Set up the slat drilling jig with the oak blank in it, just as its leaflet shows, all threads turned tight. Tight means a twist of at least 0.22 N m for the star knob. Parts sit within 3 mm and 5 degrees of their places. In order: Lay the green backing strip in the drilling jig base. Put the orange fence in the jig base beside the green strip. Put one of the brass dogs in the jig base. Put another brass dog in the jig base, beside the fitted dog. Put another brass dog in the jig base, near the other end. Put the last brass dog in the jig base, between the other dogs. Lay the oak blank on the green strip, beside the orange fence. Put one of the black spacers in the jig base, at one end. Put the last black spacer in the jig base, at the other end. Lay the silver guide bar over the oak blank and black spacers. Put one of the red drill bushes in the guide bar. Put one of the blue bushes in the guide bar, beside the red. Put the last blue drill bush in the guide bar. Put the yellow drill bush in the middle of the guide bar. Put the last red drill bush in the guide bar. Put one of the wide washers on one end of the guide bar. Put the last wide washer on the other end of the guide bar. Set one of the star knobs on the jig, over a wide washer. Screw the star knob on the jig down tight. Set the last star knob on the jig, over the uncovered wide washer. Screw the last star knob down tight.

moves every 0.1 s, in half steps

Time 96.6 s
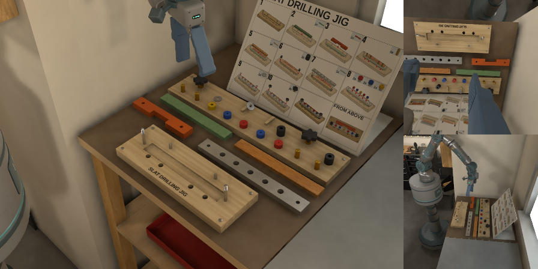C542 R488646476500600500447500585090e416528444

R498498499
E506501
E516502
E523502
E520502
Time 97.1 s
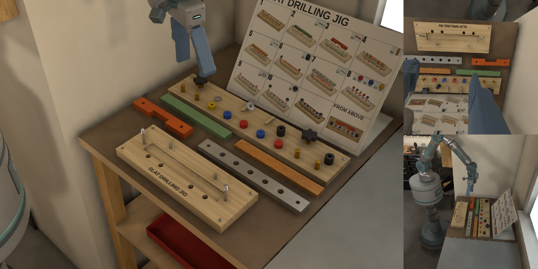C542 R488646476500600500447500585090e417528444

hold
hold
hold
hold
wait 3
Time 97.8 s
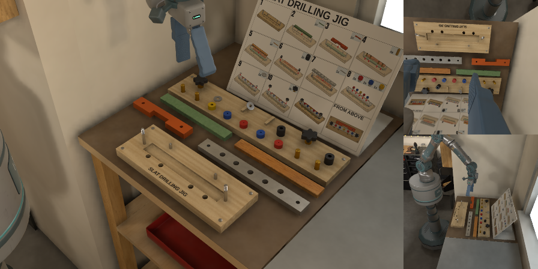C542 R488646476500600500447500585090e417528444

B501494500
B502484500
R500498496 B503472500
B504462500
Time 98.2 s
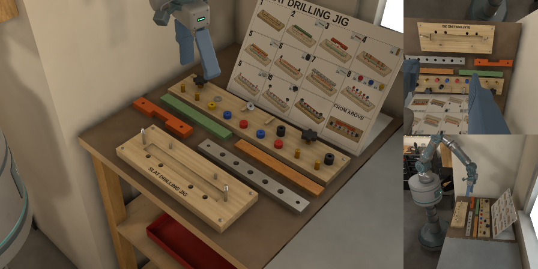C542 R492646472501600500447500585090e421528439

B506453500
B507445500
B507439500
B507435500
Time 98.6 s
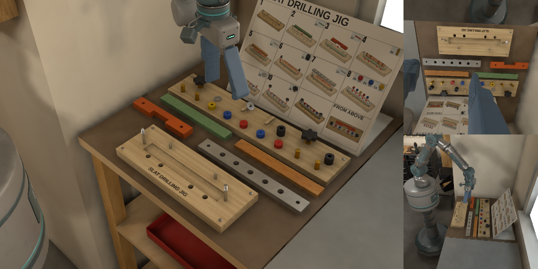C542 R507647454500600500447500585090e435528421

B508434499
B508435499
B508437500
B507442500
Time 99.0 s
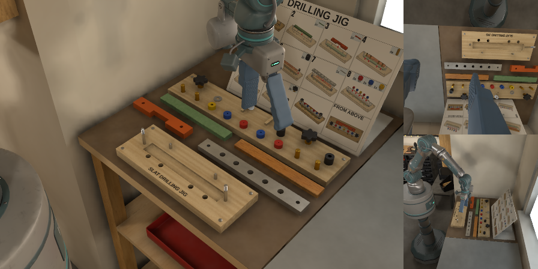C542 R525646431500600501447500585090e453528399

B506449500
B505458500
B504467500
B502478500
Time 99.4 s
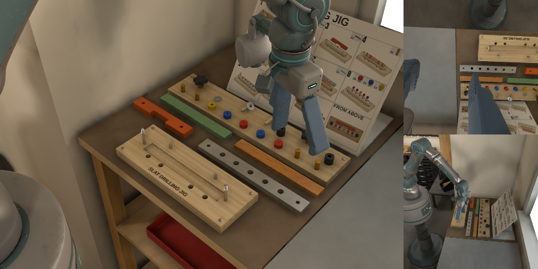C542 R537646416500600501447500585090e465528385

B501490500
hold
hold
hold
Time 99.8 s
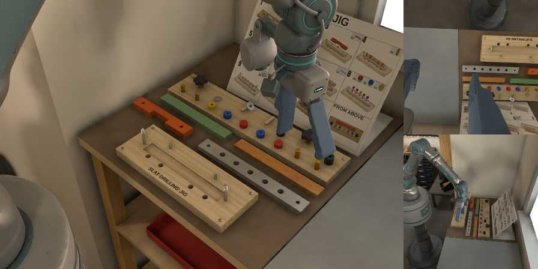C542 R538646415500600500447500585090e466528383

hold
hold
hold
hold
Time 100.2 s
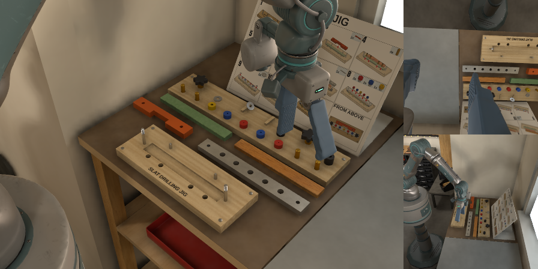C542 R538646415500600501447500585090e466528383

R489498514500490500460
R476498530500480500460
R470496542500472500460
R467496545500468500460
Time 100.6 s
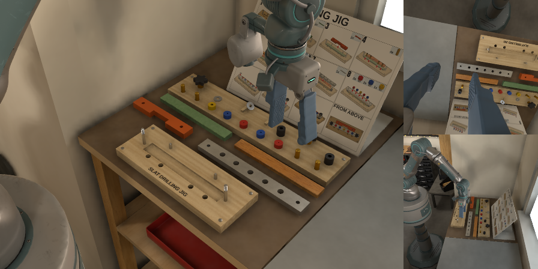C542 R534646421500600500434500575051e464528385

R464496550500466500473
R462498552500464500500
R460498554500464500500
R462496554500464500500
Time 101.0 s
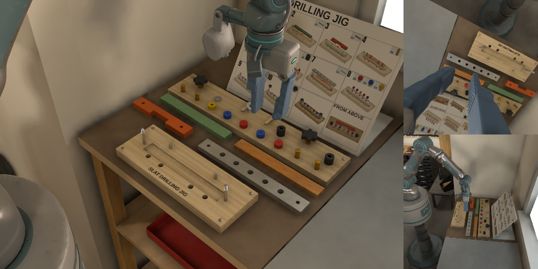C542 R526646433501600500416501555034e461527390

R462496554500462500500
R462496553501462502500
R462496553501464502500
R462496553502464499500
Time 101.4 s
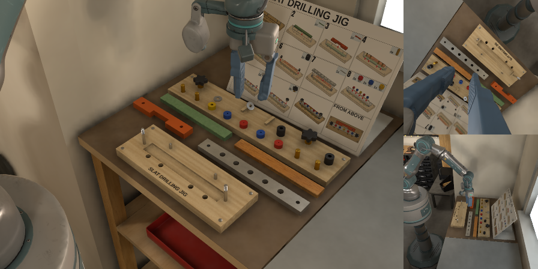C542 R518646445500600500404500529034e457527395

R461498554502462499500
R463498554501462502500
R463498554500464502500
R462496553500464500500
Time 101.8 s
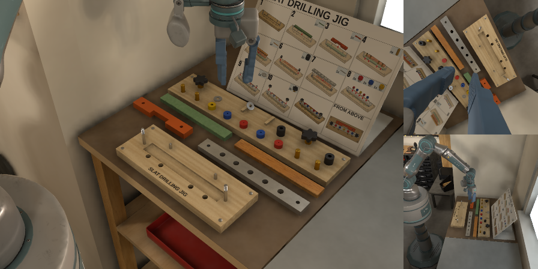C542 R510646457500600500400500501034e454529401

R461496552502464500500
R461496553502462500500
R463496553500462500500
R463498553500464500500
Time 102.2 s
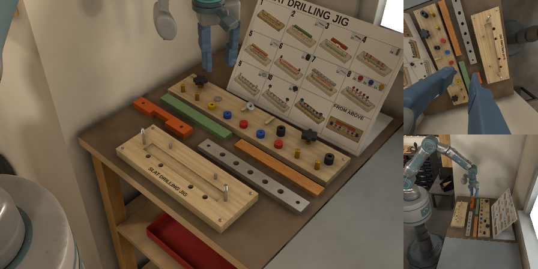C542 R502646470501600500404501473034e451530407

R463498553502464500500
R463496551502464501500
R463496552500464500500
R464498552500462500500
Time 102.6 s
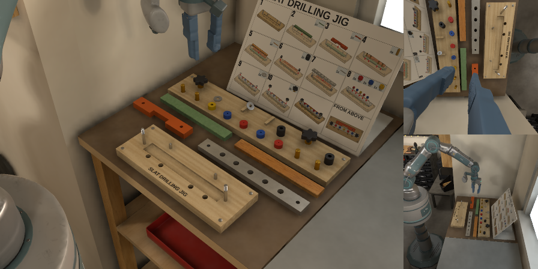C542 R494646482501600500415501448034e448533413

R464504553502462501500
R465516549502466501500
R472538536500474500500
R482558524500482500500
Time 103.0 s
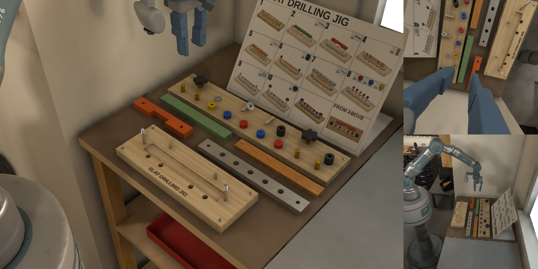C542 R488652492501600499429500430034e446538420

R492568509
R497570500503498500500
R499572496
R499572496
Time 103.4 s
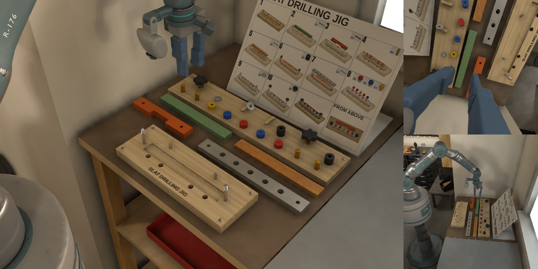C542 R487668493501600500431500428034e449545426

R500572497
R500572497
R499572496
R499568496
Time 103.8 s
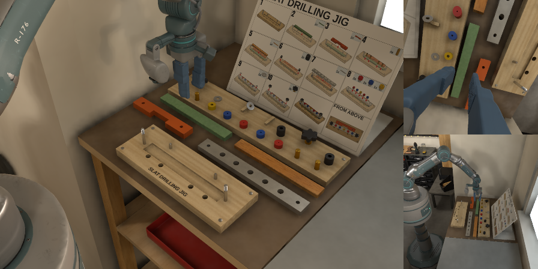C542 R487684493501600500430500428034e452554432

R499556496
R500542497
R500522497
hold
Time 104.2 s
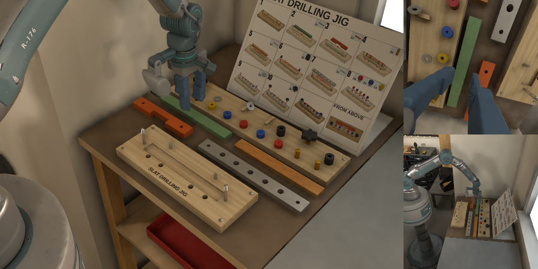C542 R487693493501600500430501428034e454560435

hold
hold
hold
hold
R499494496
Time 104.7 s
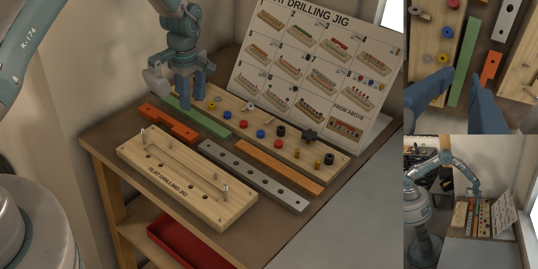C542 R487692493501600500430501428034e454560435

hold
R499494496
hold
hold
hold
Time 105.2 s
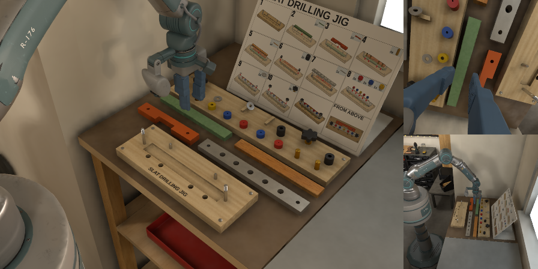C542 R487692492501600500430501428034e453559435

R506506503500500500479
R513516510
R517522514
R517522514
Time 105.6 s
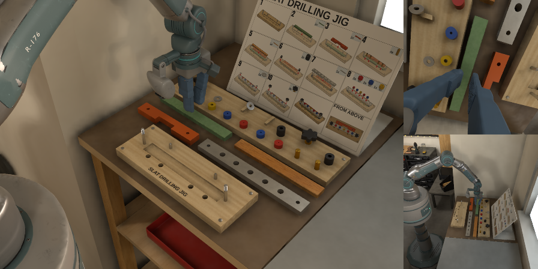C542 R490696495500600500430500428013e455564436

R515520513
R511520511
R506518506501498501500
R503516500
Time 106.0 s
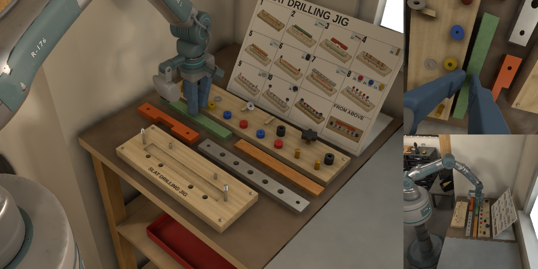C542 R492701497500600500431500427013e457570438

R501512499
R499510496
R495506491
R490506487
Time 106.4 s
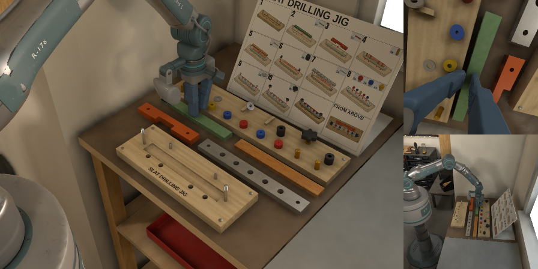C542 R492702497500600501431501428013e457571439

R486506483
R485506484
R485506484
R486504483
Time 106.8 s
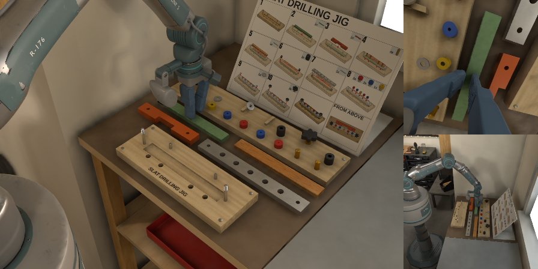C542 R490702495500600501431501427013e456569438

R490498487
R495490491
R497484494
R499480496
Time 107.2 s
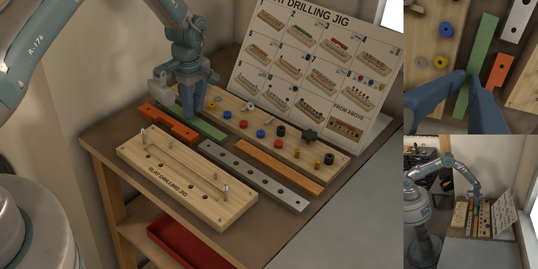C542 R489700494500600500431500428013e456567437

hold
R499492499
hold
hold
R493488490500500500521
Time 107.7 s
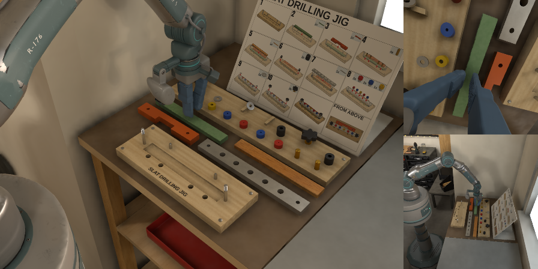C542 R489699494500600500431500428013e456566437

R488480484
R485484484501502499500
R486496486
R492498491
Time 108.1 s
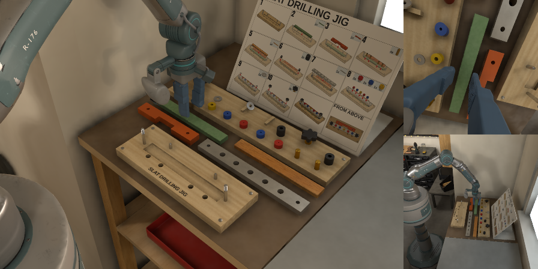C542 R486697491500600501430501428034e454562436

hold
hold
hold
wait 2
R499510496491498508500
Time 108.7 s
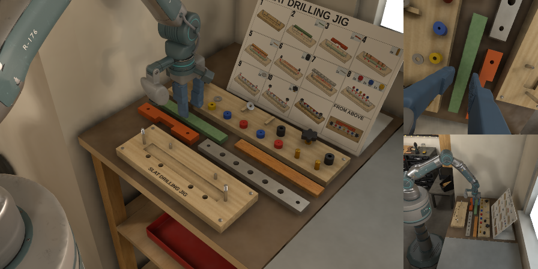C542 R486697491500600501430501428034e454562436

R500522494483498514500
R502528496487500512500
R500522497494500506500
R500516497
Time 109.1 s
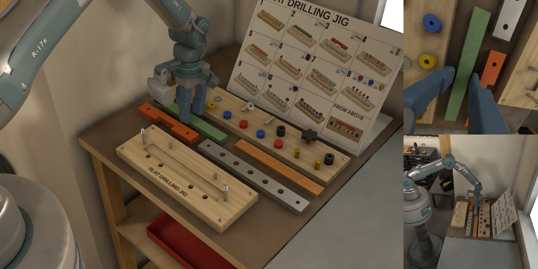C542 R486703491492599492432489428034e457570439

R499512499
R501506499
hold
hold
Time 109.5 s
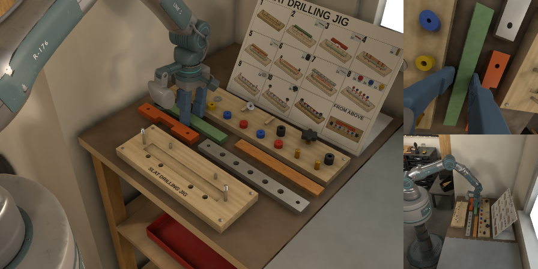C542 R486705491492599491432489428034e457572439

R499496499500500500491
hold
hold
R499498496
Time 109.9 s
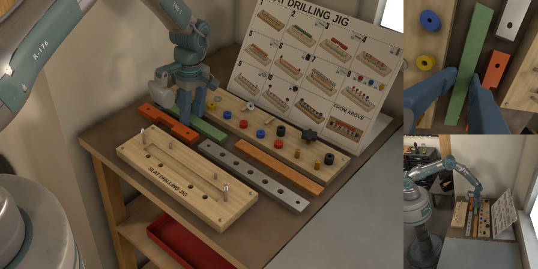C542 R486705491492599491432489428029e457572439

hold
R499498496500500500495
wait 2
R500478497
R500456497
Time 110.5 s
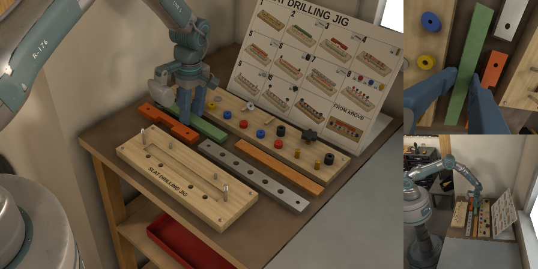C542 R486702491492599491432489428029e457571439

R500426497
R499410493
R498406474
R496418446
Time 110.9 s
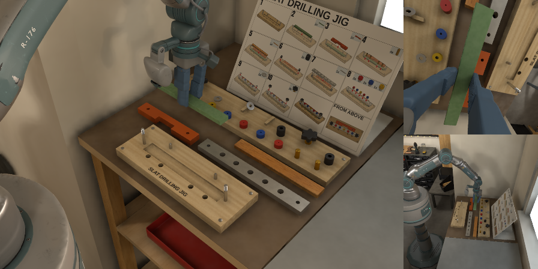C542 R486684487493599492432489428029e454559434

R496448418
R494478398
R494494390499498501500
R494496390
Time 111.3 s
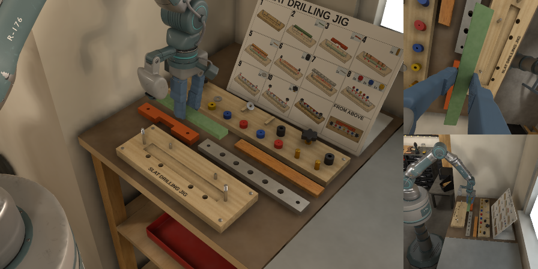C542 R485680466492599492432489427029e454545422

R493496388
R492500389
R493514402
R496530419
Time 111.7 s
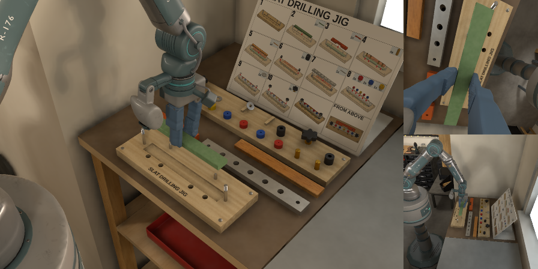C542 R484683444492599492432489427029e456537413

R496550449
R497562476
R497558491500500500500
R499544496
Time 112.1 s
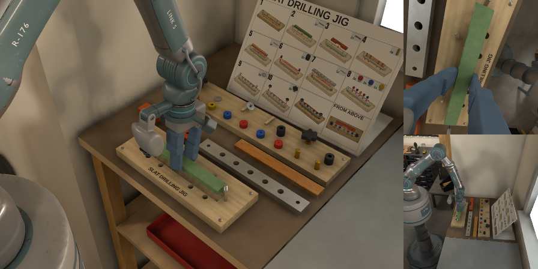C542 R484695440492599491432488427029e462544416

R499522496
hold
hold
R499502499497500497500
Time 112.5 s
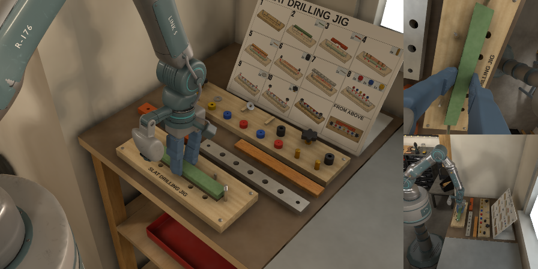C542 R484697439493599491432489428029e463546417

R501506499495500494500
R499506501
R496500501
R496500498503500503500
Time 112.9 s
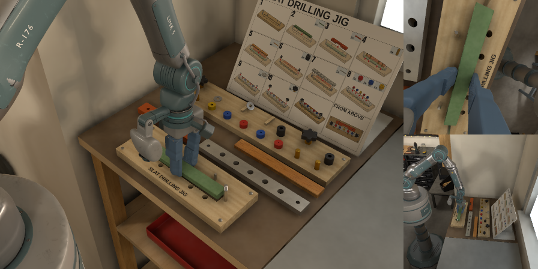C542 R483699440495599489432488428029e462547419

R499502499504500504500
hold
hold
hold
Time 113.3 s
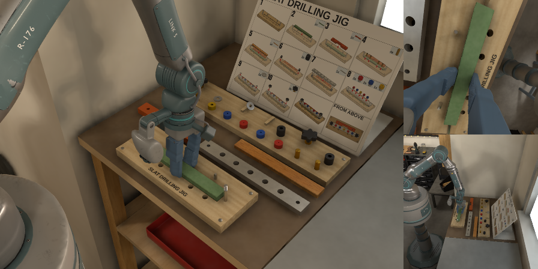C542 R483699440493599491432488428029e463548419

R497498497501500501510
R496498496501500501506
R497498494500500500500
hold
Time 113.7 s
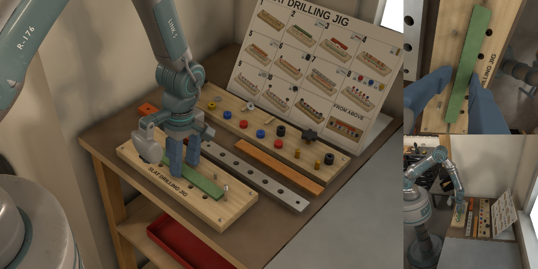C542 R483699439492599491432488428036e463548418

hold
hold
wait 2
R499482499
R497466503500500500488
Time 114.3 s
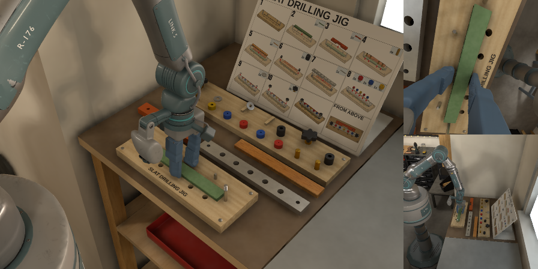C542 R483698439492599491432488428035e463547418

R492462527501500499500
R488472555503500497500
R485484577504498496500
R482494589504498496500
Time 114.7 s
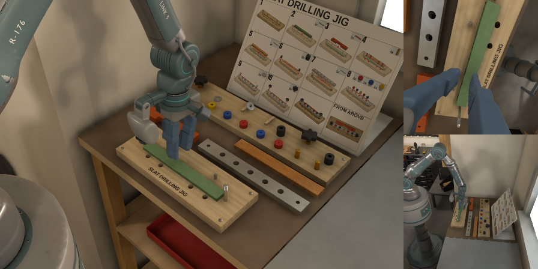C542 R481692450494600493432491427023e457544420

R480498593506500497500
R479500593507500496500
R481498591507498496500
R481498591507498496500
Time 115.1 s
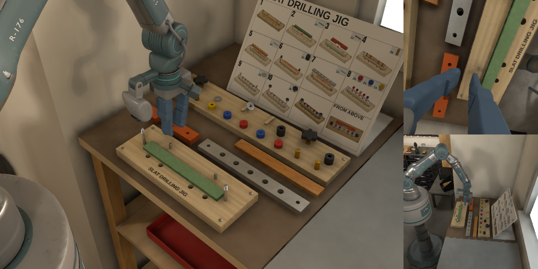C542 R477693471497600496432495426023e451549428

R482502587507500496500
R484508577506500497500
R489516550506498497500
R495520524
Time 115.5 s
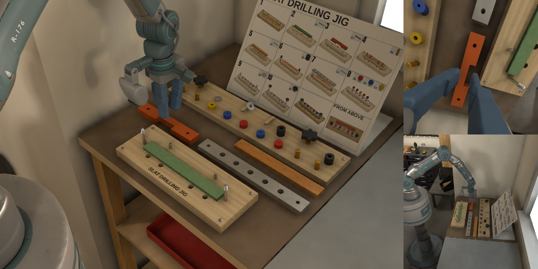C542 R473695487500600499433499426023e447556435

R498512507
hold
R499496499
hold
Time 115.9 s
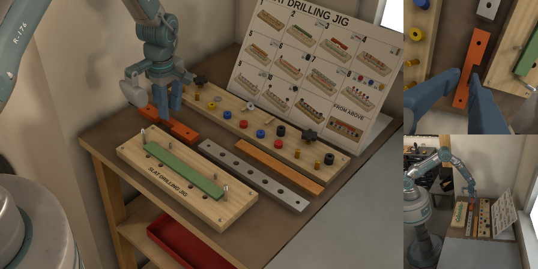C542 R473697489500600500433500426023e447557436

R499498499
R500510500501502499500
R501522501
R500526500
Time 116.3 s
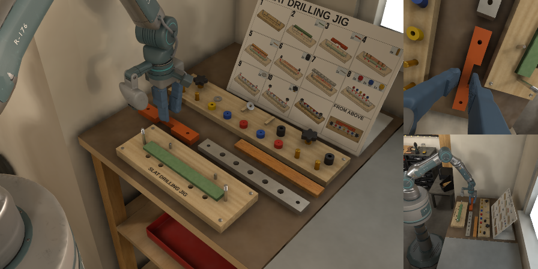C542 R473699489500600500432501426023e448559437

R500524497
R500520497
R501514499
R501506499
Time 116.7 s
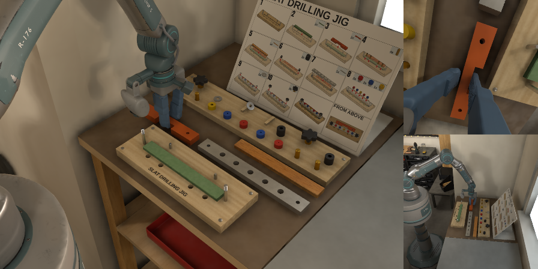C542 R474704489500600500432500426023e449563439

hold
hold
R499496499500500500488
hold
hold
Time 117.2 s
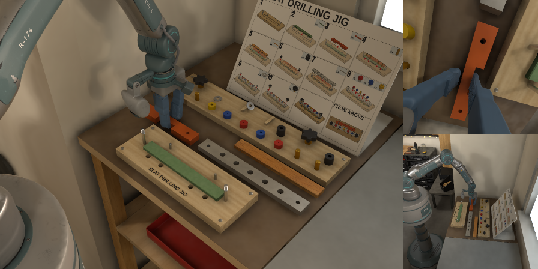C542 R474705490500600500432500426019e449563439

R500498497
hold
hold
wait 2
R500482497
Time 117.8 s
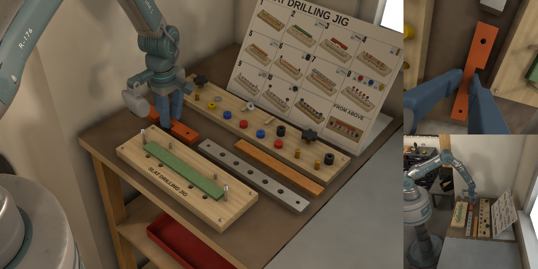C542 R474704489500600500432500426018e449563439

R500464497
R502442490
R507436478
R519448453
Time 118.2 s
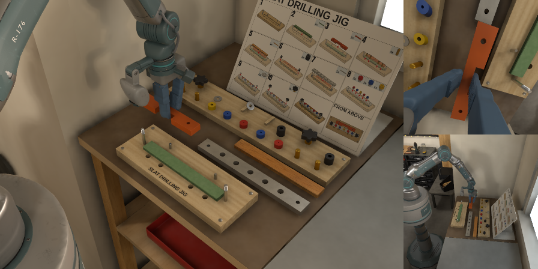C542 R475693487501600501432501426018e448555435

R530472426
R538488411
R537494410500502500500
R535496411
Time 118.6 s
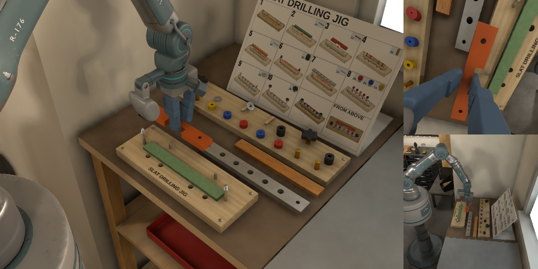C542 R483691468500600501432501427018e453548426

R535498411
R536498415
R531500422
R523504443
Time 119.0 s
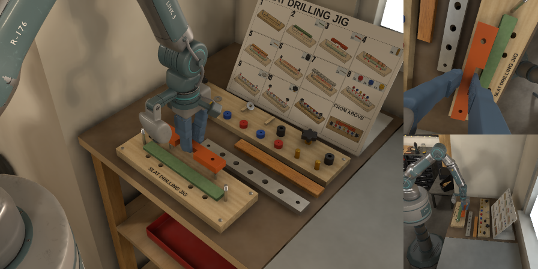C542 R490692451500600501432501427018e460544417

R514508465
R503506483
R500500494
hold
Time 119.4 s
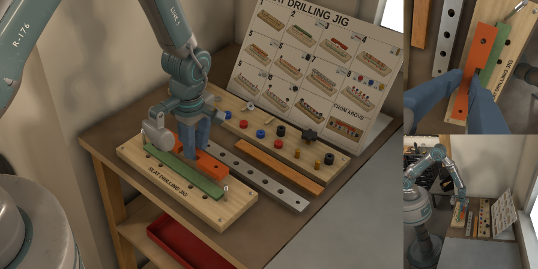C542 R491693448501600500432501427018e462544416

hold
R499504499499502501500
R499510499497504500500
R499510499
R499510499
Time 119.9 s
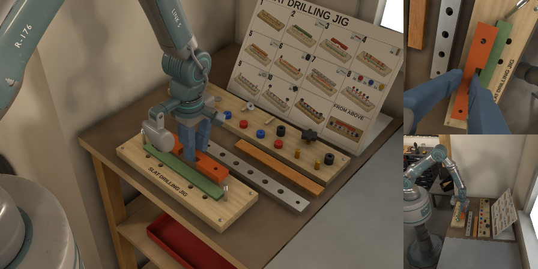C542 R491695448500600499431499428018e462546417

R500512497
R500514497
R499508499
R499502499
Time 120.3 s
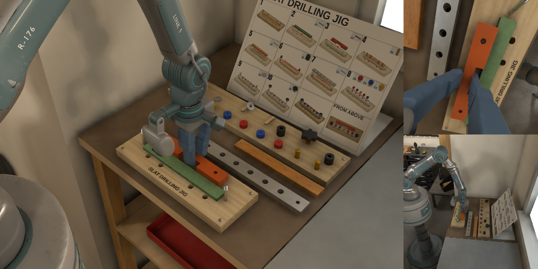C542 R491698448500600499431500428018e464548419

hold
hold
R499498496500500500510
R499498496500500500506
hold
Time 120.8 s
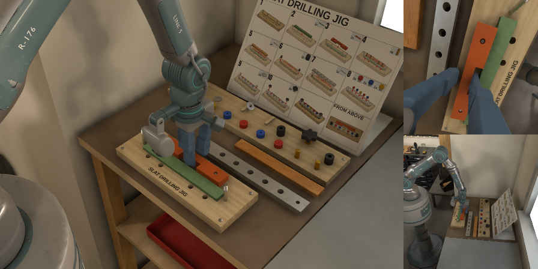C542 R491699448500600499431500428026e464548419

R497496497
hold
hold
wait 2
R500482497
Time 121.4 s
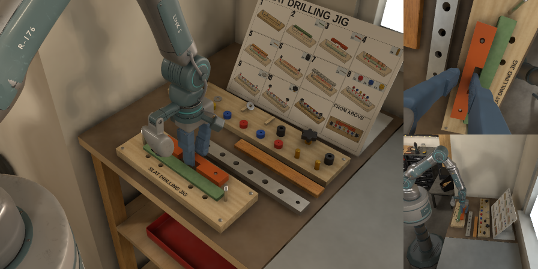C542 R491698448500600499431500428024e463548419

R500464500
R498450513
R499450531500500500494
R500466561
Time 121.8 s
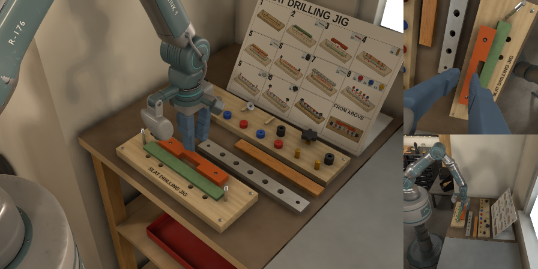C542 R491689453501600499431500428019e460543416

R501484588499500501500
R501496602
R501498602500500503500
R501498599
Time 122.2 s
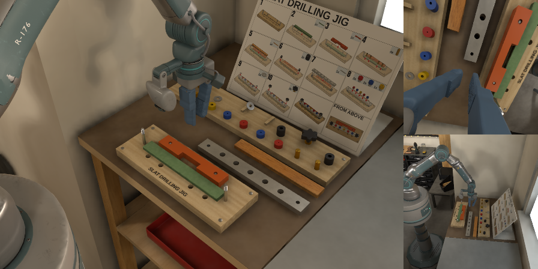C542 R491688475499600498431497428018e457550425

R501498599
R501498599500498500500
R501498599
R502500595501500501500
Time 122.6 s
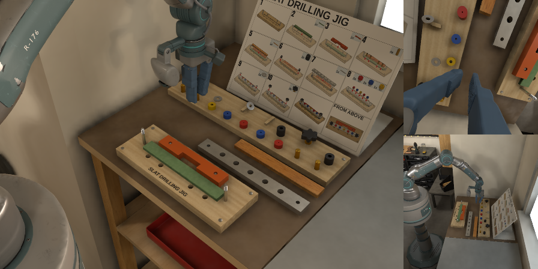C542 R492688497498600496431496427018e455561435

R500502588
R500508564
R499512537
R501508513
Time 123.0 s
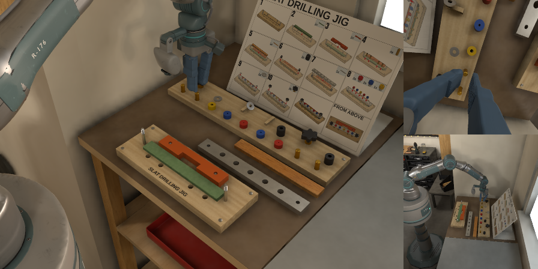C542 R492690510498600497431496427018e455573441

R501500501
hold
R500496497500500500500
hold
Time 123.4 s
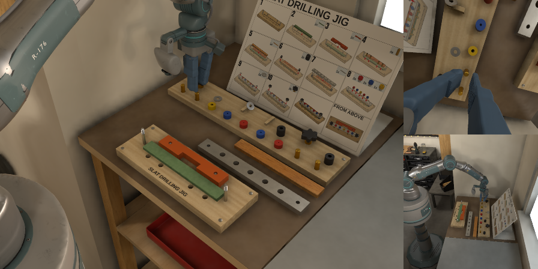C542 R492690510497600497431496427018e455574441

hold
R499510499
R499524499501498501500
R499532499
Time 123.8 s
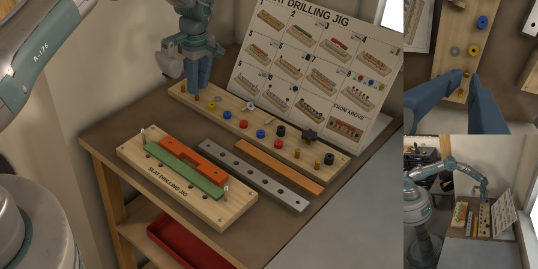C542 R492694510497600497432496427018e455576442

R500530497
R501524499
R501516499
R501506499
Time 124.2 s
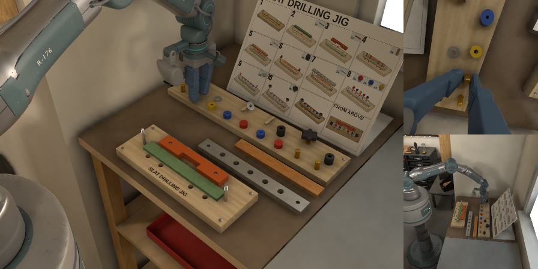C542 R492699511497600497432496427018e456581443

hold
hold
R499498496501500499489
hold
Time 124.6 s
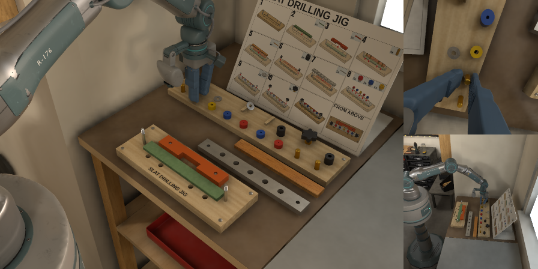C542 R492700510497600497432496427015e456581443

hold
hold
hold
R499496499500500500496
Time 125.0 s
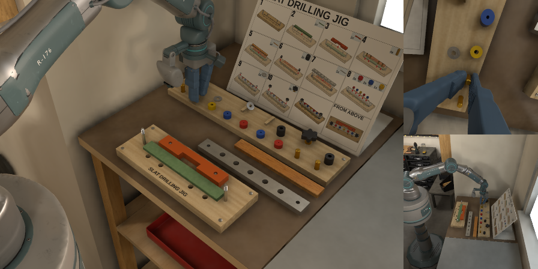C542 R492700510497600498432496427011e456581443

R499496499500500500504
hold
hold
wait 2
R500480497
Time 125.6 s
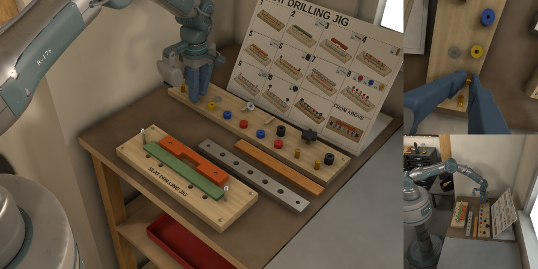C542 R492700511497600497432496427011e456581443

R499462496
R497446491
R492442483
R479454457
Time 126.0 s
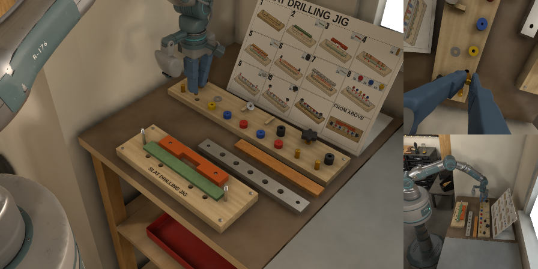C542 R492690509498600498432497427011e455573441

R464472427
R456486409
R455492408
R455498408
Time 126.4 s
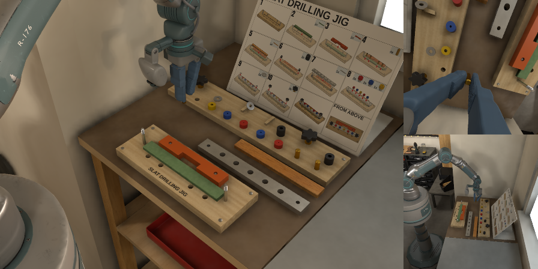C542 R483687492498600498432497427011e451556434

R456498409
R455496408
R455496408
R454498409
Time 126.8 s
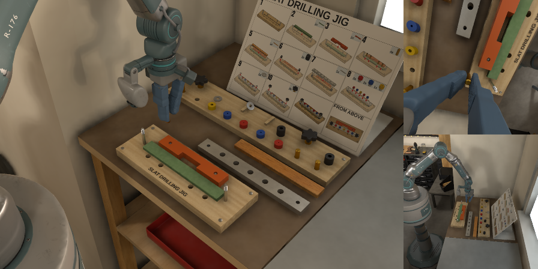C542 R474687473498600498432497427011e448545426

R456500412
R460508419
R467518430499502501500
R478526453
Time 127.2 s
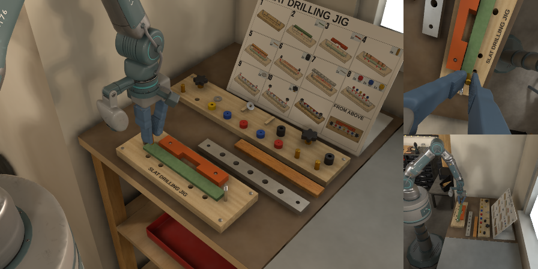C542 R465690456498600498431497427011e446540422

R489526477499500501500
R495516491
R497504497
hold
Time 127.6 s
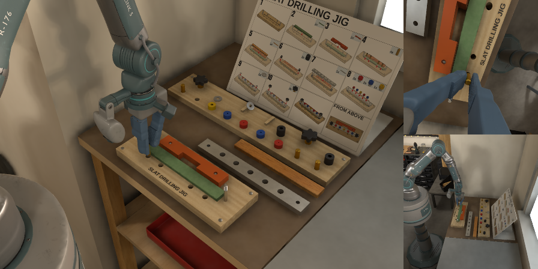C542 R464694453497600497431496427011e447542424

hold
R499504499501500501500
R499512499503500503500
R499514499
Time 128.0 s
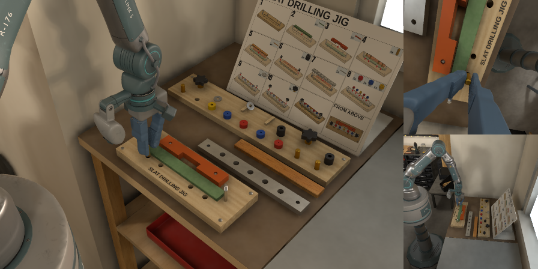C542 R464695454496600498432496427011e448543424

R499512499
R499514499
R499518499
R500512497
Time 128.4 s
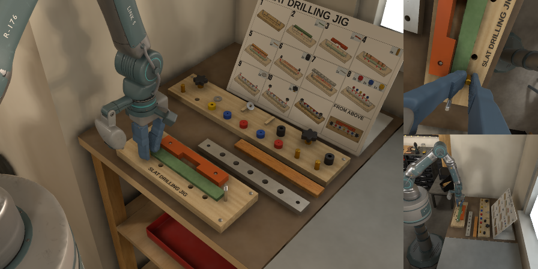C542 R464699454496600498432496427011e449546427

hold
hold
R497498494500500500510
R496498496500500500507
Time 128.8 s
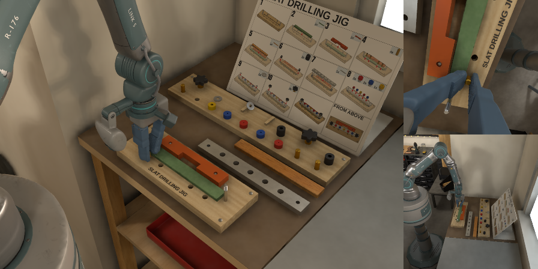C542 R464700454496600498432496427011e450546427

hold
R497498497
hold
hold
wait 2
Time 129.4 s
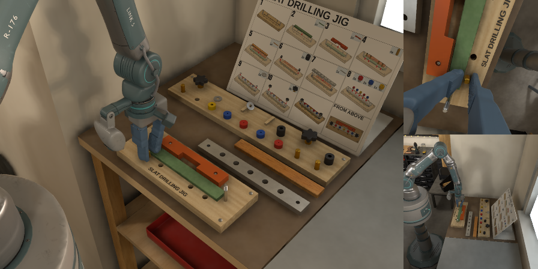C542 R463699453496600498431496427017e449546427

R500484497
R500464497
R499444499
R501436507500498500500
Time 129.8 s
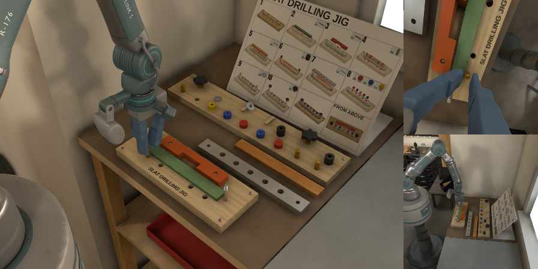C542 R463693453496600498431496427018e447541423

R513448540500488500500
R523466574500480500500
R528486595500476500500
R529494600499474498500
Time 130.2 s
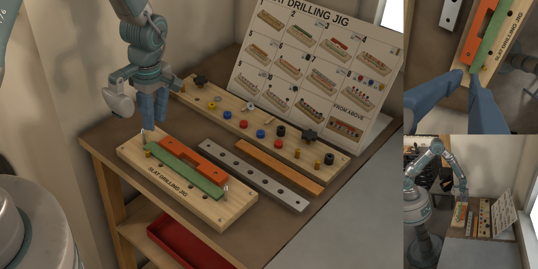C542 R467685468496600498441496419018e445541424

R529498598500472497500
R529498598502474499500
R530498596502474499500
R531498599502474499500
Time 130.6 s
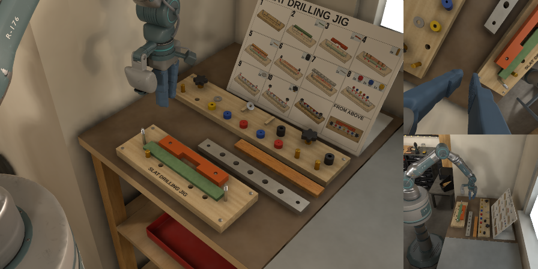C542 R474685489497600496459495409018e446552433

R530498599502474499500
R528498599502474499500
R527504592501476497500
R526512582501478498500
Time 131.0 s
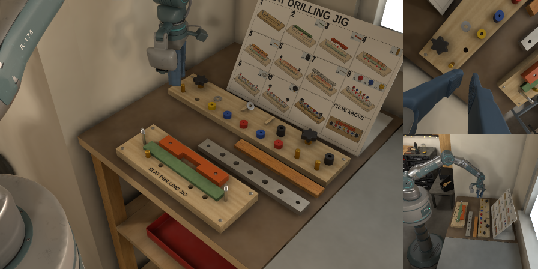C542 R480685511499600495477495403018e448568442

R517522554502484500500
R507528527504492499500
R501518508
hold
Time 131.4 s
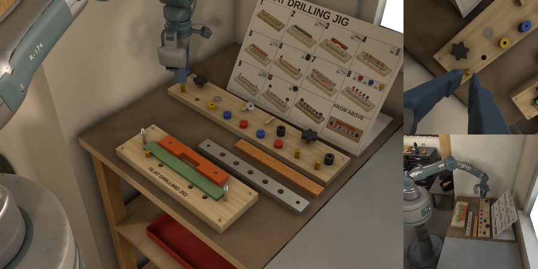C542 R483690519499600495485495401018e449579446

hold
hold
R501512496
R503526495
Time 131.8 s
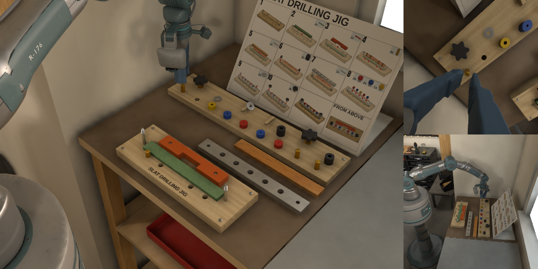C542 R483691519500600496484496401018e449580446

R501532496
R500528498
R500522498
R500516500
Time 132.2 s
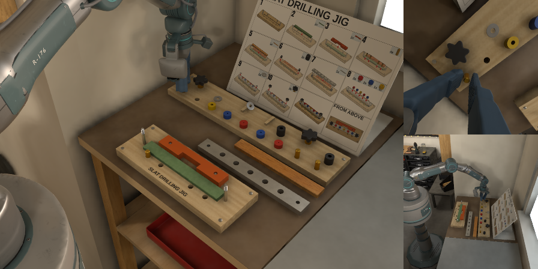C542 R483698519499600496484496401018e450585448

hold
hold
hold
R499498496500500500490
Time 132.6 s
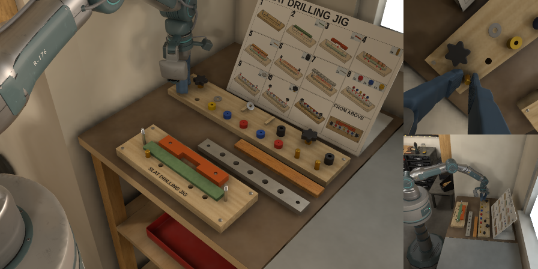C542 R483699520500600496484496401018e450586448

hold
hold
hold
hold
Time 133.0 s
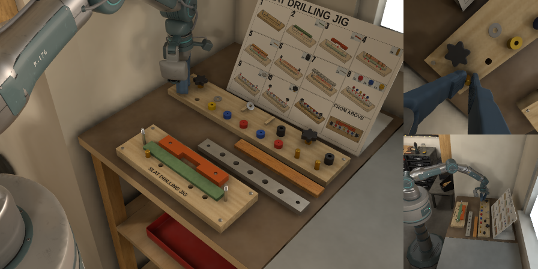C542 R483700520499600496484496401011e450586448

hold
R498496498502500500496
R498496498502500500504
R499496496500500500500
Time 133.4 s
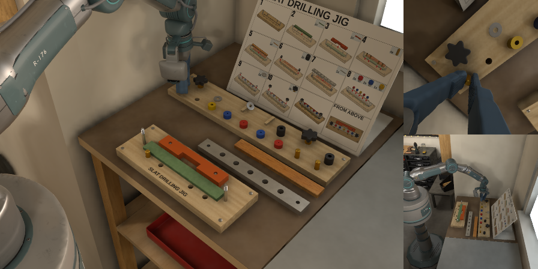C542 R483700520500600497484497401011e450585448

R499496496
hold
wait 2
R499478496
R499458494
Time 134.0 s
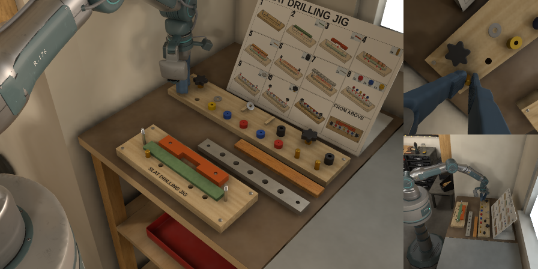C542 R483698520500600496484496401011e450585448

R497440484500502500500
R495438468500508500500
R489454435500516500500
R484478403500522500500
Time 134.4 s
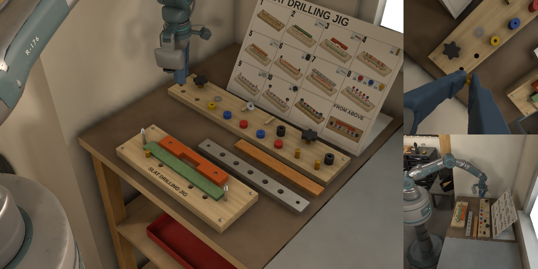C542 R482688513500600497478497402011e449570443

R483492389498524500500
R484496388499524502500
R483498390499524503500
R482496387498526501500
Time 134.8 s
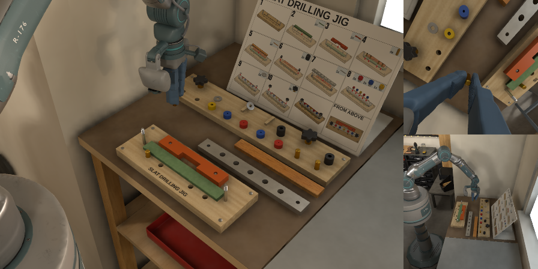C542 R479687489498600498461497408011e449554433

R481496389498526501500
R482496389498526501500
R482498389498526501500
R484498390498524501500
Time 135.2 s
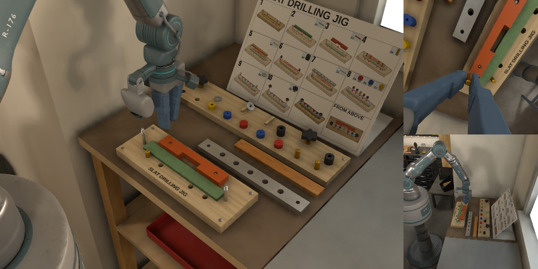C542 R475687465498600498444497418011e450543423

R485506396498522501500
R486516408497520500500
R489526439497514500500
R495530470500508500500
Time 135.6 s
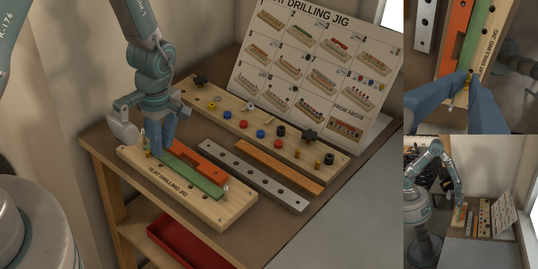C542 R472691447497600498432496427011e452539418

R498520489
hold
hold
R497502497501500501500
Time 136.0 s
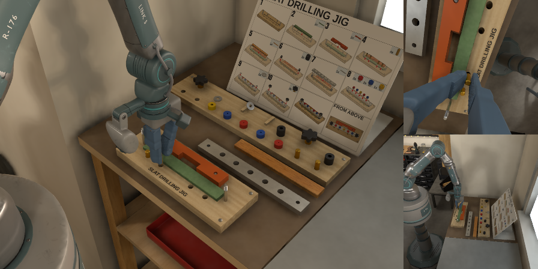C542 R472694446497600498431496427011e453541419

R500510497503498503500
R501514499
R500514497501500501500
R497516497
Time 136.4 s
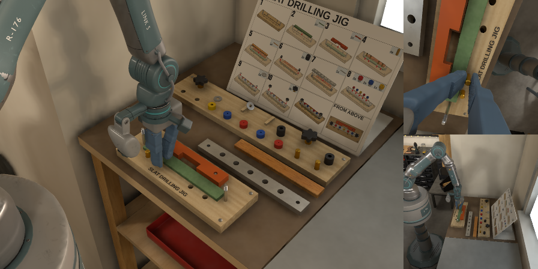C542 R472697446496600499432496427011e455544420

R497516497
R499510496
hold
hold
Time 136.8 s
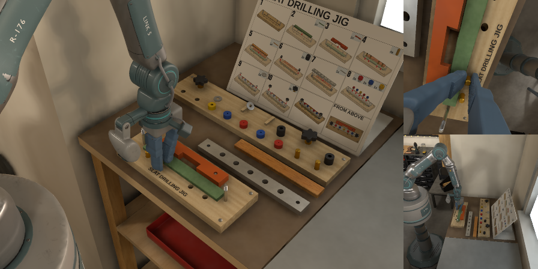C542 R472700446496600499432496427011e456545422

R497498494500500500510
R496498496500500500507
hold
hold
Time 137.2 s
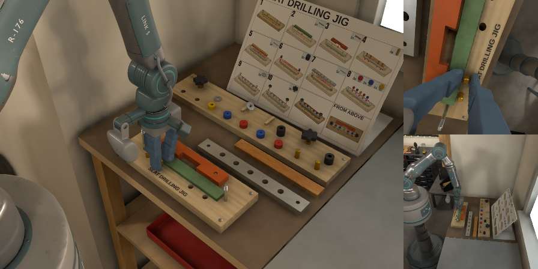C542 R471699445496600499432497427018e456545422

R501502499
hold
hold
hold
R499484496
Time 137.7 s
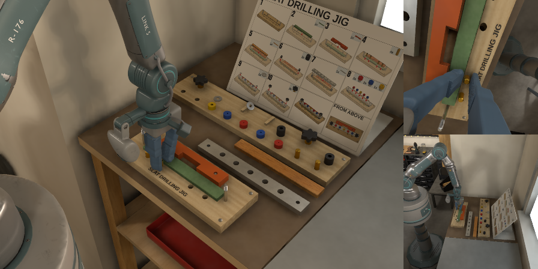C542 R471699445496600499432497427018e456545422

R500466497
R506450497
R517446498
R549460503
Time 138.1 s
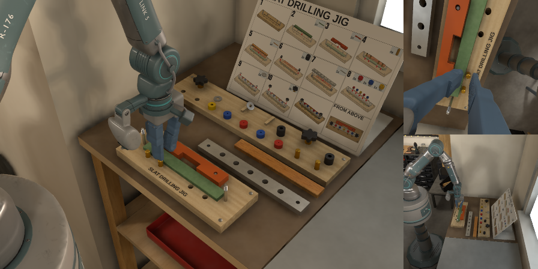C542 R474689445496600499432497427018e454539416

R583478507
R602492509
R603496508499500499500
R602498506
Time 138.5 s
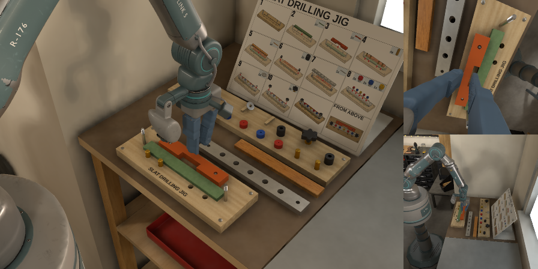C542 R496688447495600498432496427018e462542413

R600498507
R600498508
R600498508500500497500
R602498506
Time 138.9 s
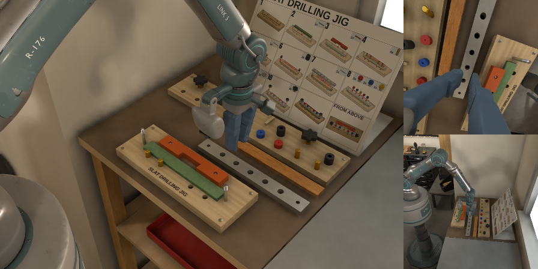C542 R518688449496600498432496427018e472550411

R600498507
R600498508500502497500
R600498507
R597500507499500496500
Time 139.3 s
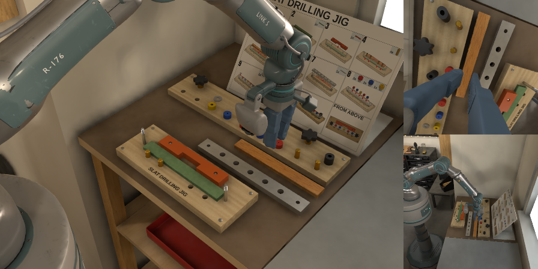C542 R540688451496600498431496427018e482561410

R589502506
R563508506
R538512503
R514508500
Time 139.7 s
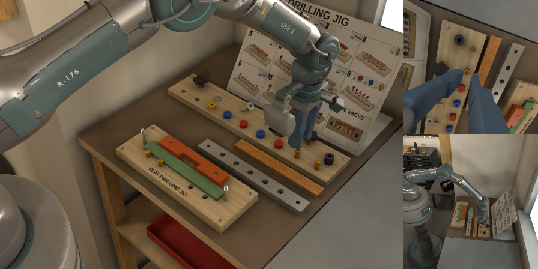C542 R553690452497600497431496427018e488572410

hold
R497498500
R499498499500500500500
hold
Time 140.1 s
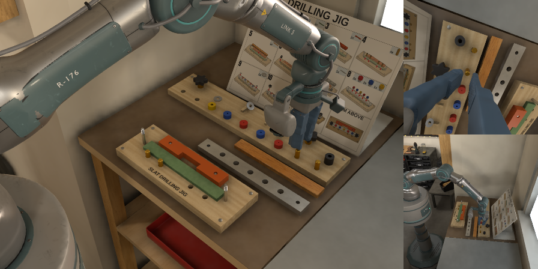C542 R553690452497600497431496427018e489573410

hold
hold
hold
R497498500
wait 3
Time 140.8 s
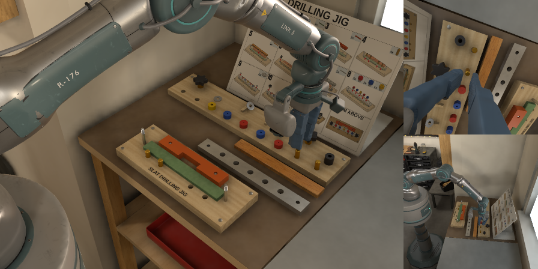C542 R553690452497600497431496427018e489573410

R497510497
R497524494
R499532496
R500530497
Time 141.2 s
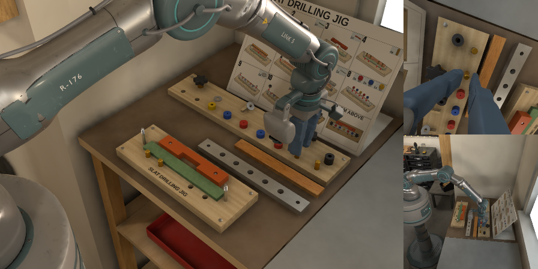C542 R553696452497600497431496427018e490576411

R500524500
R500516500
R500506500
hold
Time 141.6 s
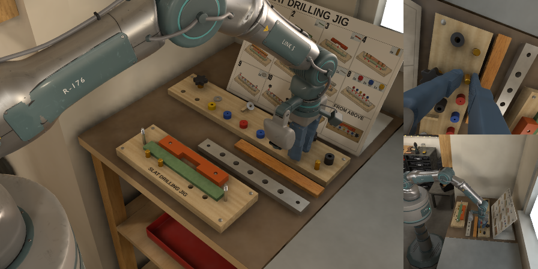C542 R553699452497600497431496427018e490579411

hold
R497498500500500500490
hold
hold
hold
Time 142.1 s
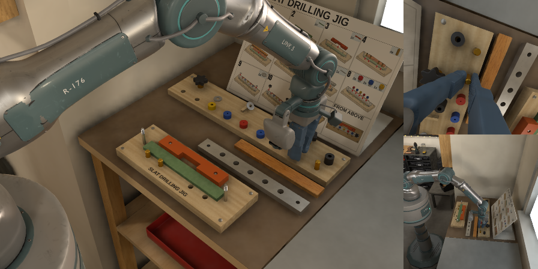C542 R553700452497600497431496427011e490579412

R497496497
hold
R499496499501500499496
R499498499500500500504
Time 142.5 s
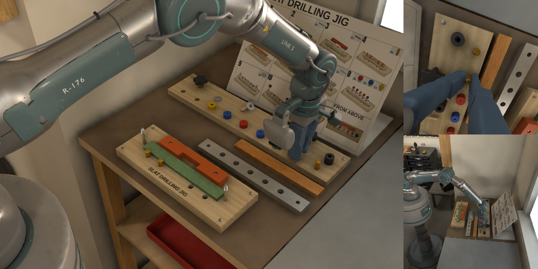C542 R553699452498600497431496427011e490579411

hold
hold
hold
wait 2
R499480499
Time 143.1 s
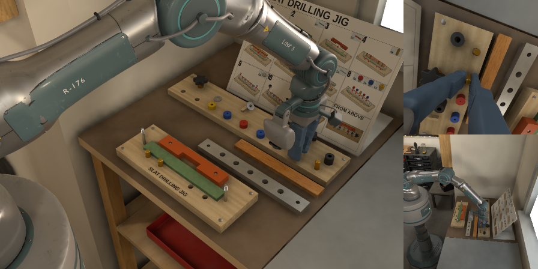C542 R553699452497600497431496427011e490579411

R497462497
R493446496
R486442491
R460454475
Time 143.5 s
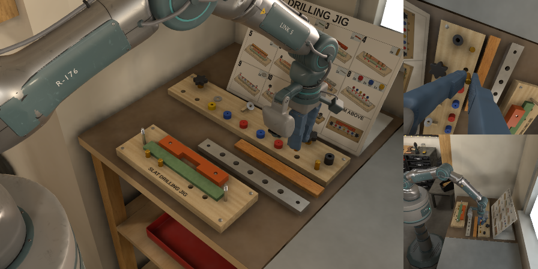C542 R551689451498600497431496427011e488571410

R430474458
R414488449
R412494448
R414496449
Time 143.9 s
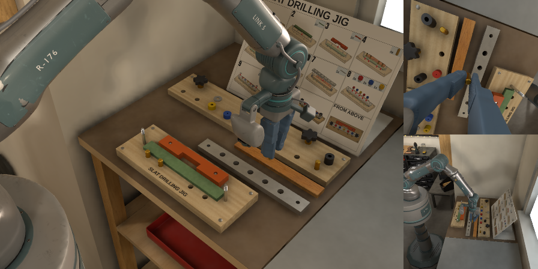C542 R533687440498600498431497427011e481555406

R414498449
R412498448
R412498448
R414496450
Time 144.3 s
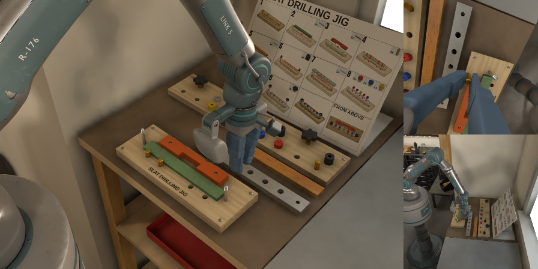C542 R515687430498600497431497427011e474544402

R416498450
R422508453
R432520460
R457526475
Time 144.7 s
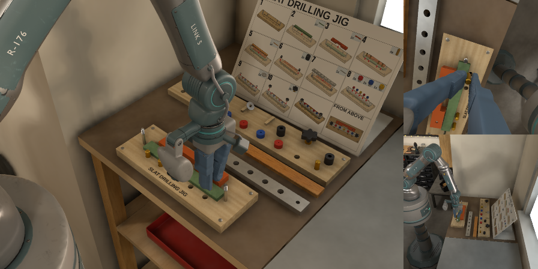C542 R499690421498600497431496427011e470539400

R481528488
R493518496
hold
hold
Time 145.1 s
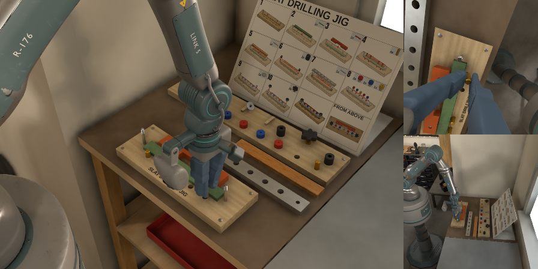C542 R498694420497600497431496427011e471541402

R497502503501498501500
R497508506503498503500
R497512503
R497514500
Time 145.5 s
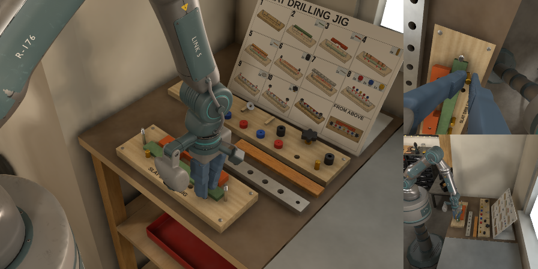C542 R498696421496600498432496427011e472543402

R499516499
R499518499
R499510499
hold
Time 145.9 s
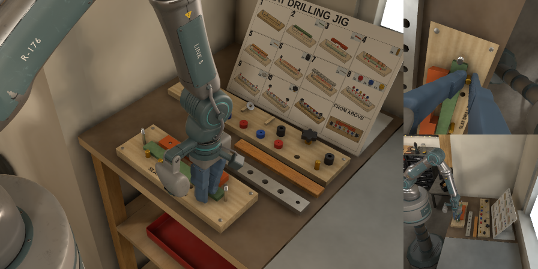C542 R498699421496600498432496427011e474546404

hold
R497498497500500500510
R496498496500500500507
hold
hold
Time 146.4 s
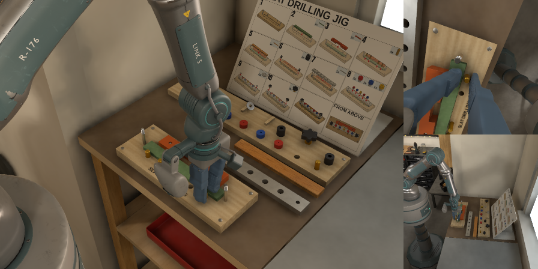C542 R497699420496600498432496427020e474545404

hold
hold
hold
hold
R499482499
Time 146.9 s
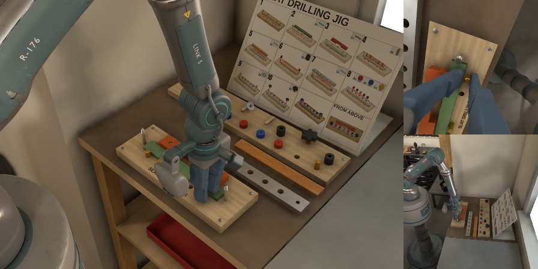C542 R498699420496600498432496427018e474545404

R499462499
R500440500
R508430503500498500500
R542442513500486500500
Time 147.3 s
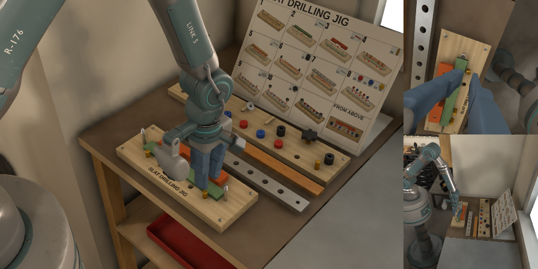C542 R499686421496600498433496425018e469537399

R578464523500472500500
R600484531498466501500
R605494534499466498500
R603498533501464497500
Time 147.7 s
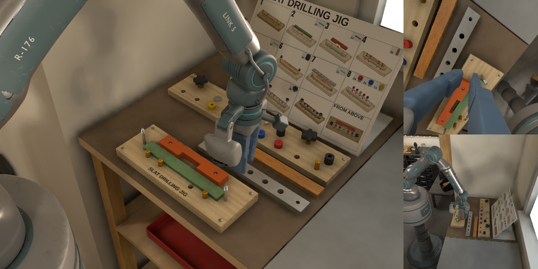C542 R521683428497600496454495411018e474542399

R601498533501464497500
R601498532501464497500
R603498533501466497500
R603498533501466497500
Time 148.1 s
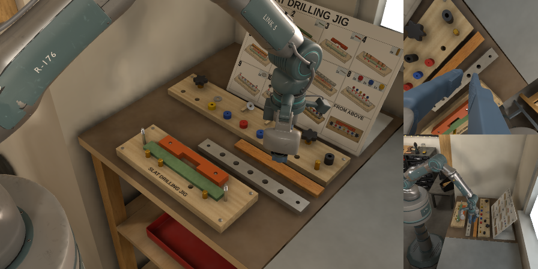C542 R543683435498600496479495402018e483553401

R603500532501464498500
R595510530502466498500
R581520526500472496500
R553530518500482496500
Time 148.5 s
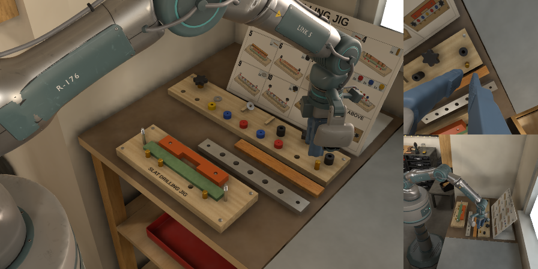C542 R563686441499600495502495400018e491570404

R524532508
R506520502502498498500
hold
hold
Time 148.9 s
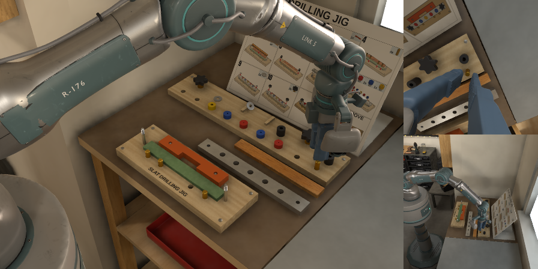C542 R565690442500600496505496400018e493576405

hold
R496514498500500498500
R496528496
R498534496500500498500
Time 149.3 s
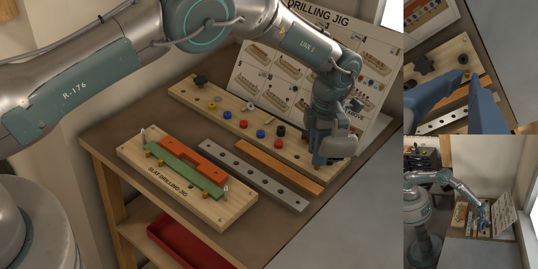C542 R565694441501600496504496400018e494578405

R500528498
R498524500
R498516502
R498506502
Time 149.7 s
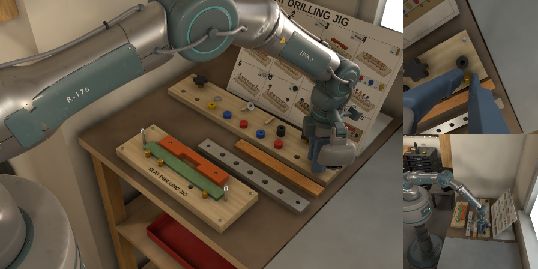C542 R565699442501600496504496400018e495582406

hold
R496498500500500500490
hold
hold
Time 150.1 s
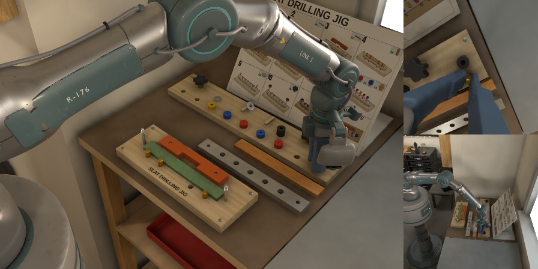C542 R565700442501600496504496400011e495582406

hold
hold
R498498498500500500496
R498498498500500500504
hold
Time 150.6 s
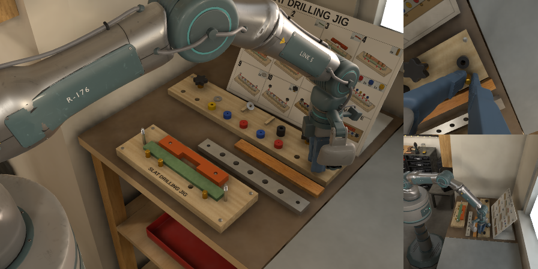C542 R565700442501600496504496400011e495582406

hold
hold
hold
R498482498
R496464498
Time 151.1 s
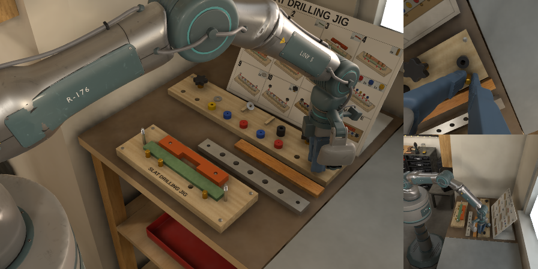C542 R565699442501600496504496400011e495581406

R492444498500502500500
R482438495500504500500
R452452490500514500500
R418474486500524500500
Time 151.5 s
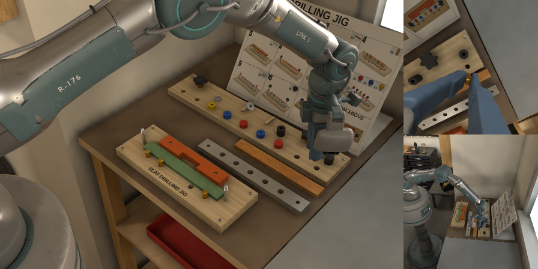C542 R560688441501600496499496400011e491569404

R400488481500530500500
R399494480500530502500
R401496480500530502500
R401498481498530502500
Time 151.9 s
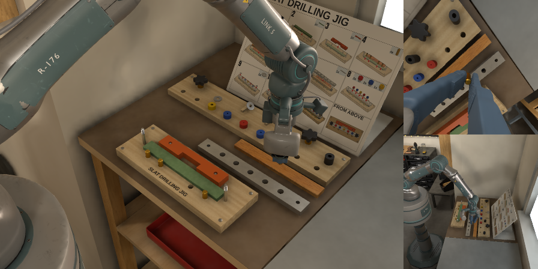C542 R539687437501600497477497403011e482554404

R398498479499530502500
R398498480501530502500
R399496479501530502500
R400498480499530503500
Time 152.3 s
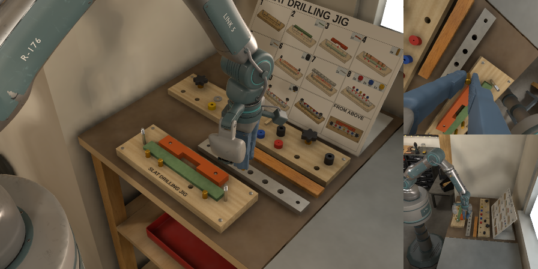C542 R517687433500600497455497411011e473544404

R401498480499530503500
R403500480501530502500
R410508480501526502500
R421518484500522503500
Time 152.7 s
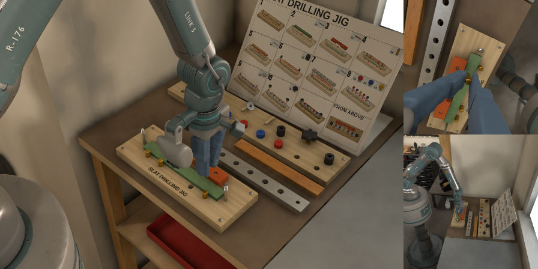C542 R497688429499600497437497422011e466538404

R450526489498516501500
R476528494
R492518497501502501500
hold
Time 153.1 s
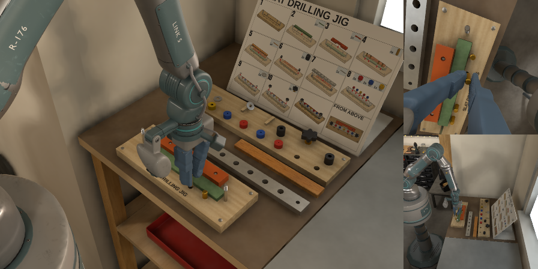C542 R490694428498600497432496427011e466541408

hold
hold
R501504501
R501510504500500503500
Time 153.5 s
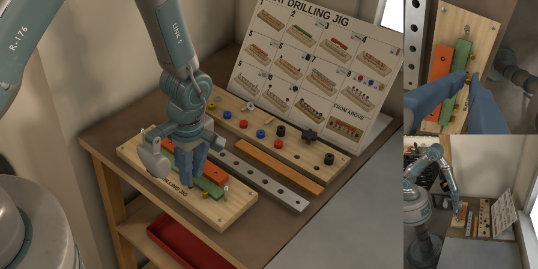C542 R490694428497600497431496427011e466541408

R500514503
R499514499
R499516499
R499516499
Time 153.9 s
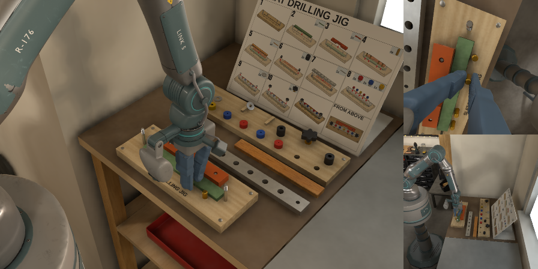C542 R490698428496600497432495427011e468544409

R499510499
hold
hold
hold
R497498497500500500510
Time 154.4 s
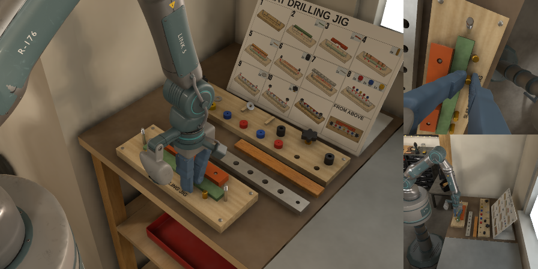C542 R490700429496600497432495427011e469545410

R496498496500500500507
hold
hold
hold
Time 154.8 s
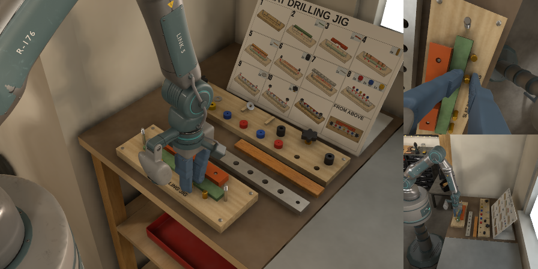C542 R489699428496600497431496427017e469545410

hold
hold
R499486499
R501468499
R506452500
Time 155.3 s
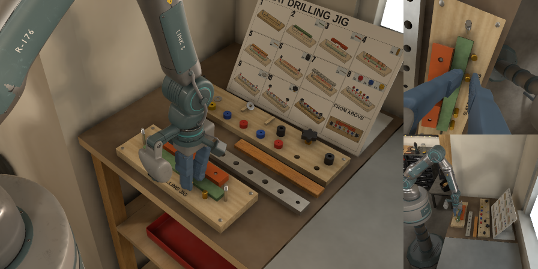C542 R490696428496600497431496427018e468543409

R514448503501500499521
R545462513503500497500
R576480525504500496500
R592494531506500495500
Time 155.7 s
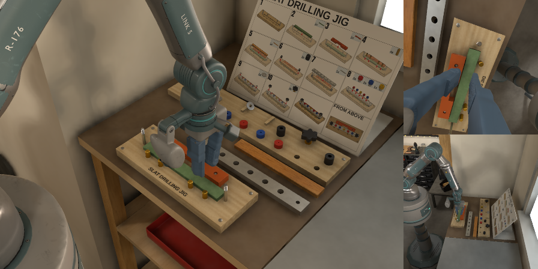C542 R499689431498600499431498427032e467540405

R594498530506500492500
R593498528506500492500
R594496530506500492500
R592498531507500493500
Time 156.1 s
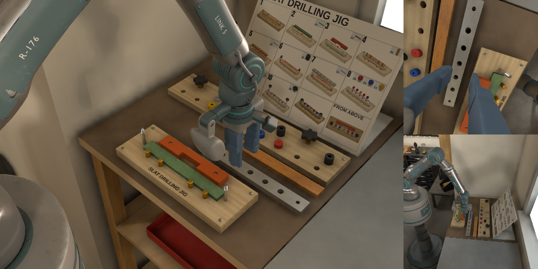C542 R520688438503600503432504427039e474546404

R590504528507500493500
R574522523504500493500
R553538519503500494500
R528540509
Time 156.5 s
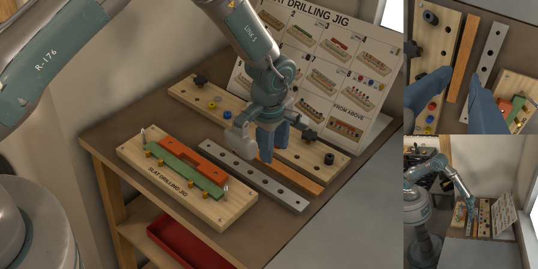C542 R536693443506600506432509427039e482556406

R510532502503500497500
R500518500
hold
hold
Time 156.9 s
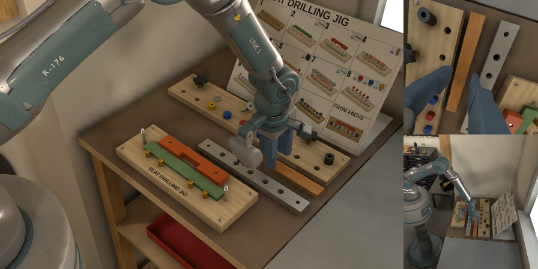C542 R538698444507599508432510427039e484560407

hold
R507500507496500501474
R517504515491500505500
R522506521491502508500
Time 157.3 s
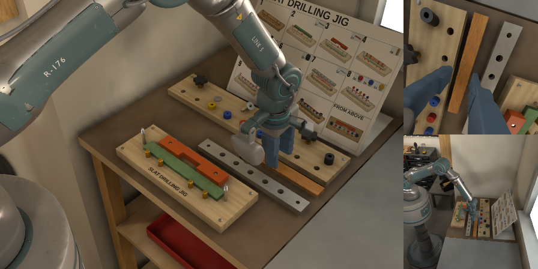C542 R540698446505600505432507427038e484562408

R519508518491502508500
R511512512
R503514503499500501500
R499512499
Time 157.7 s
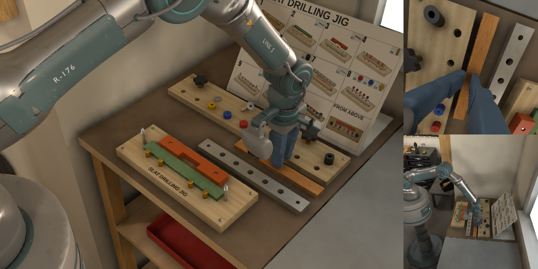C542 R543702449501600500431501428013e487569411

R499510499
R494506494
R489504488
R486506486
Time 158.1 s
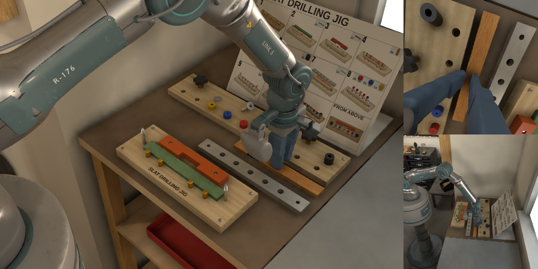C542 R542702448501600501431501427013e487569410

R486504486
R489498488
R493490493
R497482497
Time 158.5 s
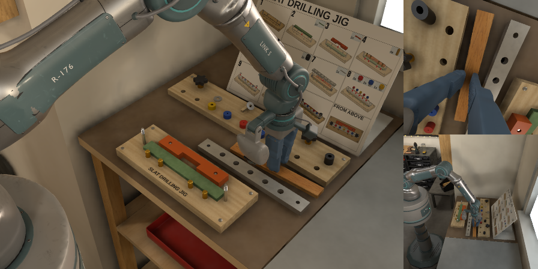C542 R541702446501600500431501428013e486567410

R499480499
hold
R499494499
hold
hold
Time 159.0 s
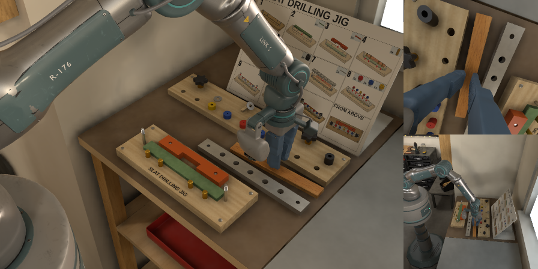C542 R540700446501600500431501428013e486566409

R492488494506500494520
R488480490512498489500
R486484486513498488500
R489496488510500490500
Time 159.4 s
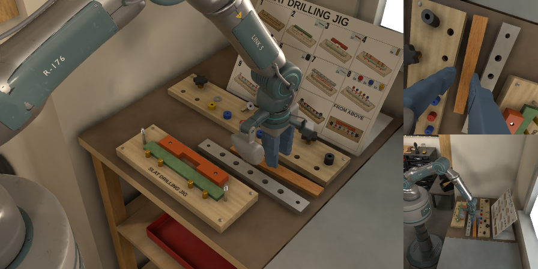C542 R539697444507600507432510427033e484560407

R495500494507500496500
hold
R497498500500500500500
hold
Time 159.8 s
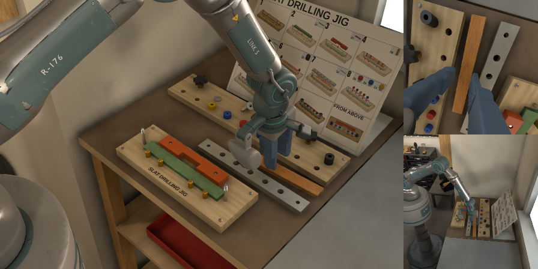C542 R538698444509599510432513428033e483558406

hold
R499510496500494500500
R499522496500488500500
R499526496500490500500
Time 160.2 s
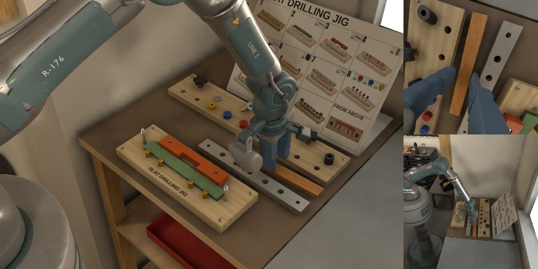C542 R538700443509599510436513425033e484560406

R499520498
R497516497
R497514497500500500500
R496506495497500503500
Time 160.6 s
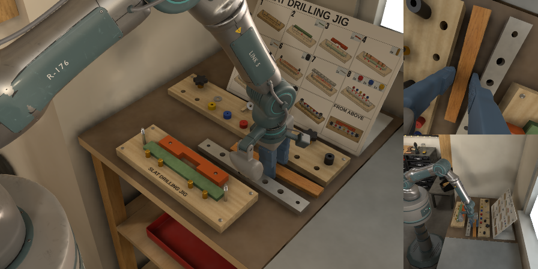C542 R538705443508599510437513423033e486563407

R495502494494500505500
R496498495492500506500
R496498495491500508500
R497500497491500508500
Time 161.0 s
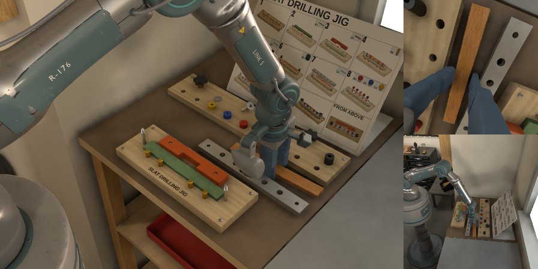C542 R538705443504600505437506423034e486565408

R496500498491500508500
R495500497489500506500
R497500497489500506500
R497500497491500508500
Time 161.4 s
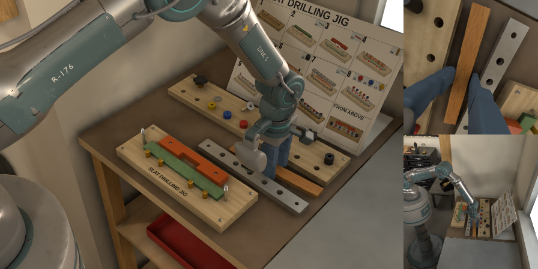C542 R537705442499600497436497423033e487568410

R497500497491500508500
R497500497494500505500
hold
hold
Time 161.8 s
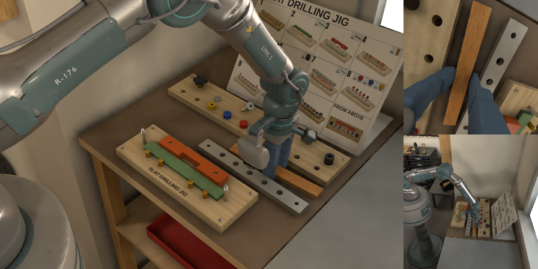C542 R537705442495600493437491423033e487571411

R497496497500500500492
hold
hold
hold
hold
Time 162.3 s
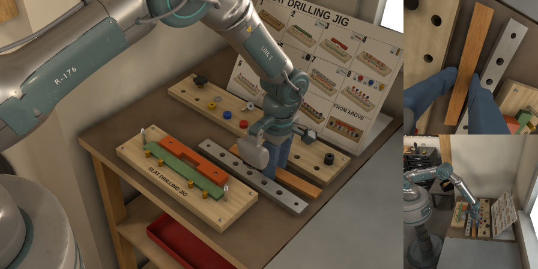C542 R537705442495600493437491423029e487571411

R499498498500500500495
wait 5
R500500500
hold
hold
hold
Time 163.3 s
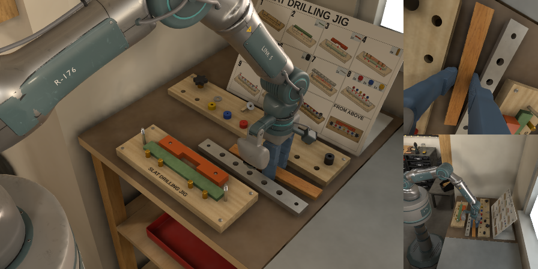C542 R537705442495600493437491423029e487571411

R499480498
R499458498
R499428498
R494408499
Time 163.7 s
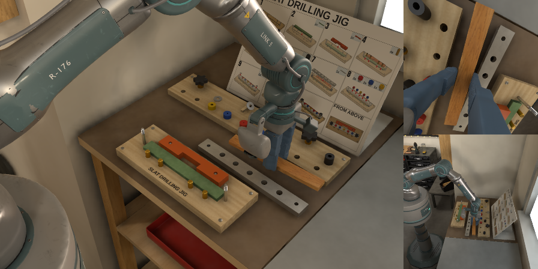C542 R537695442495600493437492423029e485565409

R477402498
R458412496500502500500
R427442493
R403474493498504501500
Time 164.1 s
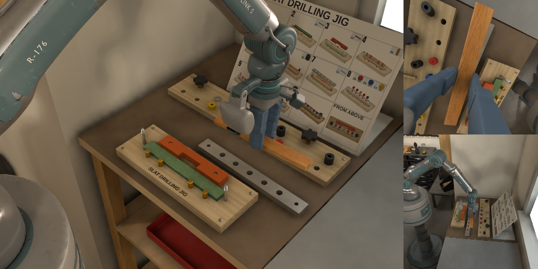C542 R526680441496600493436492424029e476549406

R390492493
R390496494501504502500
R390498492501504502500
R390500490500504503500
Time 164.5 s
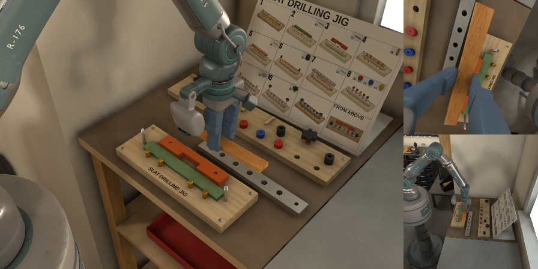C542 R502680440496600494433492426029e465539407

R393506491
R404516492500504500500
R429536494
R458554496
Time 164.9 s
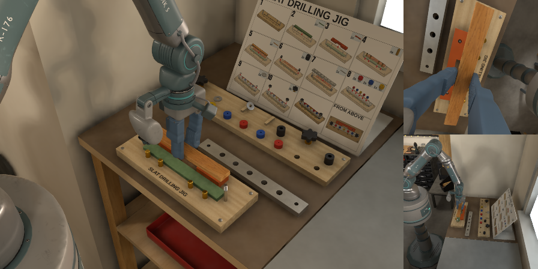C542 R484686439496600493432492427029e457536410

R483556497
R497544497
R500522497501500501500
hold
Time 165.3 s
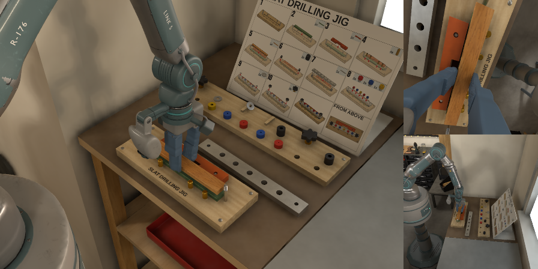C542 R483694439494600494432491427029e461543415

hold
hold
hold
R499504499
R500510500499500501500
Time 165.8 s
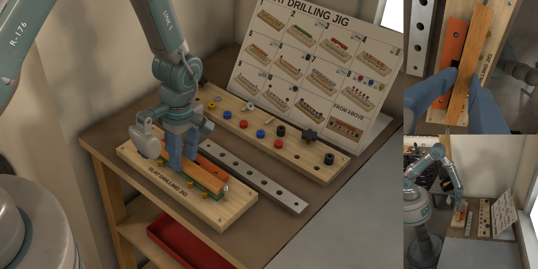C542 R483694439494600494432492427029e461543415

R500512500
R500508500
hold
hold
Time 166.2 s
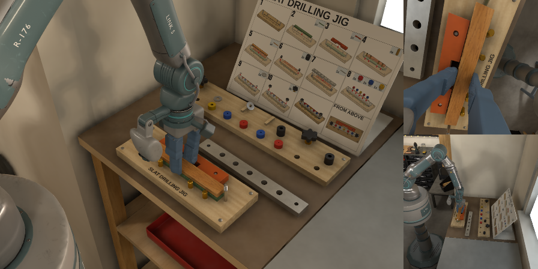C542 R483697440494600493432491427029e462545417

hold
R500500497
R499500496500500500510
R499498496500502500504
hold
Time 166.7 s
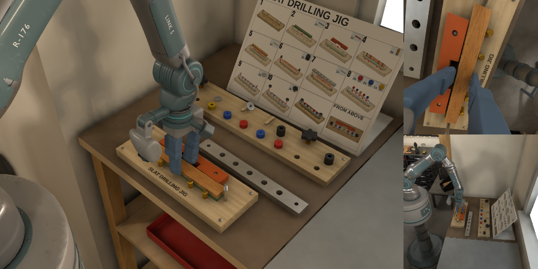C542 R483696439494600493432491428034e462545416

R499500499
hold
hold
hold
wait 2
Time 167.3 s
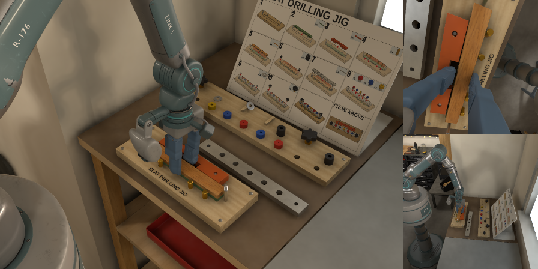C542 R483697439494600493431491428033e462545416

R499482496
R504464499500498500495
R531460501
R562470502501500499500
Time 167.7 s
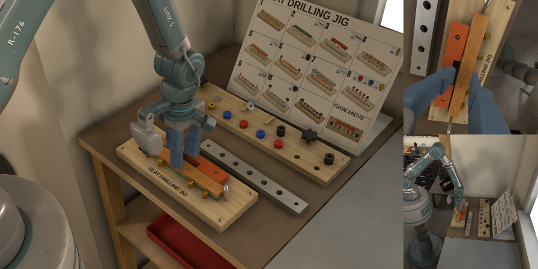C542 R485691439494600493432491427031e461542414

R589484504
R599494506503500497500
R602498506
R602496506503500497500
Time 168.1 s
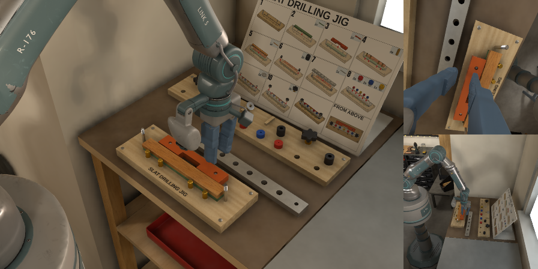C542 R506689441495600495432493427028e470546410

R600498504503500497500
R600498507503500494500
R600498507
R600498507503500497500
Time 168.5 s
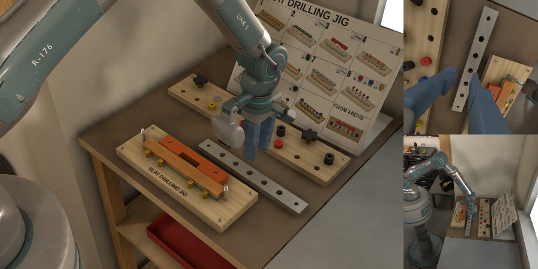C542 R528689443497600496432495427028e479554408

R602500506503500497500
R602498506504500496500
R599498506
R599498506503500494500
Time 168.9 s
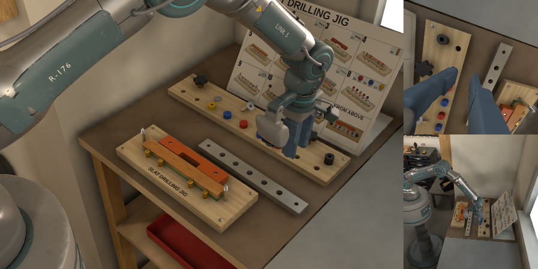C542 R551689444497600499432497427028e488566406

R595500507
R588502506
R564510503503502497500
R538514503
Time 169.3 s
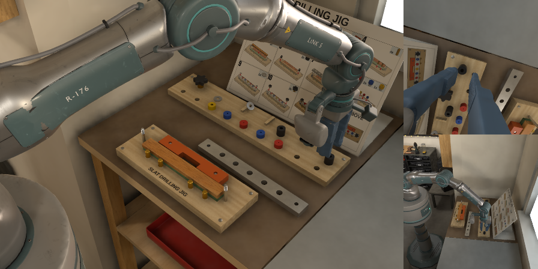C542 R569690445499600500431499427028e495582405

R516508502502500496500
hold
hold
hold
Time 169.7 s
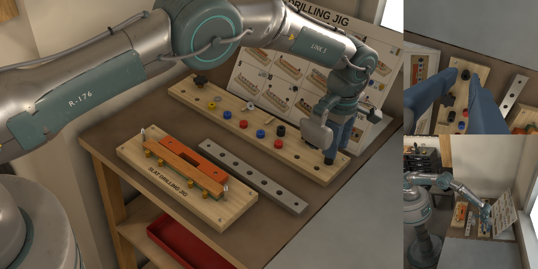C542 R571692445500600500431500427028e496584405

R497510497
R497522494
R497528494
R499526499
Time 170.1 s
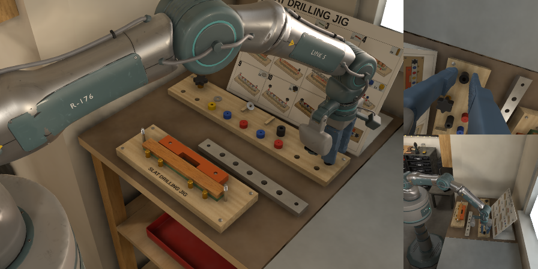C542 R572696445500600500431500427028e497587405

R499520501
R499512501
R499504501
hold
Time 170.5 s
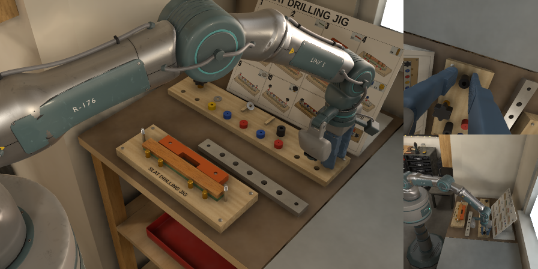C542 R572699445500600500431500427028e497590405

hold
R496498498501500499488
hold
hold
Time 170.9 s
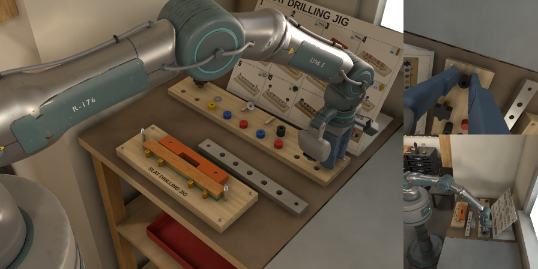C542 R572700445501600501431501427021e497589405

R499496499
hold
R499496499500500500495
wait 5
R497496500
hold
R496496498
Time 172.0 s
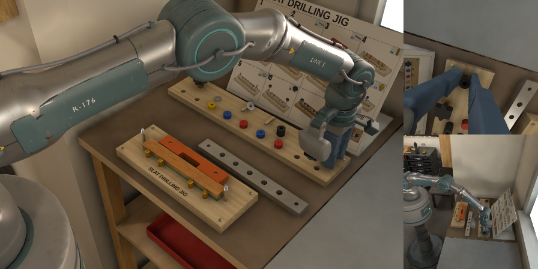C542 R572699445501600501431501427021e497590405

R496496498
hold
R497494500
R497480500
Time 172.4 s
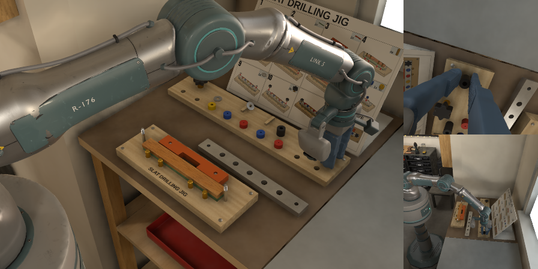C542 R572699445501600501431501427021e497589405

R496460498
R494436497
R487422493
R458432479
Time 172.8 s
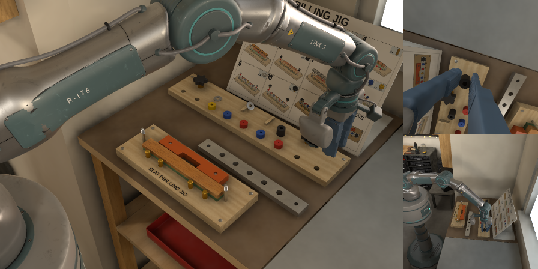C542 R571687445501600501431501427021e495579404

R429456466
R411478458
R406490454
R406496454
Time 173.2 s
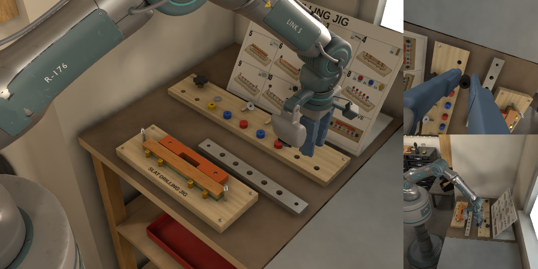C542 R554682437502600501431502427021e487558400

R406498454
R405498455
R405498455
R405498455
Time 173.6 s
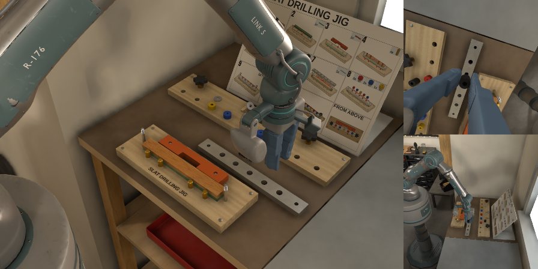C542 R534682427502600501431502427021e479545396

R408498455
R412498457
R418500460
R436506470
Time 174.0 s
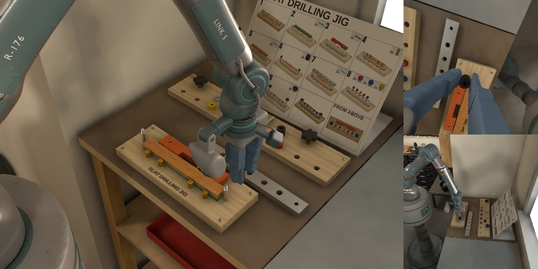C542 R515682418501600501431502427021e472536393

R459510481
R483508491
R494502497
hold
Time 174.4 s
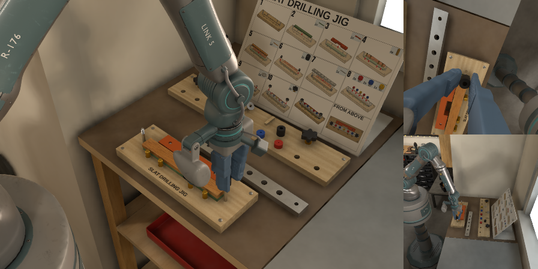C542 R510684415501600501431501427021e471536393

hold
R499502501499500501500
R498510504497498503500
R497514503
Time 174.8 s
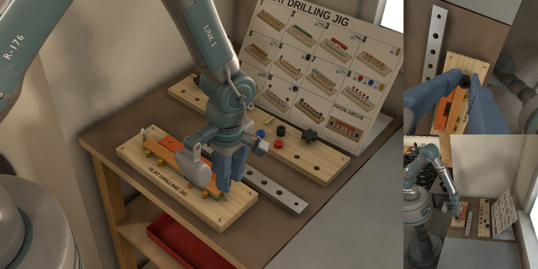C542 R510686416499600499432499427021e472537394

R497514500500500500500
R499520499
R499530499
R499534499
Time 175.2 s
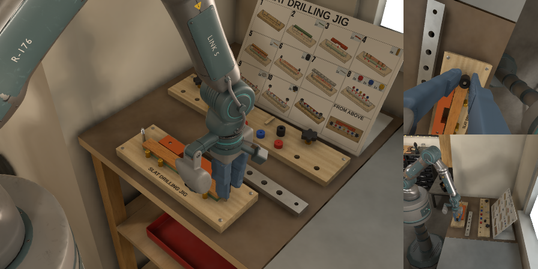C542 R510692416499600499432499427021e475541396

R499534499
R499530499
R499524499
R499512499
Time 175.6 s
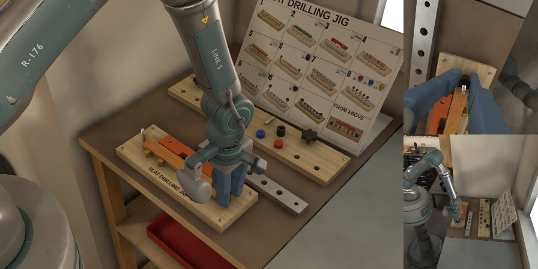C542 R510698416499600499432499427021e478546398

hold
hold
hold
R496498498500500500510
R494498497500500500507
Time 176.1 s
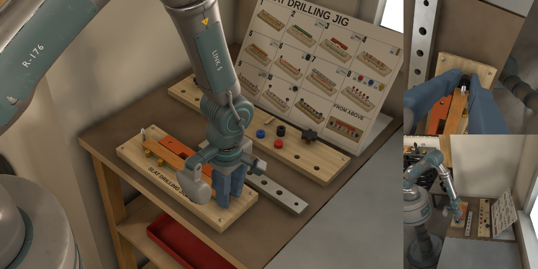C542 R510698416500600499432499427021e479546398

hold
hold
hold
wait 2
R499480499
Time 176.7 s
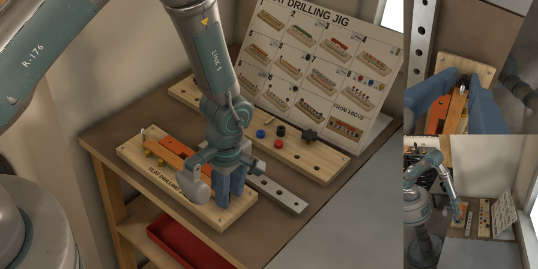C542 R509698416499600499432499427028e478546398

R499462499
R499452499
R499450499
R501448504
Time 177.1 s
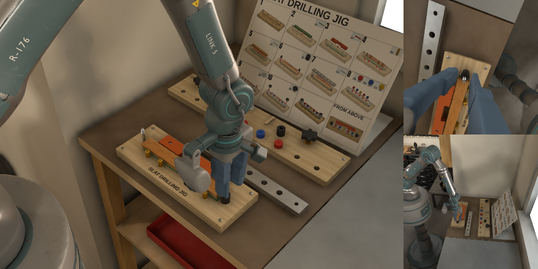C542 R509688416500600499432499427028e474539395

R507450513
R524464543
R541482574
R551494589500500500500
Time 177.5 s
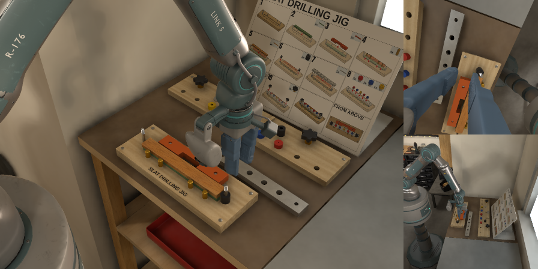C542 R516682427499600499432499427028e471538397

R552498591
R552498591
R552498591
R552498591503500497500
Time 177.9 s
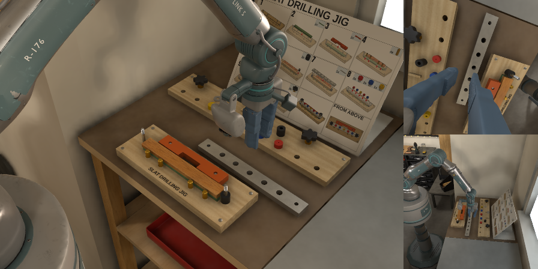C542 R528682447499600499432499427028e475548406

R552498591
R554498589
R551502586
R543518575
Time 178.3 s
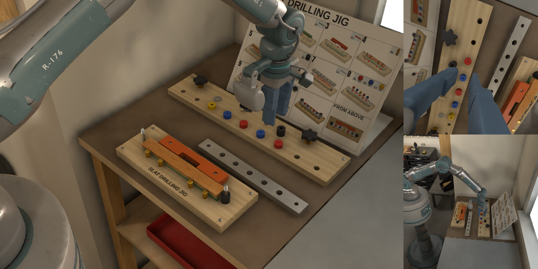C542 R539682466500600499432499427028e479562415

R535534558
R520542533
R507538513
R500520500
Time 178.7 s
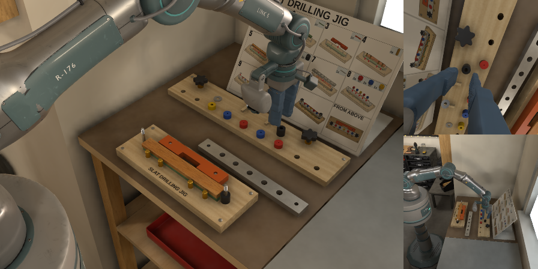C542 R543691473500600500432500427028e482575420

hold
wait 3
R499498499
R500498497
R500498497
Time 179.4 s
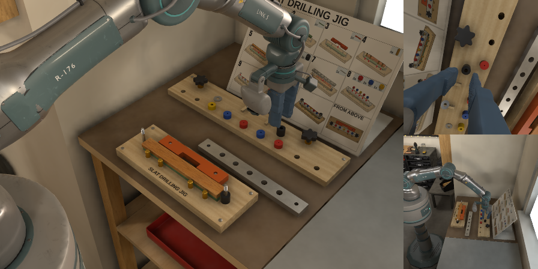C542 R543691473500600500432500427028e482575420

hold
R499498499
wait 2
R500510497
R502524496501502499500
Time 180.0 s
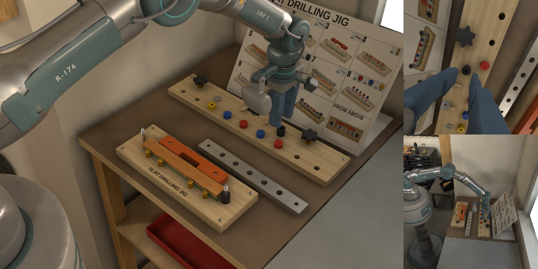C542 R544692473500600500432500427028e482576421

R500532497
R499526499
R499520499
R500514500
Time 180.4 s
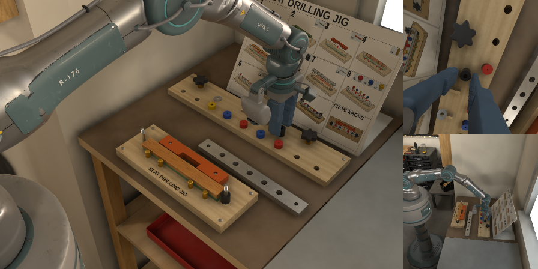C542 R544699473501600501431501428028e483581421

hold
R500500500
R500498497500500500488
hold
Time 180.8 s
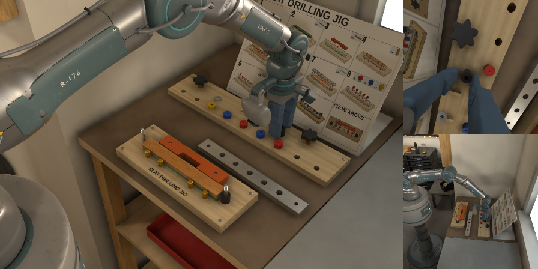C542 R544700473501600501431501428028e484582422

hold
hold
hold
hold
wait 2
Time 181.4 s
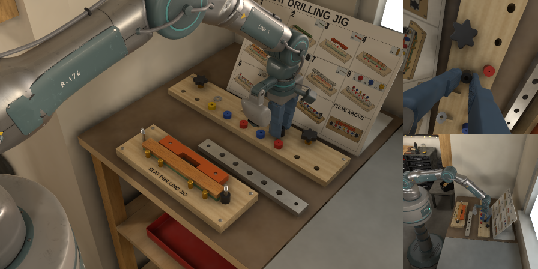C542 R544700473501600500431501428021e484582422

R499478499
R497456497
R492428497
R480416497
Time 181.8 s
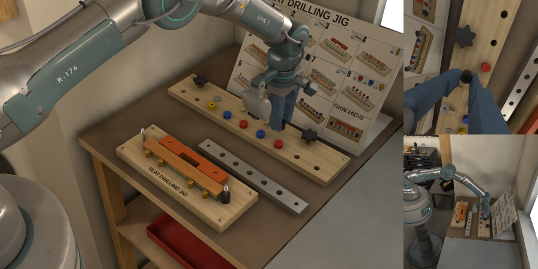C542 R544692473501600501431501428021e482575420

R448432492
R414462488
R396482486
R391492488
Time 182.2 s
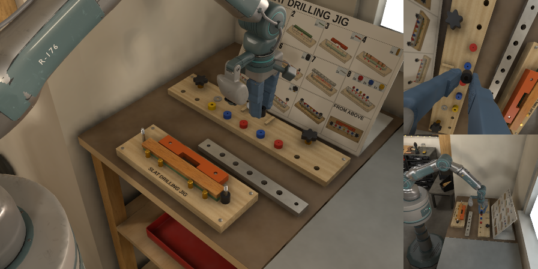C542 R528682472501600501431502428021e473559419

R391498485
R391498485
R391496485
R393496486
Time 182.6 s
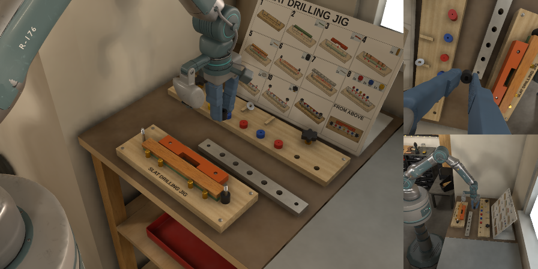C542 R504682469501600501431502428021e462548420

R393498486
R391498485
R391496485
R393496486500498503500
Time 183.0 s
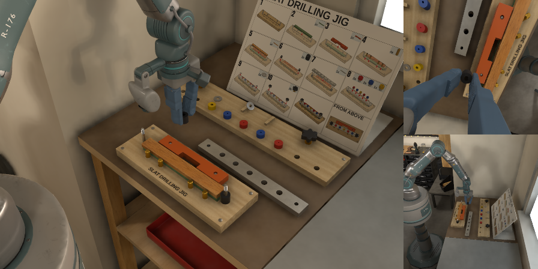C542 R481682467501600501431501428021e450540420

R396498486
R404500486
R427506489
R455510493
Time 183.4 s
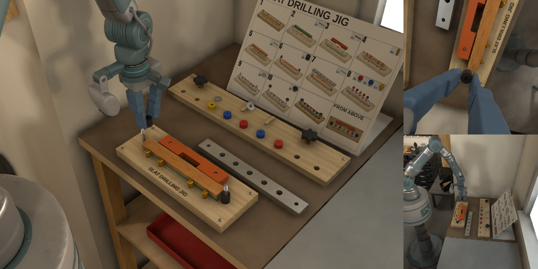C542 R461683465501600501431501427021e440536422

R479508495
hold
R497496497500500500500
hold
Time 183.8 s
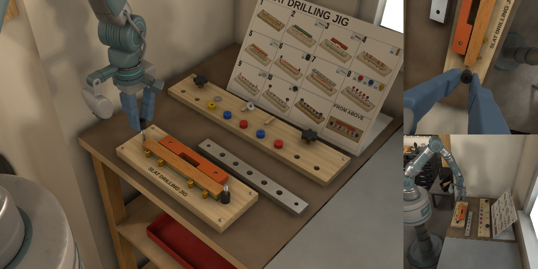C542 R458684464500600500431500427021e439537423

hold
R501504501
R503510503
R501514501
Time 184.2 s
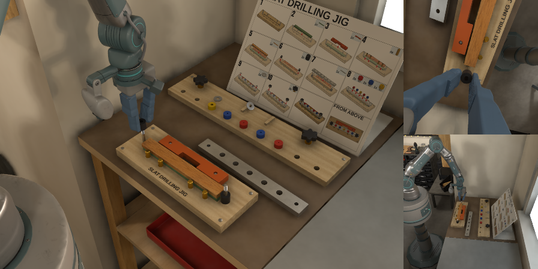C542 R458686465500600500432500427021e439538424

R499516499
R499522496
R500528497
R500532497
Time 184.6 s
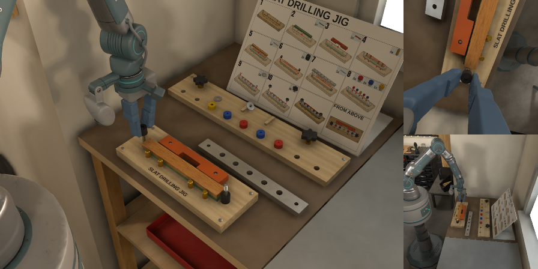C542 R459691465500600500431500427021e441541427

R500534497
R500530497
R499524499
R500512497
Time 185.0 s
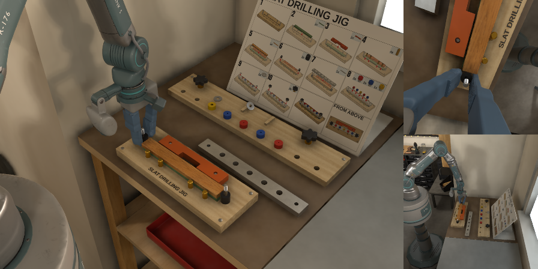C542 R459698465500600500431500427021e442546431

R500502497
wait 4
R500496497
hold
hold
R499496496500500500510
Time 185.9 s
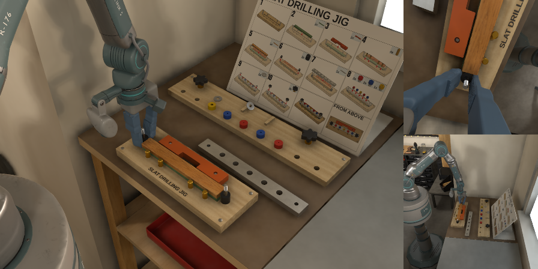C542 R459698465500600500432500427021e443547431

R497496494500500500507
hold
hold
hold
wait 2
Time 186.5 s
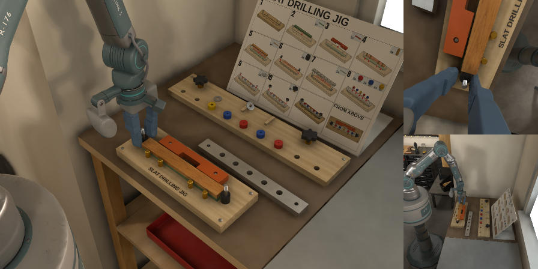C542 R458698465500600500432500427028e443547431

R500482497
R500466497
R500454497
R499454496
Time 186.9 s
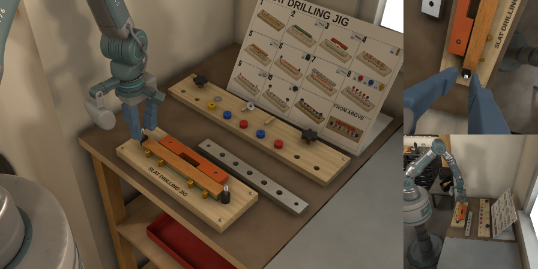C542 R458691465500600500432501427028e441542428

R504456496
R516460491499500501512
R544474480
R572490468499502501500
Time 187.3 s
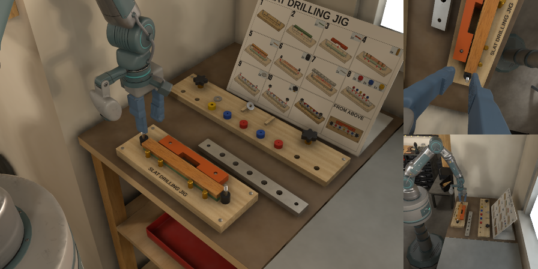C542 R465685462500600500432500427039e442537422

R588498462
R592498460
R591496460499500501500
R591498460
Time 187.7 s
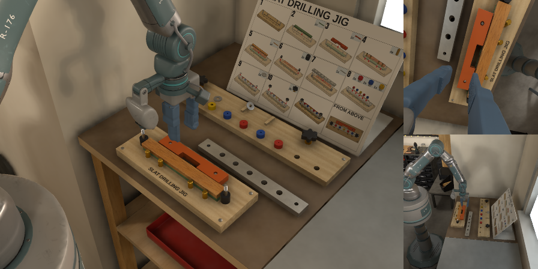C542 R485685454498600499431498428040e454539416

R591498460
R591498460499502499500
R591498460497502500500
R591500462
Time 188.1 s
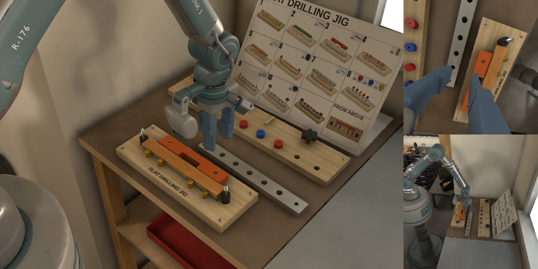C542 R505685445497600498430496428040e465542411

R590506463
R580514464499502499500
R558532474
R534550483
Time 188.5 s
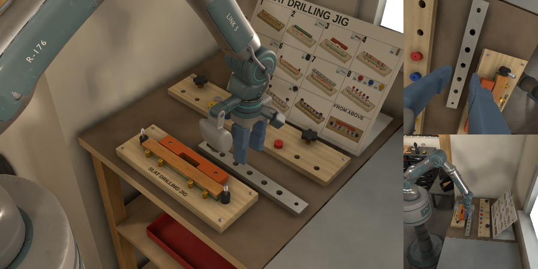C542 R521690439496600497430496429040e475549407

R513550493500500500500
R503538497
R499518499
hold
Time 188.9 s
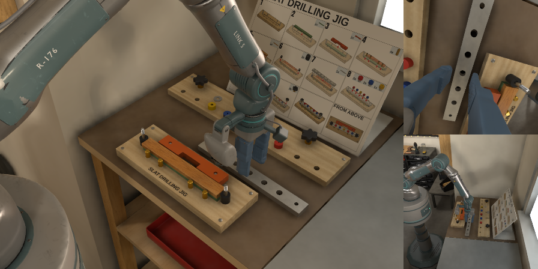C542 R522698439496600497430495429040e480556408

hold
R499498499
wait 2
R497498500
hold
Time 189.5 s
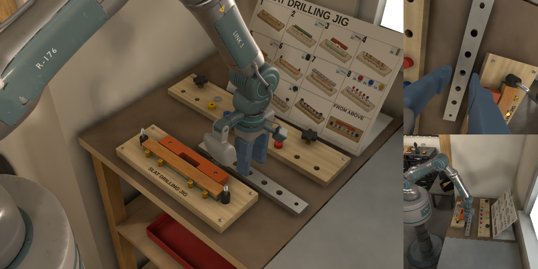C542 R522698439496600497430496429040e480555408

hold
R499498499
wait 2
R499510496499500499500
R500522494
R499528496
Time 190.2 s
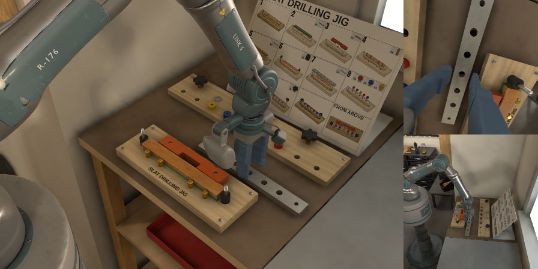C542 R522700438497600497430495429040e480557409

R500522497
R499518499
R500512500
R500506500
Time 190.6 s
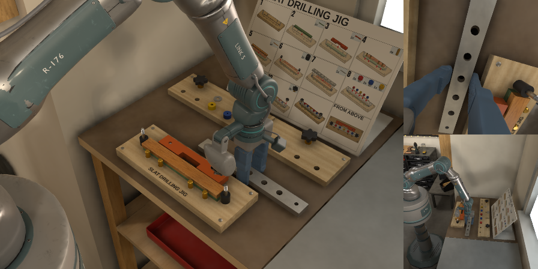C542 R522705438497600497430495429040e482561410

hold
hold
R499496499500500500488
hold
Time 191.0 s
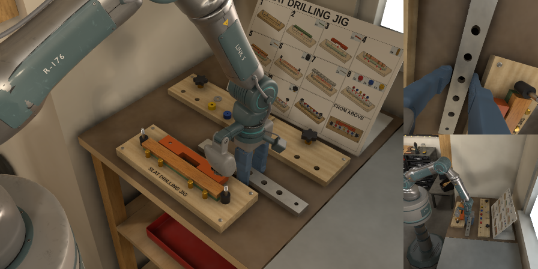C542 R522705438497600497430495429039e482561410

hold
hold
hold
hold
R499482499
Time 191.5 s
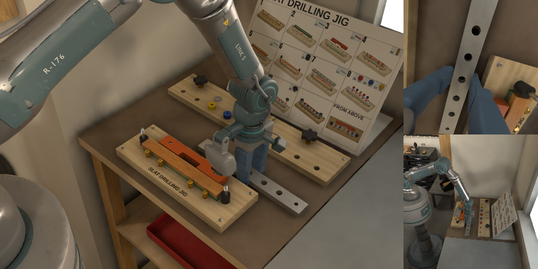C542 R522705438497600496430495429036e482561410

R499462499
R499436499
R496416499
R479412498
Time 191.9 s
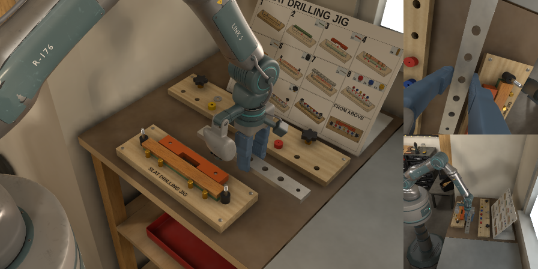C542 R522691438497600497430496429036e478553407

R455422500
R429450500500498500500
R409476500
R401492499500498500500
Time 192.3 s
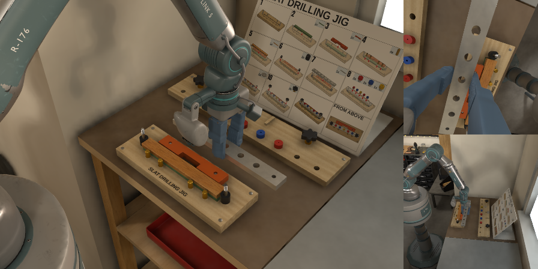C542 R505683438498600497430496428036e468541406

R402496500
R405498500501498501500
R412500498
R436504497
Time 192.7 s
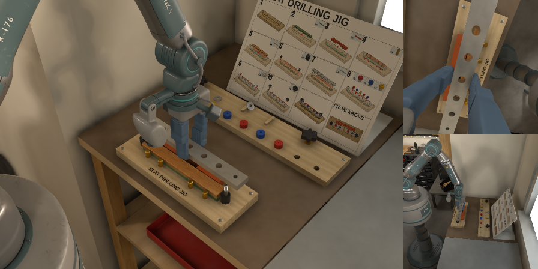C542 R486684439498600497431496427036e458535408

R462508498
R482504498
hold
hold
hold
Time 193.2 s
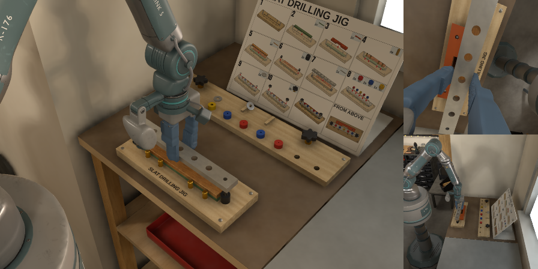C542 R482685439497600497431496428036e456535410

hold
R501502499500498500500
R501508499
R500512500
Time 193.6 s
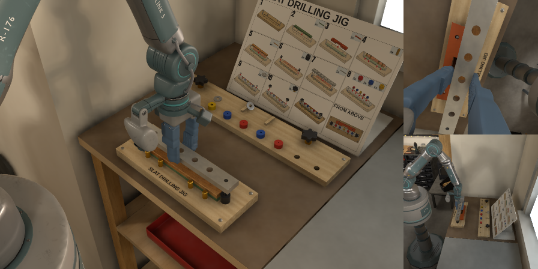C542 R483687439497600496432495427036e457537411

R500512500
R499516499500500500500
R497520497
R500522497
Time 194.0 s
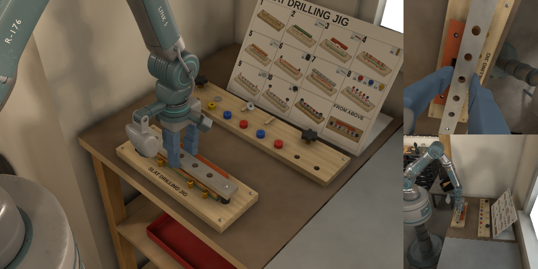C542 R483692439496600496432495427036e459540413

R500518497
hold
R499498499
hold
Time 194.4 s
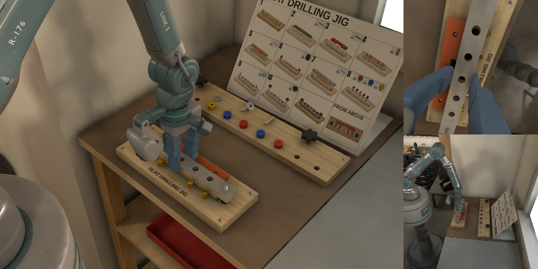C542 R483694439497600496432495427036e461542415

hold
hold
R497498497501500501510
R496498496501500501506
hold
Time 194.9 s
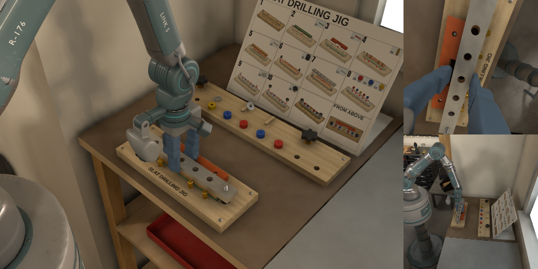C542 R482694439496600497432495427045e461542415

hold
hold
hold
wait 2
R499480496
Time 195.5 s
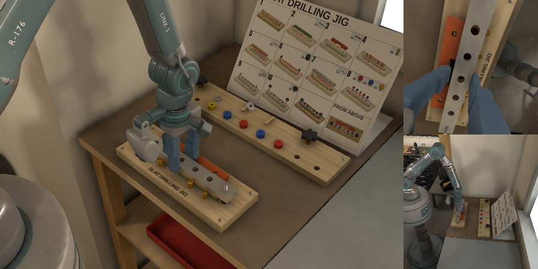C542 R482694439496600497432495427042e461542414

R503464500
R523468525499500501500
R548484551496500501487
R566494570494500503500
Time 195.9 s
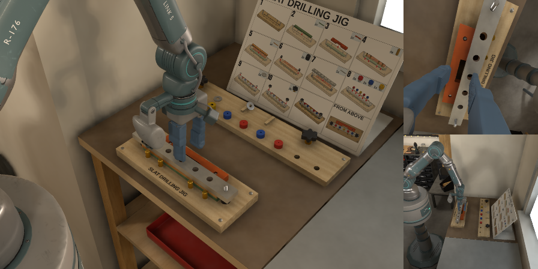C542 R488689444495600495432493427042e460541414

R571496576497500503500
R571496576497500503500
R572496575497500503500
R572496577497500503500
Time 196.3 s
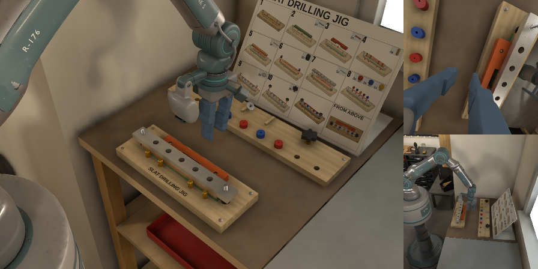C542 R503688461492599492432489427029e466552420

R571498576497500503500
R568502573499500501500
R563510564499502501500
R542520543
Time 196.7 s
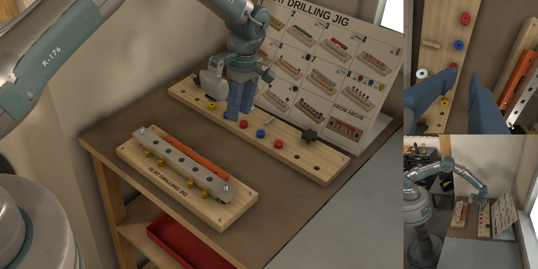C542 R518689477489599489432484428029e473570427

R522528520
R506518506
hold
hold
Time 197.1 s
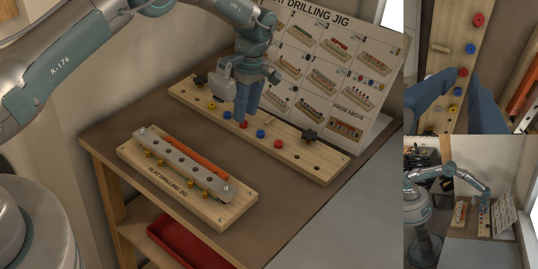C542 R521693480489599489432485428029e474577429

hold
R500498497
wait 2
R502496496
hold
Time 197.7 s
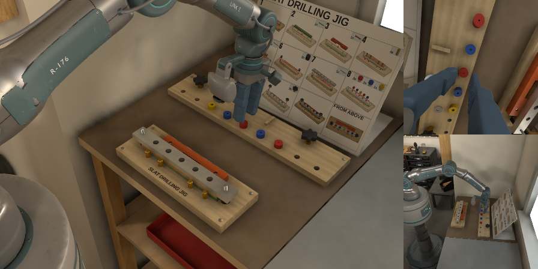C542 R522693480490599489432485428029e474576429

hold
R497498497
hold
R499504496
R499514496500498500500
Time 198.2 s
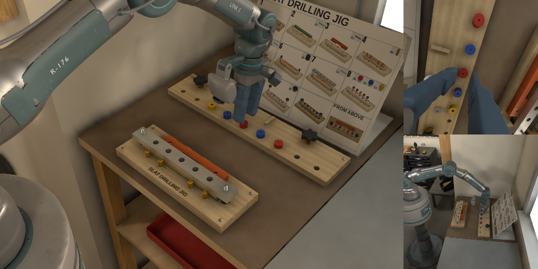C542 R521694480490599489432485428029e474577429

R499524496
R499526499
R500520497
R501514499
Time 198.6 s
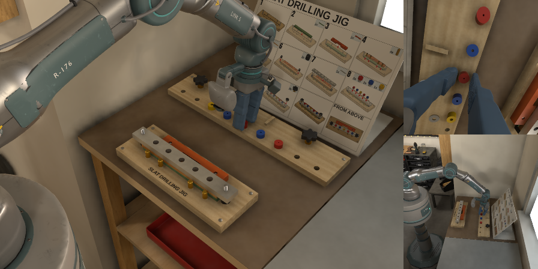C542 R522700480490599489433485428029e475581430

R501506499
hold
R499498499
hold
R499498499499500501488
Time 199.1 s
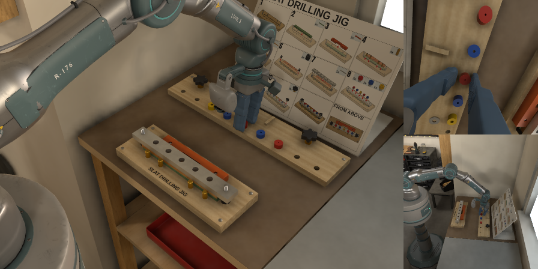C542 R522700480490599489433485428029e475582430

hold
R499498496
hold
hold
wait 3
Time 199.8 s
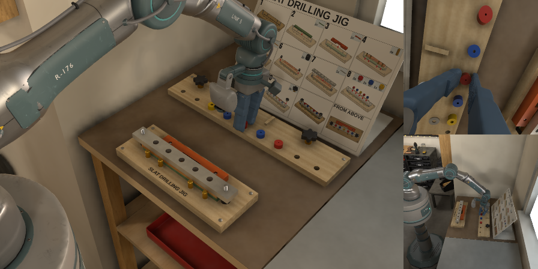C542 R522701480489599488433484428021e476583430

hold
hold
R497496497
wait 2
R499480496
R499462496
R499444496
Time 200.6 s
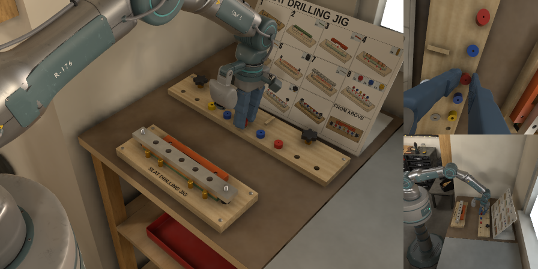C542 R522697480489599488433484428021e475580430

R497434494
R491424484
R481422468
R467442444
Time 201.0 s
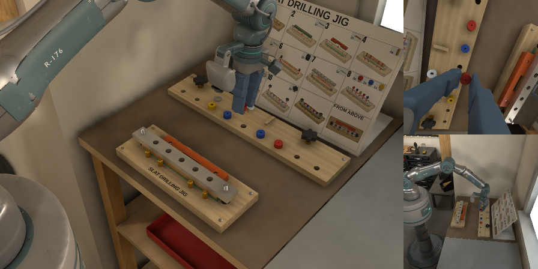C542 R520682477490599489433485428021e472566426

R453472423
R448490415
R448496412
R448496412
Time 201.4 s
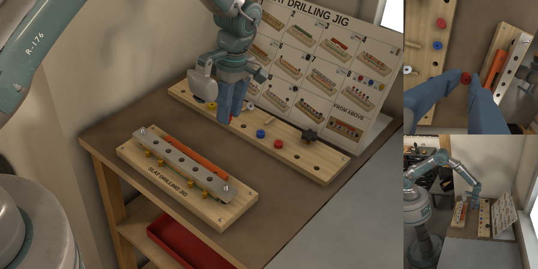C542 R509679460490599489433485428021e467550417

R446496413
R448496415500500500500
R448500415
R453508421
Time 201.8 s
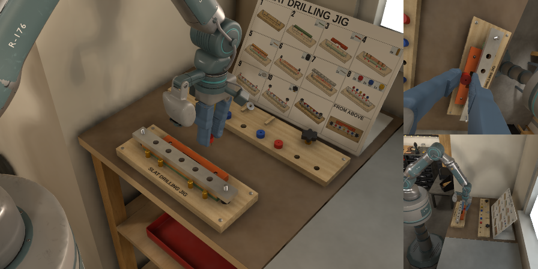C542 R498679442490599489432486428021e463540409

R460518434
R475526458
R487528480
R495518491
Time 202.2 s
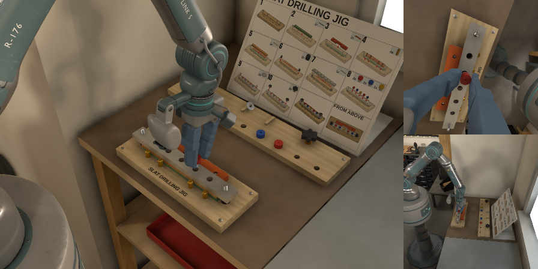C542 R492685432490599489433485428021e464539408

hold
hold
hold
hold
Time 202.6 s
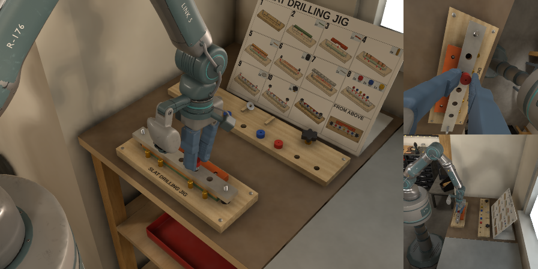C542 R492686432490599489433485428021e464539408

hold
R499498501
hold
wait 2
R499504499499502501500
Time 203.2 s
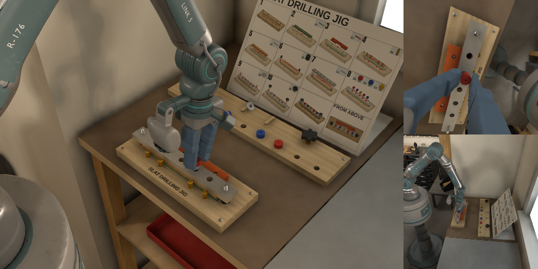C542 R492686432490599489433485428021e464540408

R499510501
R499510501
R499510499
R499512499
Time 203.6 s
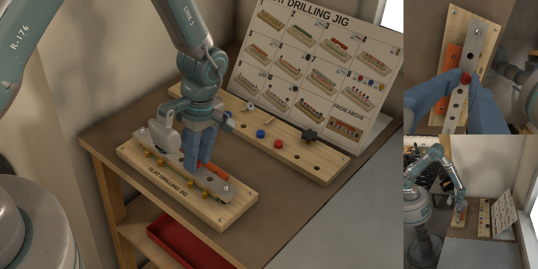C542 R492688433489599488432484428021e465542410

R499516499
hold
hold
hold
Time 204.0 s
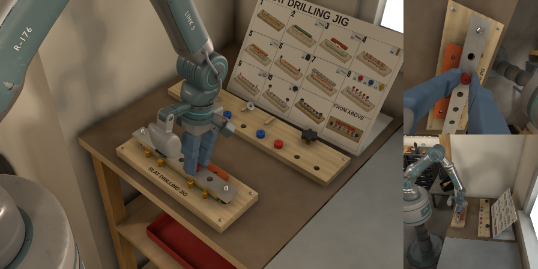C542 R492691433489599488432484428021e466543411

R500498497
hold
hold
R500498497
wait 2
R499498496500500500510
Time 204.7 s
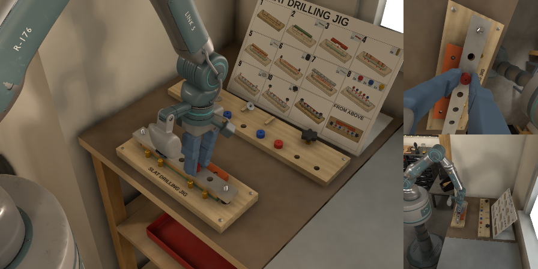C542 R492691433489599488432484428021e466543410

R497498494500500500507
hold
hold
hold
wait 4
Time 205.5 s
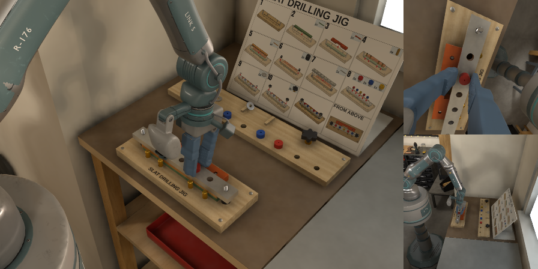C542 R492691432489599488432484428028e466543410

R497496500
hold
hold
hold
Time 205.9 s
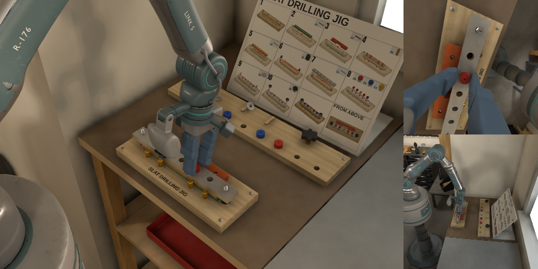C542 R491691432489599488432484428028e466543410

R499480499
R504462502
R528464523
R552480549
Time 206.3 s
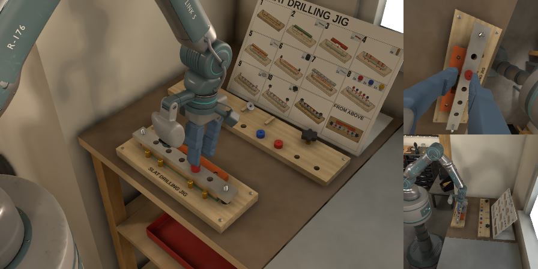C542 R495685436489599488432484428028e465541409

R572494567
R577498573
R577498573
R577498573
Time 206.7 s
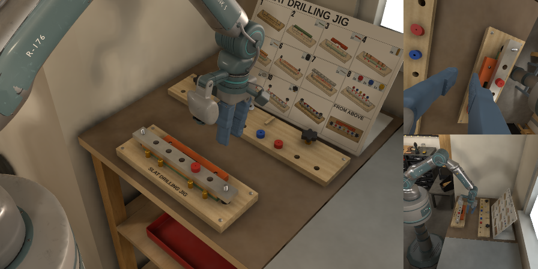C542 R512684452488598487432483429028e471551415

R579498574
R577502573503500497500
R569516564
R555530552
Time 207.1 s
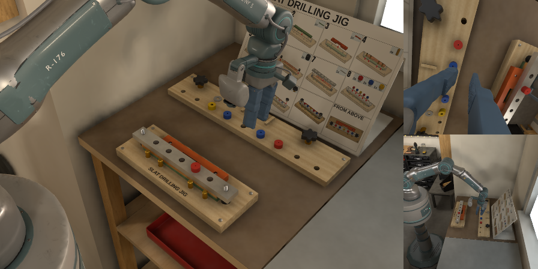C542 R528687467488599488432483428028e477567421

R535538531
R514538512
R503522500
hold
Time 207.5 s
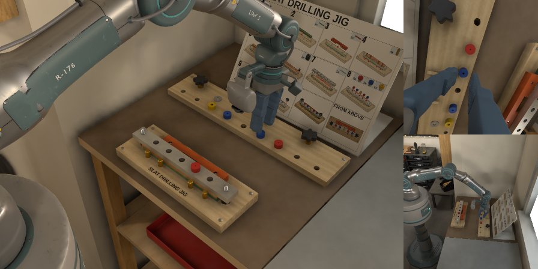C542 R532693470489599488432484428028e480578424

R499498499
hold
R499500496
R499510496
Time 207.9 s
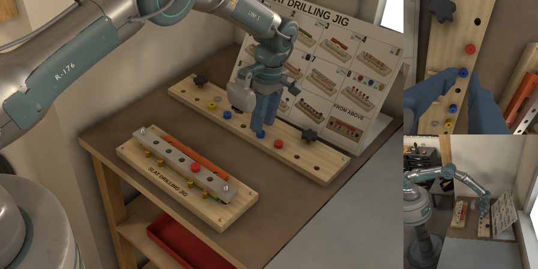C542 R532694470489599489432484428028e480577424

R502520496503498500500
R500526497
R500524497
R499518499
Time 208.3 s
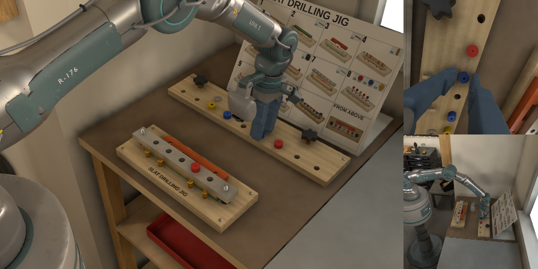C542 R532700470489599489433485428028e481581424

R500510500
R500504500
hold
hold
R499498499500500500489
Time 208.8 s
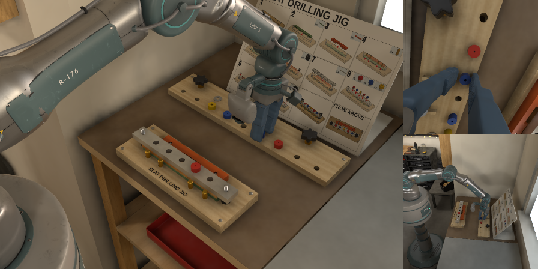C542 R532701471489599490433485428028e481582424

hold
hold
R499498496
hold
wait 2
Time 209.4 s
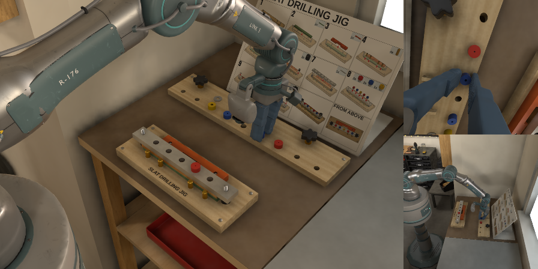C542 R532701471489599490433485428021e481583424

R497482497
R497464497
R499444499
R499434496
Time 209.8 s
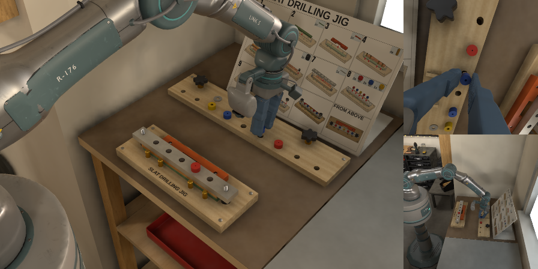C542 R532694471489599490433485428021e480578423

R491424484
R480420470
R465442448
R452472428
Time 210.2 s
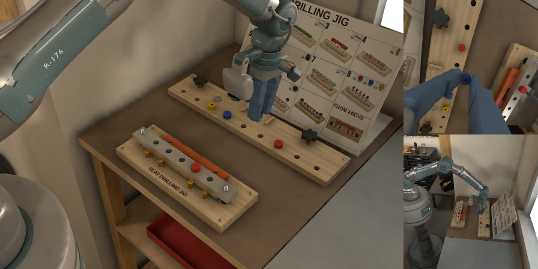C542 R528680464490599490433486427021e476562418

R443490419
R442494417
R441496416
R443498416
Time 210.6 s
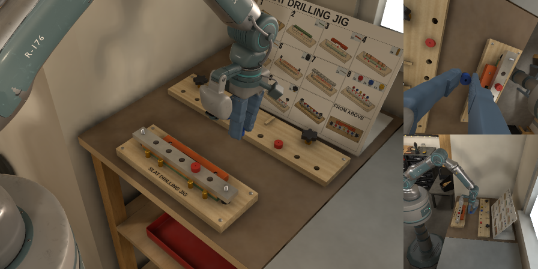C542 R516679447490599490433486428021e471548410

R442498417
R443498419
R447506426
R454518436
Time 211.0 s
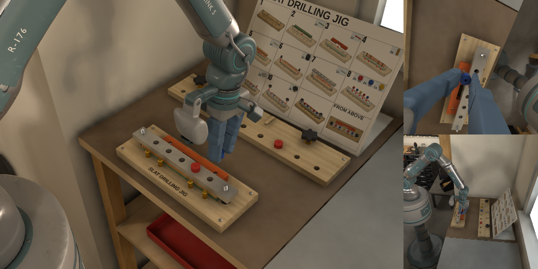C542 R504680430490599490433486428021e467539403

R470528459
R487528480
R496518493
hold
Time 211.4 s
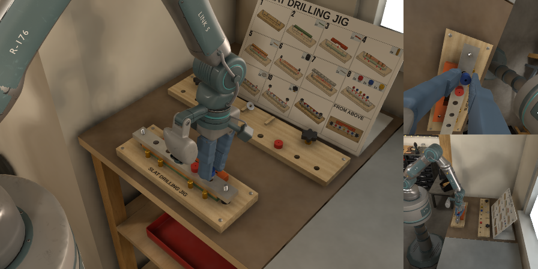C542 R500686425489599489433485428021e469540403

hold
hold
R497504500499502501500
R497512503
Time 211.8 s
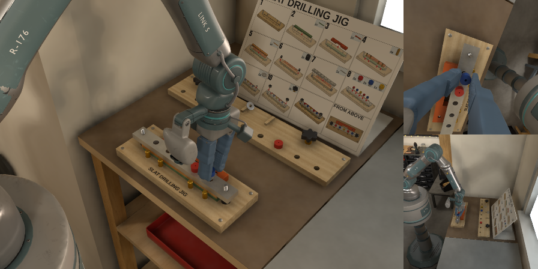C542 R500686425489599489432484428021e469540403

R499518501
R499518499500500500500
R497512497
hold
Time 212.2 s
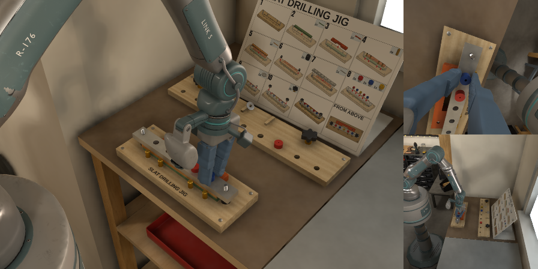C542 R500691425488599489432484428021e471543405

hold
R499496499
R499496499500500500510
R497496497500500500507
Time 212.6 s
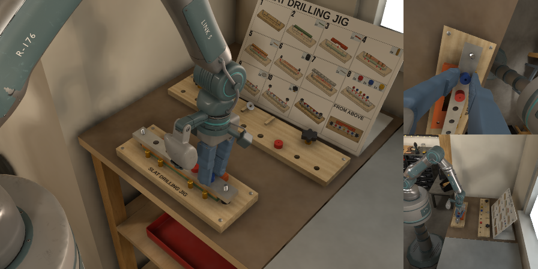C542 R500690425488599489432484428030e471543405

hold
R497498497
hold
hold
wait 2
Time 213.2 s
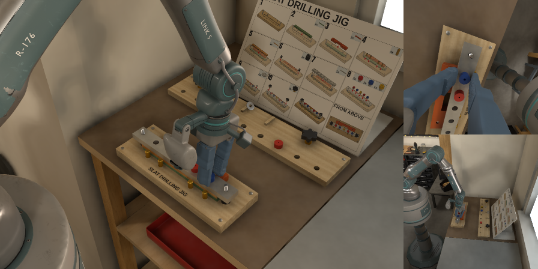C542 R499690425488599489432484428028e471543405

R500482500
R501468507
R505472537
R511486572
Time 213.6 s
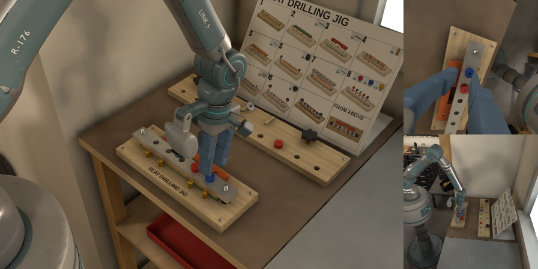C542 R500686430488599489432484428028e469541405

R516496595
R516500601
R516498601
R516498601501500499500
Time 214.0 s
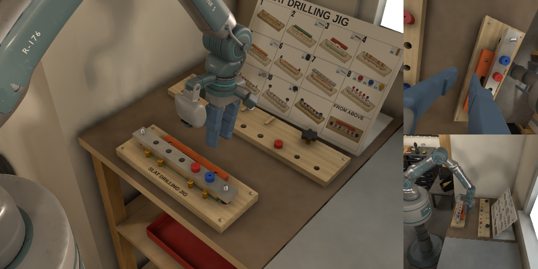C542 R504686452488599488432483428028e468549415

R517498602
R517498602
R519498601
R517502599
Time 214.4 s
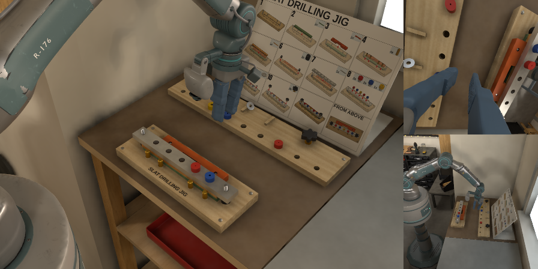C542 R508686475488599488432483428028e468560425

R516512590503500497500
R514524575
R507532545
R504534518
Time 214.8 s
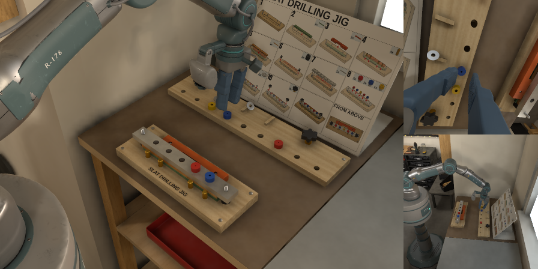C542 R511691489489599488432484428028e468575433

R501520501
hold
hold
hold
hold
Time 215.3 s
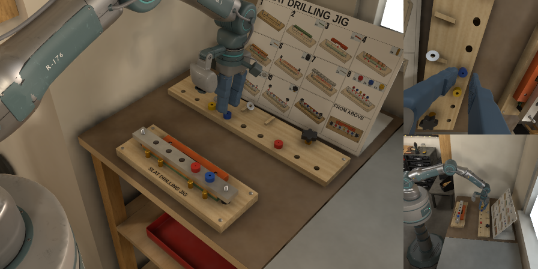C542 R511693490489599489432485428028e469577434

hold
R502496496
hold
hold
hold
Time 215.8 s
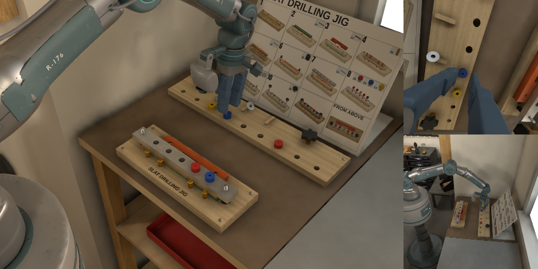C542 R511693489489599489432485428028e469577434

R499510499
R500522497501498501500
R500526497
R500522497500500500500
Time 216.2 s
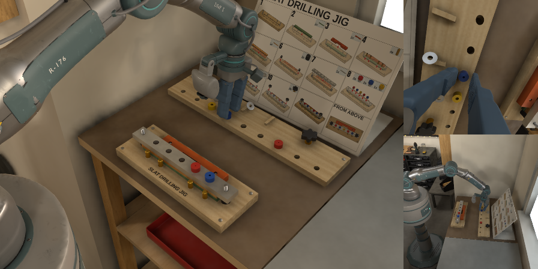C542 R511698489489599489433484428028e470581434

R500516500
R500510500
R500504497
R500500497
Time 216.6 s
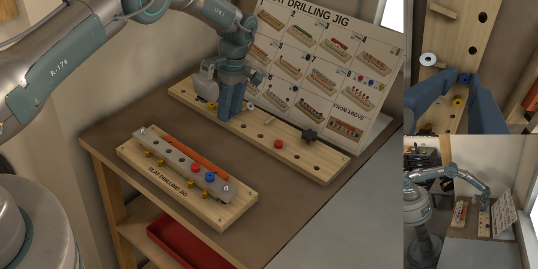C542 R512701490489599489433484428028e470583435

R500498497
R500498497500500500489
hold
hold
hold
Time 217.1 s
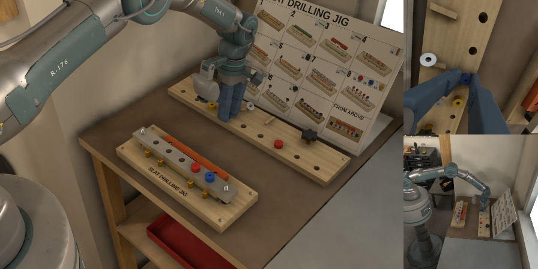C542 R512701490489599489433484428021e470584435

hold
hold
R497496497500500500495
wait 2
R500496497
hold
R500494497
R499480496
R499464496
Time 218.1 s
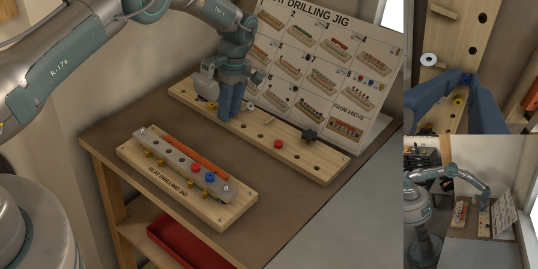C542 R512699490489599489433484428021e470583435

R500444497
R499432496
R491418487
R478416474
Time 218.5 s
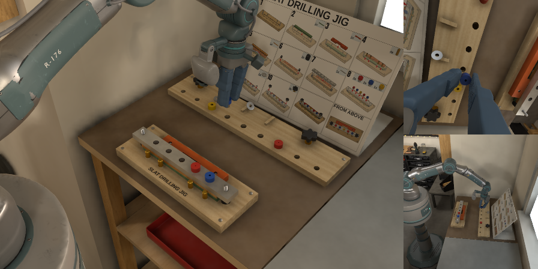C542 R511686489489599489433484428021e468572432

R459438451
R443468430
R436488420
R436494420
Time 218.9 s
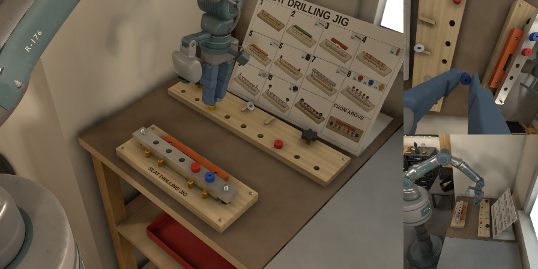C542 R500678476490599489433485428021e462554425

R433498420
R433498420
R435496419
R436498420
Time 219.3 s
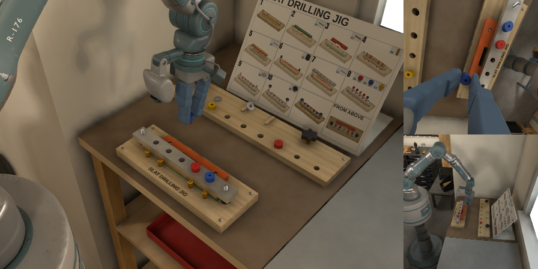C542 R486678459490599489433485428021e456541418

R443512430
R454528445
R471534467
R486532483
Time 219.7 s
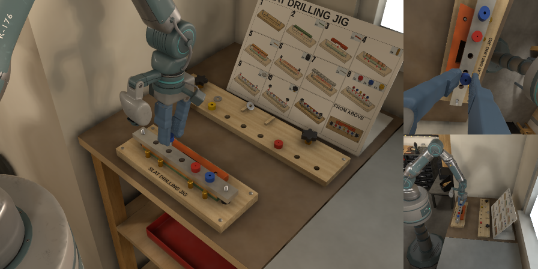C542 R476683448489599489433484428021e454538416

R496518493
hold
hold
hold
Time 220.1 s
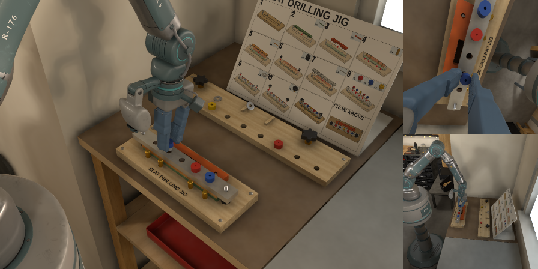C542 R476686447489599488433484428021e454540417

R497504500
R497510500500502503500
R497510500
R499510499
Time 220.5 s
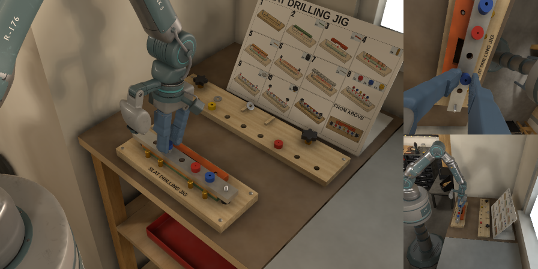C542 R476688448487599488432483429021e455542418

R500512497
R500512497
R500508497
hold
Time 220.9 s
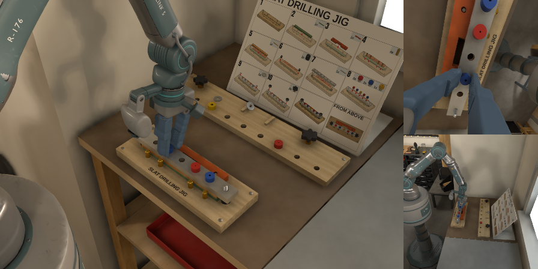C542 R476691448487599488432483429021e456544420

hold
hold
R497496497500500500510
R496496496500500500507
hold
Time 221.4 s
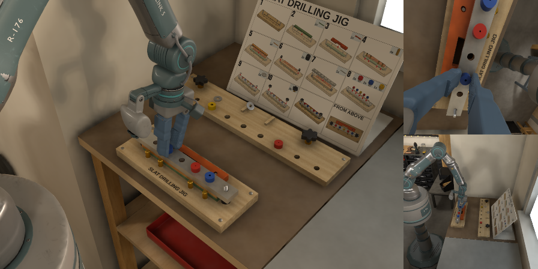C542 R475691448488599488432483429025e456543420

R499498496
hold
hold
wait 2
R500480500
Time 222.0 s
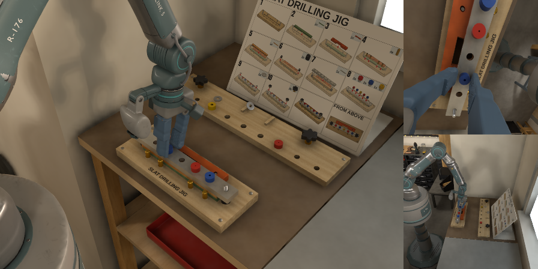C542 R475690447487599488432483429028e456543420

R504466507
R518472536
R535488569501500499500
R544496590
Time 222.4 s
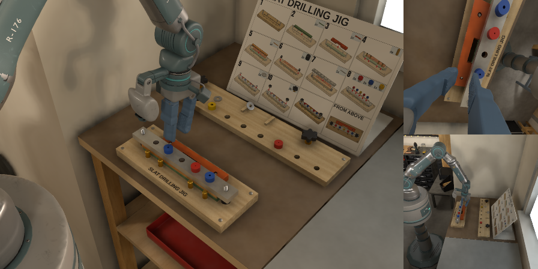C542 R481686458488599489432483428028e456544420

R547498596
R547498596
R549498595501500499500
R547498596
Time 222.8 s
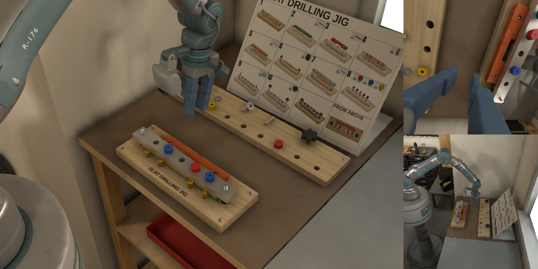C542 R491686480488599488432483428028e459556429

R546500594503498497500
R544510587
R537522575
R524532546
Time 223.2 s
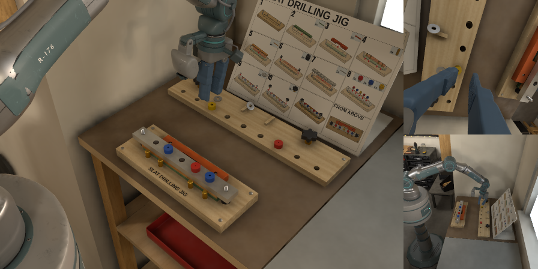C542 R500689498489599488433484428028e462573437

R511534520
R501520504
R500504500
hold
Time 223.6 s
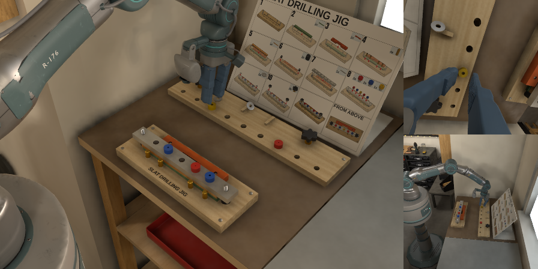C542 R501693499489599489433484428028e463580439

hold
R500510497
R502522496500502500500
R502528496
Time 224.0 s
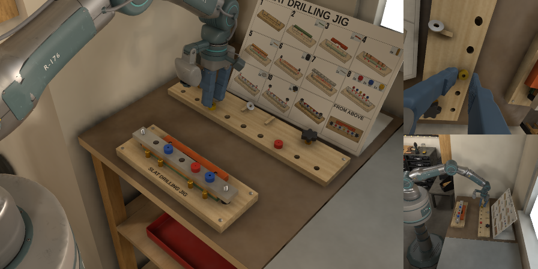C542 R501697499489599489432484428028e463582439

R500524497
R499518499
R500510500501500499500
R501504499
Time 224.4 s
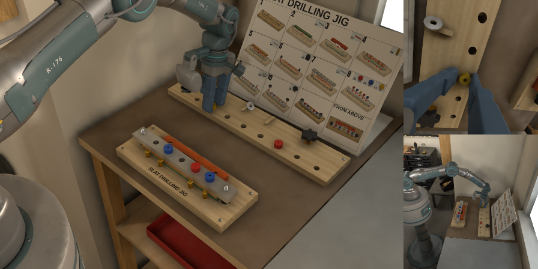C542 R502701500489599489432485428028e464585440

hold
hold
R499498496500500500489
hold
hold
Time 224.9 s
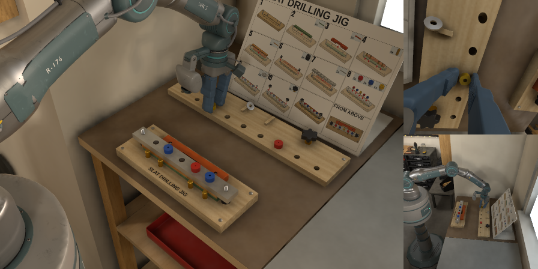C542 R502701500489599489432485428022e464585440

hold
hold
R499498499500500500495
hold
hold
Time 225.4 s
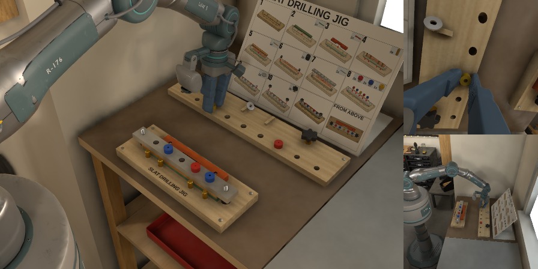C542 R502701500489599489432485428021e464586440

R500480497
R500460497
R499436496
R497422491
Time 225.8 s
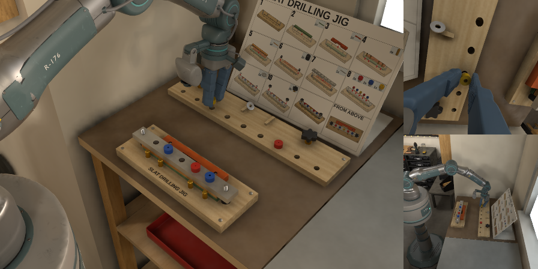C542 R502694500489599489432485428021e463580439

R494412476
R487416454
R479444426
R473476405
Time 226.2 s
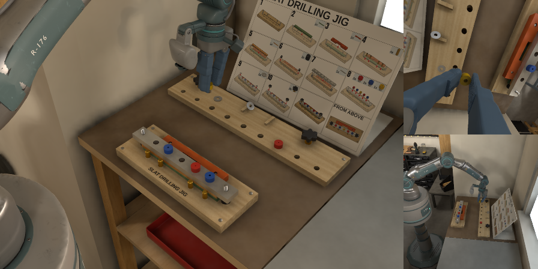C542 R499678491490599490432486428021e460562432

R469494395
R469496395
R470496393
R469496392
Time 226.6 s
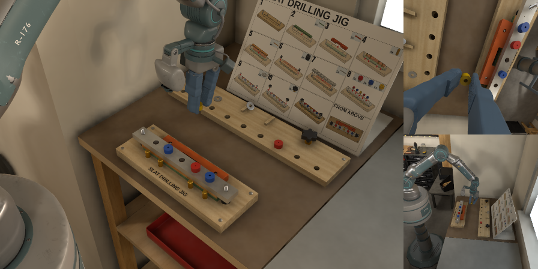C542 R493678468490599490432486428021e458547422

R467498393499498501500
R470500396
R473510404
R477524420
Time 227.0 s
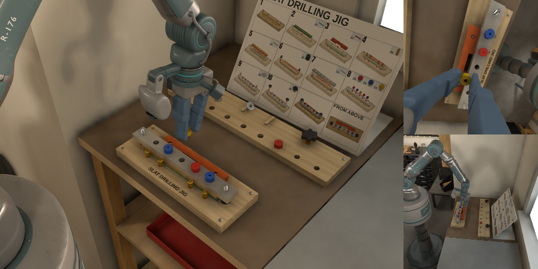C542 R486679447489599490432485428021e457538412

R485534449
R492534477
R496520493
hold
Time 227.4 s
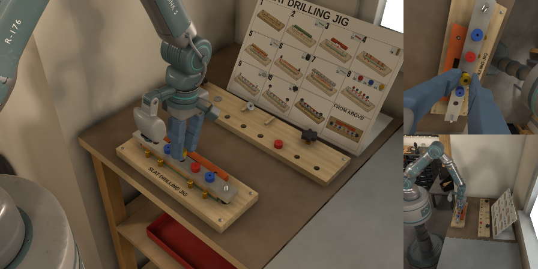C542 R484686440489599489433484428021e460540413

hold
hold
R500498497
R500502497
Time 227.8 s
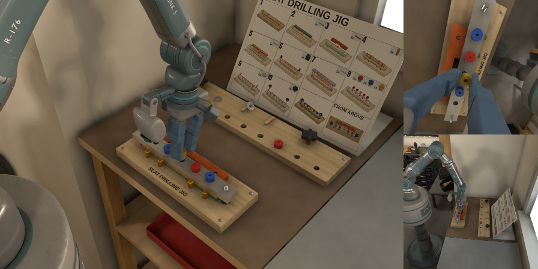C542 R484686440489599489433485428021e460540413

R499506499499500501500
R499510499
R499510499
R499510499
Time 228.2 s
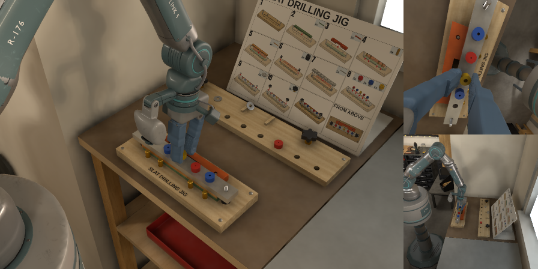C542 R484688440489599488433483428021e461542414

R499512499
R499512499
hold
hold
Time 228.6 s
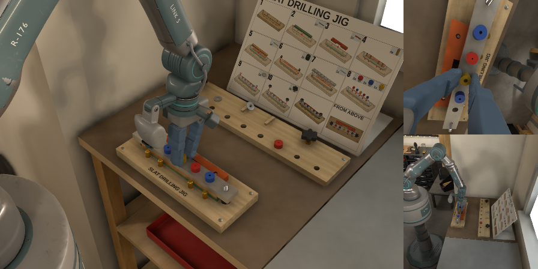C542 R484691440489599488433483428021e462543415

hold
hold
R499498496500502500510
R497498494500502500507
hold
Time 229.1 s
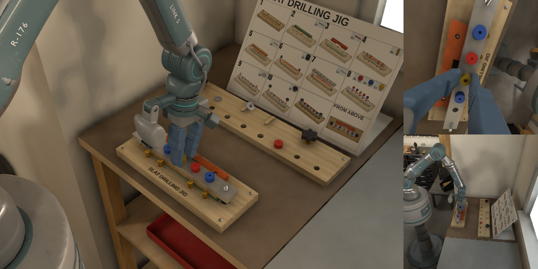C542 R484691440489599488432484429022e462543415

hold
hold
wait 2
R499496499
hold
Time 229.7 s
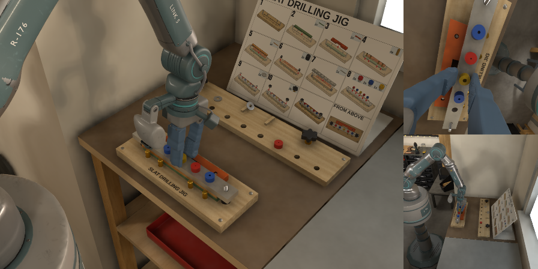C542 R484691440489599488432484429028e461543415

hold
hold
R500482497
R504466499
R530464508
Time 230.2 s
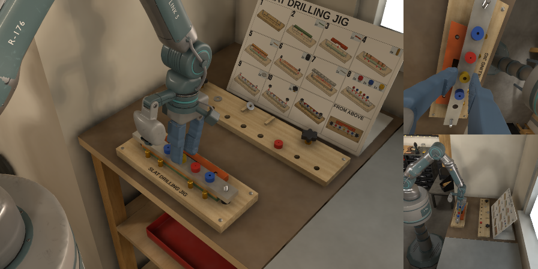C542 R484687440489599488432484429028e460541413

R560476520
R583490529
R594496532
R595498533
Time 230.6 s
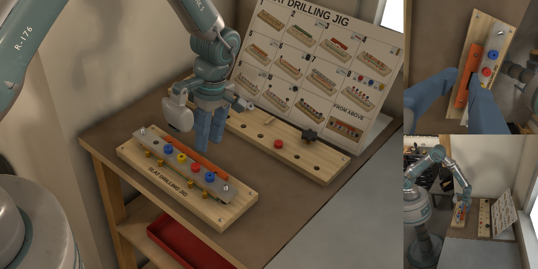C542 R500684446488599488432483429028e466546413

R595498533
R597498532
R598498533503500497500
R597500535
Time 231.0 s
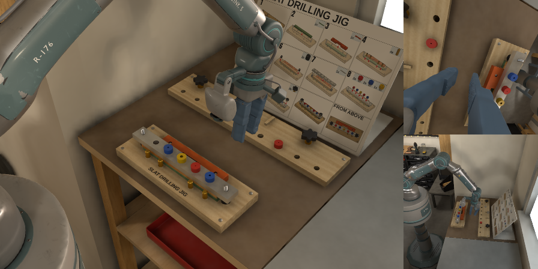C542 R522684453488599488432483429028e476557415

R595504533
R581518527
R565532521
R537540512
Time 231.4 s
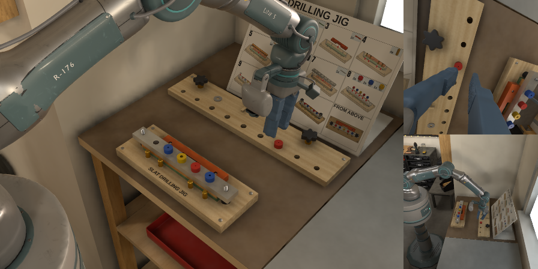C542 R540688460488599489432483429028e484574417

R513536505
R500520500
hold
hold
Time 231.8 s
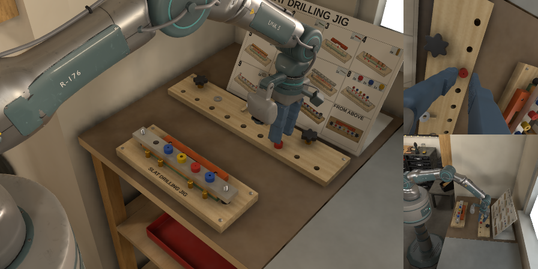C542 R542693461489599489432484428028e486579418

R499498499
R499500499
R499510499501498499500
R499520499
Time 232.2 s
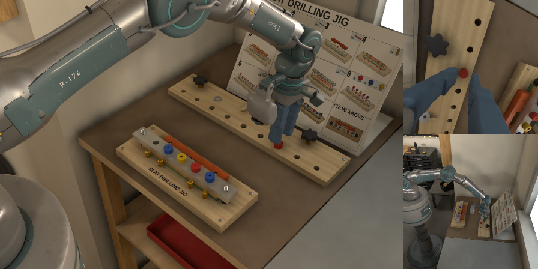C542 R542694461489599489432485428028e486579418

R497526497
R500524497
R501516499
R500510500
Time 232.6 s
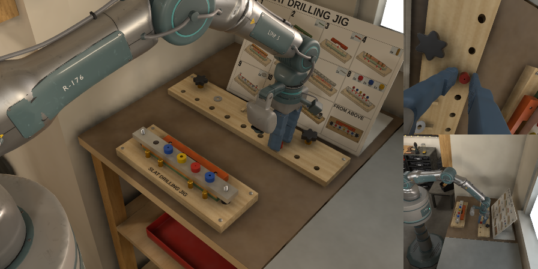C542 R542700461489599489433485428028e487583419

R500504500
hold
hold
R499498499500500500489
hold
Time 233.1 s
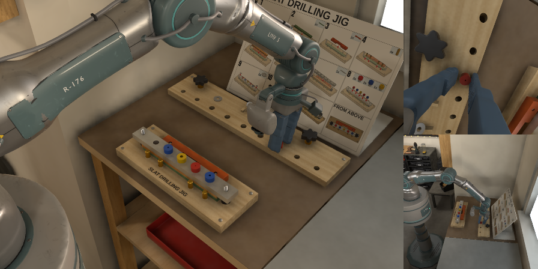C542 R542701461490599489432485428028e487584419

hold
hold
hold
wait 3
R496498498
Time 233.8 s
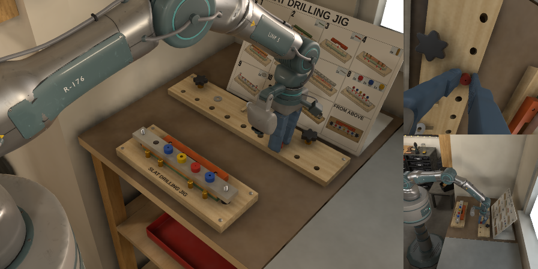C542 R542701461489599489432485428021e487584419

hold
hold
hold
R499480499
R499460499
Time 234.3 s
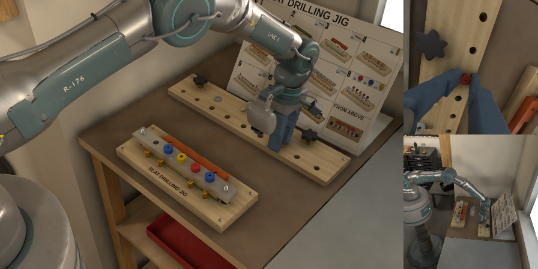C542 R542700461489599489433485428021e486583419

R499436499
R493422496
R476414495
R453418494
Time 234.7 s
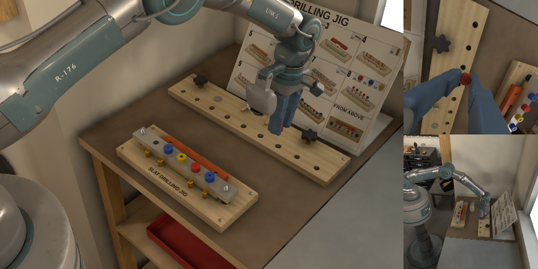C542 R540685461490599490432486428021e483571417

R424446492
R400476490
R390494488
R390496488
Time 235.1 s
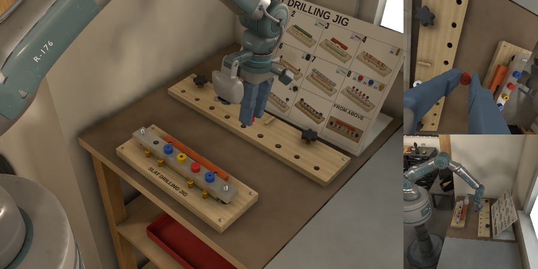C542 R521678459490599490432486428021e472554416

R390496488
R391496489
R390496488
R390498488
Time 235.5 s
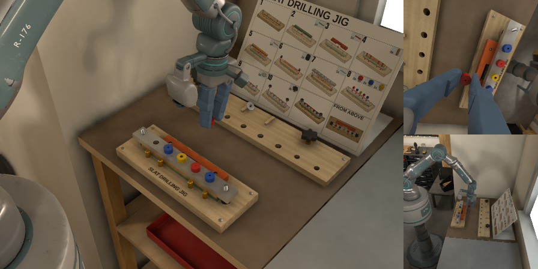C542 R497678457490599489432486428021e461544416

R391498487
R394500487
R403510490
R417522490
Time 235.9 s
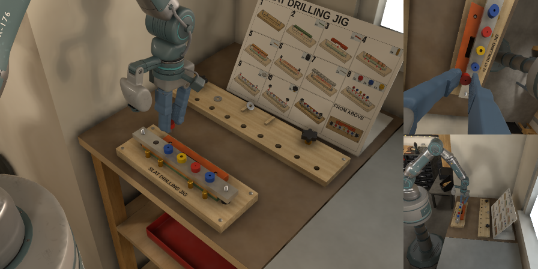C542 R475679455490599489432486428021e450537417

R449532493
R477534496
R494522497
hold
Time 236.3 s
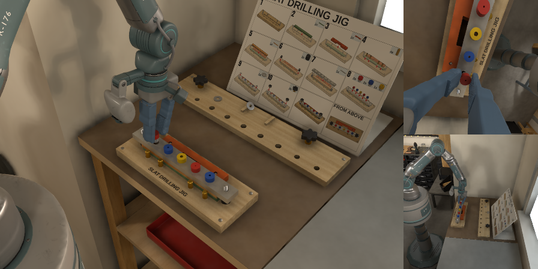C542 R468686455489599489433485428021e449540421

hold
hold
hold
hold
R500498497
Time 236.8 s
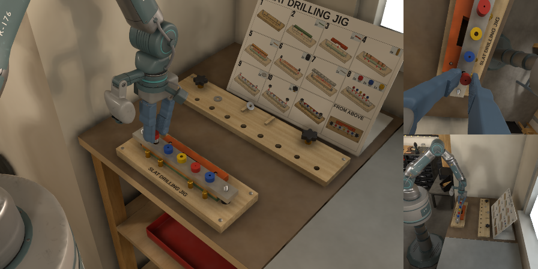C542 R468686455489599489432485428021e449540421

hold
hold
R500502500
R500508503499500501500
R500510503
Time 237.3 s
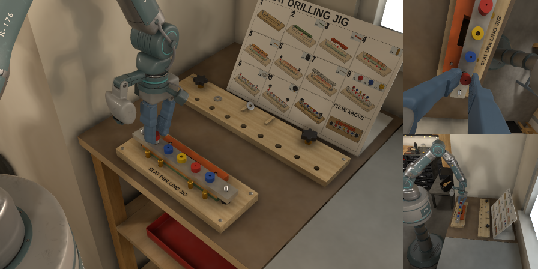C542 R468687455489599488433484428021e449541422

R500510500
R499512499
R499514499
R499508499
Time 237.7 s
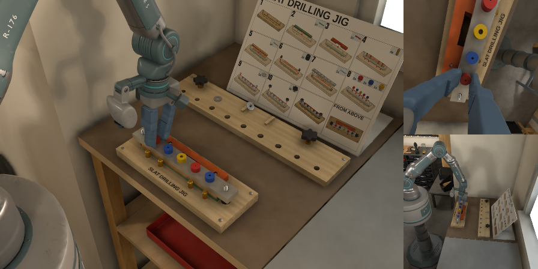C542 R468691456489599488433484428021e450544424

hold
hold
R499496496500500500510
R497496494500500500507
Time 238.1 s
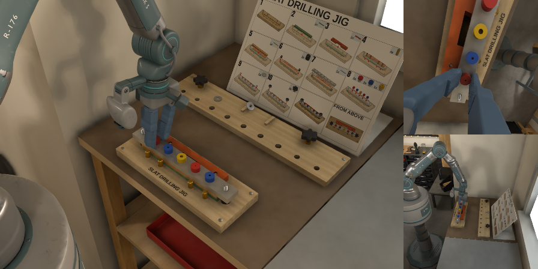C542 R468691455489599488433484428021e451544424

hold
hold
hold
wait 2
R501482499500502500500
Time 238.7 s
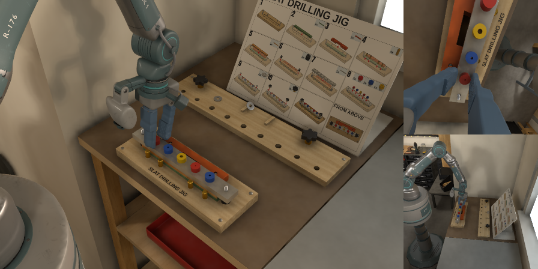C542 R467691455489599488433484428028e450544424

R508466503500506497500
R533470521497516491500
R558486539494526486500
R571496548493530485500
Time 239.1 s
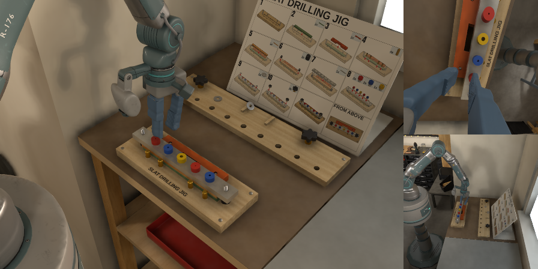C542 R474686460493599487424486437028e451543423

R572498548493532484500
R572496547493532482500
R574494548493532481500
R575494547493532480500
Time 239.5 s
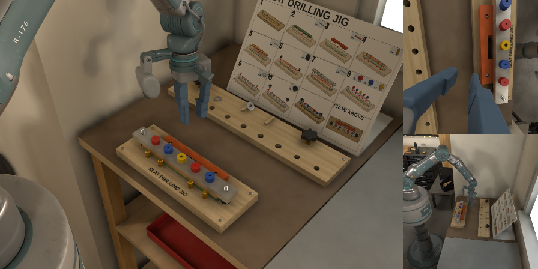C542 R490685471501598482410493458028e455552428

R573496546492532480500
R574496547492532482500
R573496547494532481500
R573496547495532480500
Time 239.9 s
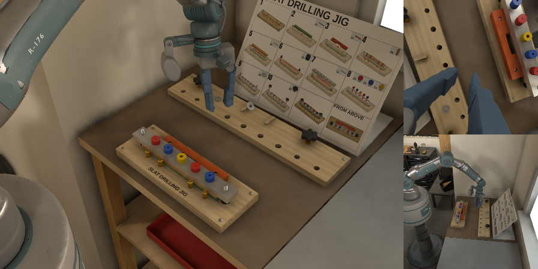C542 R507685482508596475402503482028e459565434

R571496547493532481500
R568496545494530483500
R563498542494528484500
R549502532496522486500
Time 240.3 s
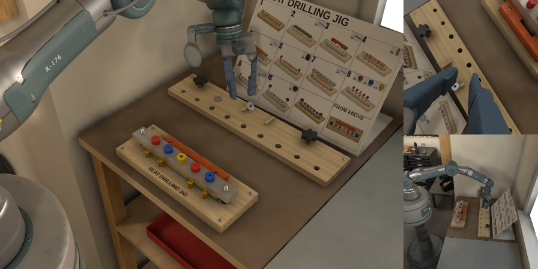C542 R522684492513594467401515505028e464587440

R532510521497514490500
R524514515497510492500
R516512507499508494500
R504510497e502592500
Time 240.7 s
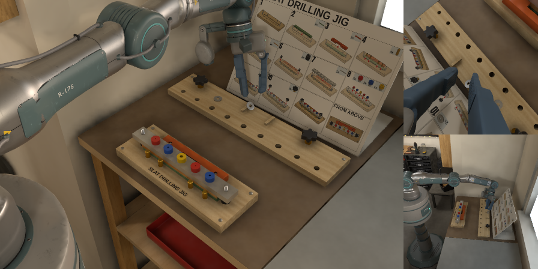C542 R528687497514592464403520514028e466613442

R498500492500500498500e495544497
hold
hold
hold
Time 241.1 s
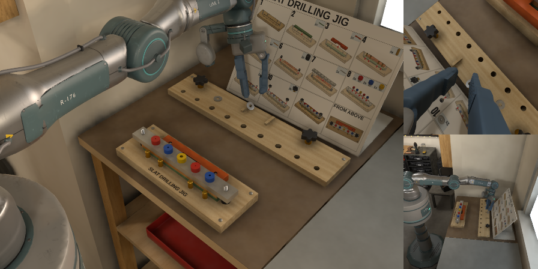C542 R528687497515592463403521514028e465618442

hold
hold
R493496489e500474502
R491496488 B502500500
R489492486 B505501500
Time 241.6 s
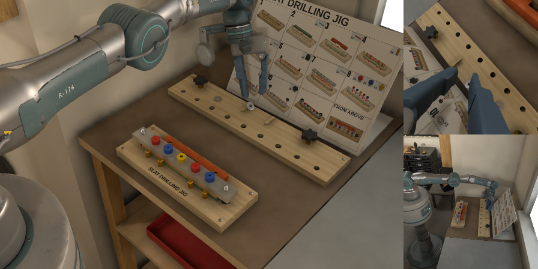C542 R528687496515592463403521514028e466611442

R488496484 B507502500
R486496483 B508502500
R483496481 B509502500
R483494481 B510503500
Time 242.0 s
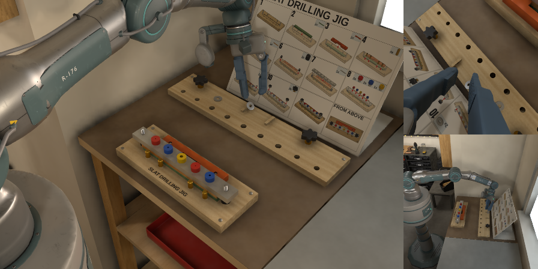C542 R528687496515592463403521514028e468598445

R486496483 B510503500
R486496485 B508502500
R488496484 B507502500
R491494488 B505501500
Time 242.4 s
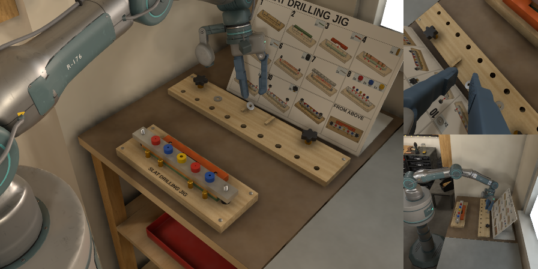C542 R528687496515592463403521514028e469591447

hold
hold
hold
R508506500500504498500
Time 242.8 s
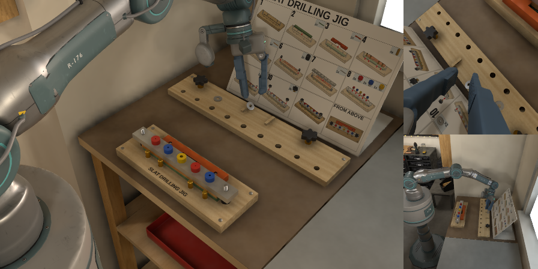C542 R528687496515592463403521514028e470590447

R515516505499508496500
R513526503
R506524498
R501514496
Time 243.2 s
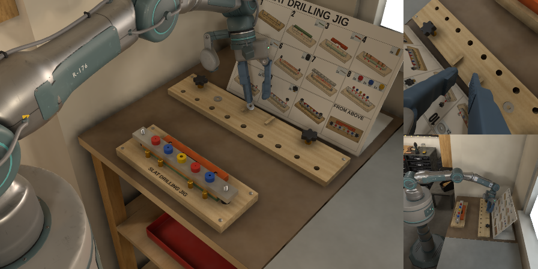C542 R530693497515591462404523517028e471600448

hold
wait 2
R497498497
hold
R495498495
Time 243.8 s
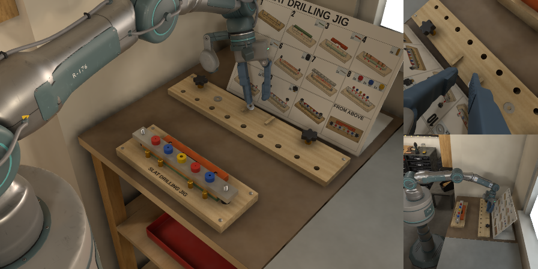C542 R530693497515591462404523517028e471600448

hold
hold
hold
R501506496
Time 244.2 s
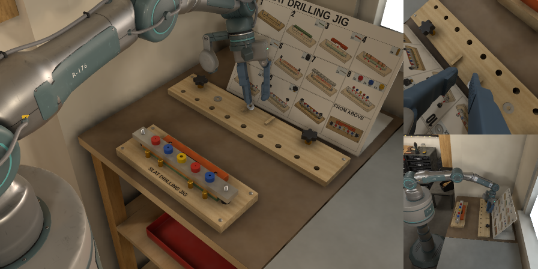C542 R530693497515591462404523517028e471600448

R503514495500502500500
R501516496
R499512498500500500500
R496504499
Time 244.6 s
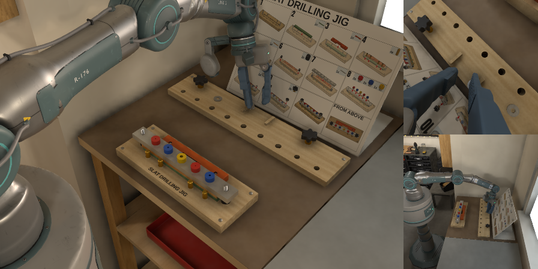C542 R531697498515591462404523518028e471605448

R492500500
R490496503
R490496503
R493492498
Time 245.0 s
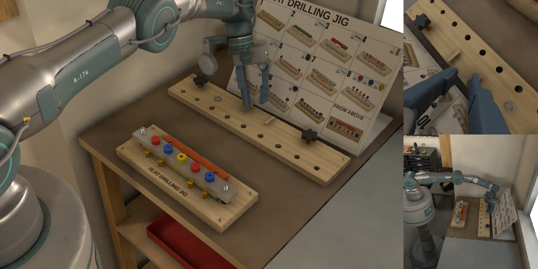C542 R529697499515591462404523518028e470606448

R498486494
R499482496509508504500
R494486500519516507500
R491490505524520510500
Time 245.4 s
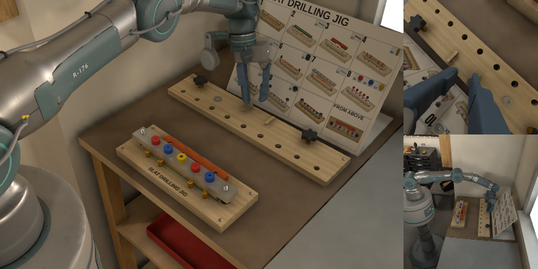C542 R529694499509595469405518526028e472599447

R489496506526520510500
R490498508527522511500
R490496508528522511500
R491498508529522512500
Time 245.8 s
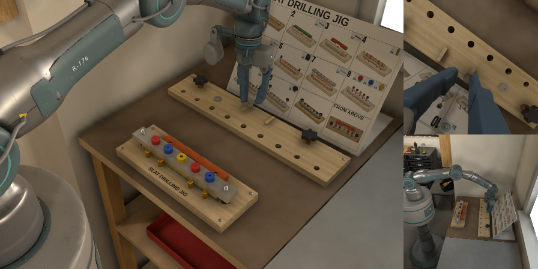C542 R527695502498599488410504544028e475589443

R490498507527522511500
R492498506525520510500
R494496506523516508500
R497496502513510506500
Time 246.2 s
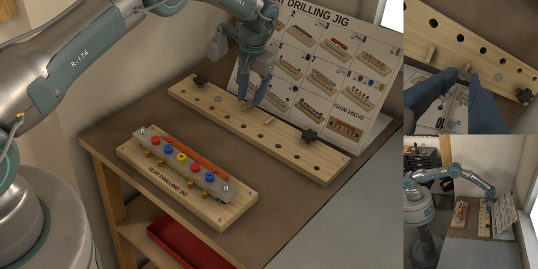C542 R526695504491599506417489555028e478582438

hold
hold
hold
R497506499502500499500
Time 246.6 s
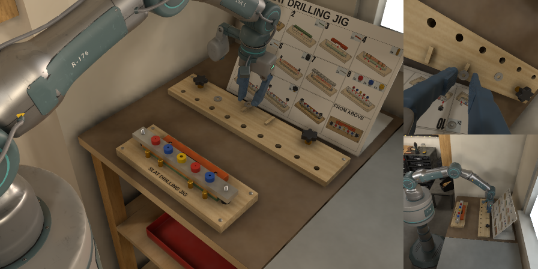C542 R525695504490599506418488555028e479582438

R497516499503498501500
R497520499
R501518497
R501512497
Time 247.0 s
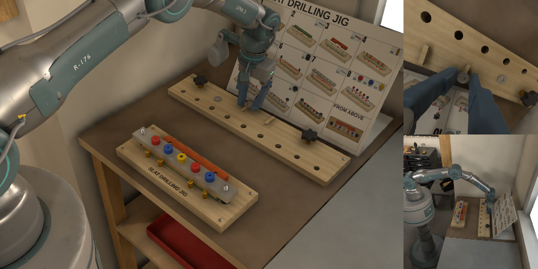C542 R525700504490599507417488555028e479585438

R501508494
hold
hold
R501498497500500500492
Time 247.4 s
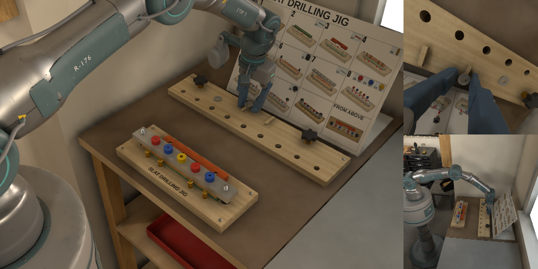C542 R526701504490599507417488554028e479586438

hold
hold
hold
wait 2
R498480497
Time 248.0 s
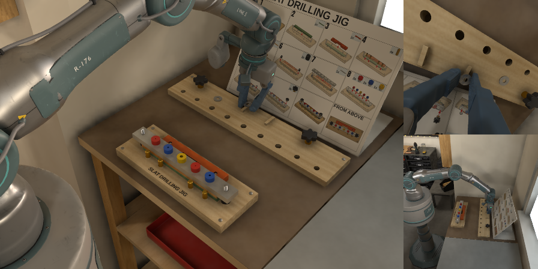C542 R526700504490599507417488555022e480586438

R498460497
R499434491
R495424477
R488438446
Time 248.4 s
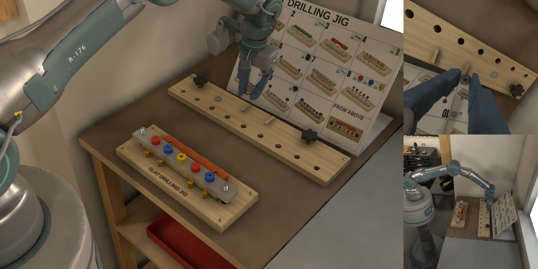C542 R525687501490599507417488554022e478576436

R480466412
R478486394
R477494393
R477498393
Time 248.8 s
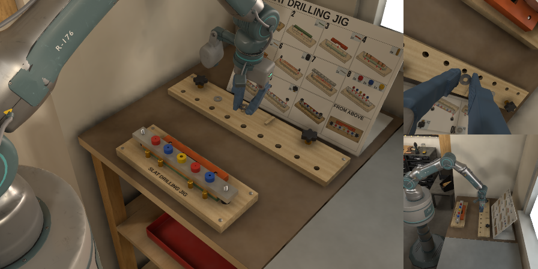C542 R520685479490599508417488554022e477558426

R477496393
R477496393
R477498393
R477498393
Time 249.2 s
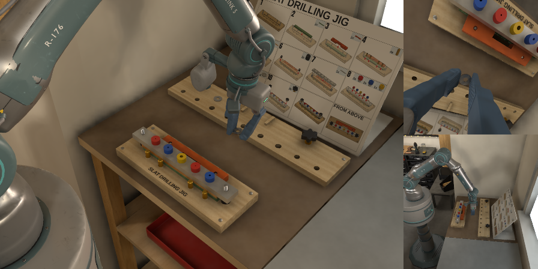C542 R516685456490599508417488555022e477547416

R478498395
R477496396
R477498396
R478498397
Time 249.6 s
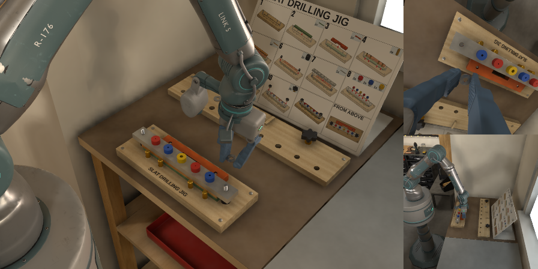C542 R511685434490599508417488555022e477540405

R481502405
R484506429
R487510456
R494506480
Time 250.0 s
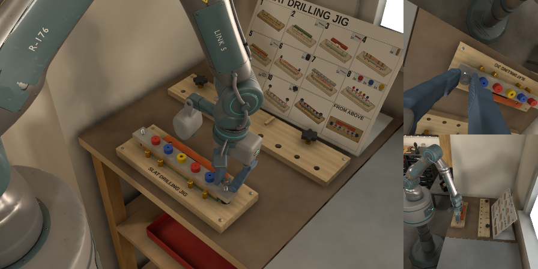C542 R508687420490599507417488555022e479537397

hold
hold
hold
hold
hold
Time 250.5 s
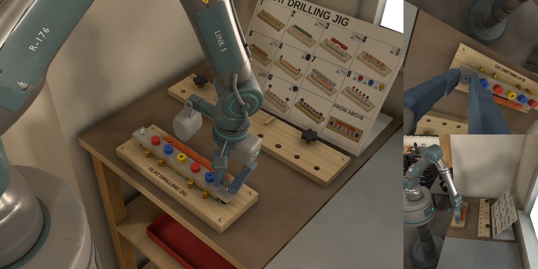C542 R508687420490599507417488555022e479537397

R498498501
R499498503
hold
hold
hold
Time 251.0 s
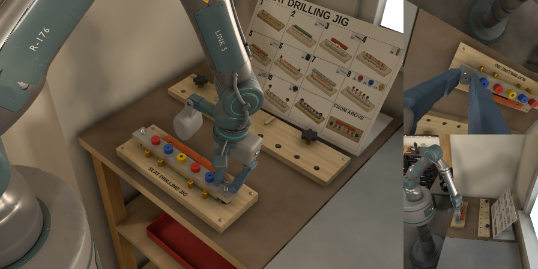C542 R508687421490599507417488555022e479537398

R496504498503500501500
R495512496504500502500
R495514496504502502500
R497512499
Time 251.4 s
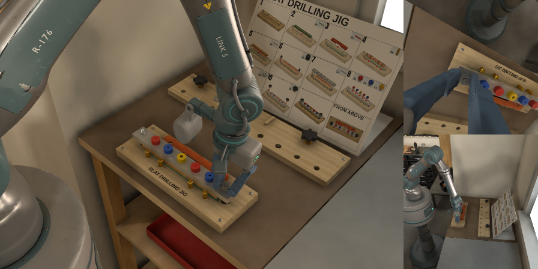C542 R508689421489599509417486555022e481539397

R497508499
hold
hold
R497496499500500500506
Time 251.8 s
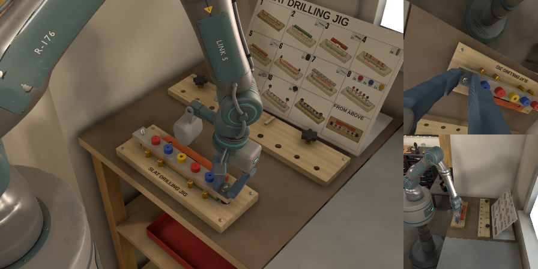C542 R508691421489599509418486555022e482540398

hold
R497498499
hold
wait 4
R497480499
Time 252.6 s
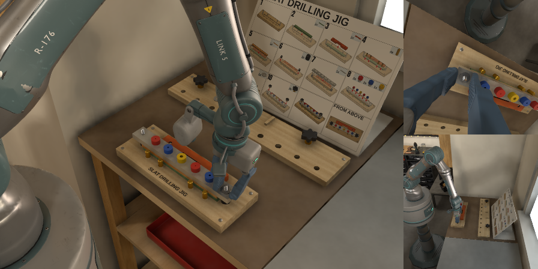C542 R508691421489599509418486555028e482540398

R498464504
R498466530502498499500
R499480563504498499480
R500490591506500498500
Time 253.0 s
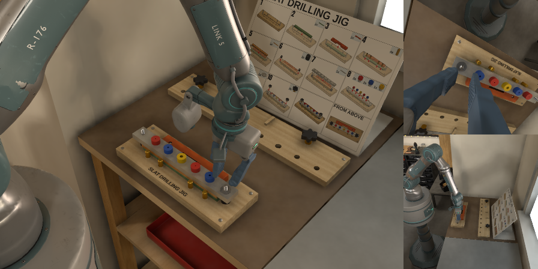C542 R508685427489599511417485554028e477537399

R501496603508500497500
R500496605509500499500
R500496605509500499500
R501496607508500497500
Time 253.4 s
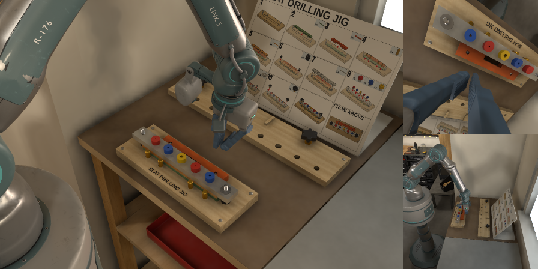C542 R508684450490598515417483553006e475540409

R500496608508500497500
R502496609511500498500
R503496606511500498500
R503494606511498498500
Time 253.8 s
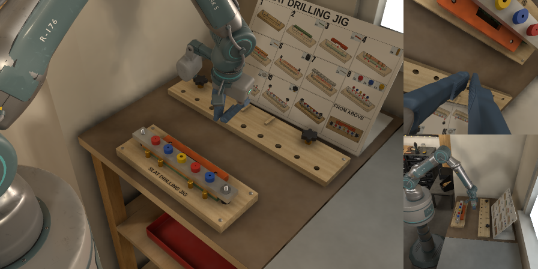C542 R509684474492598521417482552006e472546419

R501494607511498498500
R501496607509500496500
R502496606508500497500
R503502603509500499500
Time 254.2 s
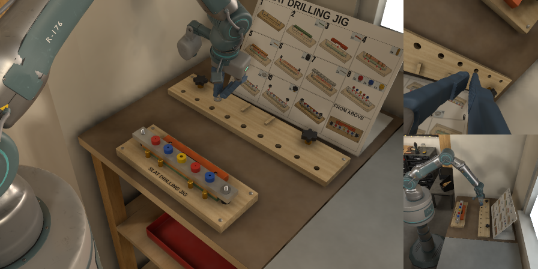C542 R509683497493596525416481550006e470554429

R503510596509500499500
R502530573508500497500
R501548545506500498500
R502552518
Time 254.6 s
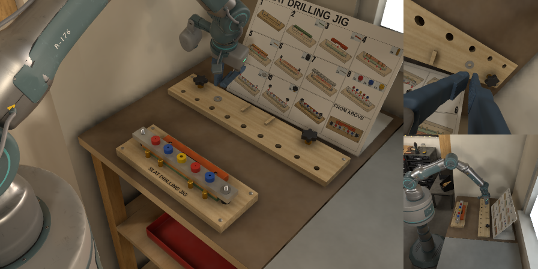C542 R510690514494595529416479549006e470566437

R501542502
R501522497
hold
hold
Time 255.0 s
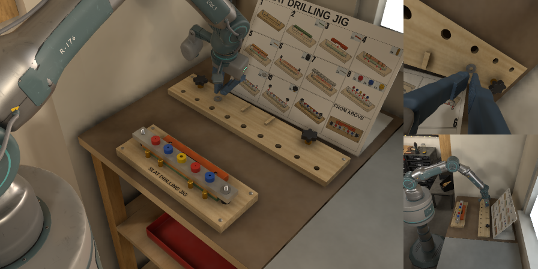C542 R510696515494595530416479549006e471571439

hold
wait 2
R500496493
hold
hold
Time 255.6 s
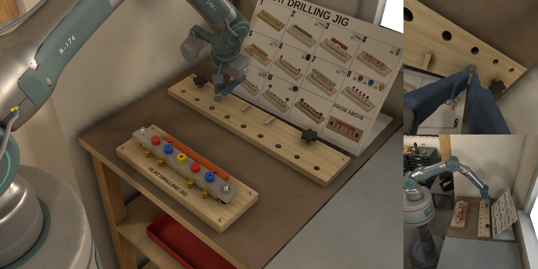C542 R510696514494595530416479549006e471570439

hold
R500508500
R503518501
R502520499502498499500
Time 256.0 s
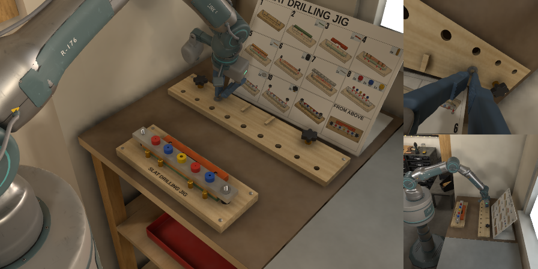C542 R511699515494595530416479549006e472572439

R501512490
R499504465500492500500
R498502442500484500500
R499500426500478500500
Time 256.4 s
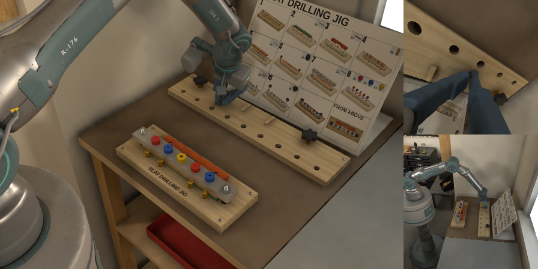C542 R511700507492595531412479542006e474570437

R502502418498478501500
R518502421498482501500
R535502427500488500500
R550502433500492500500
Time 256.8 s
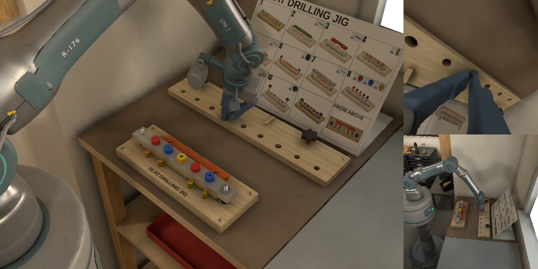C542 R516700491489595529407479531006e479566430

R556502437
R561502440500498500500
R561502440500496500500
R561502441
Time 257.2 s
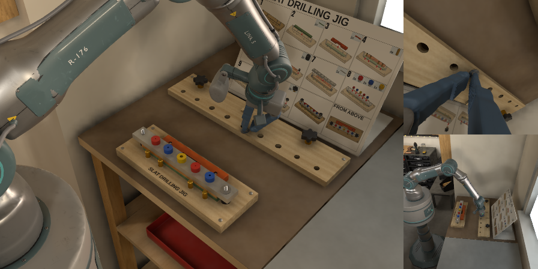C542 R529700479487595529406479528006e487567422

R561502439497498499500
R561504440497498499500
R560502442499496498500
R560504441
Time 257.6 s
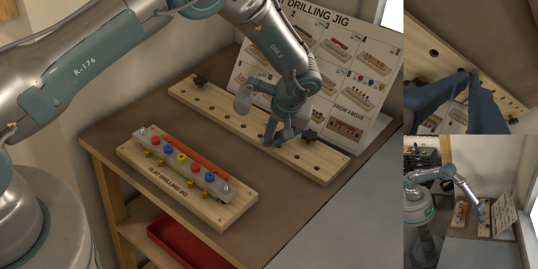C542 R542700466487595529406479526006e494569414

R560504441499498498500
R560504442
R561504442500496500500
R559504443
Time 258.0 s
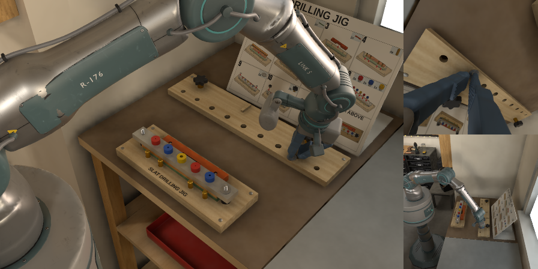C542 R555700454485595529405478524006e501574406

R558504444497498499500
R556504445497498497500
R550504451
R536504460
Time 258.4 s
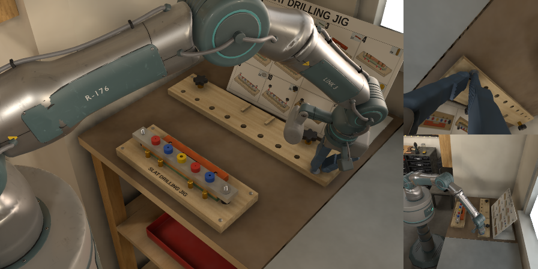C542 R566700443485595528405479523006e506579399

R523502472499504498500
R513502481499510498500
R508502485499512498500
hold
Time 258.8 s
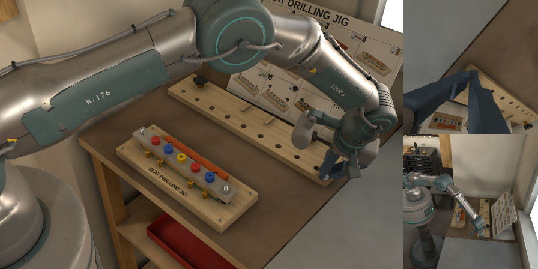C542 R569700439487595529407479529006e507580396

hold
hold
R499500498
R500500494
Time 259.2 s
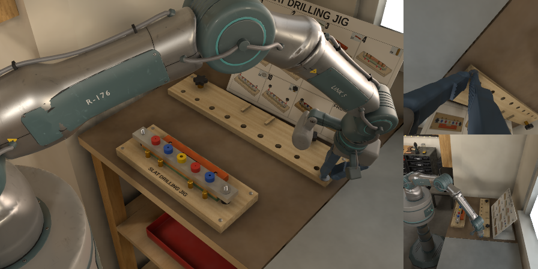C542 R570700438488595529407479529006e507580395

R500500494
R500500494
R500500494
R500500494
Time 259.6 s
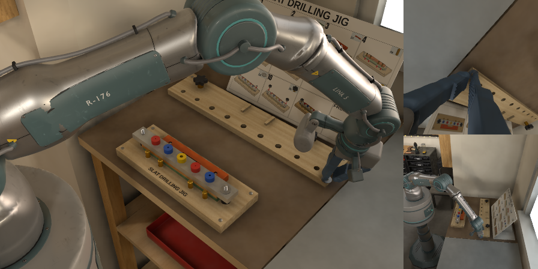C542 R570700437488595529407479529006e507580394

R497496499
R494490502500500500523
R494484500495494498500
R492480495492486495500
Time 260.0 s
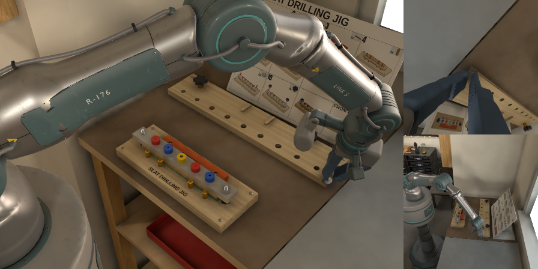C542 R570698436488596526406481527016e507578395

R486486490487480492500
R483494486482474489500
R482498486479472489500
R483498487478472490500
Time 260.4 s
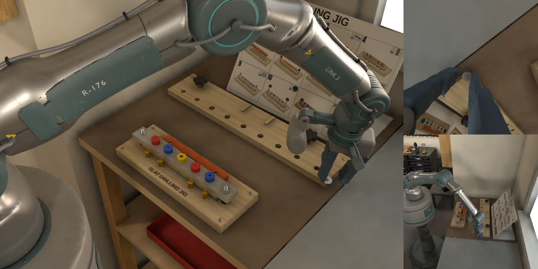C542 R567698433491599511401490510029e504574398

R484498488481474491500
R487500489483476491500
R492498492490486496500
hold
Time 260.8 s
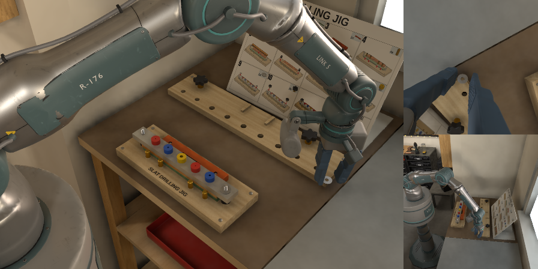C542 R565698431495600500400495497029e502572402

hold
R496498500
R496500500
R498506500500494500500
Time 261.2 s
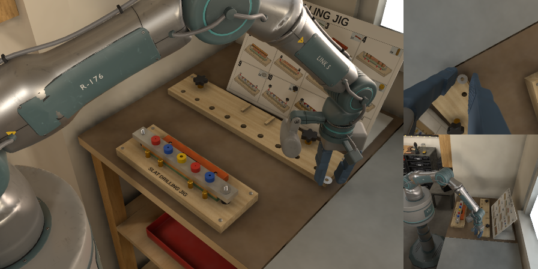C542 R565698431495600500400495497029e502572402

R498514500500490500500
R498518500500492500500
R498518500
R500512500
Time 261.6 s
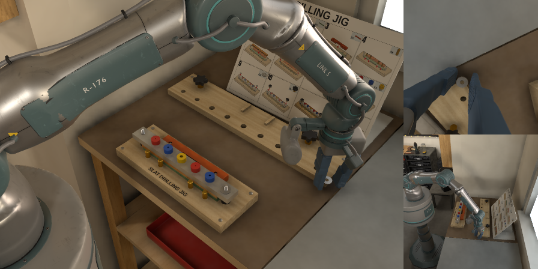C542 R565702431494600500400494492029e503575402

R502506500
R502502498
hold
R498498500
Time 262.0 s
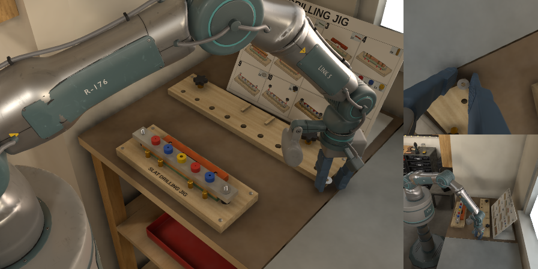C542 R566703431494600500400494492029e503576402

R496498500500500498491
hold
R498496500
hold
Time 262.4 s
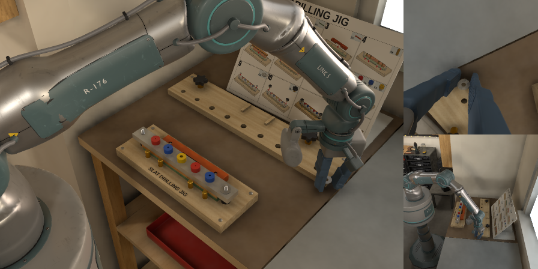C542 R566703431495600500400495492022e503576402

hold
hold
hold
R496498500500500500508
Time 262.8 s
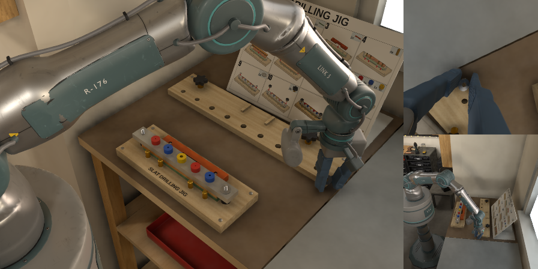C542 R566703431495600500400495492020e503576402

hold
hold
hold
hold
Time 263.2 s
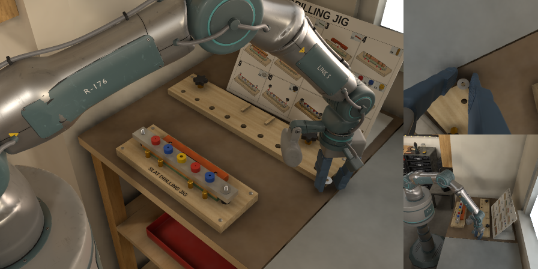C542 R566703431495600500400495492028e503576402

R494494500
R492490499
R494484500
R496478500
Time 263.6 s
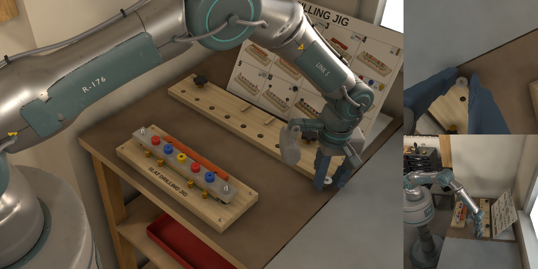C542 R565701431495600500400495492028e503575402

R498476500
R498478500
R498488500
hold
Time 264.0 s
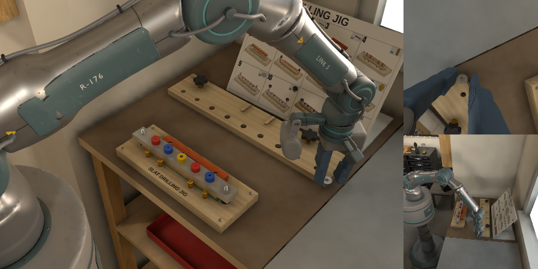C542 R565698431495600500400495492028e502572402

hold
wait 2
R496496502
hold
hold
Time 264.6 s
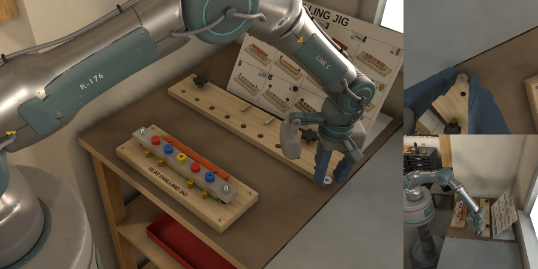C542 R565698432495600500400495492028e502572402

hold
R498510500500502502500
R500520500500506502500
R502522498
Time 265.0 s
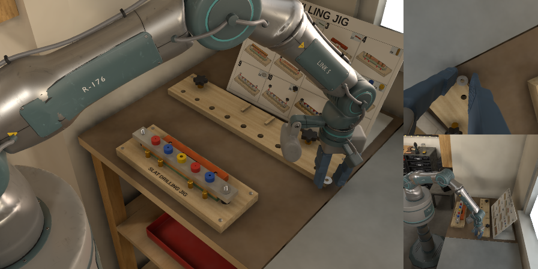C542 R565701432494600500400494495028e503574402

R502514498
R500506500
hold
R498498500
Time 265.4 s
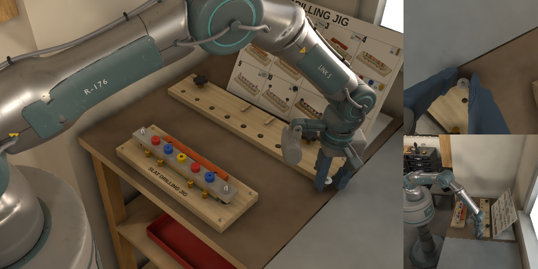C542 R566703432494600500400494495028e503576402

R498498500500500500491
hold
hold
hold
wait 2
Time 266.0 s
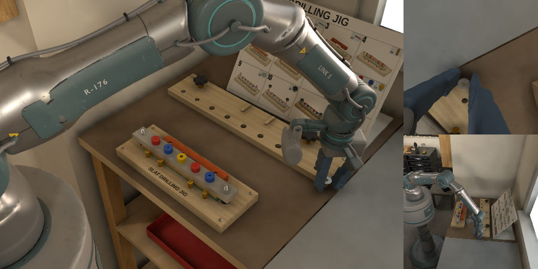C542 R566703432494600500400494495023e503577402

R498480500
R498458500
R496432498
R492418500
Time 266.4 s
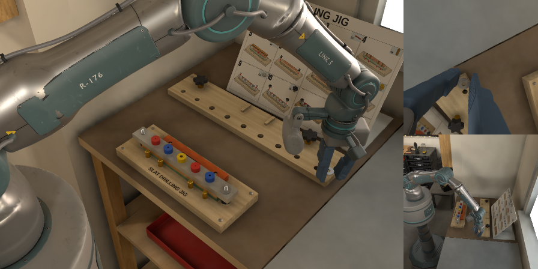C542 R565693431494600500400494495023e501571402

R472416507498498500500
R445428515498496500500
R419454523500494500500
R402482526500494502500
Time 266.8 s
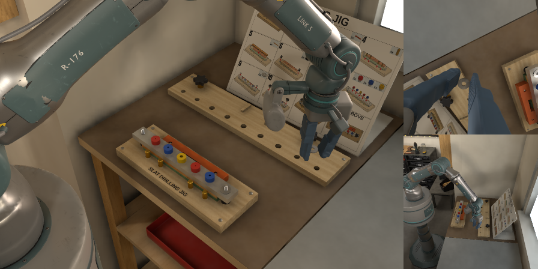C542 R552681435495600500400495492023e493556402

R396496528500494502500
R395498529500492502500
R395496528500492502500
R394496526500492502500
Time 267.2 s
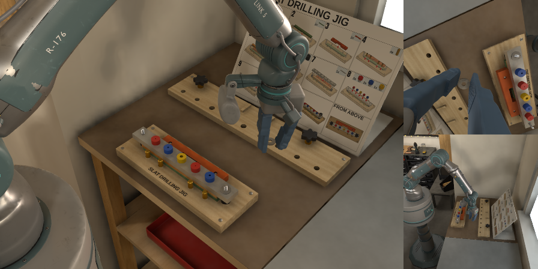C542 R530681441495600499401495486023e482546407

R396498527500494500500
R397498527502494500500
R396498528502492502500
R396498527500492502500
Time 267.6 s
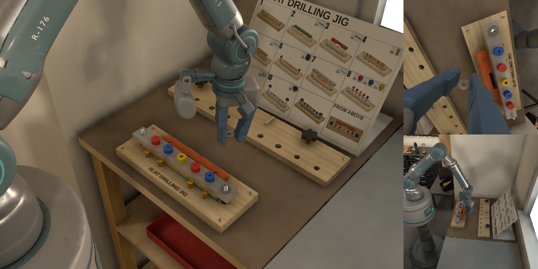C542 R508681448495600499402495481023e472539412

R397498528500492502500
R397496526502492502500
R398496527502492502500
R398498525500494500500
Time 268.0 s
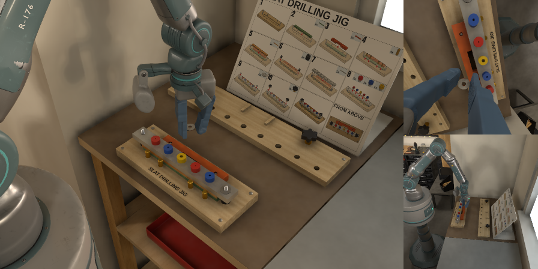C542 R486681454495600499403495475023e460535417

R397498526500494500500
R398500527501492502500
R404508524501492502500
R419516520501494502500
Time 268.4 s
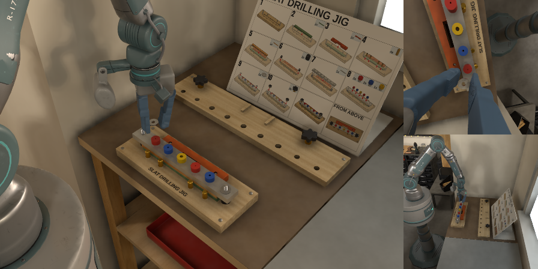C542 R464683460496600498405495470023e448533423

R446526513
R475530507
R492520499
R499504497
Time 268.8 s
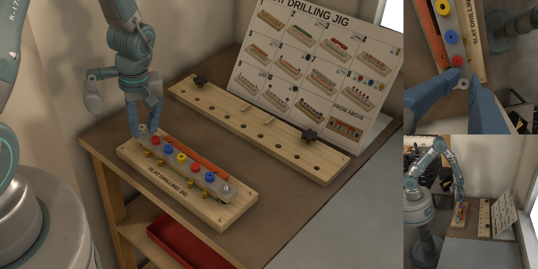C542 R459688462494600499405494469023e446537428

hold
hold
hold
hold
R501498496
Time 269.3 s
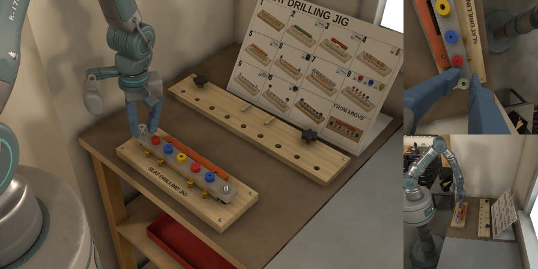C542 R459688462495600499405494469023e446537428

hold
hold
hold
R497504501500498500500
R499510504
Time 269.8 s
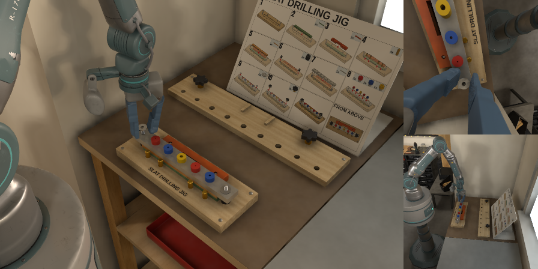C542 R459688462495600499405494469023e446537429

R499512504
R498512499499500502500
hold
hold
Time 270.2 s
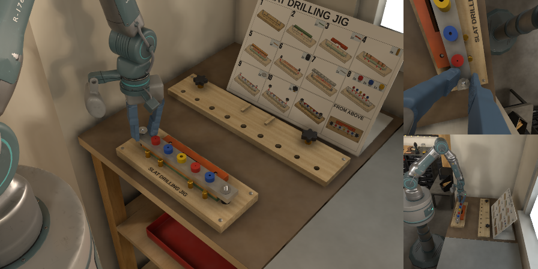C542 R459691463494600498405493469023e447540431

hold
R499498497501500498510
R499498497500500500505
R497498497500500500500
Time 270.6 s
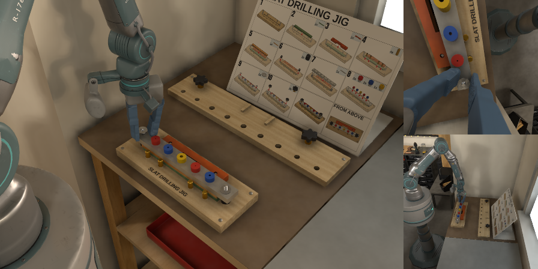C542 R459691463494600498405494469025e447539431

hold
R499498496
hold
hold
hold
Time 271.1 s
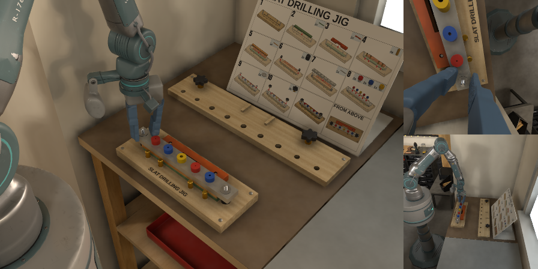C542 R459691463494600498405494469028e447539430

R499480497
R503462497
R522454497500496500500
R547460499500494500514
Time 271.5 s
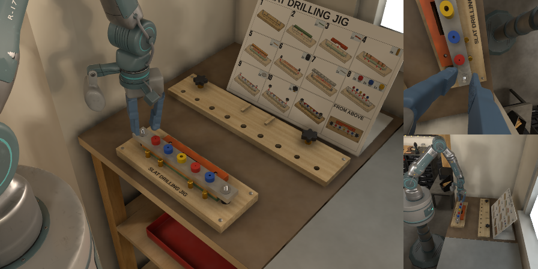C542 R461685462494600498406494468028e446535426

R578476499501490498500
R600490499503486499500
R608498498501486498500
R608498500502486496500
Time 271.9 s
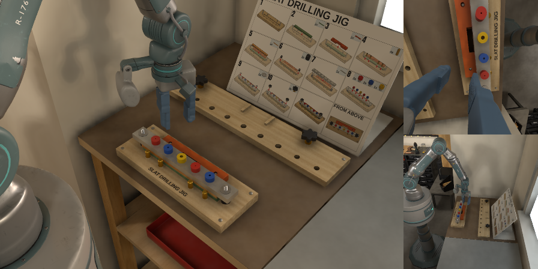C542 R481682463495600498409494459042e456537423

R609498500502486496500
R609498499502486496500
R610498500502486496500
R610498499502486496500
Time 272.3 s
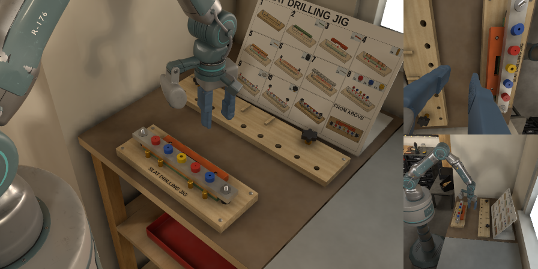C542 R504682463496600499414496450042e467543420

R609498499502486497500
R609498499500486496500
R608498499501486496500
R608498499502484497500
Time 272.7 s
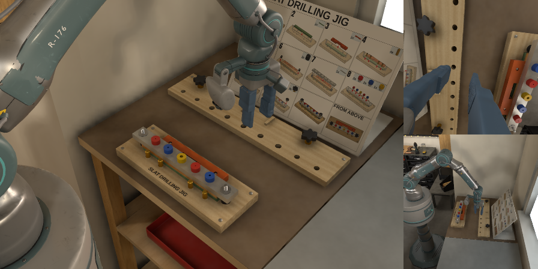C542 R528682463498600499420498441042e478551419

R609498501502486497500
R607500500501486496500
R599510499501486496500
R585520500503488497500
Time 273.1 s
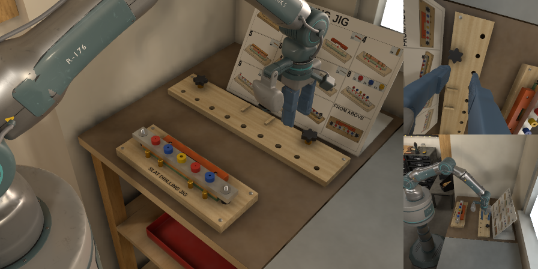C542 R552683463499600500427499432042e489564417

R554530501503494497500
R525534500
R504522499
hold
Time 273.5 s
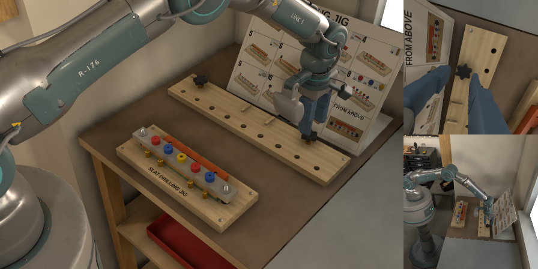C542 R560689463499600501429500430042e494573417

hold
hold
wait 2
R497498500
hold
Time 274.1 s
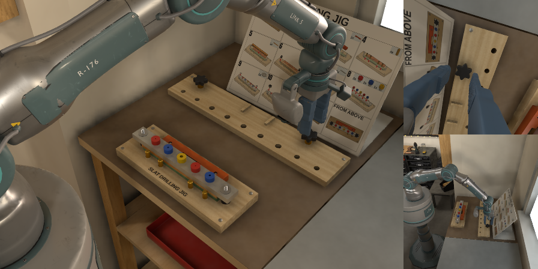C542 R560689463500600501429501430042e493573417

hold
hold
R499510496499498499500
R499522493
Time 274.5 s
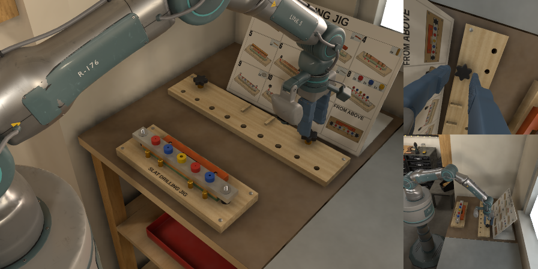C542 R560691463500600500429500429042e493574418

R499528493
R499524496
R500520500
R501514501
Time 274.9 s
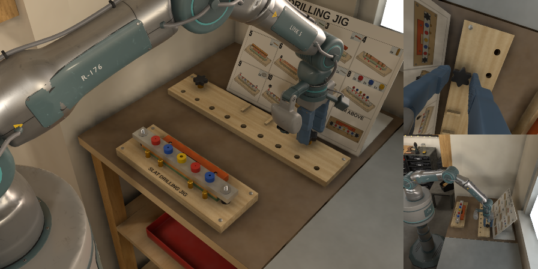C542 R560697463500600500429500429042e495578418

hold
hold
R499496499500500500485
hold
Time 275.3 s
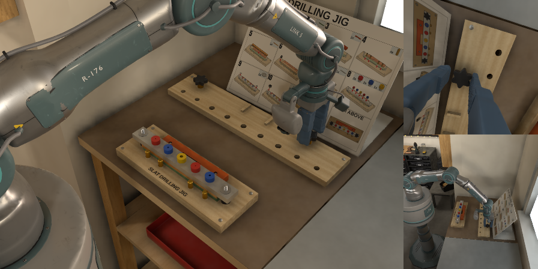C542 R560697463500600500429500429042e495579419

hold
hold
hold
R497498497
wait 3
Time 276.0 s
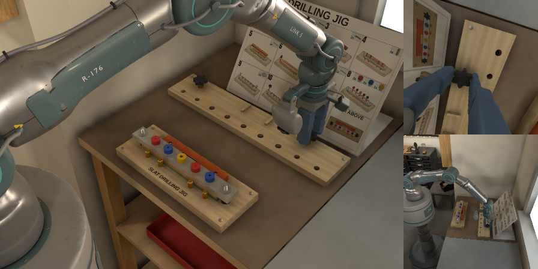C542 R560697463500600500429500429035e495579419

R499480499
R499460499
R499434499
R494418494
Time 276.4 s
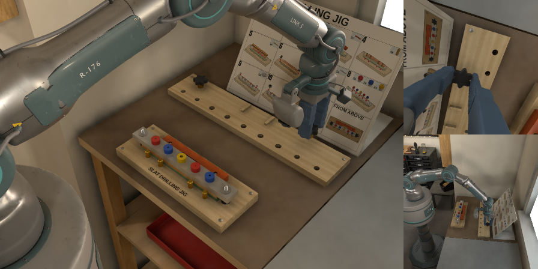C542 R560690463501600500429501429035e494573418

R483410483500494500500
R467418468500486500500
R447446448500478500500
R432476434499472501500
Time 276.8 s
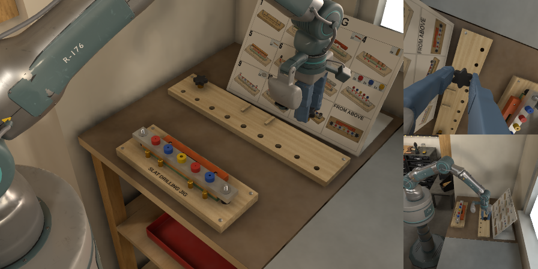C542 R553674457501600501436501423035e487556412

R426494426498470501500
R426498426500470503500
R426498426499470503500
R424496428498470501500
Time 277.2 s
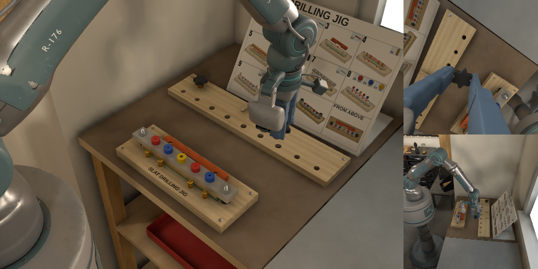C542 R538674441501600501456501410035e480542404

R425496426498468501500
R425498426498468501500
R425498427500470500500
R426500430500470500500
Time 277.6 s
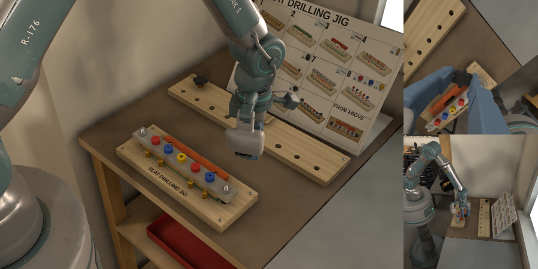C542 R522674425501600501478501402035e473532397

R434512437498474502500
R447528448498478502500
R468536468498486502500
R485534485
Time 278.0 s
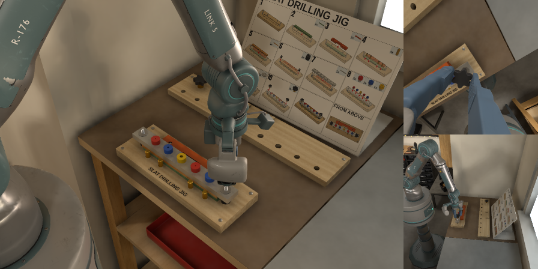C542 R511679414500600501494501400035e473531394

R494518496
R496504498
hold
hold
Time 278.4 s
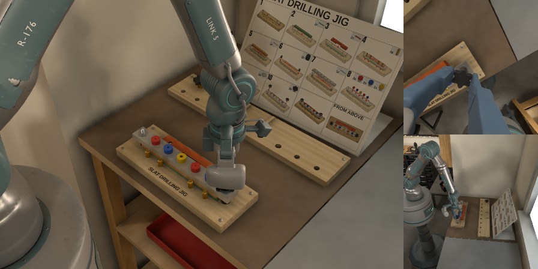C542 R510682414500600500494500400035e474532395

R498504502500500498500
R498510504
R498514502500500498500
R498514500
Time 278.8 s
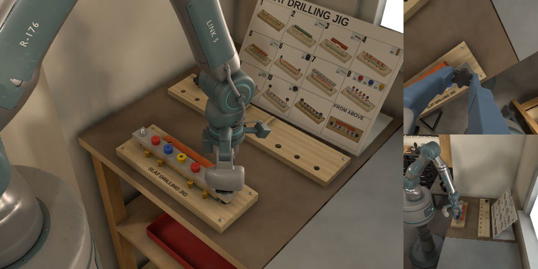C542 R510684415501600500494500400035e475533396

R498508498
hold
hold
R494498500502528500500
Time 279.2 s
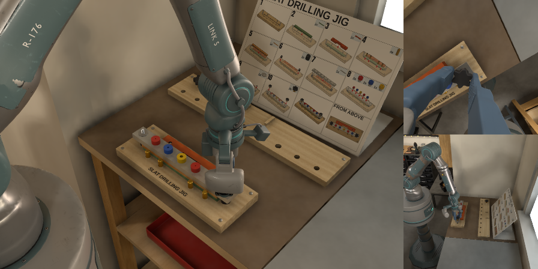C542 R510686414501600500494500400035e476534397

R490498501502560500500
R488498504502578500500
R487498506502584499500
R488498508502588499500
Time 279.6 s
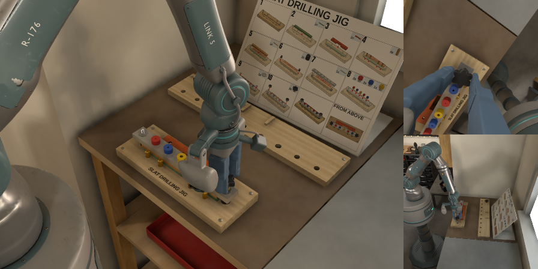C542 R508686415501600500444500417035e475534397

R489498509503588501500
R491498508503582500500
R494498508503570500500
R495494504502542501500
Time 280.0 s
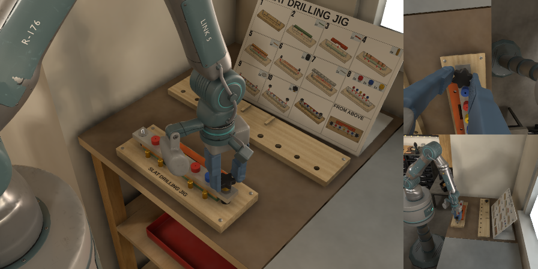C542 R506686417501600499407501463035e474534399

R498490499
hold
R499490497
hold
hold
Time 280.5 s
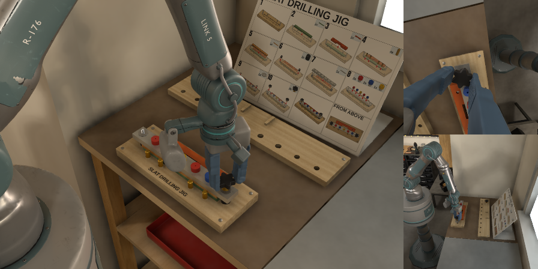C542 R506686418500600500405500469035e474534399

R499490497501500498512
hold
hold
hold
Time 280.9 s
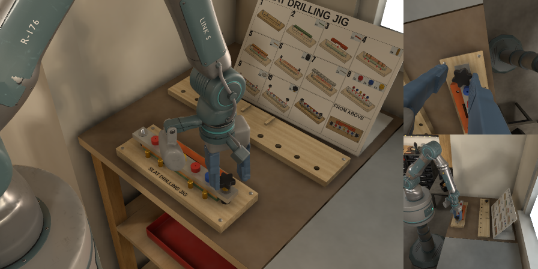C542 R506685417501600500405501469047e474533398

hold
hold
R495498503503498505500
R491496508507494511500
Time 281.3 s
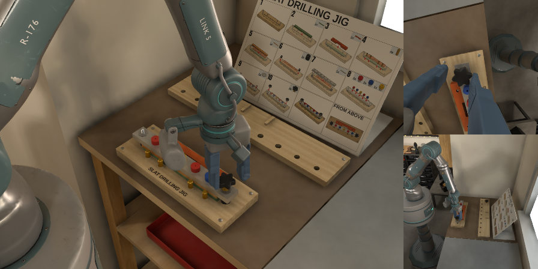C542 R506685418498600501405499468047e474533398

R487492515515492520500
R484490522520488528500
R489488526523486530500
R492488525523488528500
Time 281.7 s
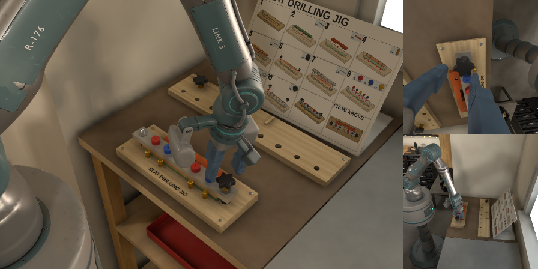C542 R503683423479597514410486459047e478535395

R501490520517492522500
R511494509508496512500
R523496508503498503500
R529498513
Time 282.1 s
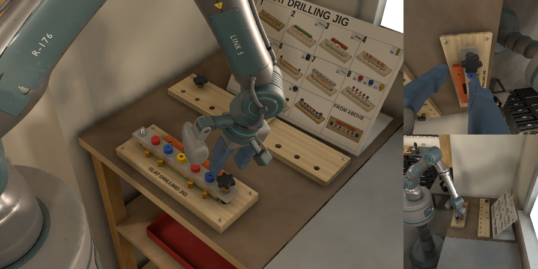C542 R506682426470594519413481455047e482539394

R541498507
R544500484
R534500463
R508504447
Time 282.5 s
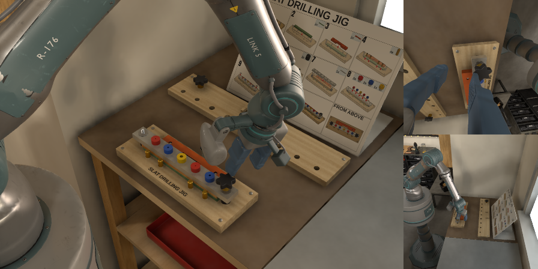C542 R514682423471594519413482455047e485541392

R479504449
R455504464
R447504492
R451504517
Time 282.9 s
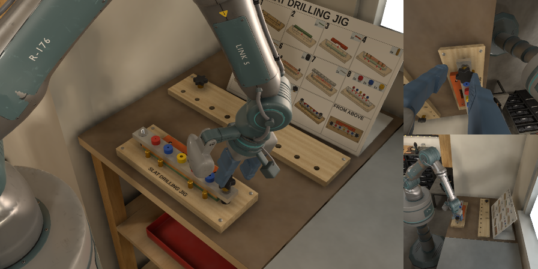C542 R507682418471594519413482455047e484538389

R467504536
R489504545
R511502540
R534500528
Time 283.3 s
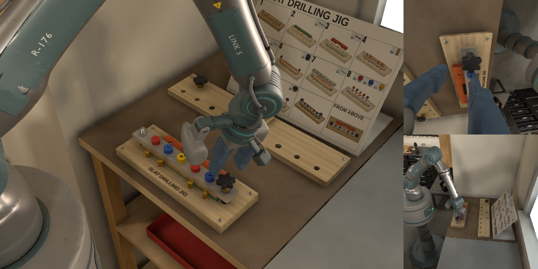C542 R506682426470594518413481455047e482539394

R543500506
R543498482
R529498460
R509502445
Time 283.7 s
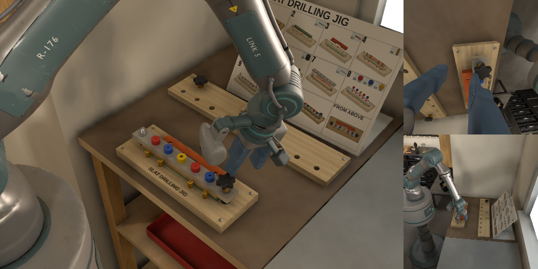C542 R514682423471594519412483455047e485541392

R479504449
R455504464
R448504490
R451506516
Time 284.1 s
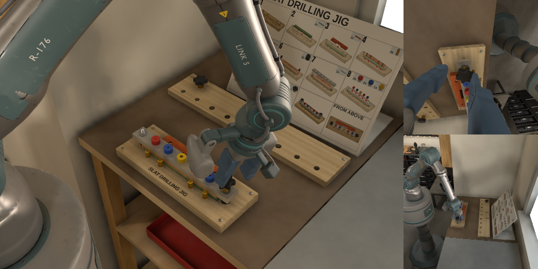C542 R507682418471594519413483455047e484538389

R467504536
R489504545
R511502540
R532500527
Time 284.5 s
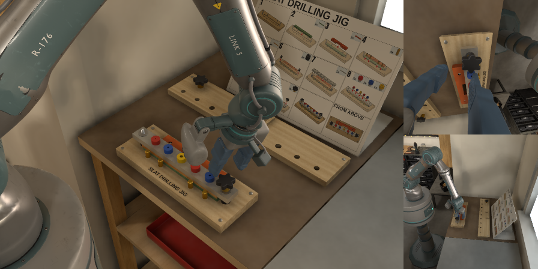C542 R506683426471594518413481455047e482539394

R543498506
R543498482
R530498461
R510502443
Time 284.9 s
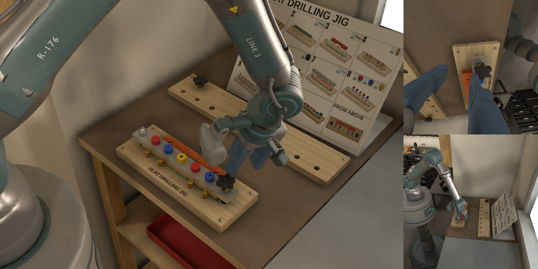C542 R514682424471594519413482455047e485541393

R480504447
R455504464
R447504492
R449504517
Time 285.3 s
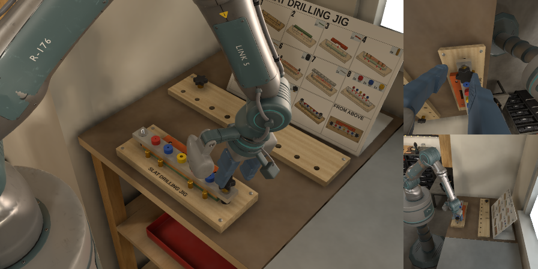C542 R507682418471594519412483455047e484538389

R467504534
R489504543
R513502541
R534500528
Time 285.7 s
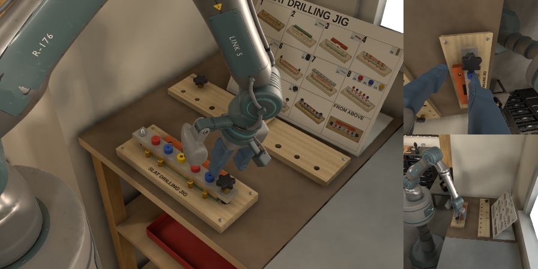C542 R506683426471594518413481455047e483539395

R543498506
R543498482
R529498460
R510498443
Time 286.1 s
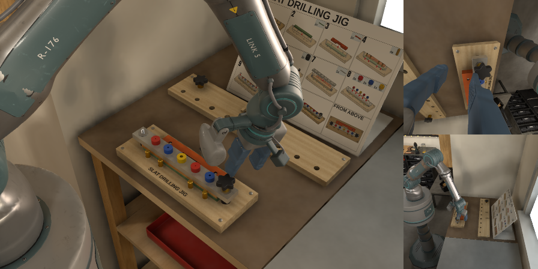C542 R514682424471594519412483455047e486542393

R480504447
R453504464
R448504490
R451504516
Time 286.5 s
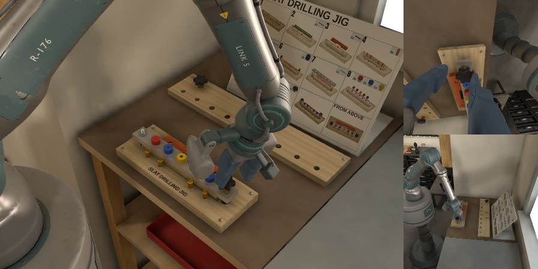C542 R507682418471594519413482455047e484539389

R468504534
R489504545
R502500536499502497500
R506492516495502487500
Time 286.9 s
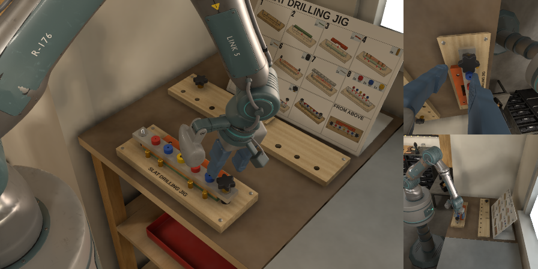C542 R505683425473595517412483456047e482539395

R504490491488504477500
R497494466481506470500
R499496454480506467500
R502496460480506470500
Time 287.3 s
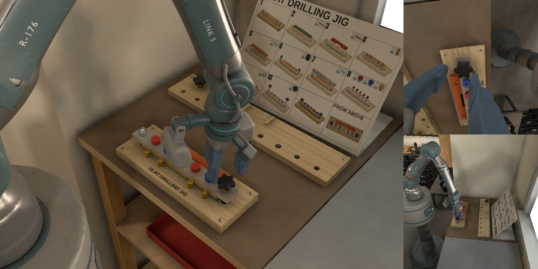C542 R505682419494600505408496461047e475533396

R502498475485504478500
R499498491494502489500
hold
hold
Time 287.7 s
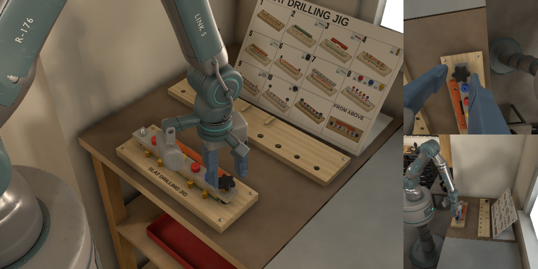C542 R505682417501600501407501463047e472531397

R498498499500512500500
R499502504500526500500
R499508504500528500500
R499516504500522500500
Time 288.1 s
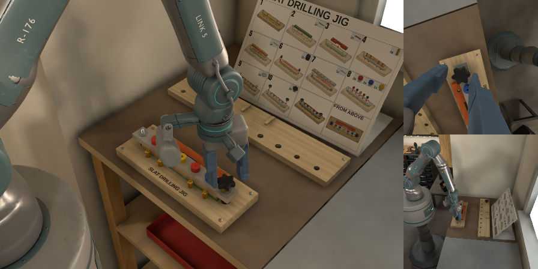C542 R505684418501600500402501478047e472532398

R501518502500512500500
R504516501
R502508498
hold
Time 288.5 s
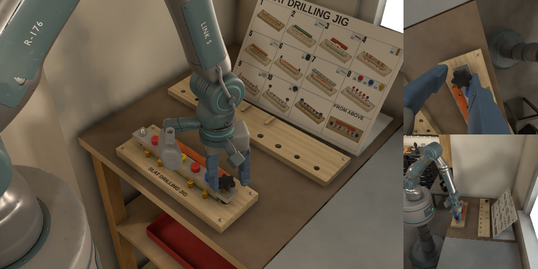C542 R506687418501600500402501481047e475535399

hold
R498498500500500500480
hold
hold
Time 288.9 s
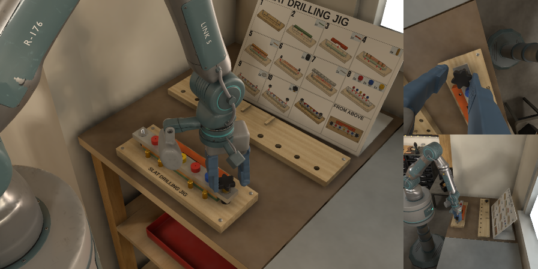C542 R506687418501600500402501481040e475535399

hold
hold
hold
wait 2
R498498502500522500500
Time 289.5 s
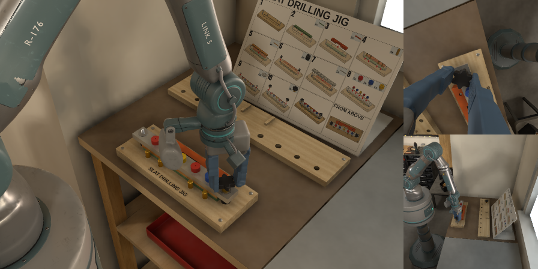C542 R506687418500600500401500483035e475535399

R497498506500544500500
R497498508500554500500
R498498506500552500500
R498498504500534500500
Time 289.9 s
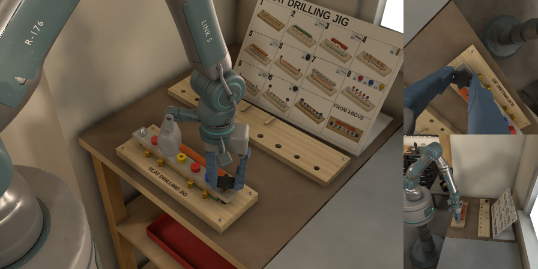C542 R506687420500600500401500517036e475535400

hold
hold
R496498499502506500510
R494498499502506500509
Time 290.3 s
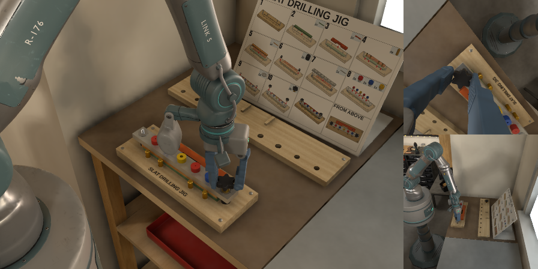C542 R506687420500600500402500519036e475535400

hold
hold
hold
hold
hold
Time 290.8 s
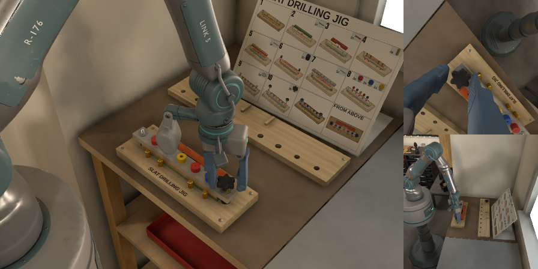C542 R505687420500600501402500521045e475535400

hold
R498480500
R498464502
R494460522500496498500
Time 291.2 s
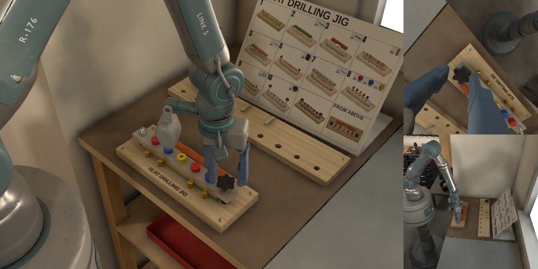C542 R505683420500600501402500521045e472533399

R491468545500492498497
R487480574500488500500
R485492594500484500500
R485498604500484500500
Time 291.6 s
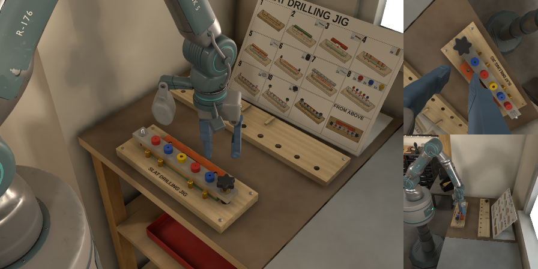C542 R503679438501600500401501511042e467532406

R483500605500484500500
R482498604502484500500
R483498603502484500500
R484496603502482502500
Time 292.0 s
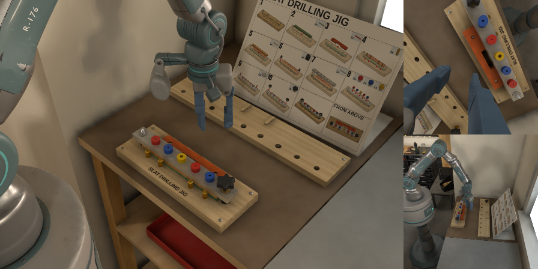C542 R499679461501600499400501499042e463537417

R483498604502482502500
R483498604502484500500
R484498603502484500500
R485496601502484500500
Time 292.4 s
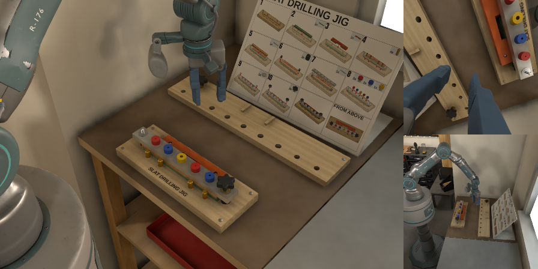C542 R496679484500600500401500486042e460545428

R486498601502484500500
R484498603502484498500
R483498603502484498500
R485498601502482500500
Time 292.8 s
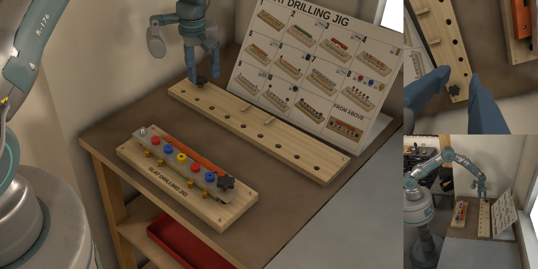C542 R493679507501600500403501474042e456555439

R486502598502484500500
R487520584502486499500
R489538562503490499500
R495544534502494501500
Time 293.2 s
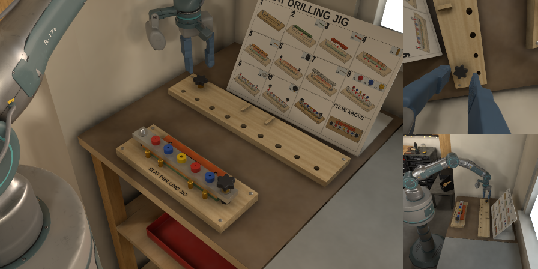C542 R490685524501600500406501465042e455570449

R500536513
R500520500
R500504496503500499500
R500498496
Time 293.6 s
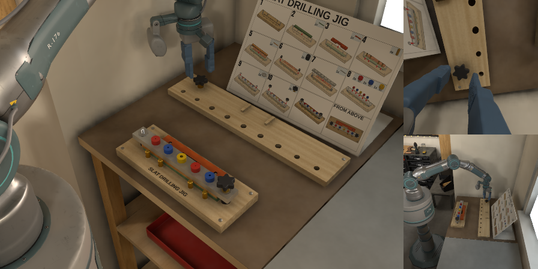C542 R490689524501600500406501465042e455575450

hold
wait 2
R500496496
hold
R501496496
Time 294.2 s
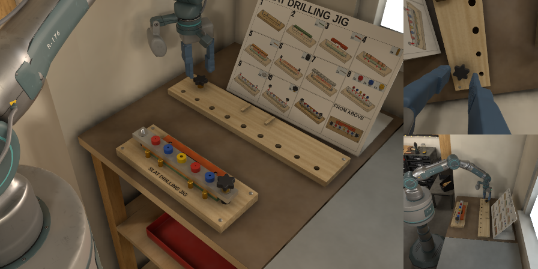C542 R490689524501600500406501465042e455575450

R501496496
hold
hold
R501508498
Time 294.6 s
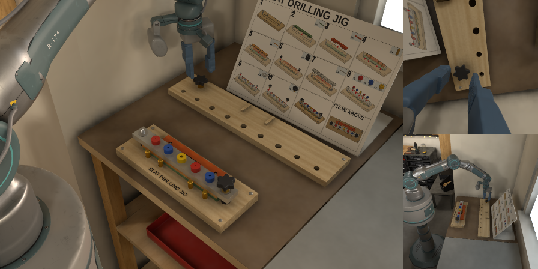C542 R491689524501600500406501465042e455575450

R502522501501500503500
R503530499
R501528498
R501518498
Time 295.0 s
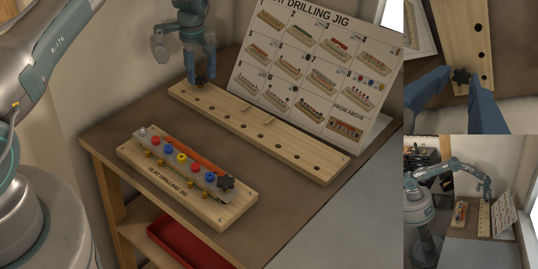C542 R491696525500600501406500465042e457580451

R501512498
hold
R501500496
R500498496500500500485
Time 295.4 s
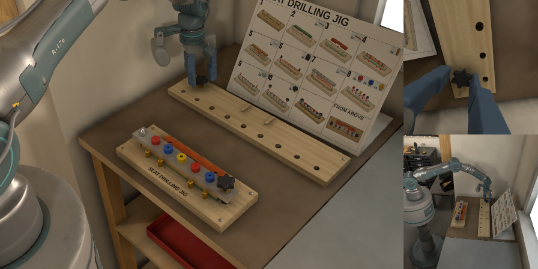C542 R492697525500600501406500465042e457582452

hold
hold
R499496497
hold
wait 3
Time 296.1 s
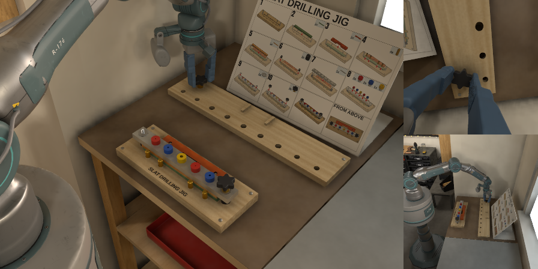C542 R492697525500600501406500465035e457582452

R499480497
R499458497
R499432497
R498418493500498500500
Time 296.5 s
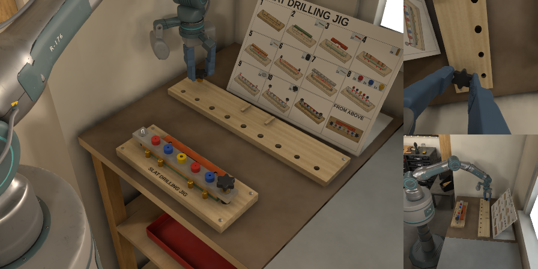C542 R492690525500600501406500465035e456576450

R491416478500490500500
R482428457500480500500
R472452441500472500500
R469478433498468499500
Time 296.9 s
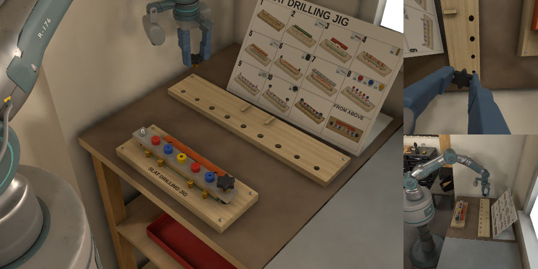C542 R488675517500600502412501453035e453560444

R467494430497466501500
R468496431499466502500
R469496431500466500500
R467496429498464499500
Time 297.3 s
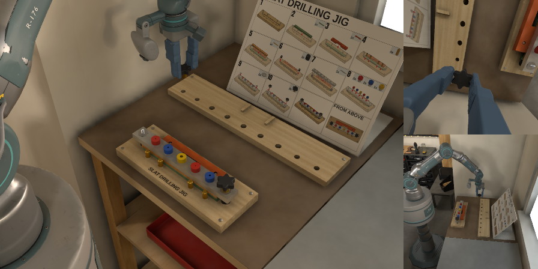C542 R481675503500600502427501432035e450548437

R467496430497464500500
R467498429499466501500
R469498430498466501500
R469496429500466500500
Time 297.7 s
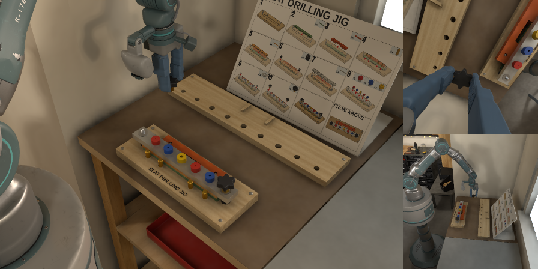C542 R474675488500600501448501415035e447540431

R467496431500466500500
R467496429498466501500
R467498431498466501500
R468500431500466500500
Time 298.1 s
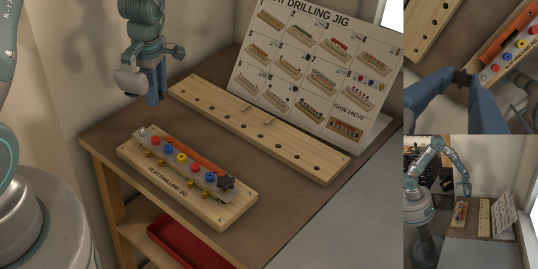C542 R467675474500600501472501404035e444533424

R469508432500466500500
R471516437498470500500
R481526458498480500500
R490528479500490500500
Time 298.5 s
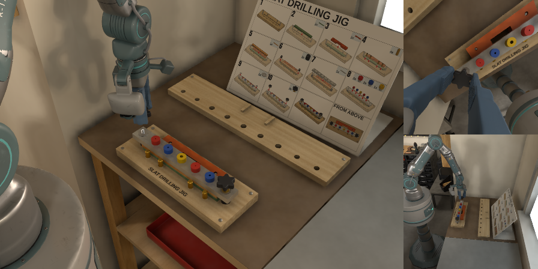C542 R462679462500600501493501400035e443531422

R495518490500496500500
hold
hold
hold
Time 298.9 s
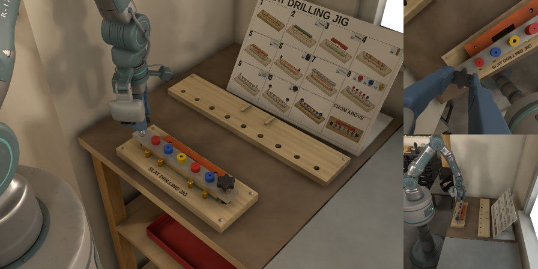C542 R461682461500600501495501400035e443532423

R500506500
R500514502
R500516502
R500514500
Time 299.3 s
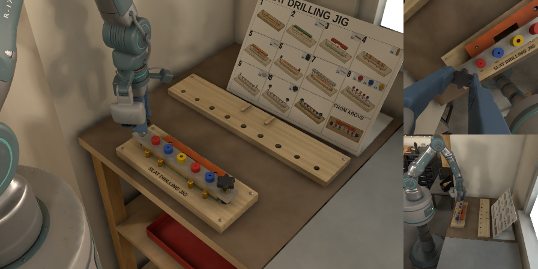C542 R461685461500600501495501400035e444534425

R500508498
R500502498
hold
hold
R496498498500530500500
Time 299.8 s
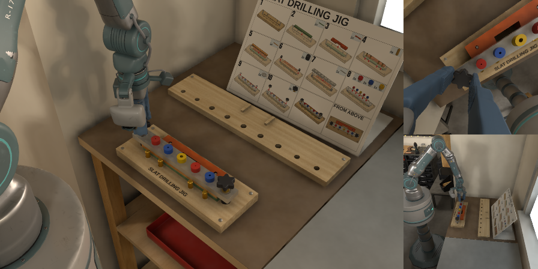C542 R461686461500600500495500400035e445535427

R492498500500562500500
R490498501502580500500
R488498503502586499500
R489498505502588499500
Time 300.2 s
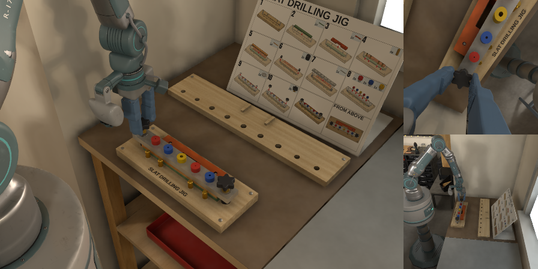C542 R459686462500600500444500417035e443535427

R490498507503588501500
R493498507503582500500
R495498506503570500500
R496494503502542501500
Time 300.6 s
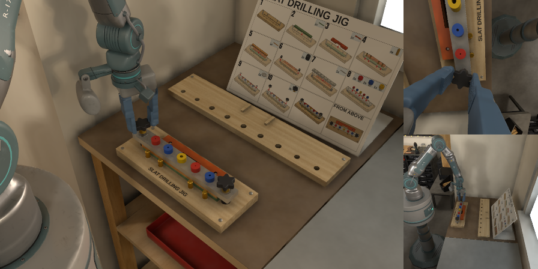C542 R457686464500600500407500463035e442535428

R498492499
R499490497503502499500
hold
hold
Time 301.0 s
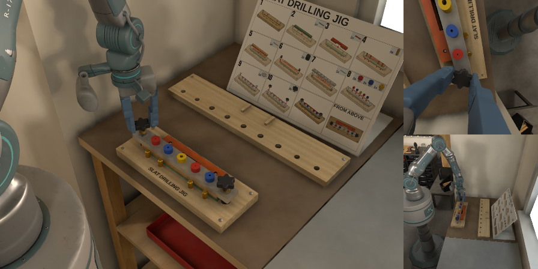C542 R457686464500600500405500469035e442535428

R501490496501500498512
hold
hold
R501492498
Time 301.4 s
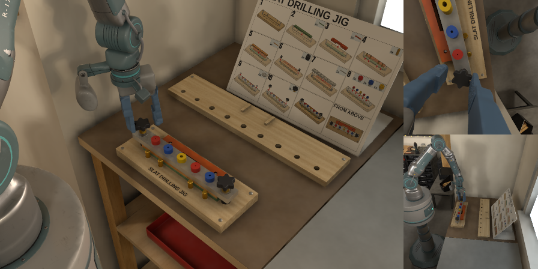C542 R457685464500600500405501469047e442535427

R500496500502500501500
R494496504506496508500
R489494509512494516500
R487490515516490522500
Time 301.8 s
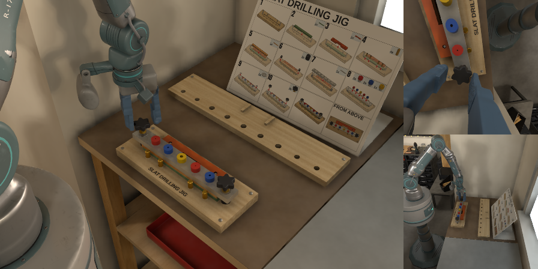C542 R456685466492600506406495466047e443534426

R486488521521488526500
R491486524521486529500
R497488525520488527500
R507490516514492519500
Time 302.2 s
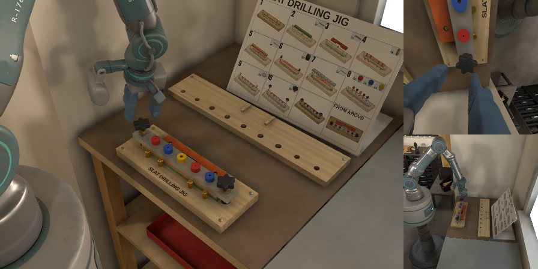C542 R455682471473595518412483456047e450536424

R515494504
R525496507
R536498513
R543498497
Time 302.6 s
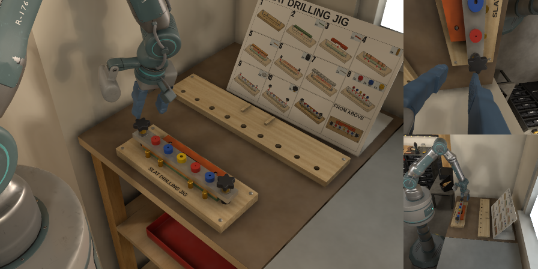C542 R460682474470594519413481455047e454538424

R542500475
R523500451
R498504445
R470504454
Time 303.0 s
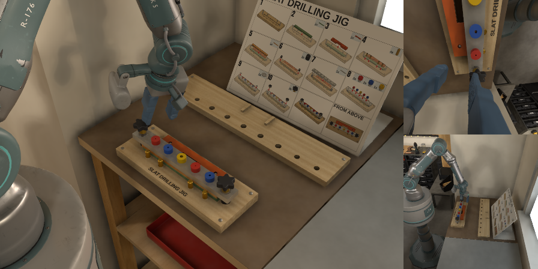C542 R465681466471594520412482455047e458536421

R452504470
R450504495
R456506520
R475504537
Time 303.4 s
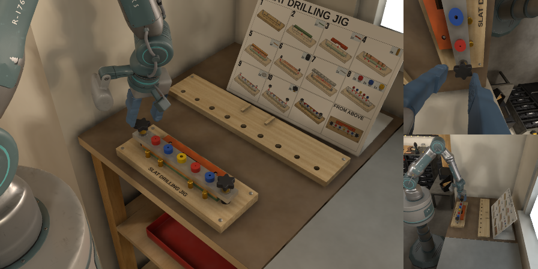C542 R456682467471594519412482455047e453535422

R496504544
R520502535502500501500
R539500521
R545498496
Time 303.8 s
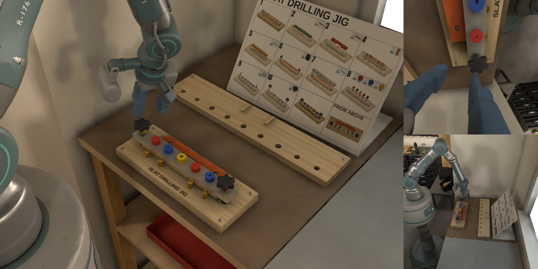C542 R460682474471594519413482455047e454538425

R540498474
R521498452
R499504443
R471504452
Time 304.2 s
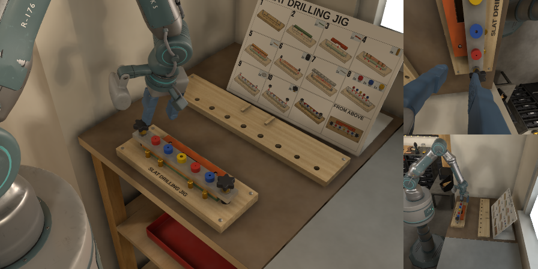C542 R465682466471594520412483455047e458537421

R452504470
R447504496
R456506520
R476506535
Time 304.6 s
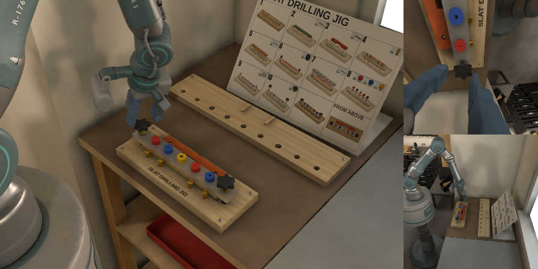C542 R456682467471594519412482455047e453535422

R497504542
R520500535
R539500521
R545498498
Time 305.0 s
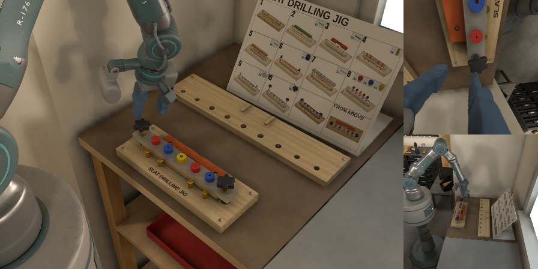C542 R460683474470594519413482455047e454538425

R540498474
R523498453
R500502439
R472504450
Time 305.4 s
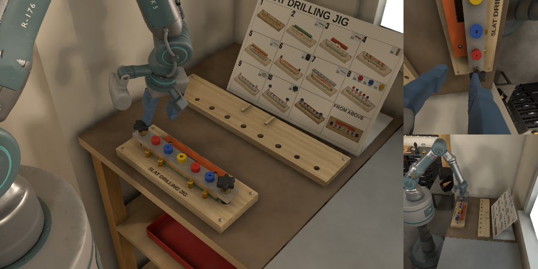C542 R465682466471594520412483455047e458537421

R452504470
R447504496
R456506520
R475504537
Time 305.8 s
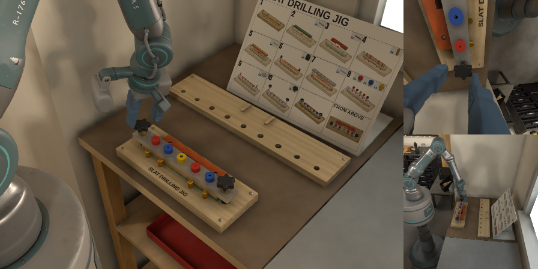C542 R456682467471594519412482455047e454535422

R497504542
R520500535
R539498521
R545498498
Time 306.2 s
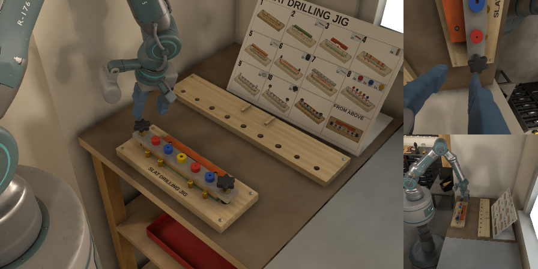C542 R460683474470594519413482455047e454538425

R540498474
R523498453
R500502439
R472504450
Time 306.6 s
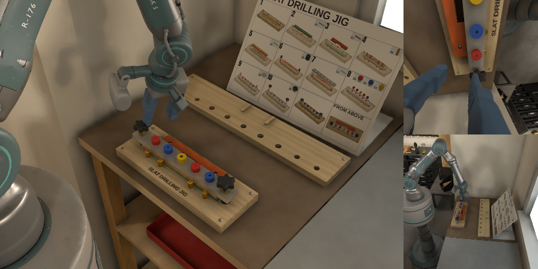C542 R465682466471594520412483455047e458537421

R452504470
R447504496
R456506520
R475504537
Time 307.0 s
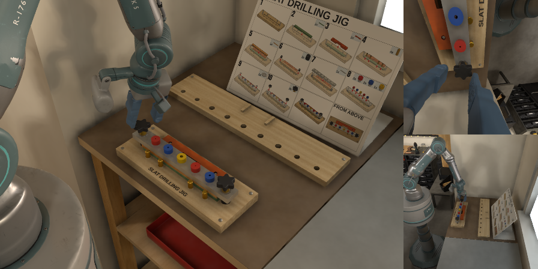C542 R456683467471594519412482455047e454535422

R495504541
R503498528496500494500
R508490508493502486500
R508490486487504475500
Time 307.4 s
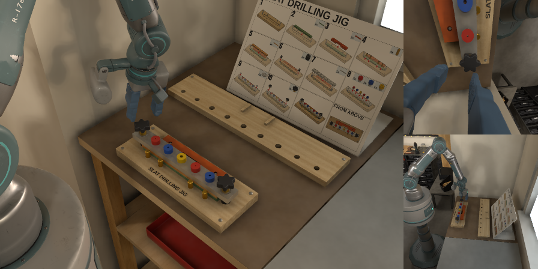C542 R456682472477596515411485457047e451536425

R503494460480506467500
R500496454480506467500
R501496463484504471500
R501498477489502480500
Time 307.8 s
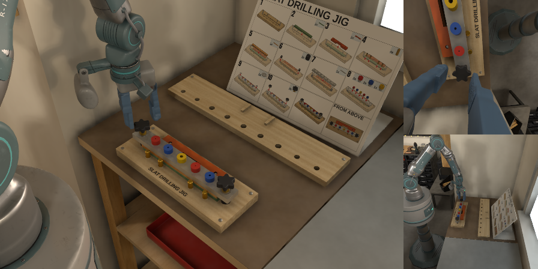C542 R456682464499600502408500461047e442533425

hold
hold
hold
R500498500500514500500
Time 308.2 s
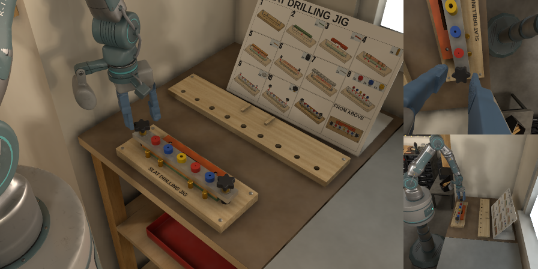C542 R456682464501600501407501463047e440532425

R498500504500526500500
R499508504499526502500
R499516502499520502500
R502518499500512500500
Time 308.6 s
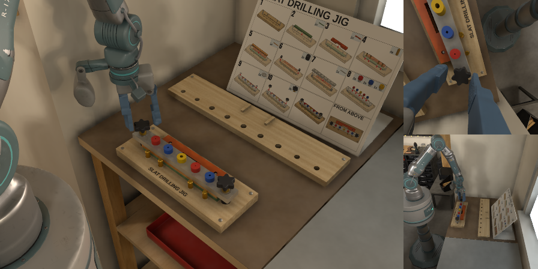C542 R456685465500600500402500479047e441534427

R504516499
R502508498
hold
R500498498502500500480
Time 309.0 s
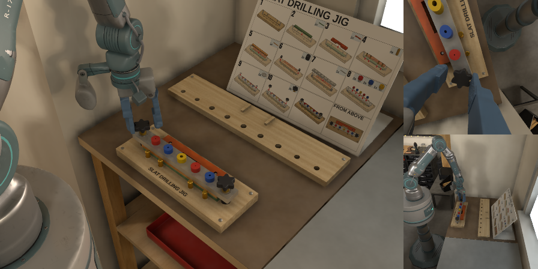C542 R457687465500600500402500480047e442536429

hold
R500498498500500500500
hold
hold
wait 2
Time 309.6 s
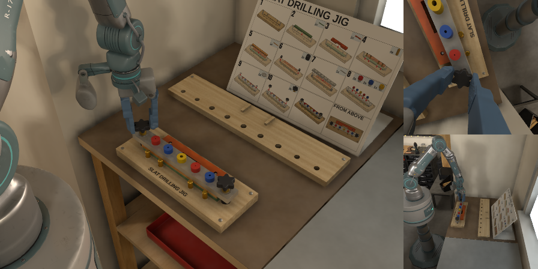C542 R457687465500600501402500480035e442536429

R500498500500522500500
R499498504500544500500
R499498506500554500500
R500498506500552500500
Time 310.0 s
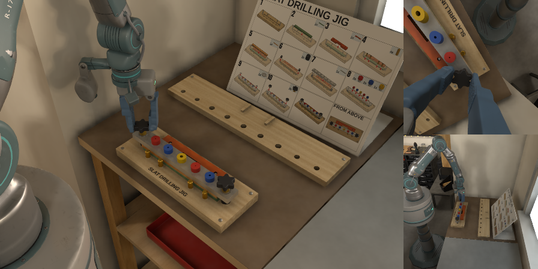C542 R457687466500600500400500509036e442536429

R500498502502534498500
R500498500502516498500
hold
hold
R498498498500504500510
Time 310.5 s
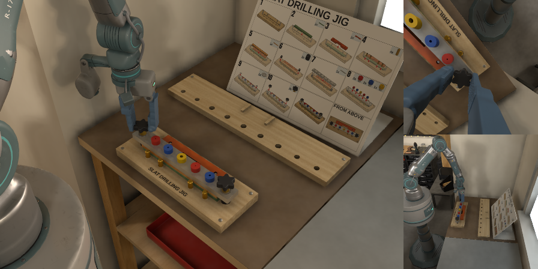C542 R457687467500600500402500518036e442537430

R496498499500504500509
hold
R497498496
hold
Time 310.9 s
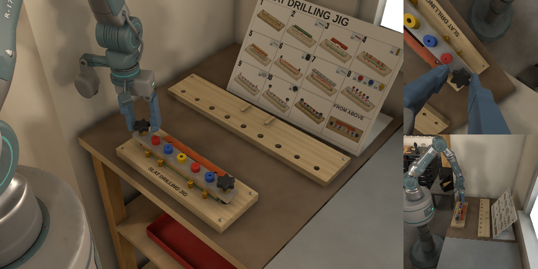C542 R456687467500600500402500520045e441537430

hold
hold
hold
R500480498
R502462498500498500500
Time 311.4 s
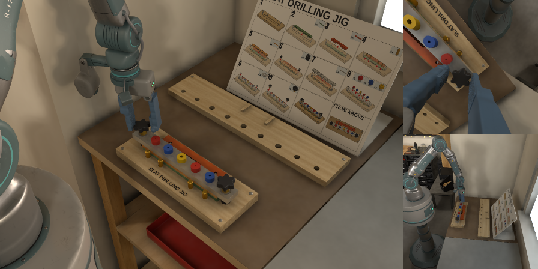C542 R456686467500600500402500520045e441536429

R505454495500488500500
R511454496500480500500
R516458497500474500500
R518464496500468500500
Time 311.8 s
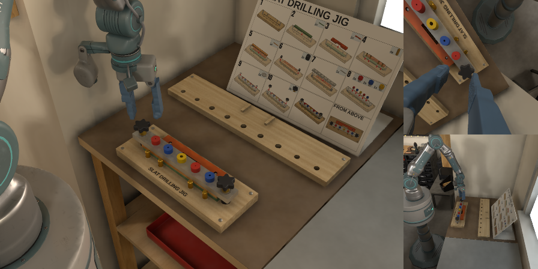C542 R459677467500600501400500507045e440530423

R518468495500466500500
R520468496500466500500
R520468495500466500500
R519470496500466500500
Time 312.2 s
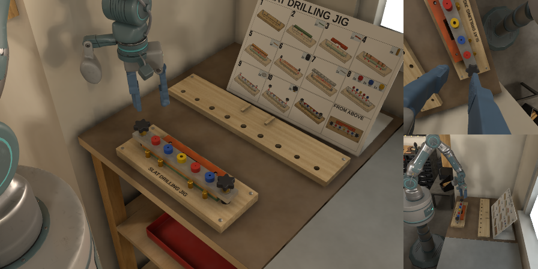C542 R463670466500600501402500481045e440527418

R519470496500466500500
R519470497500466500500
R518472496500470500500
R515476495500474500500
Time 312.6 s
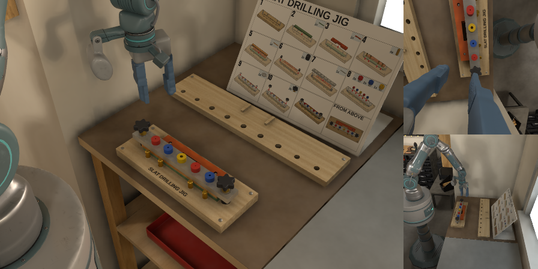C542 R467664466500600501410500457045e441524414

R509484495501484498500
hold
hold
hold
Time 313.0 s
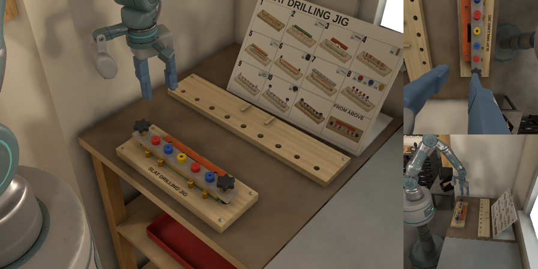C542 R468662465500600501413501451045e441524413

hold
hold
hold
hold
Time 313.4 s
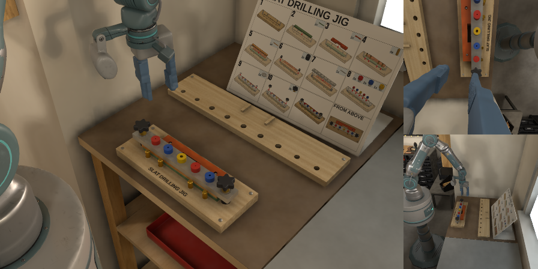C542 R468663465500600501413501451045e441524413

hold
hold
hold
hold
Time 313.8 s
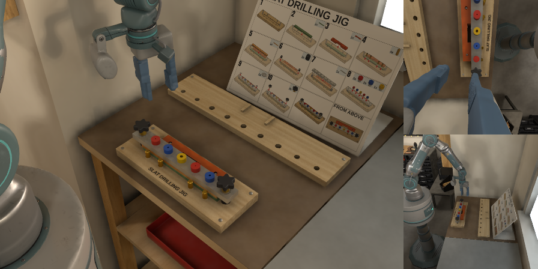C542 R468663465501600501413501451045e441524413

done
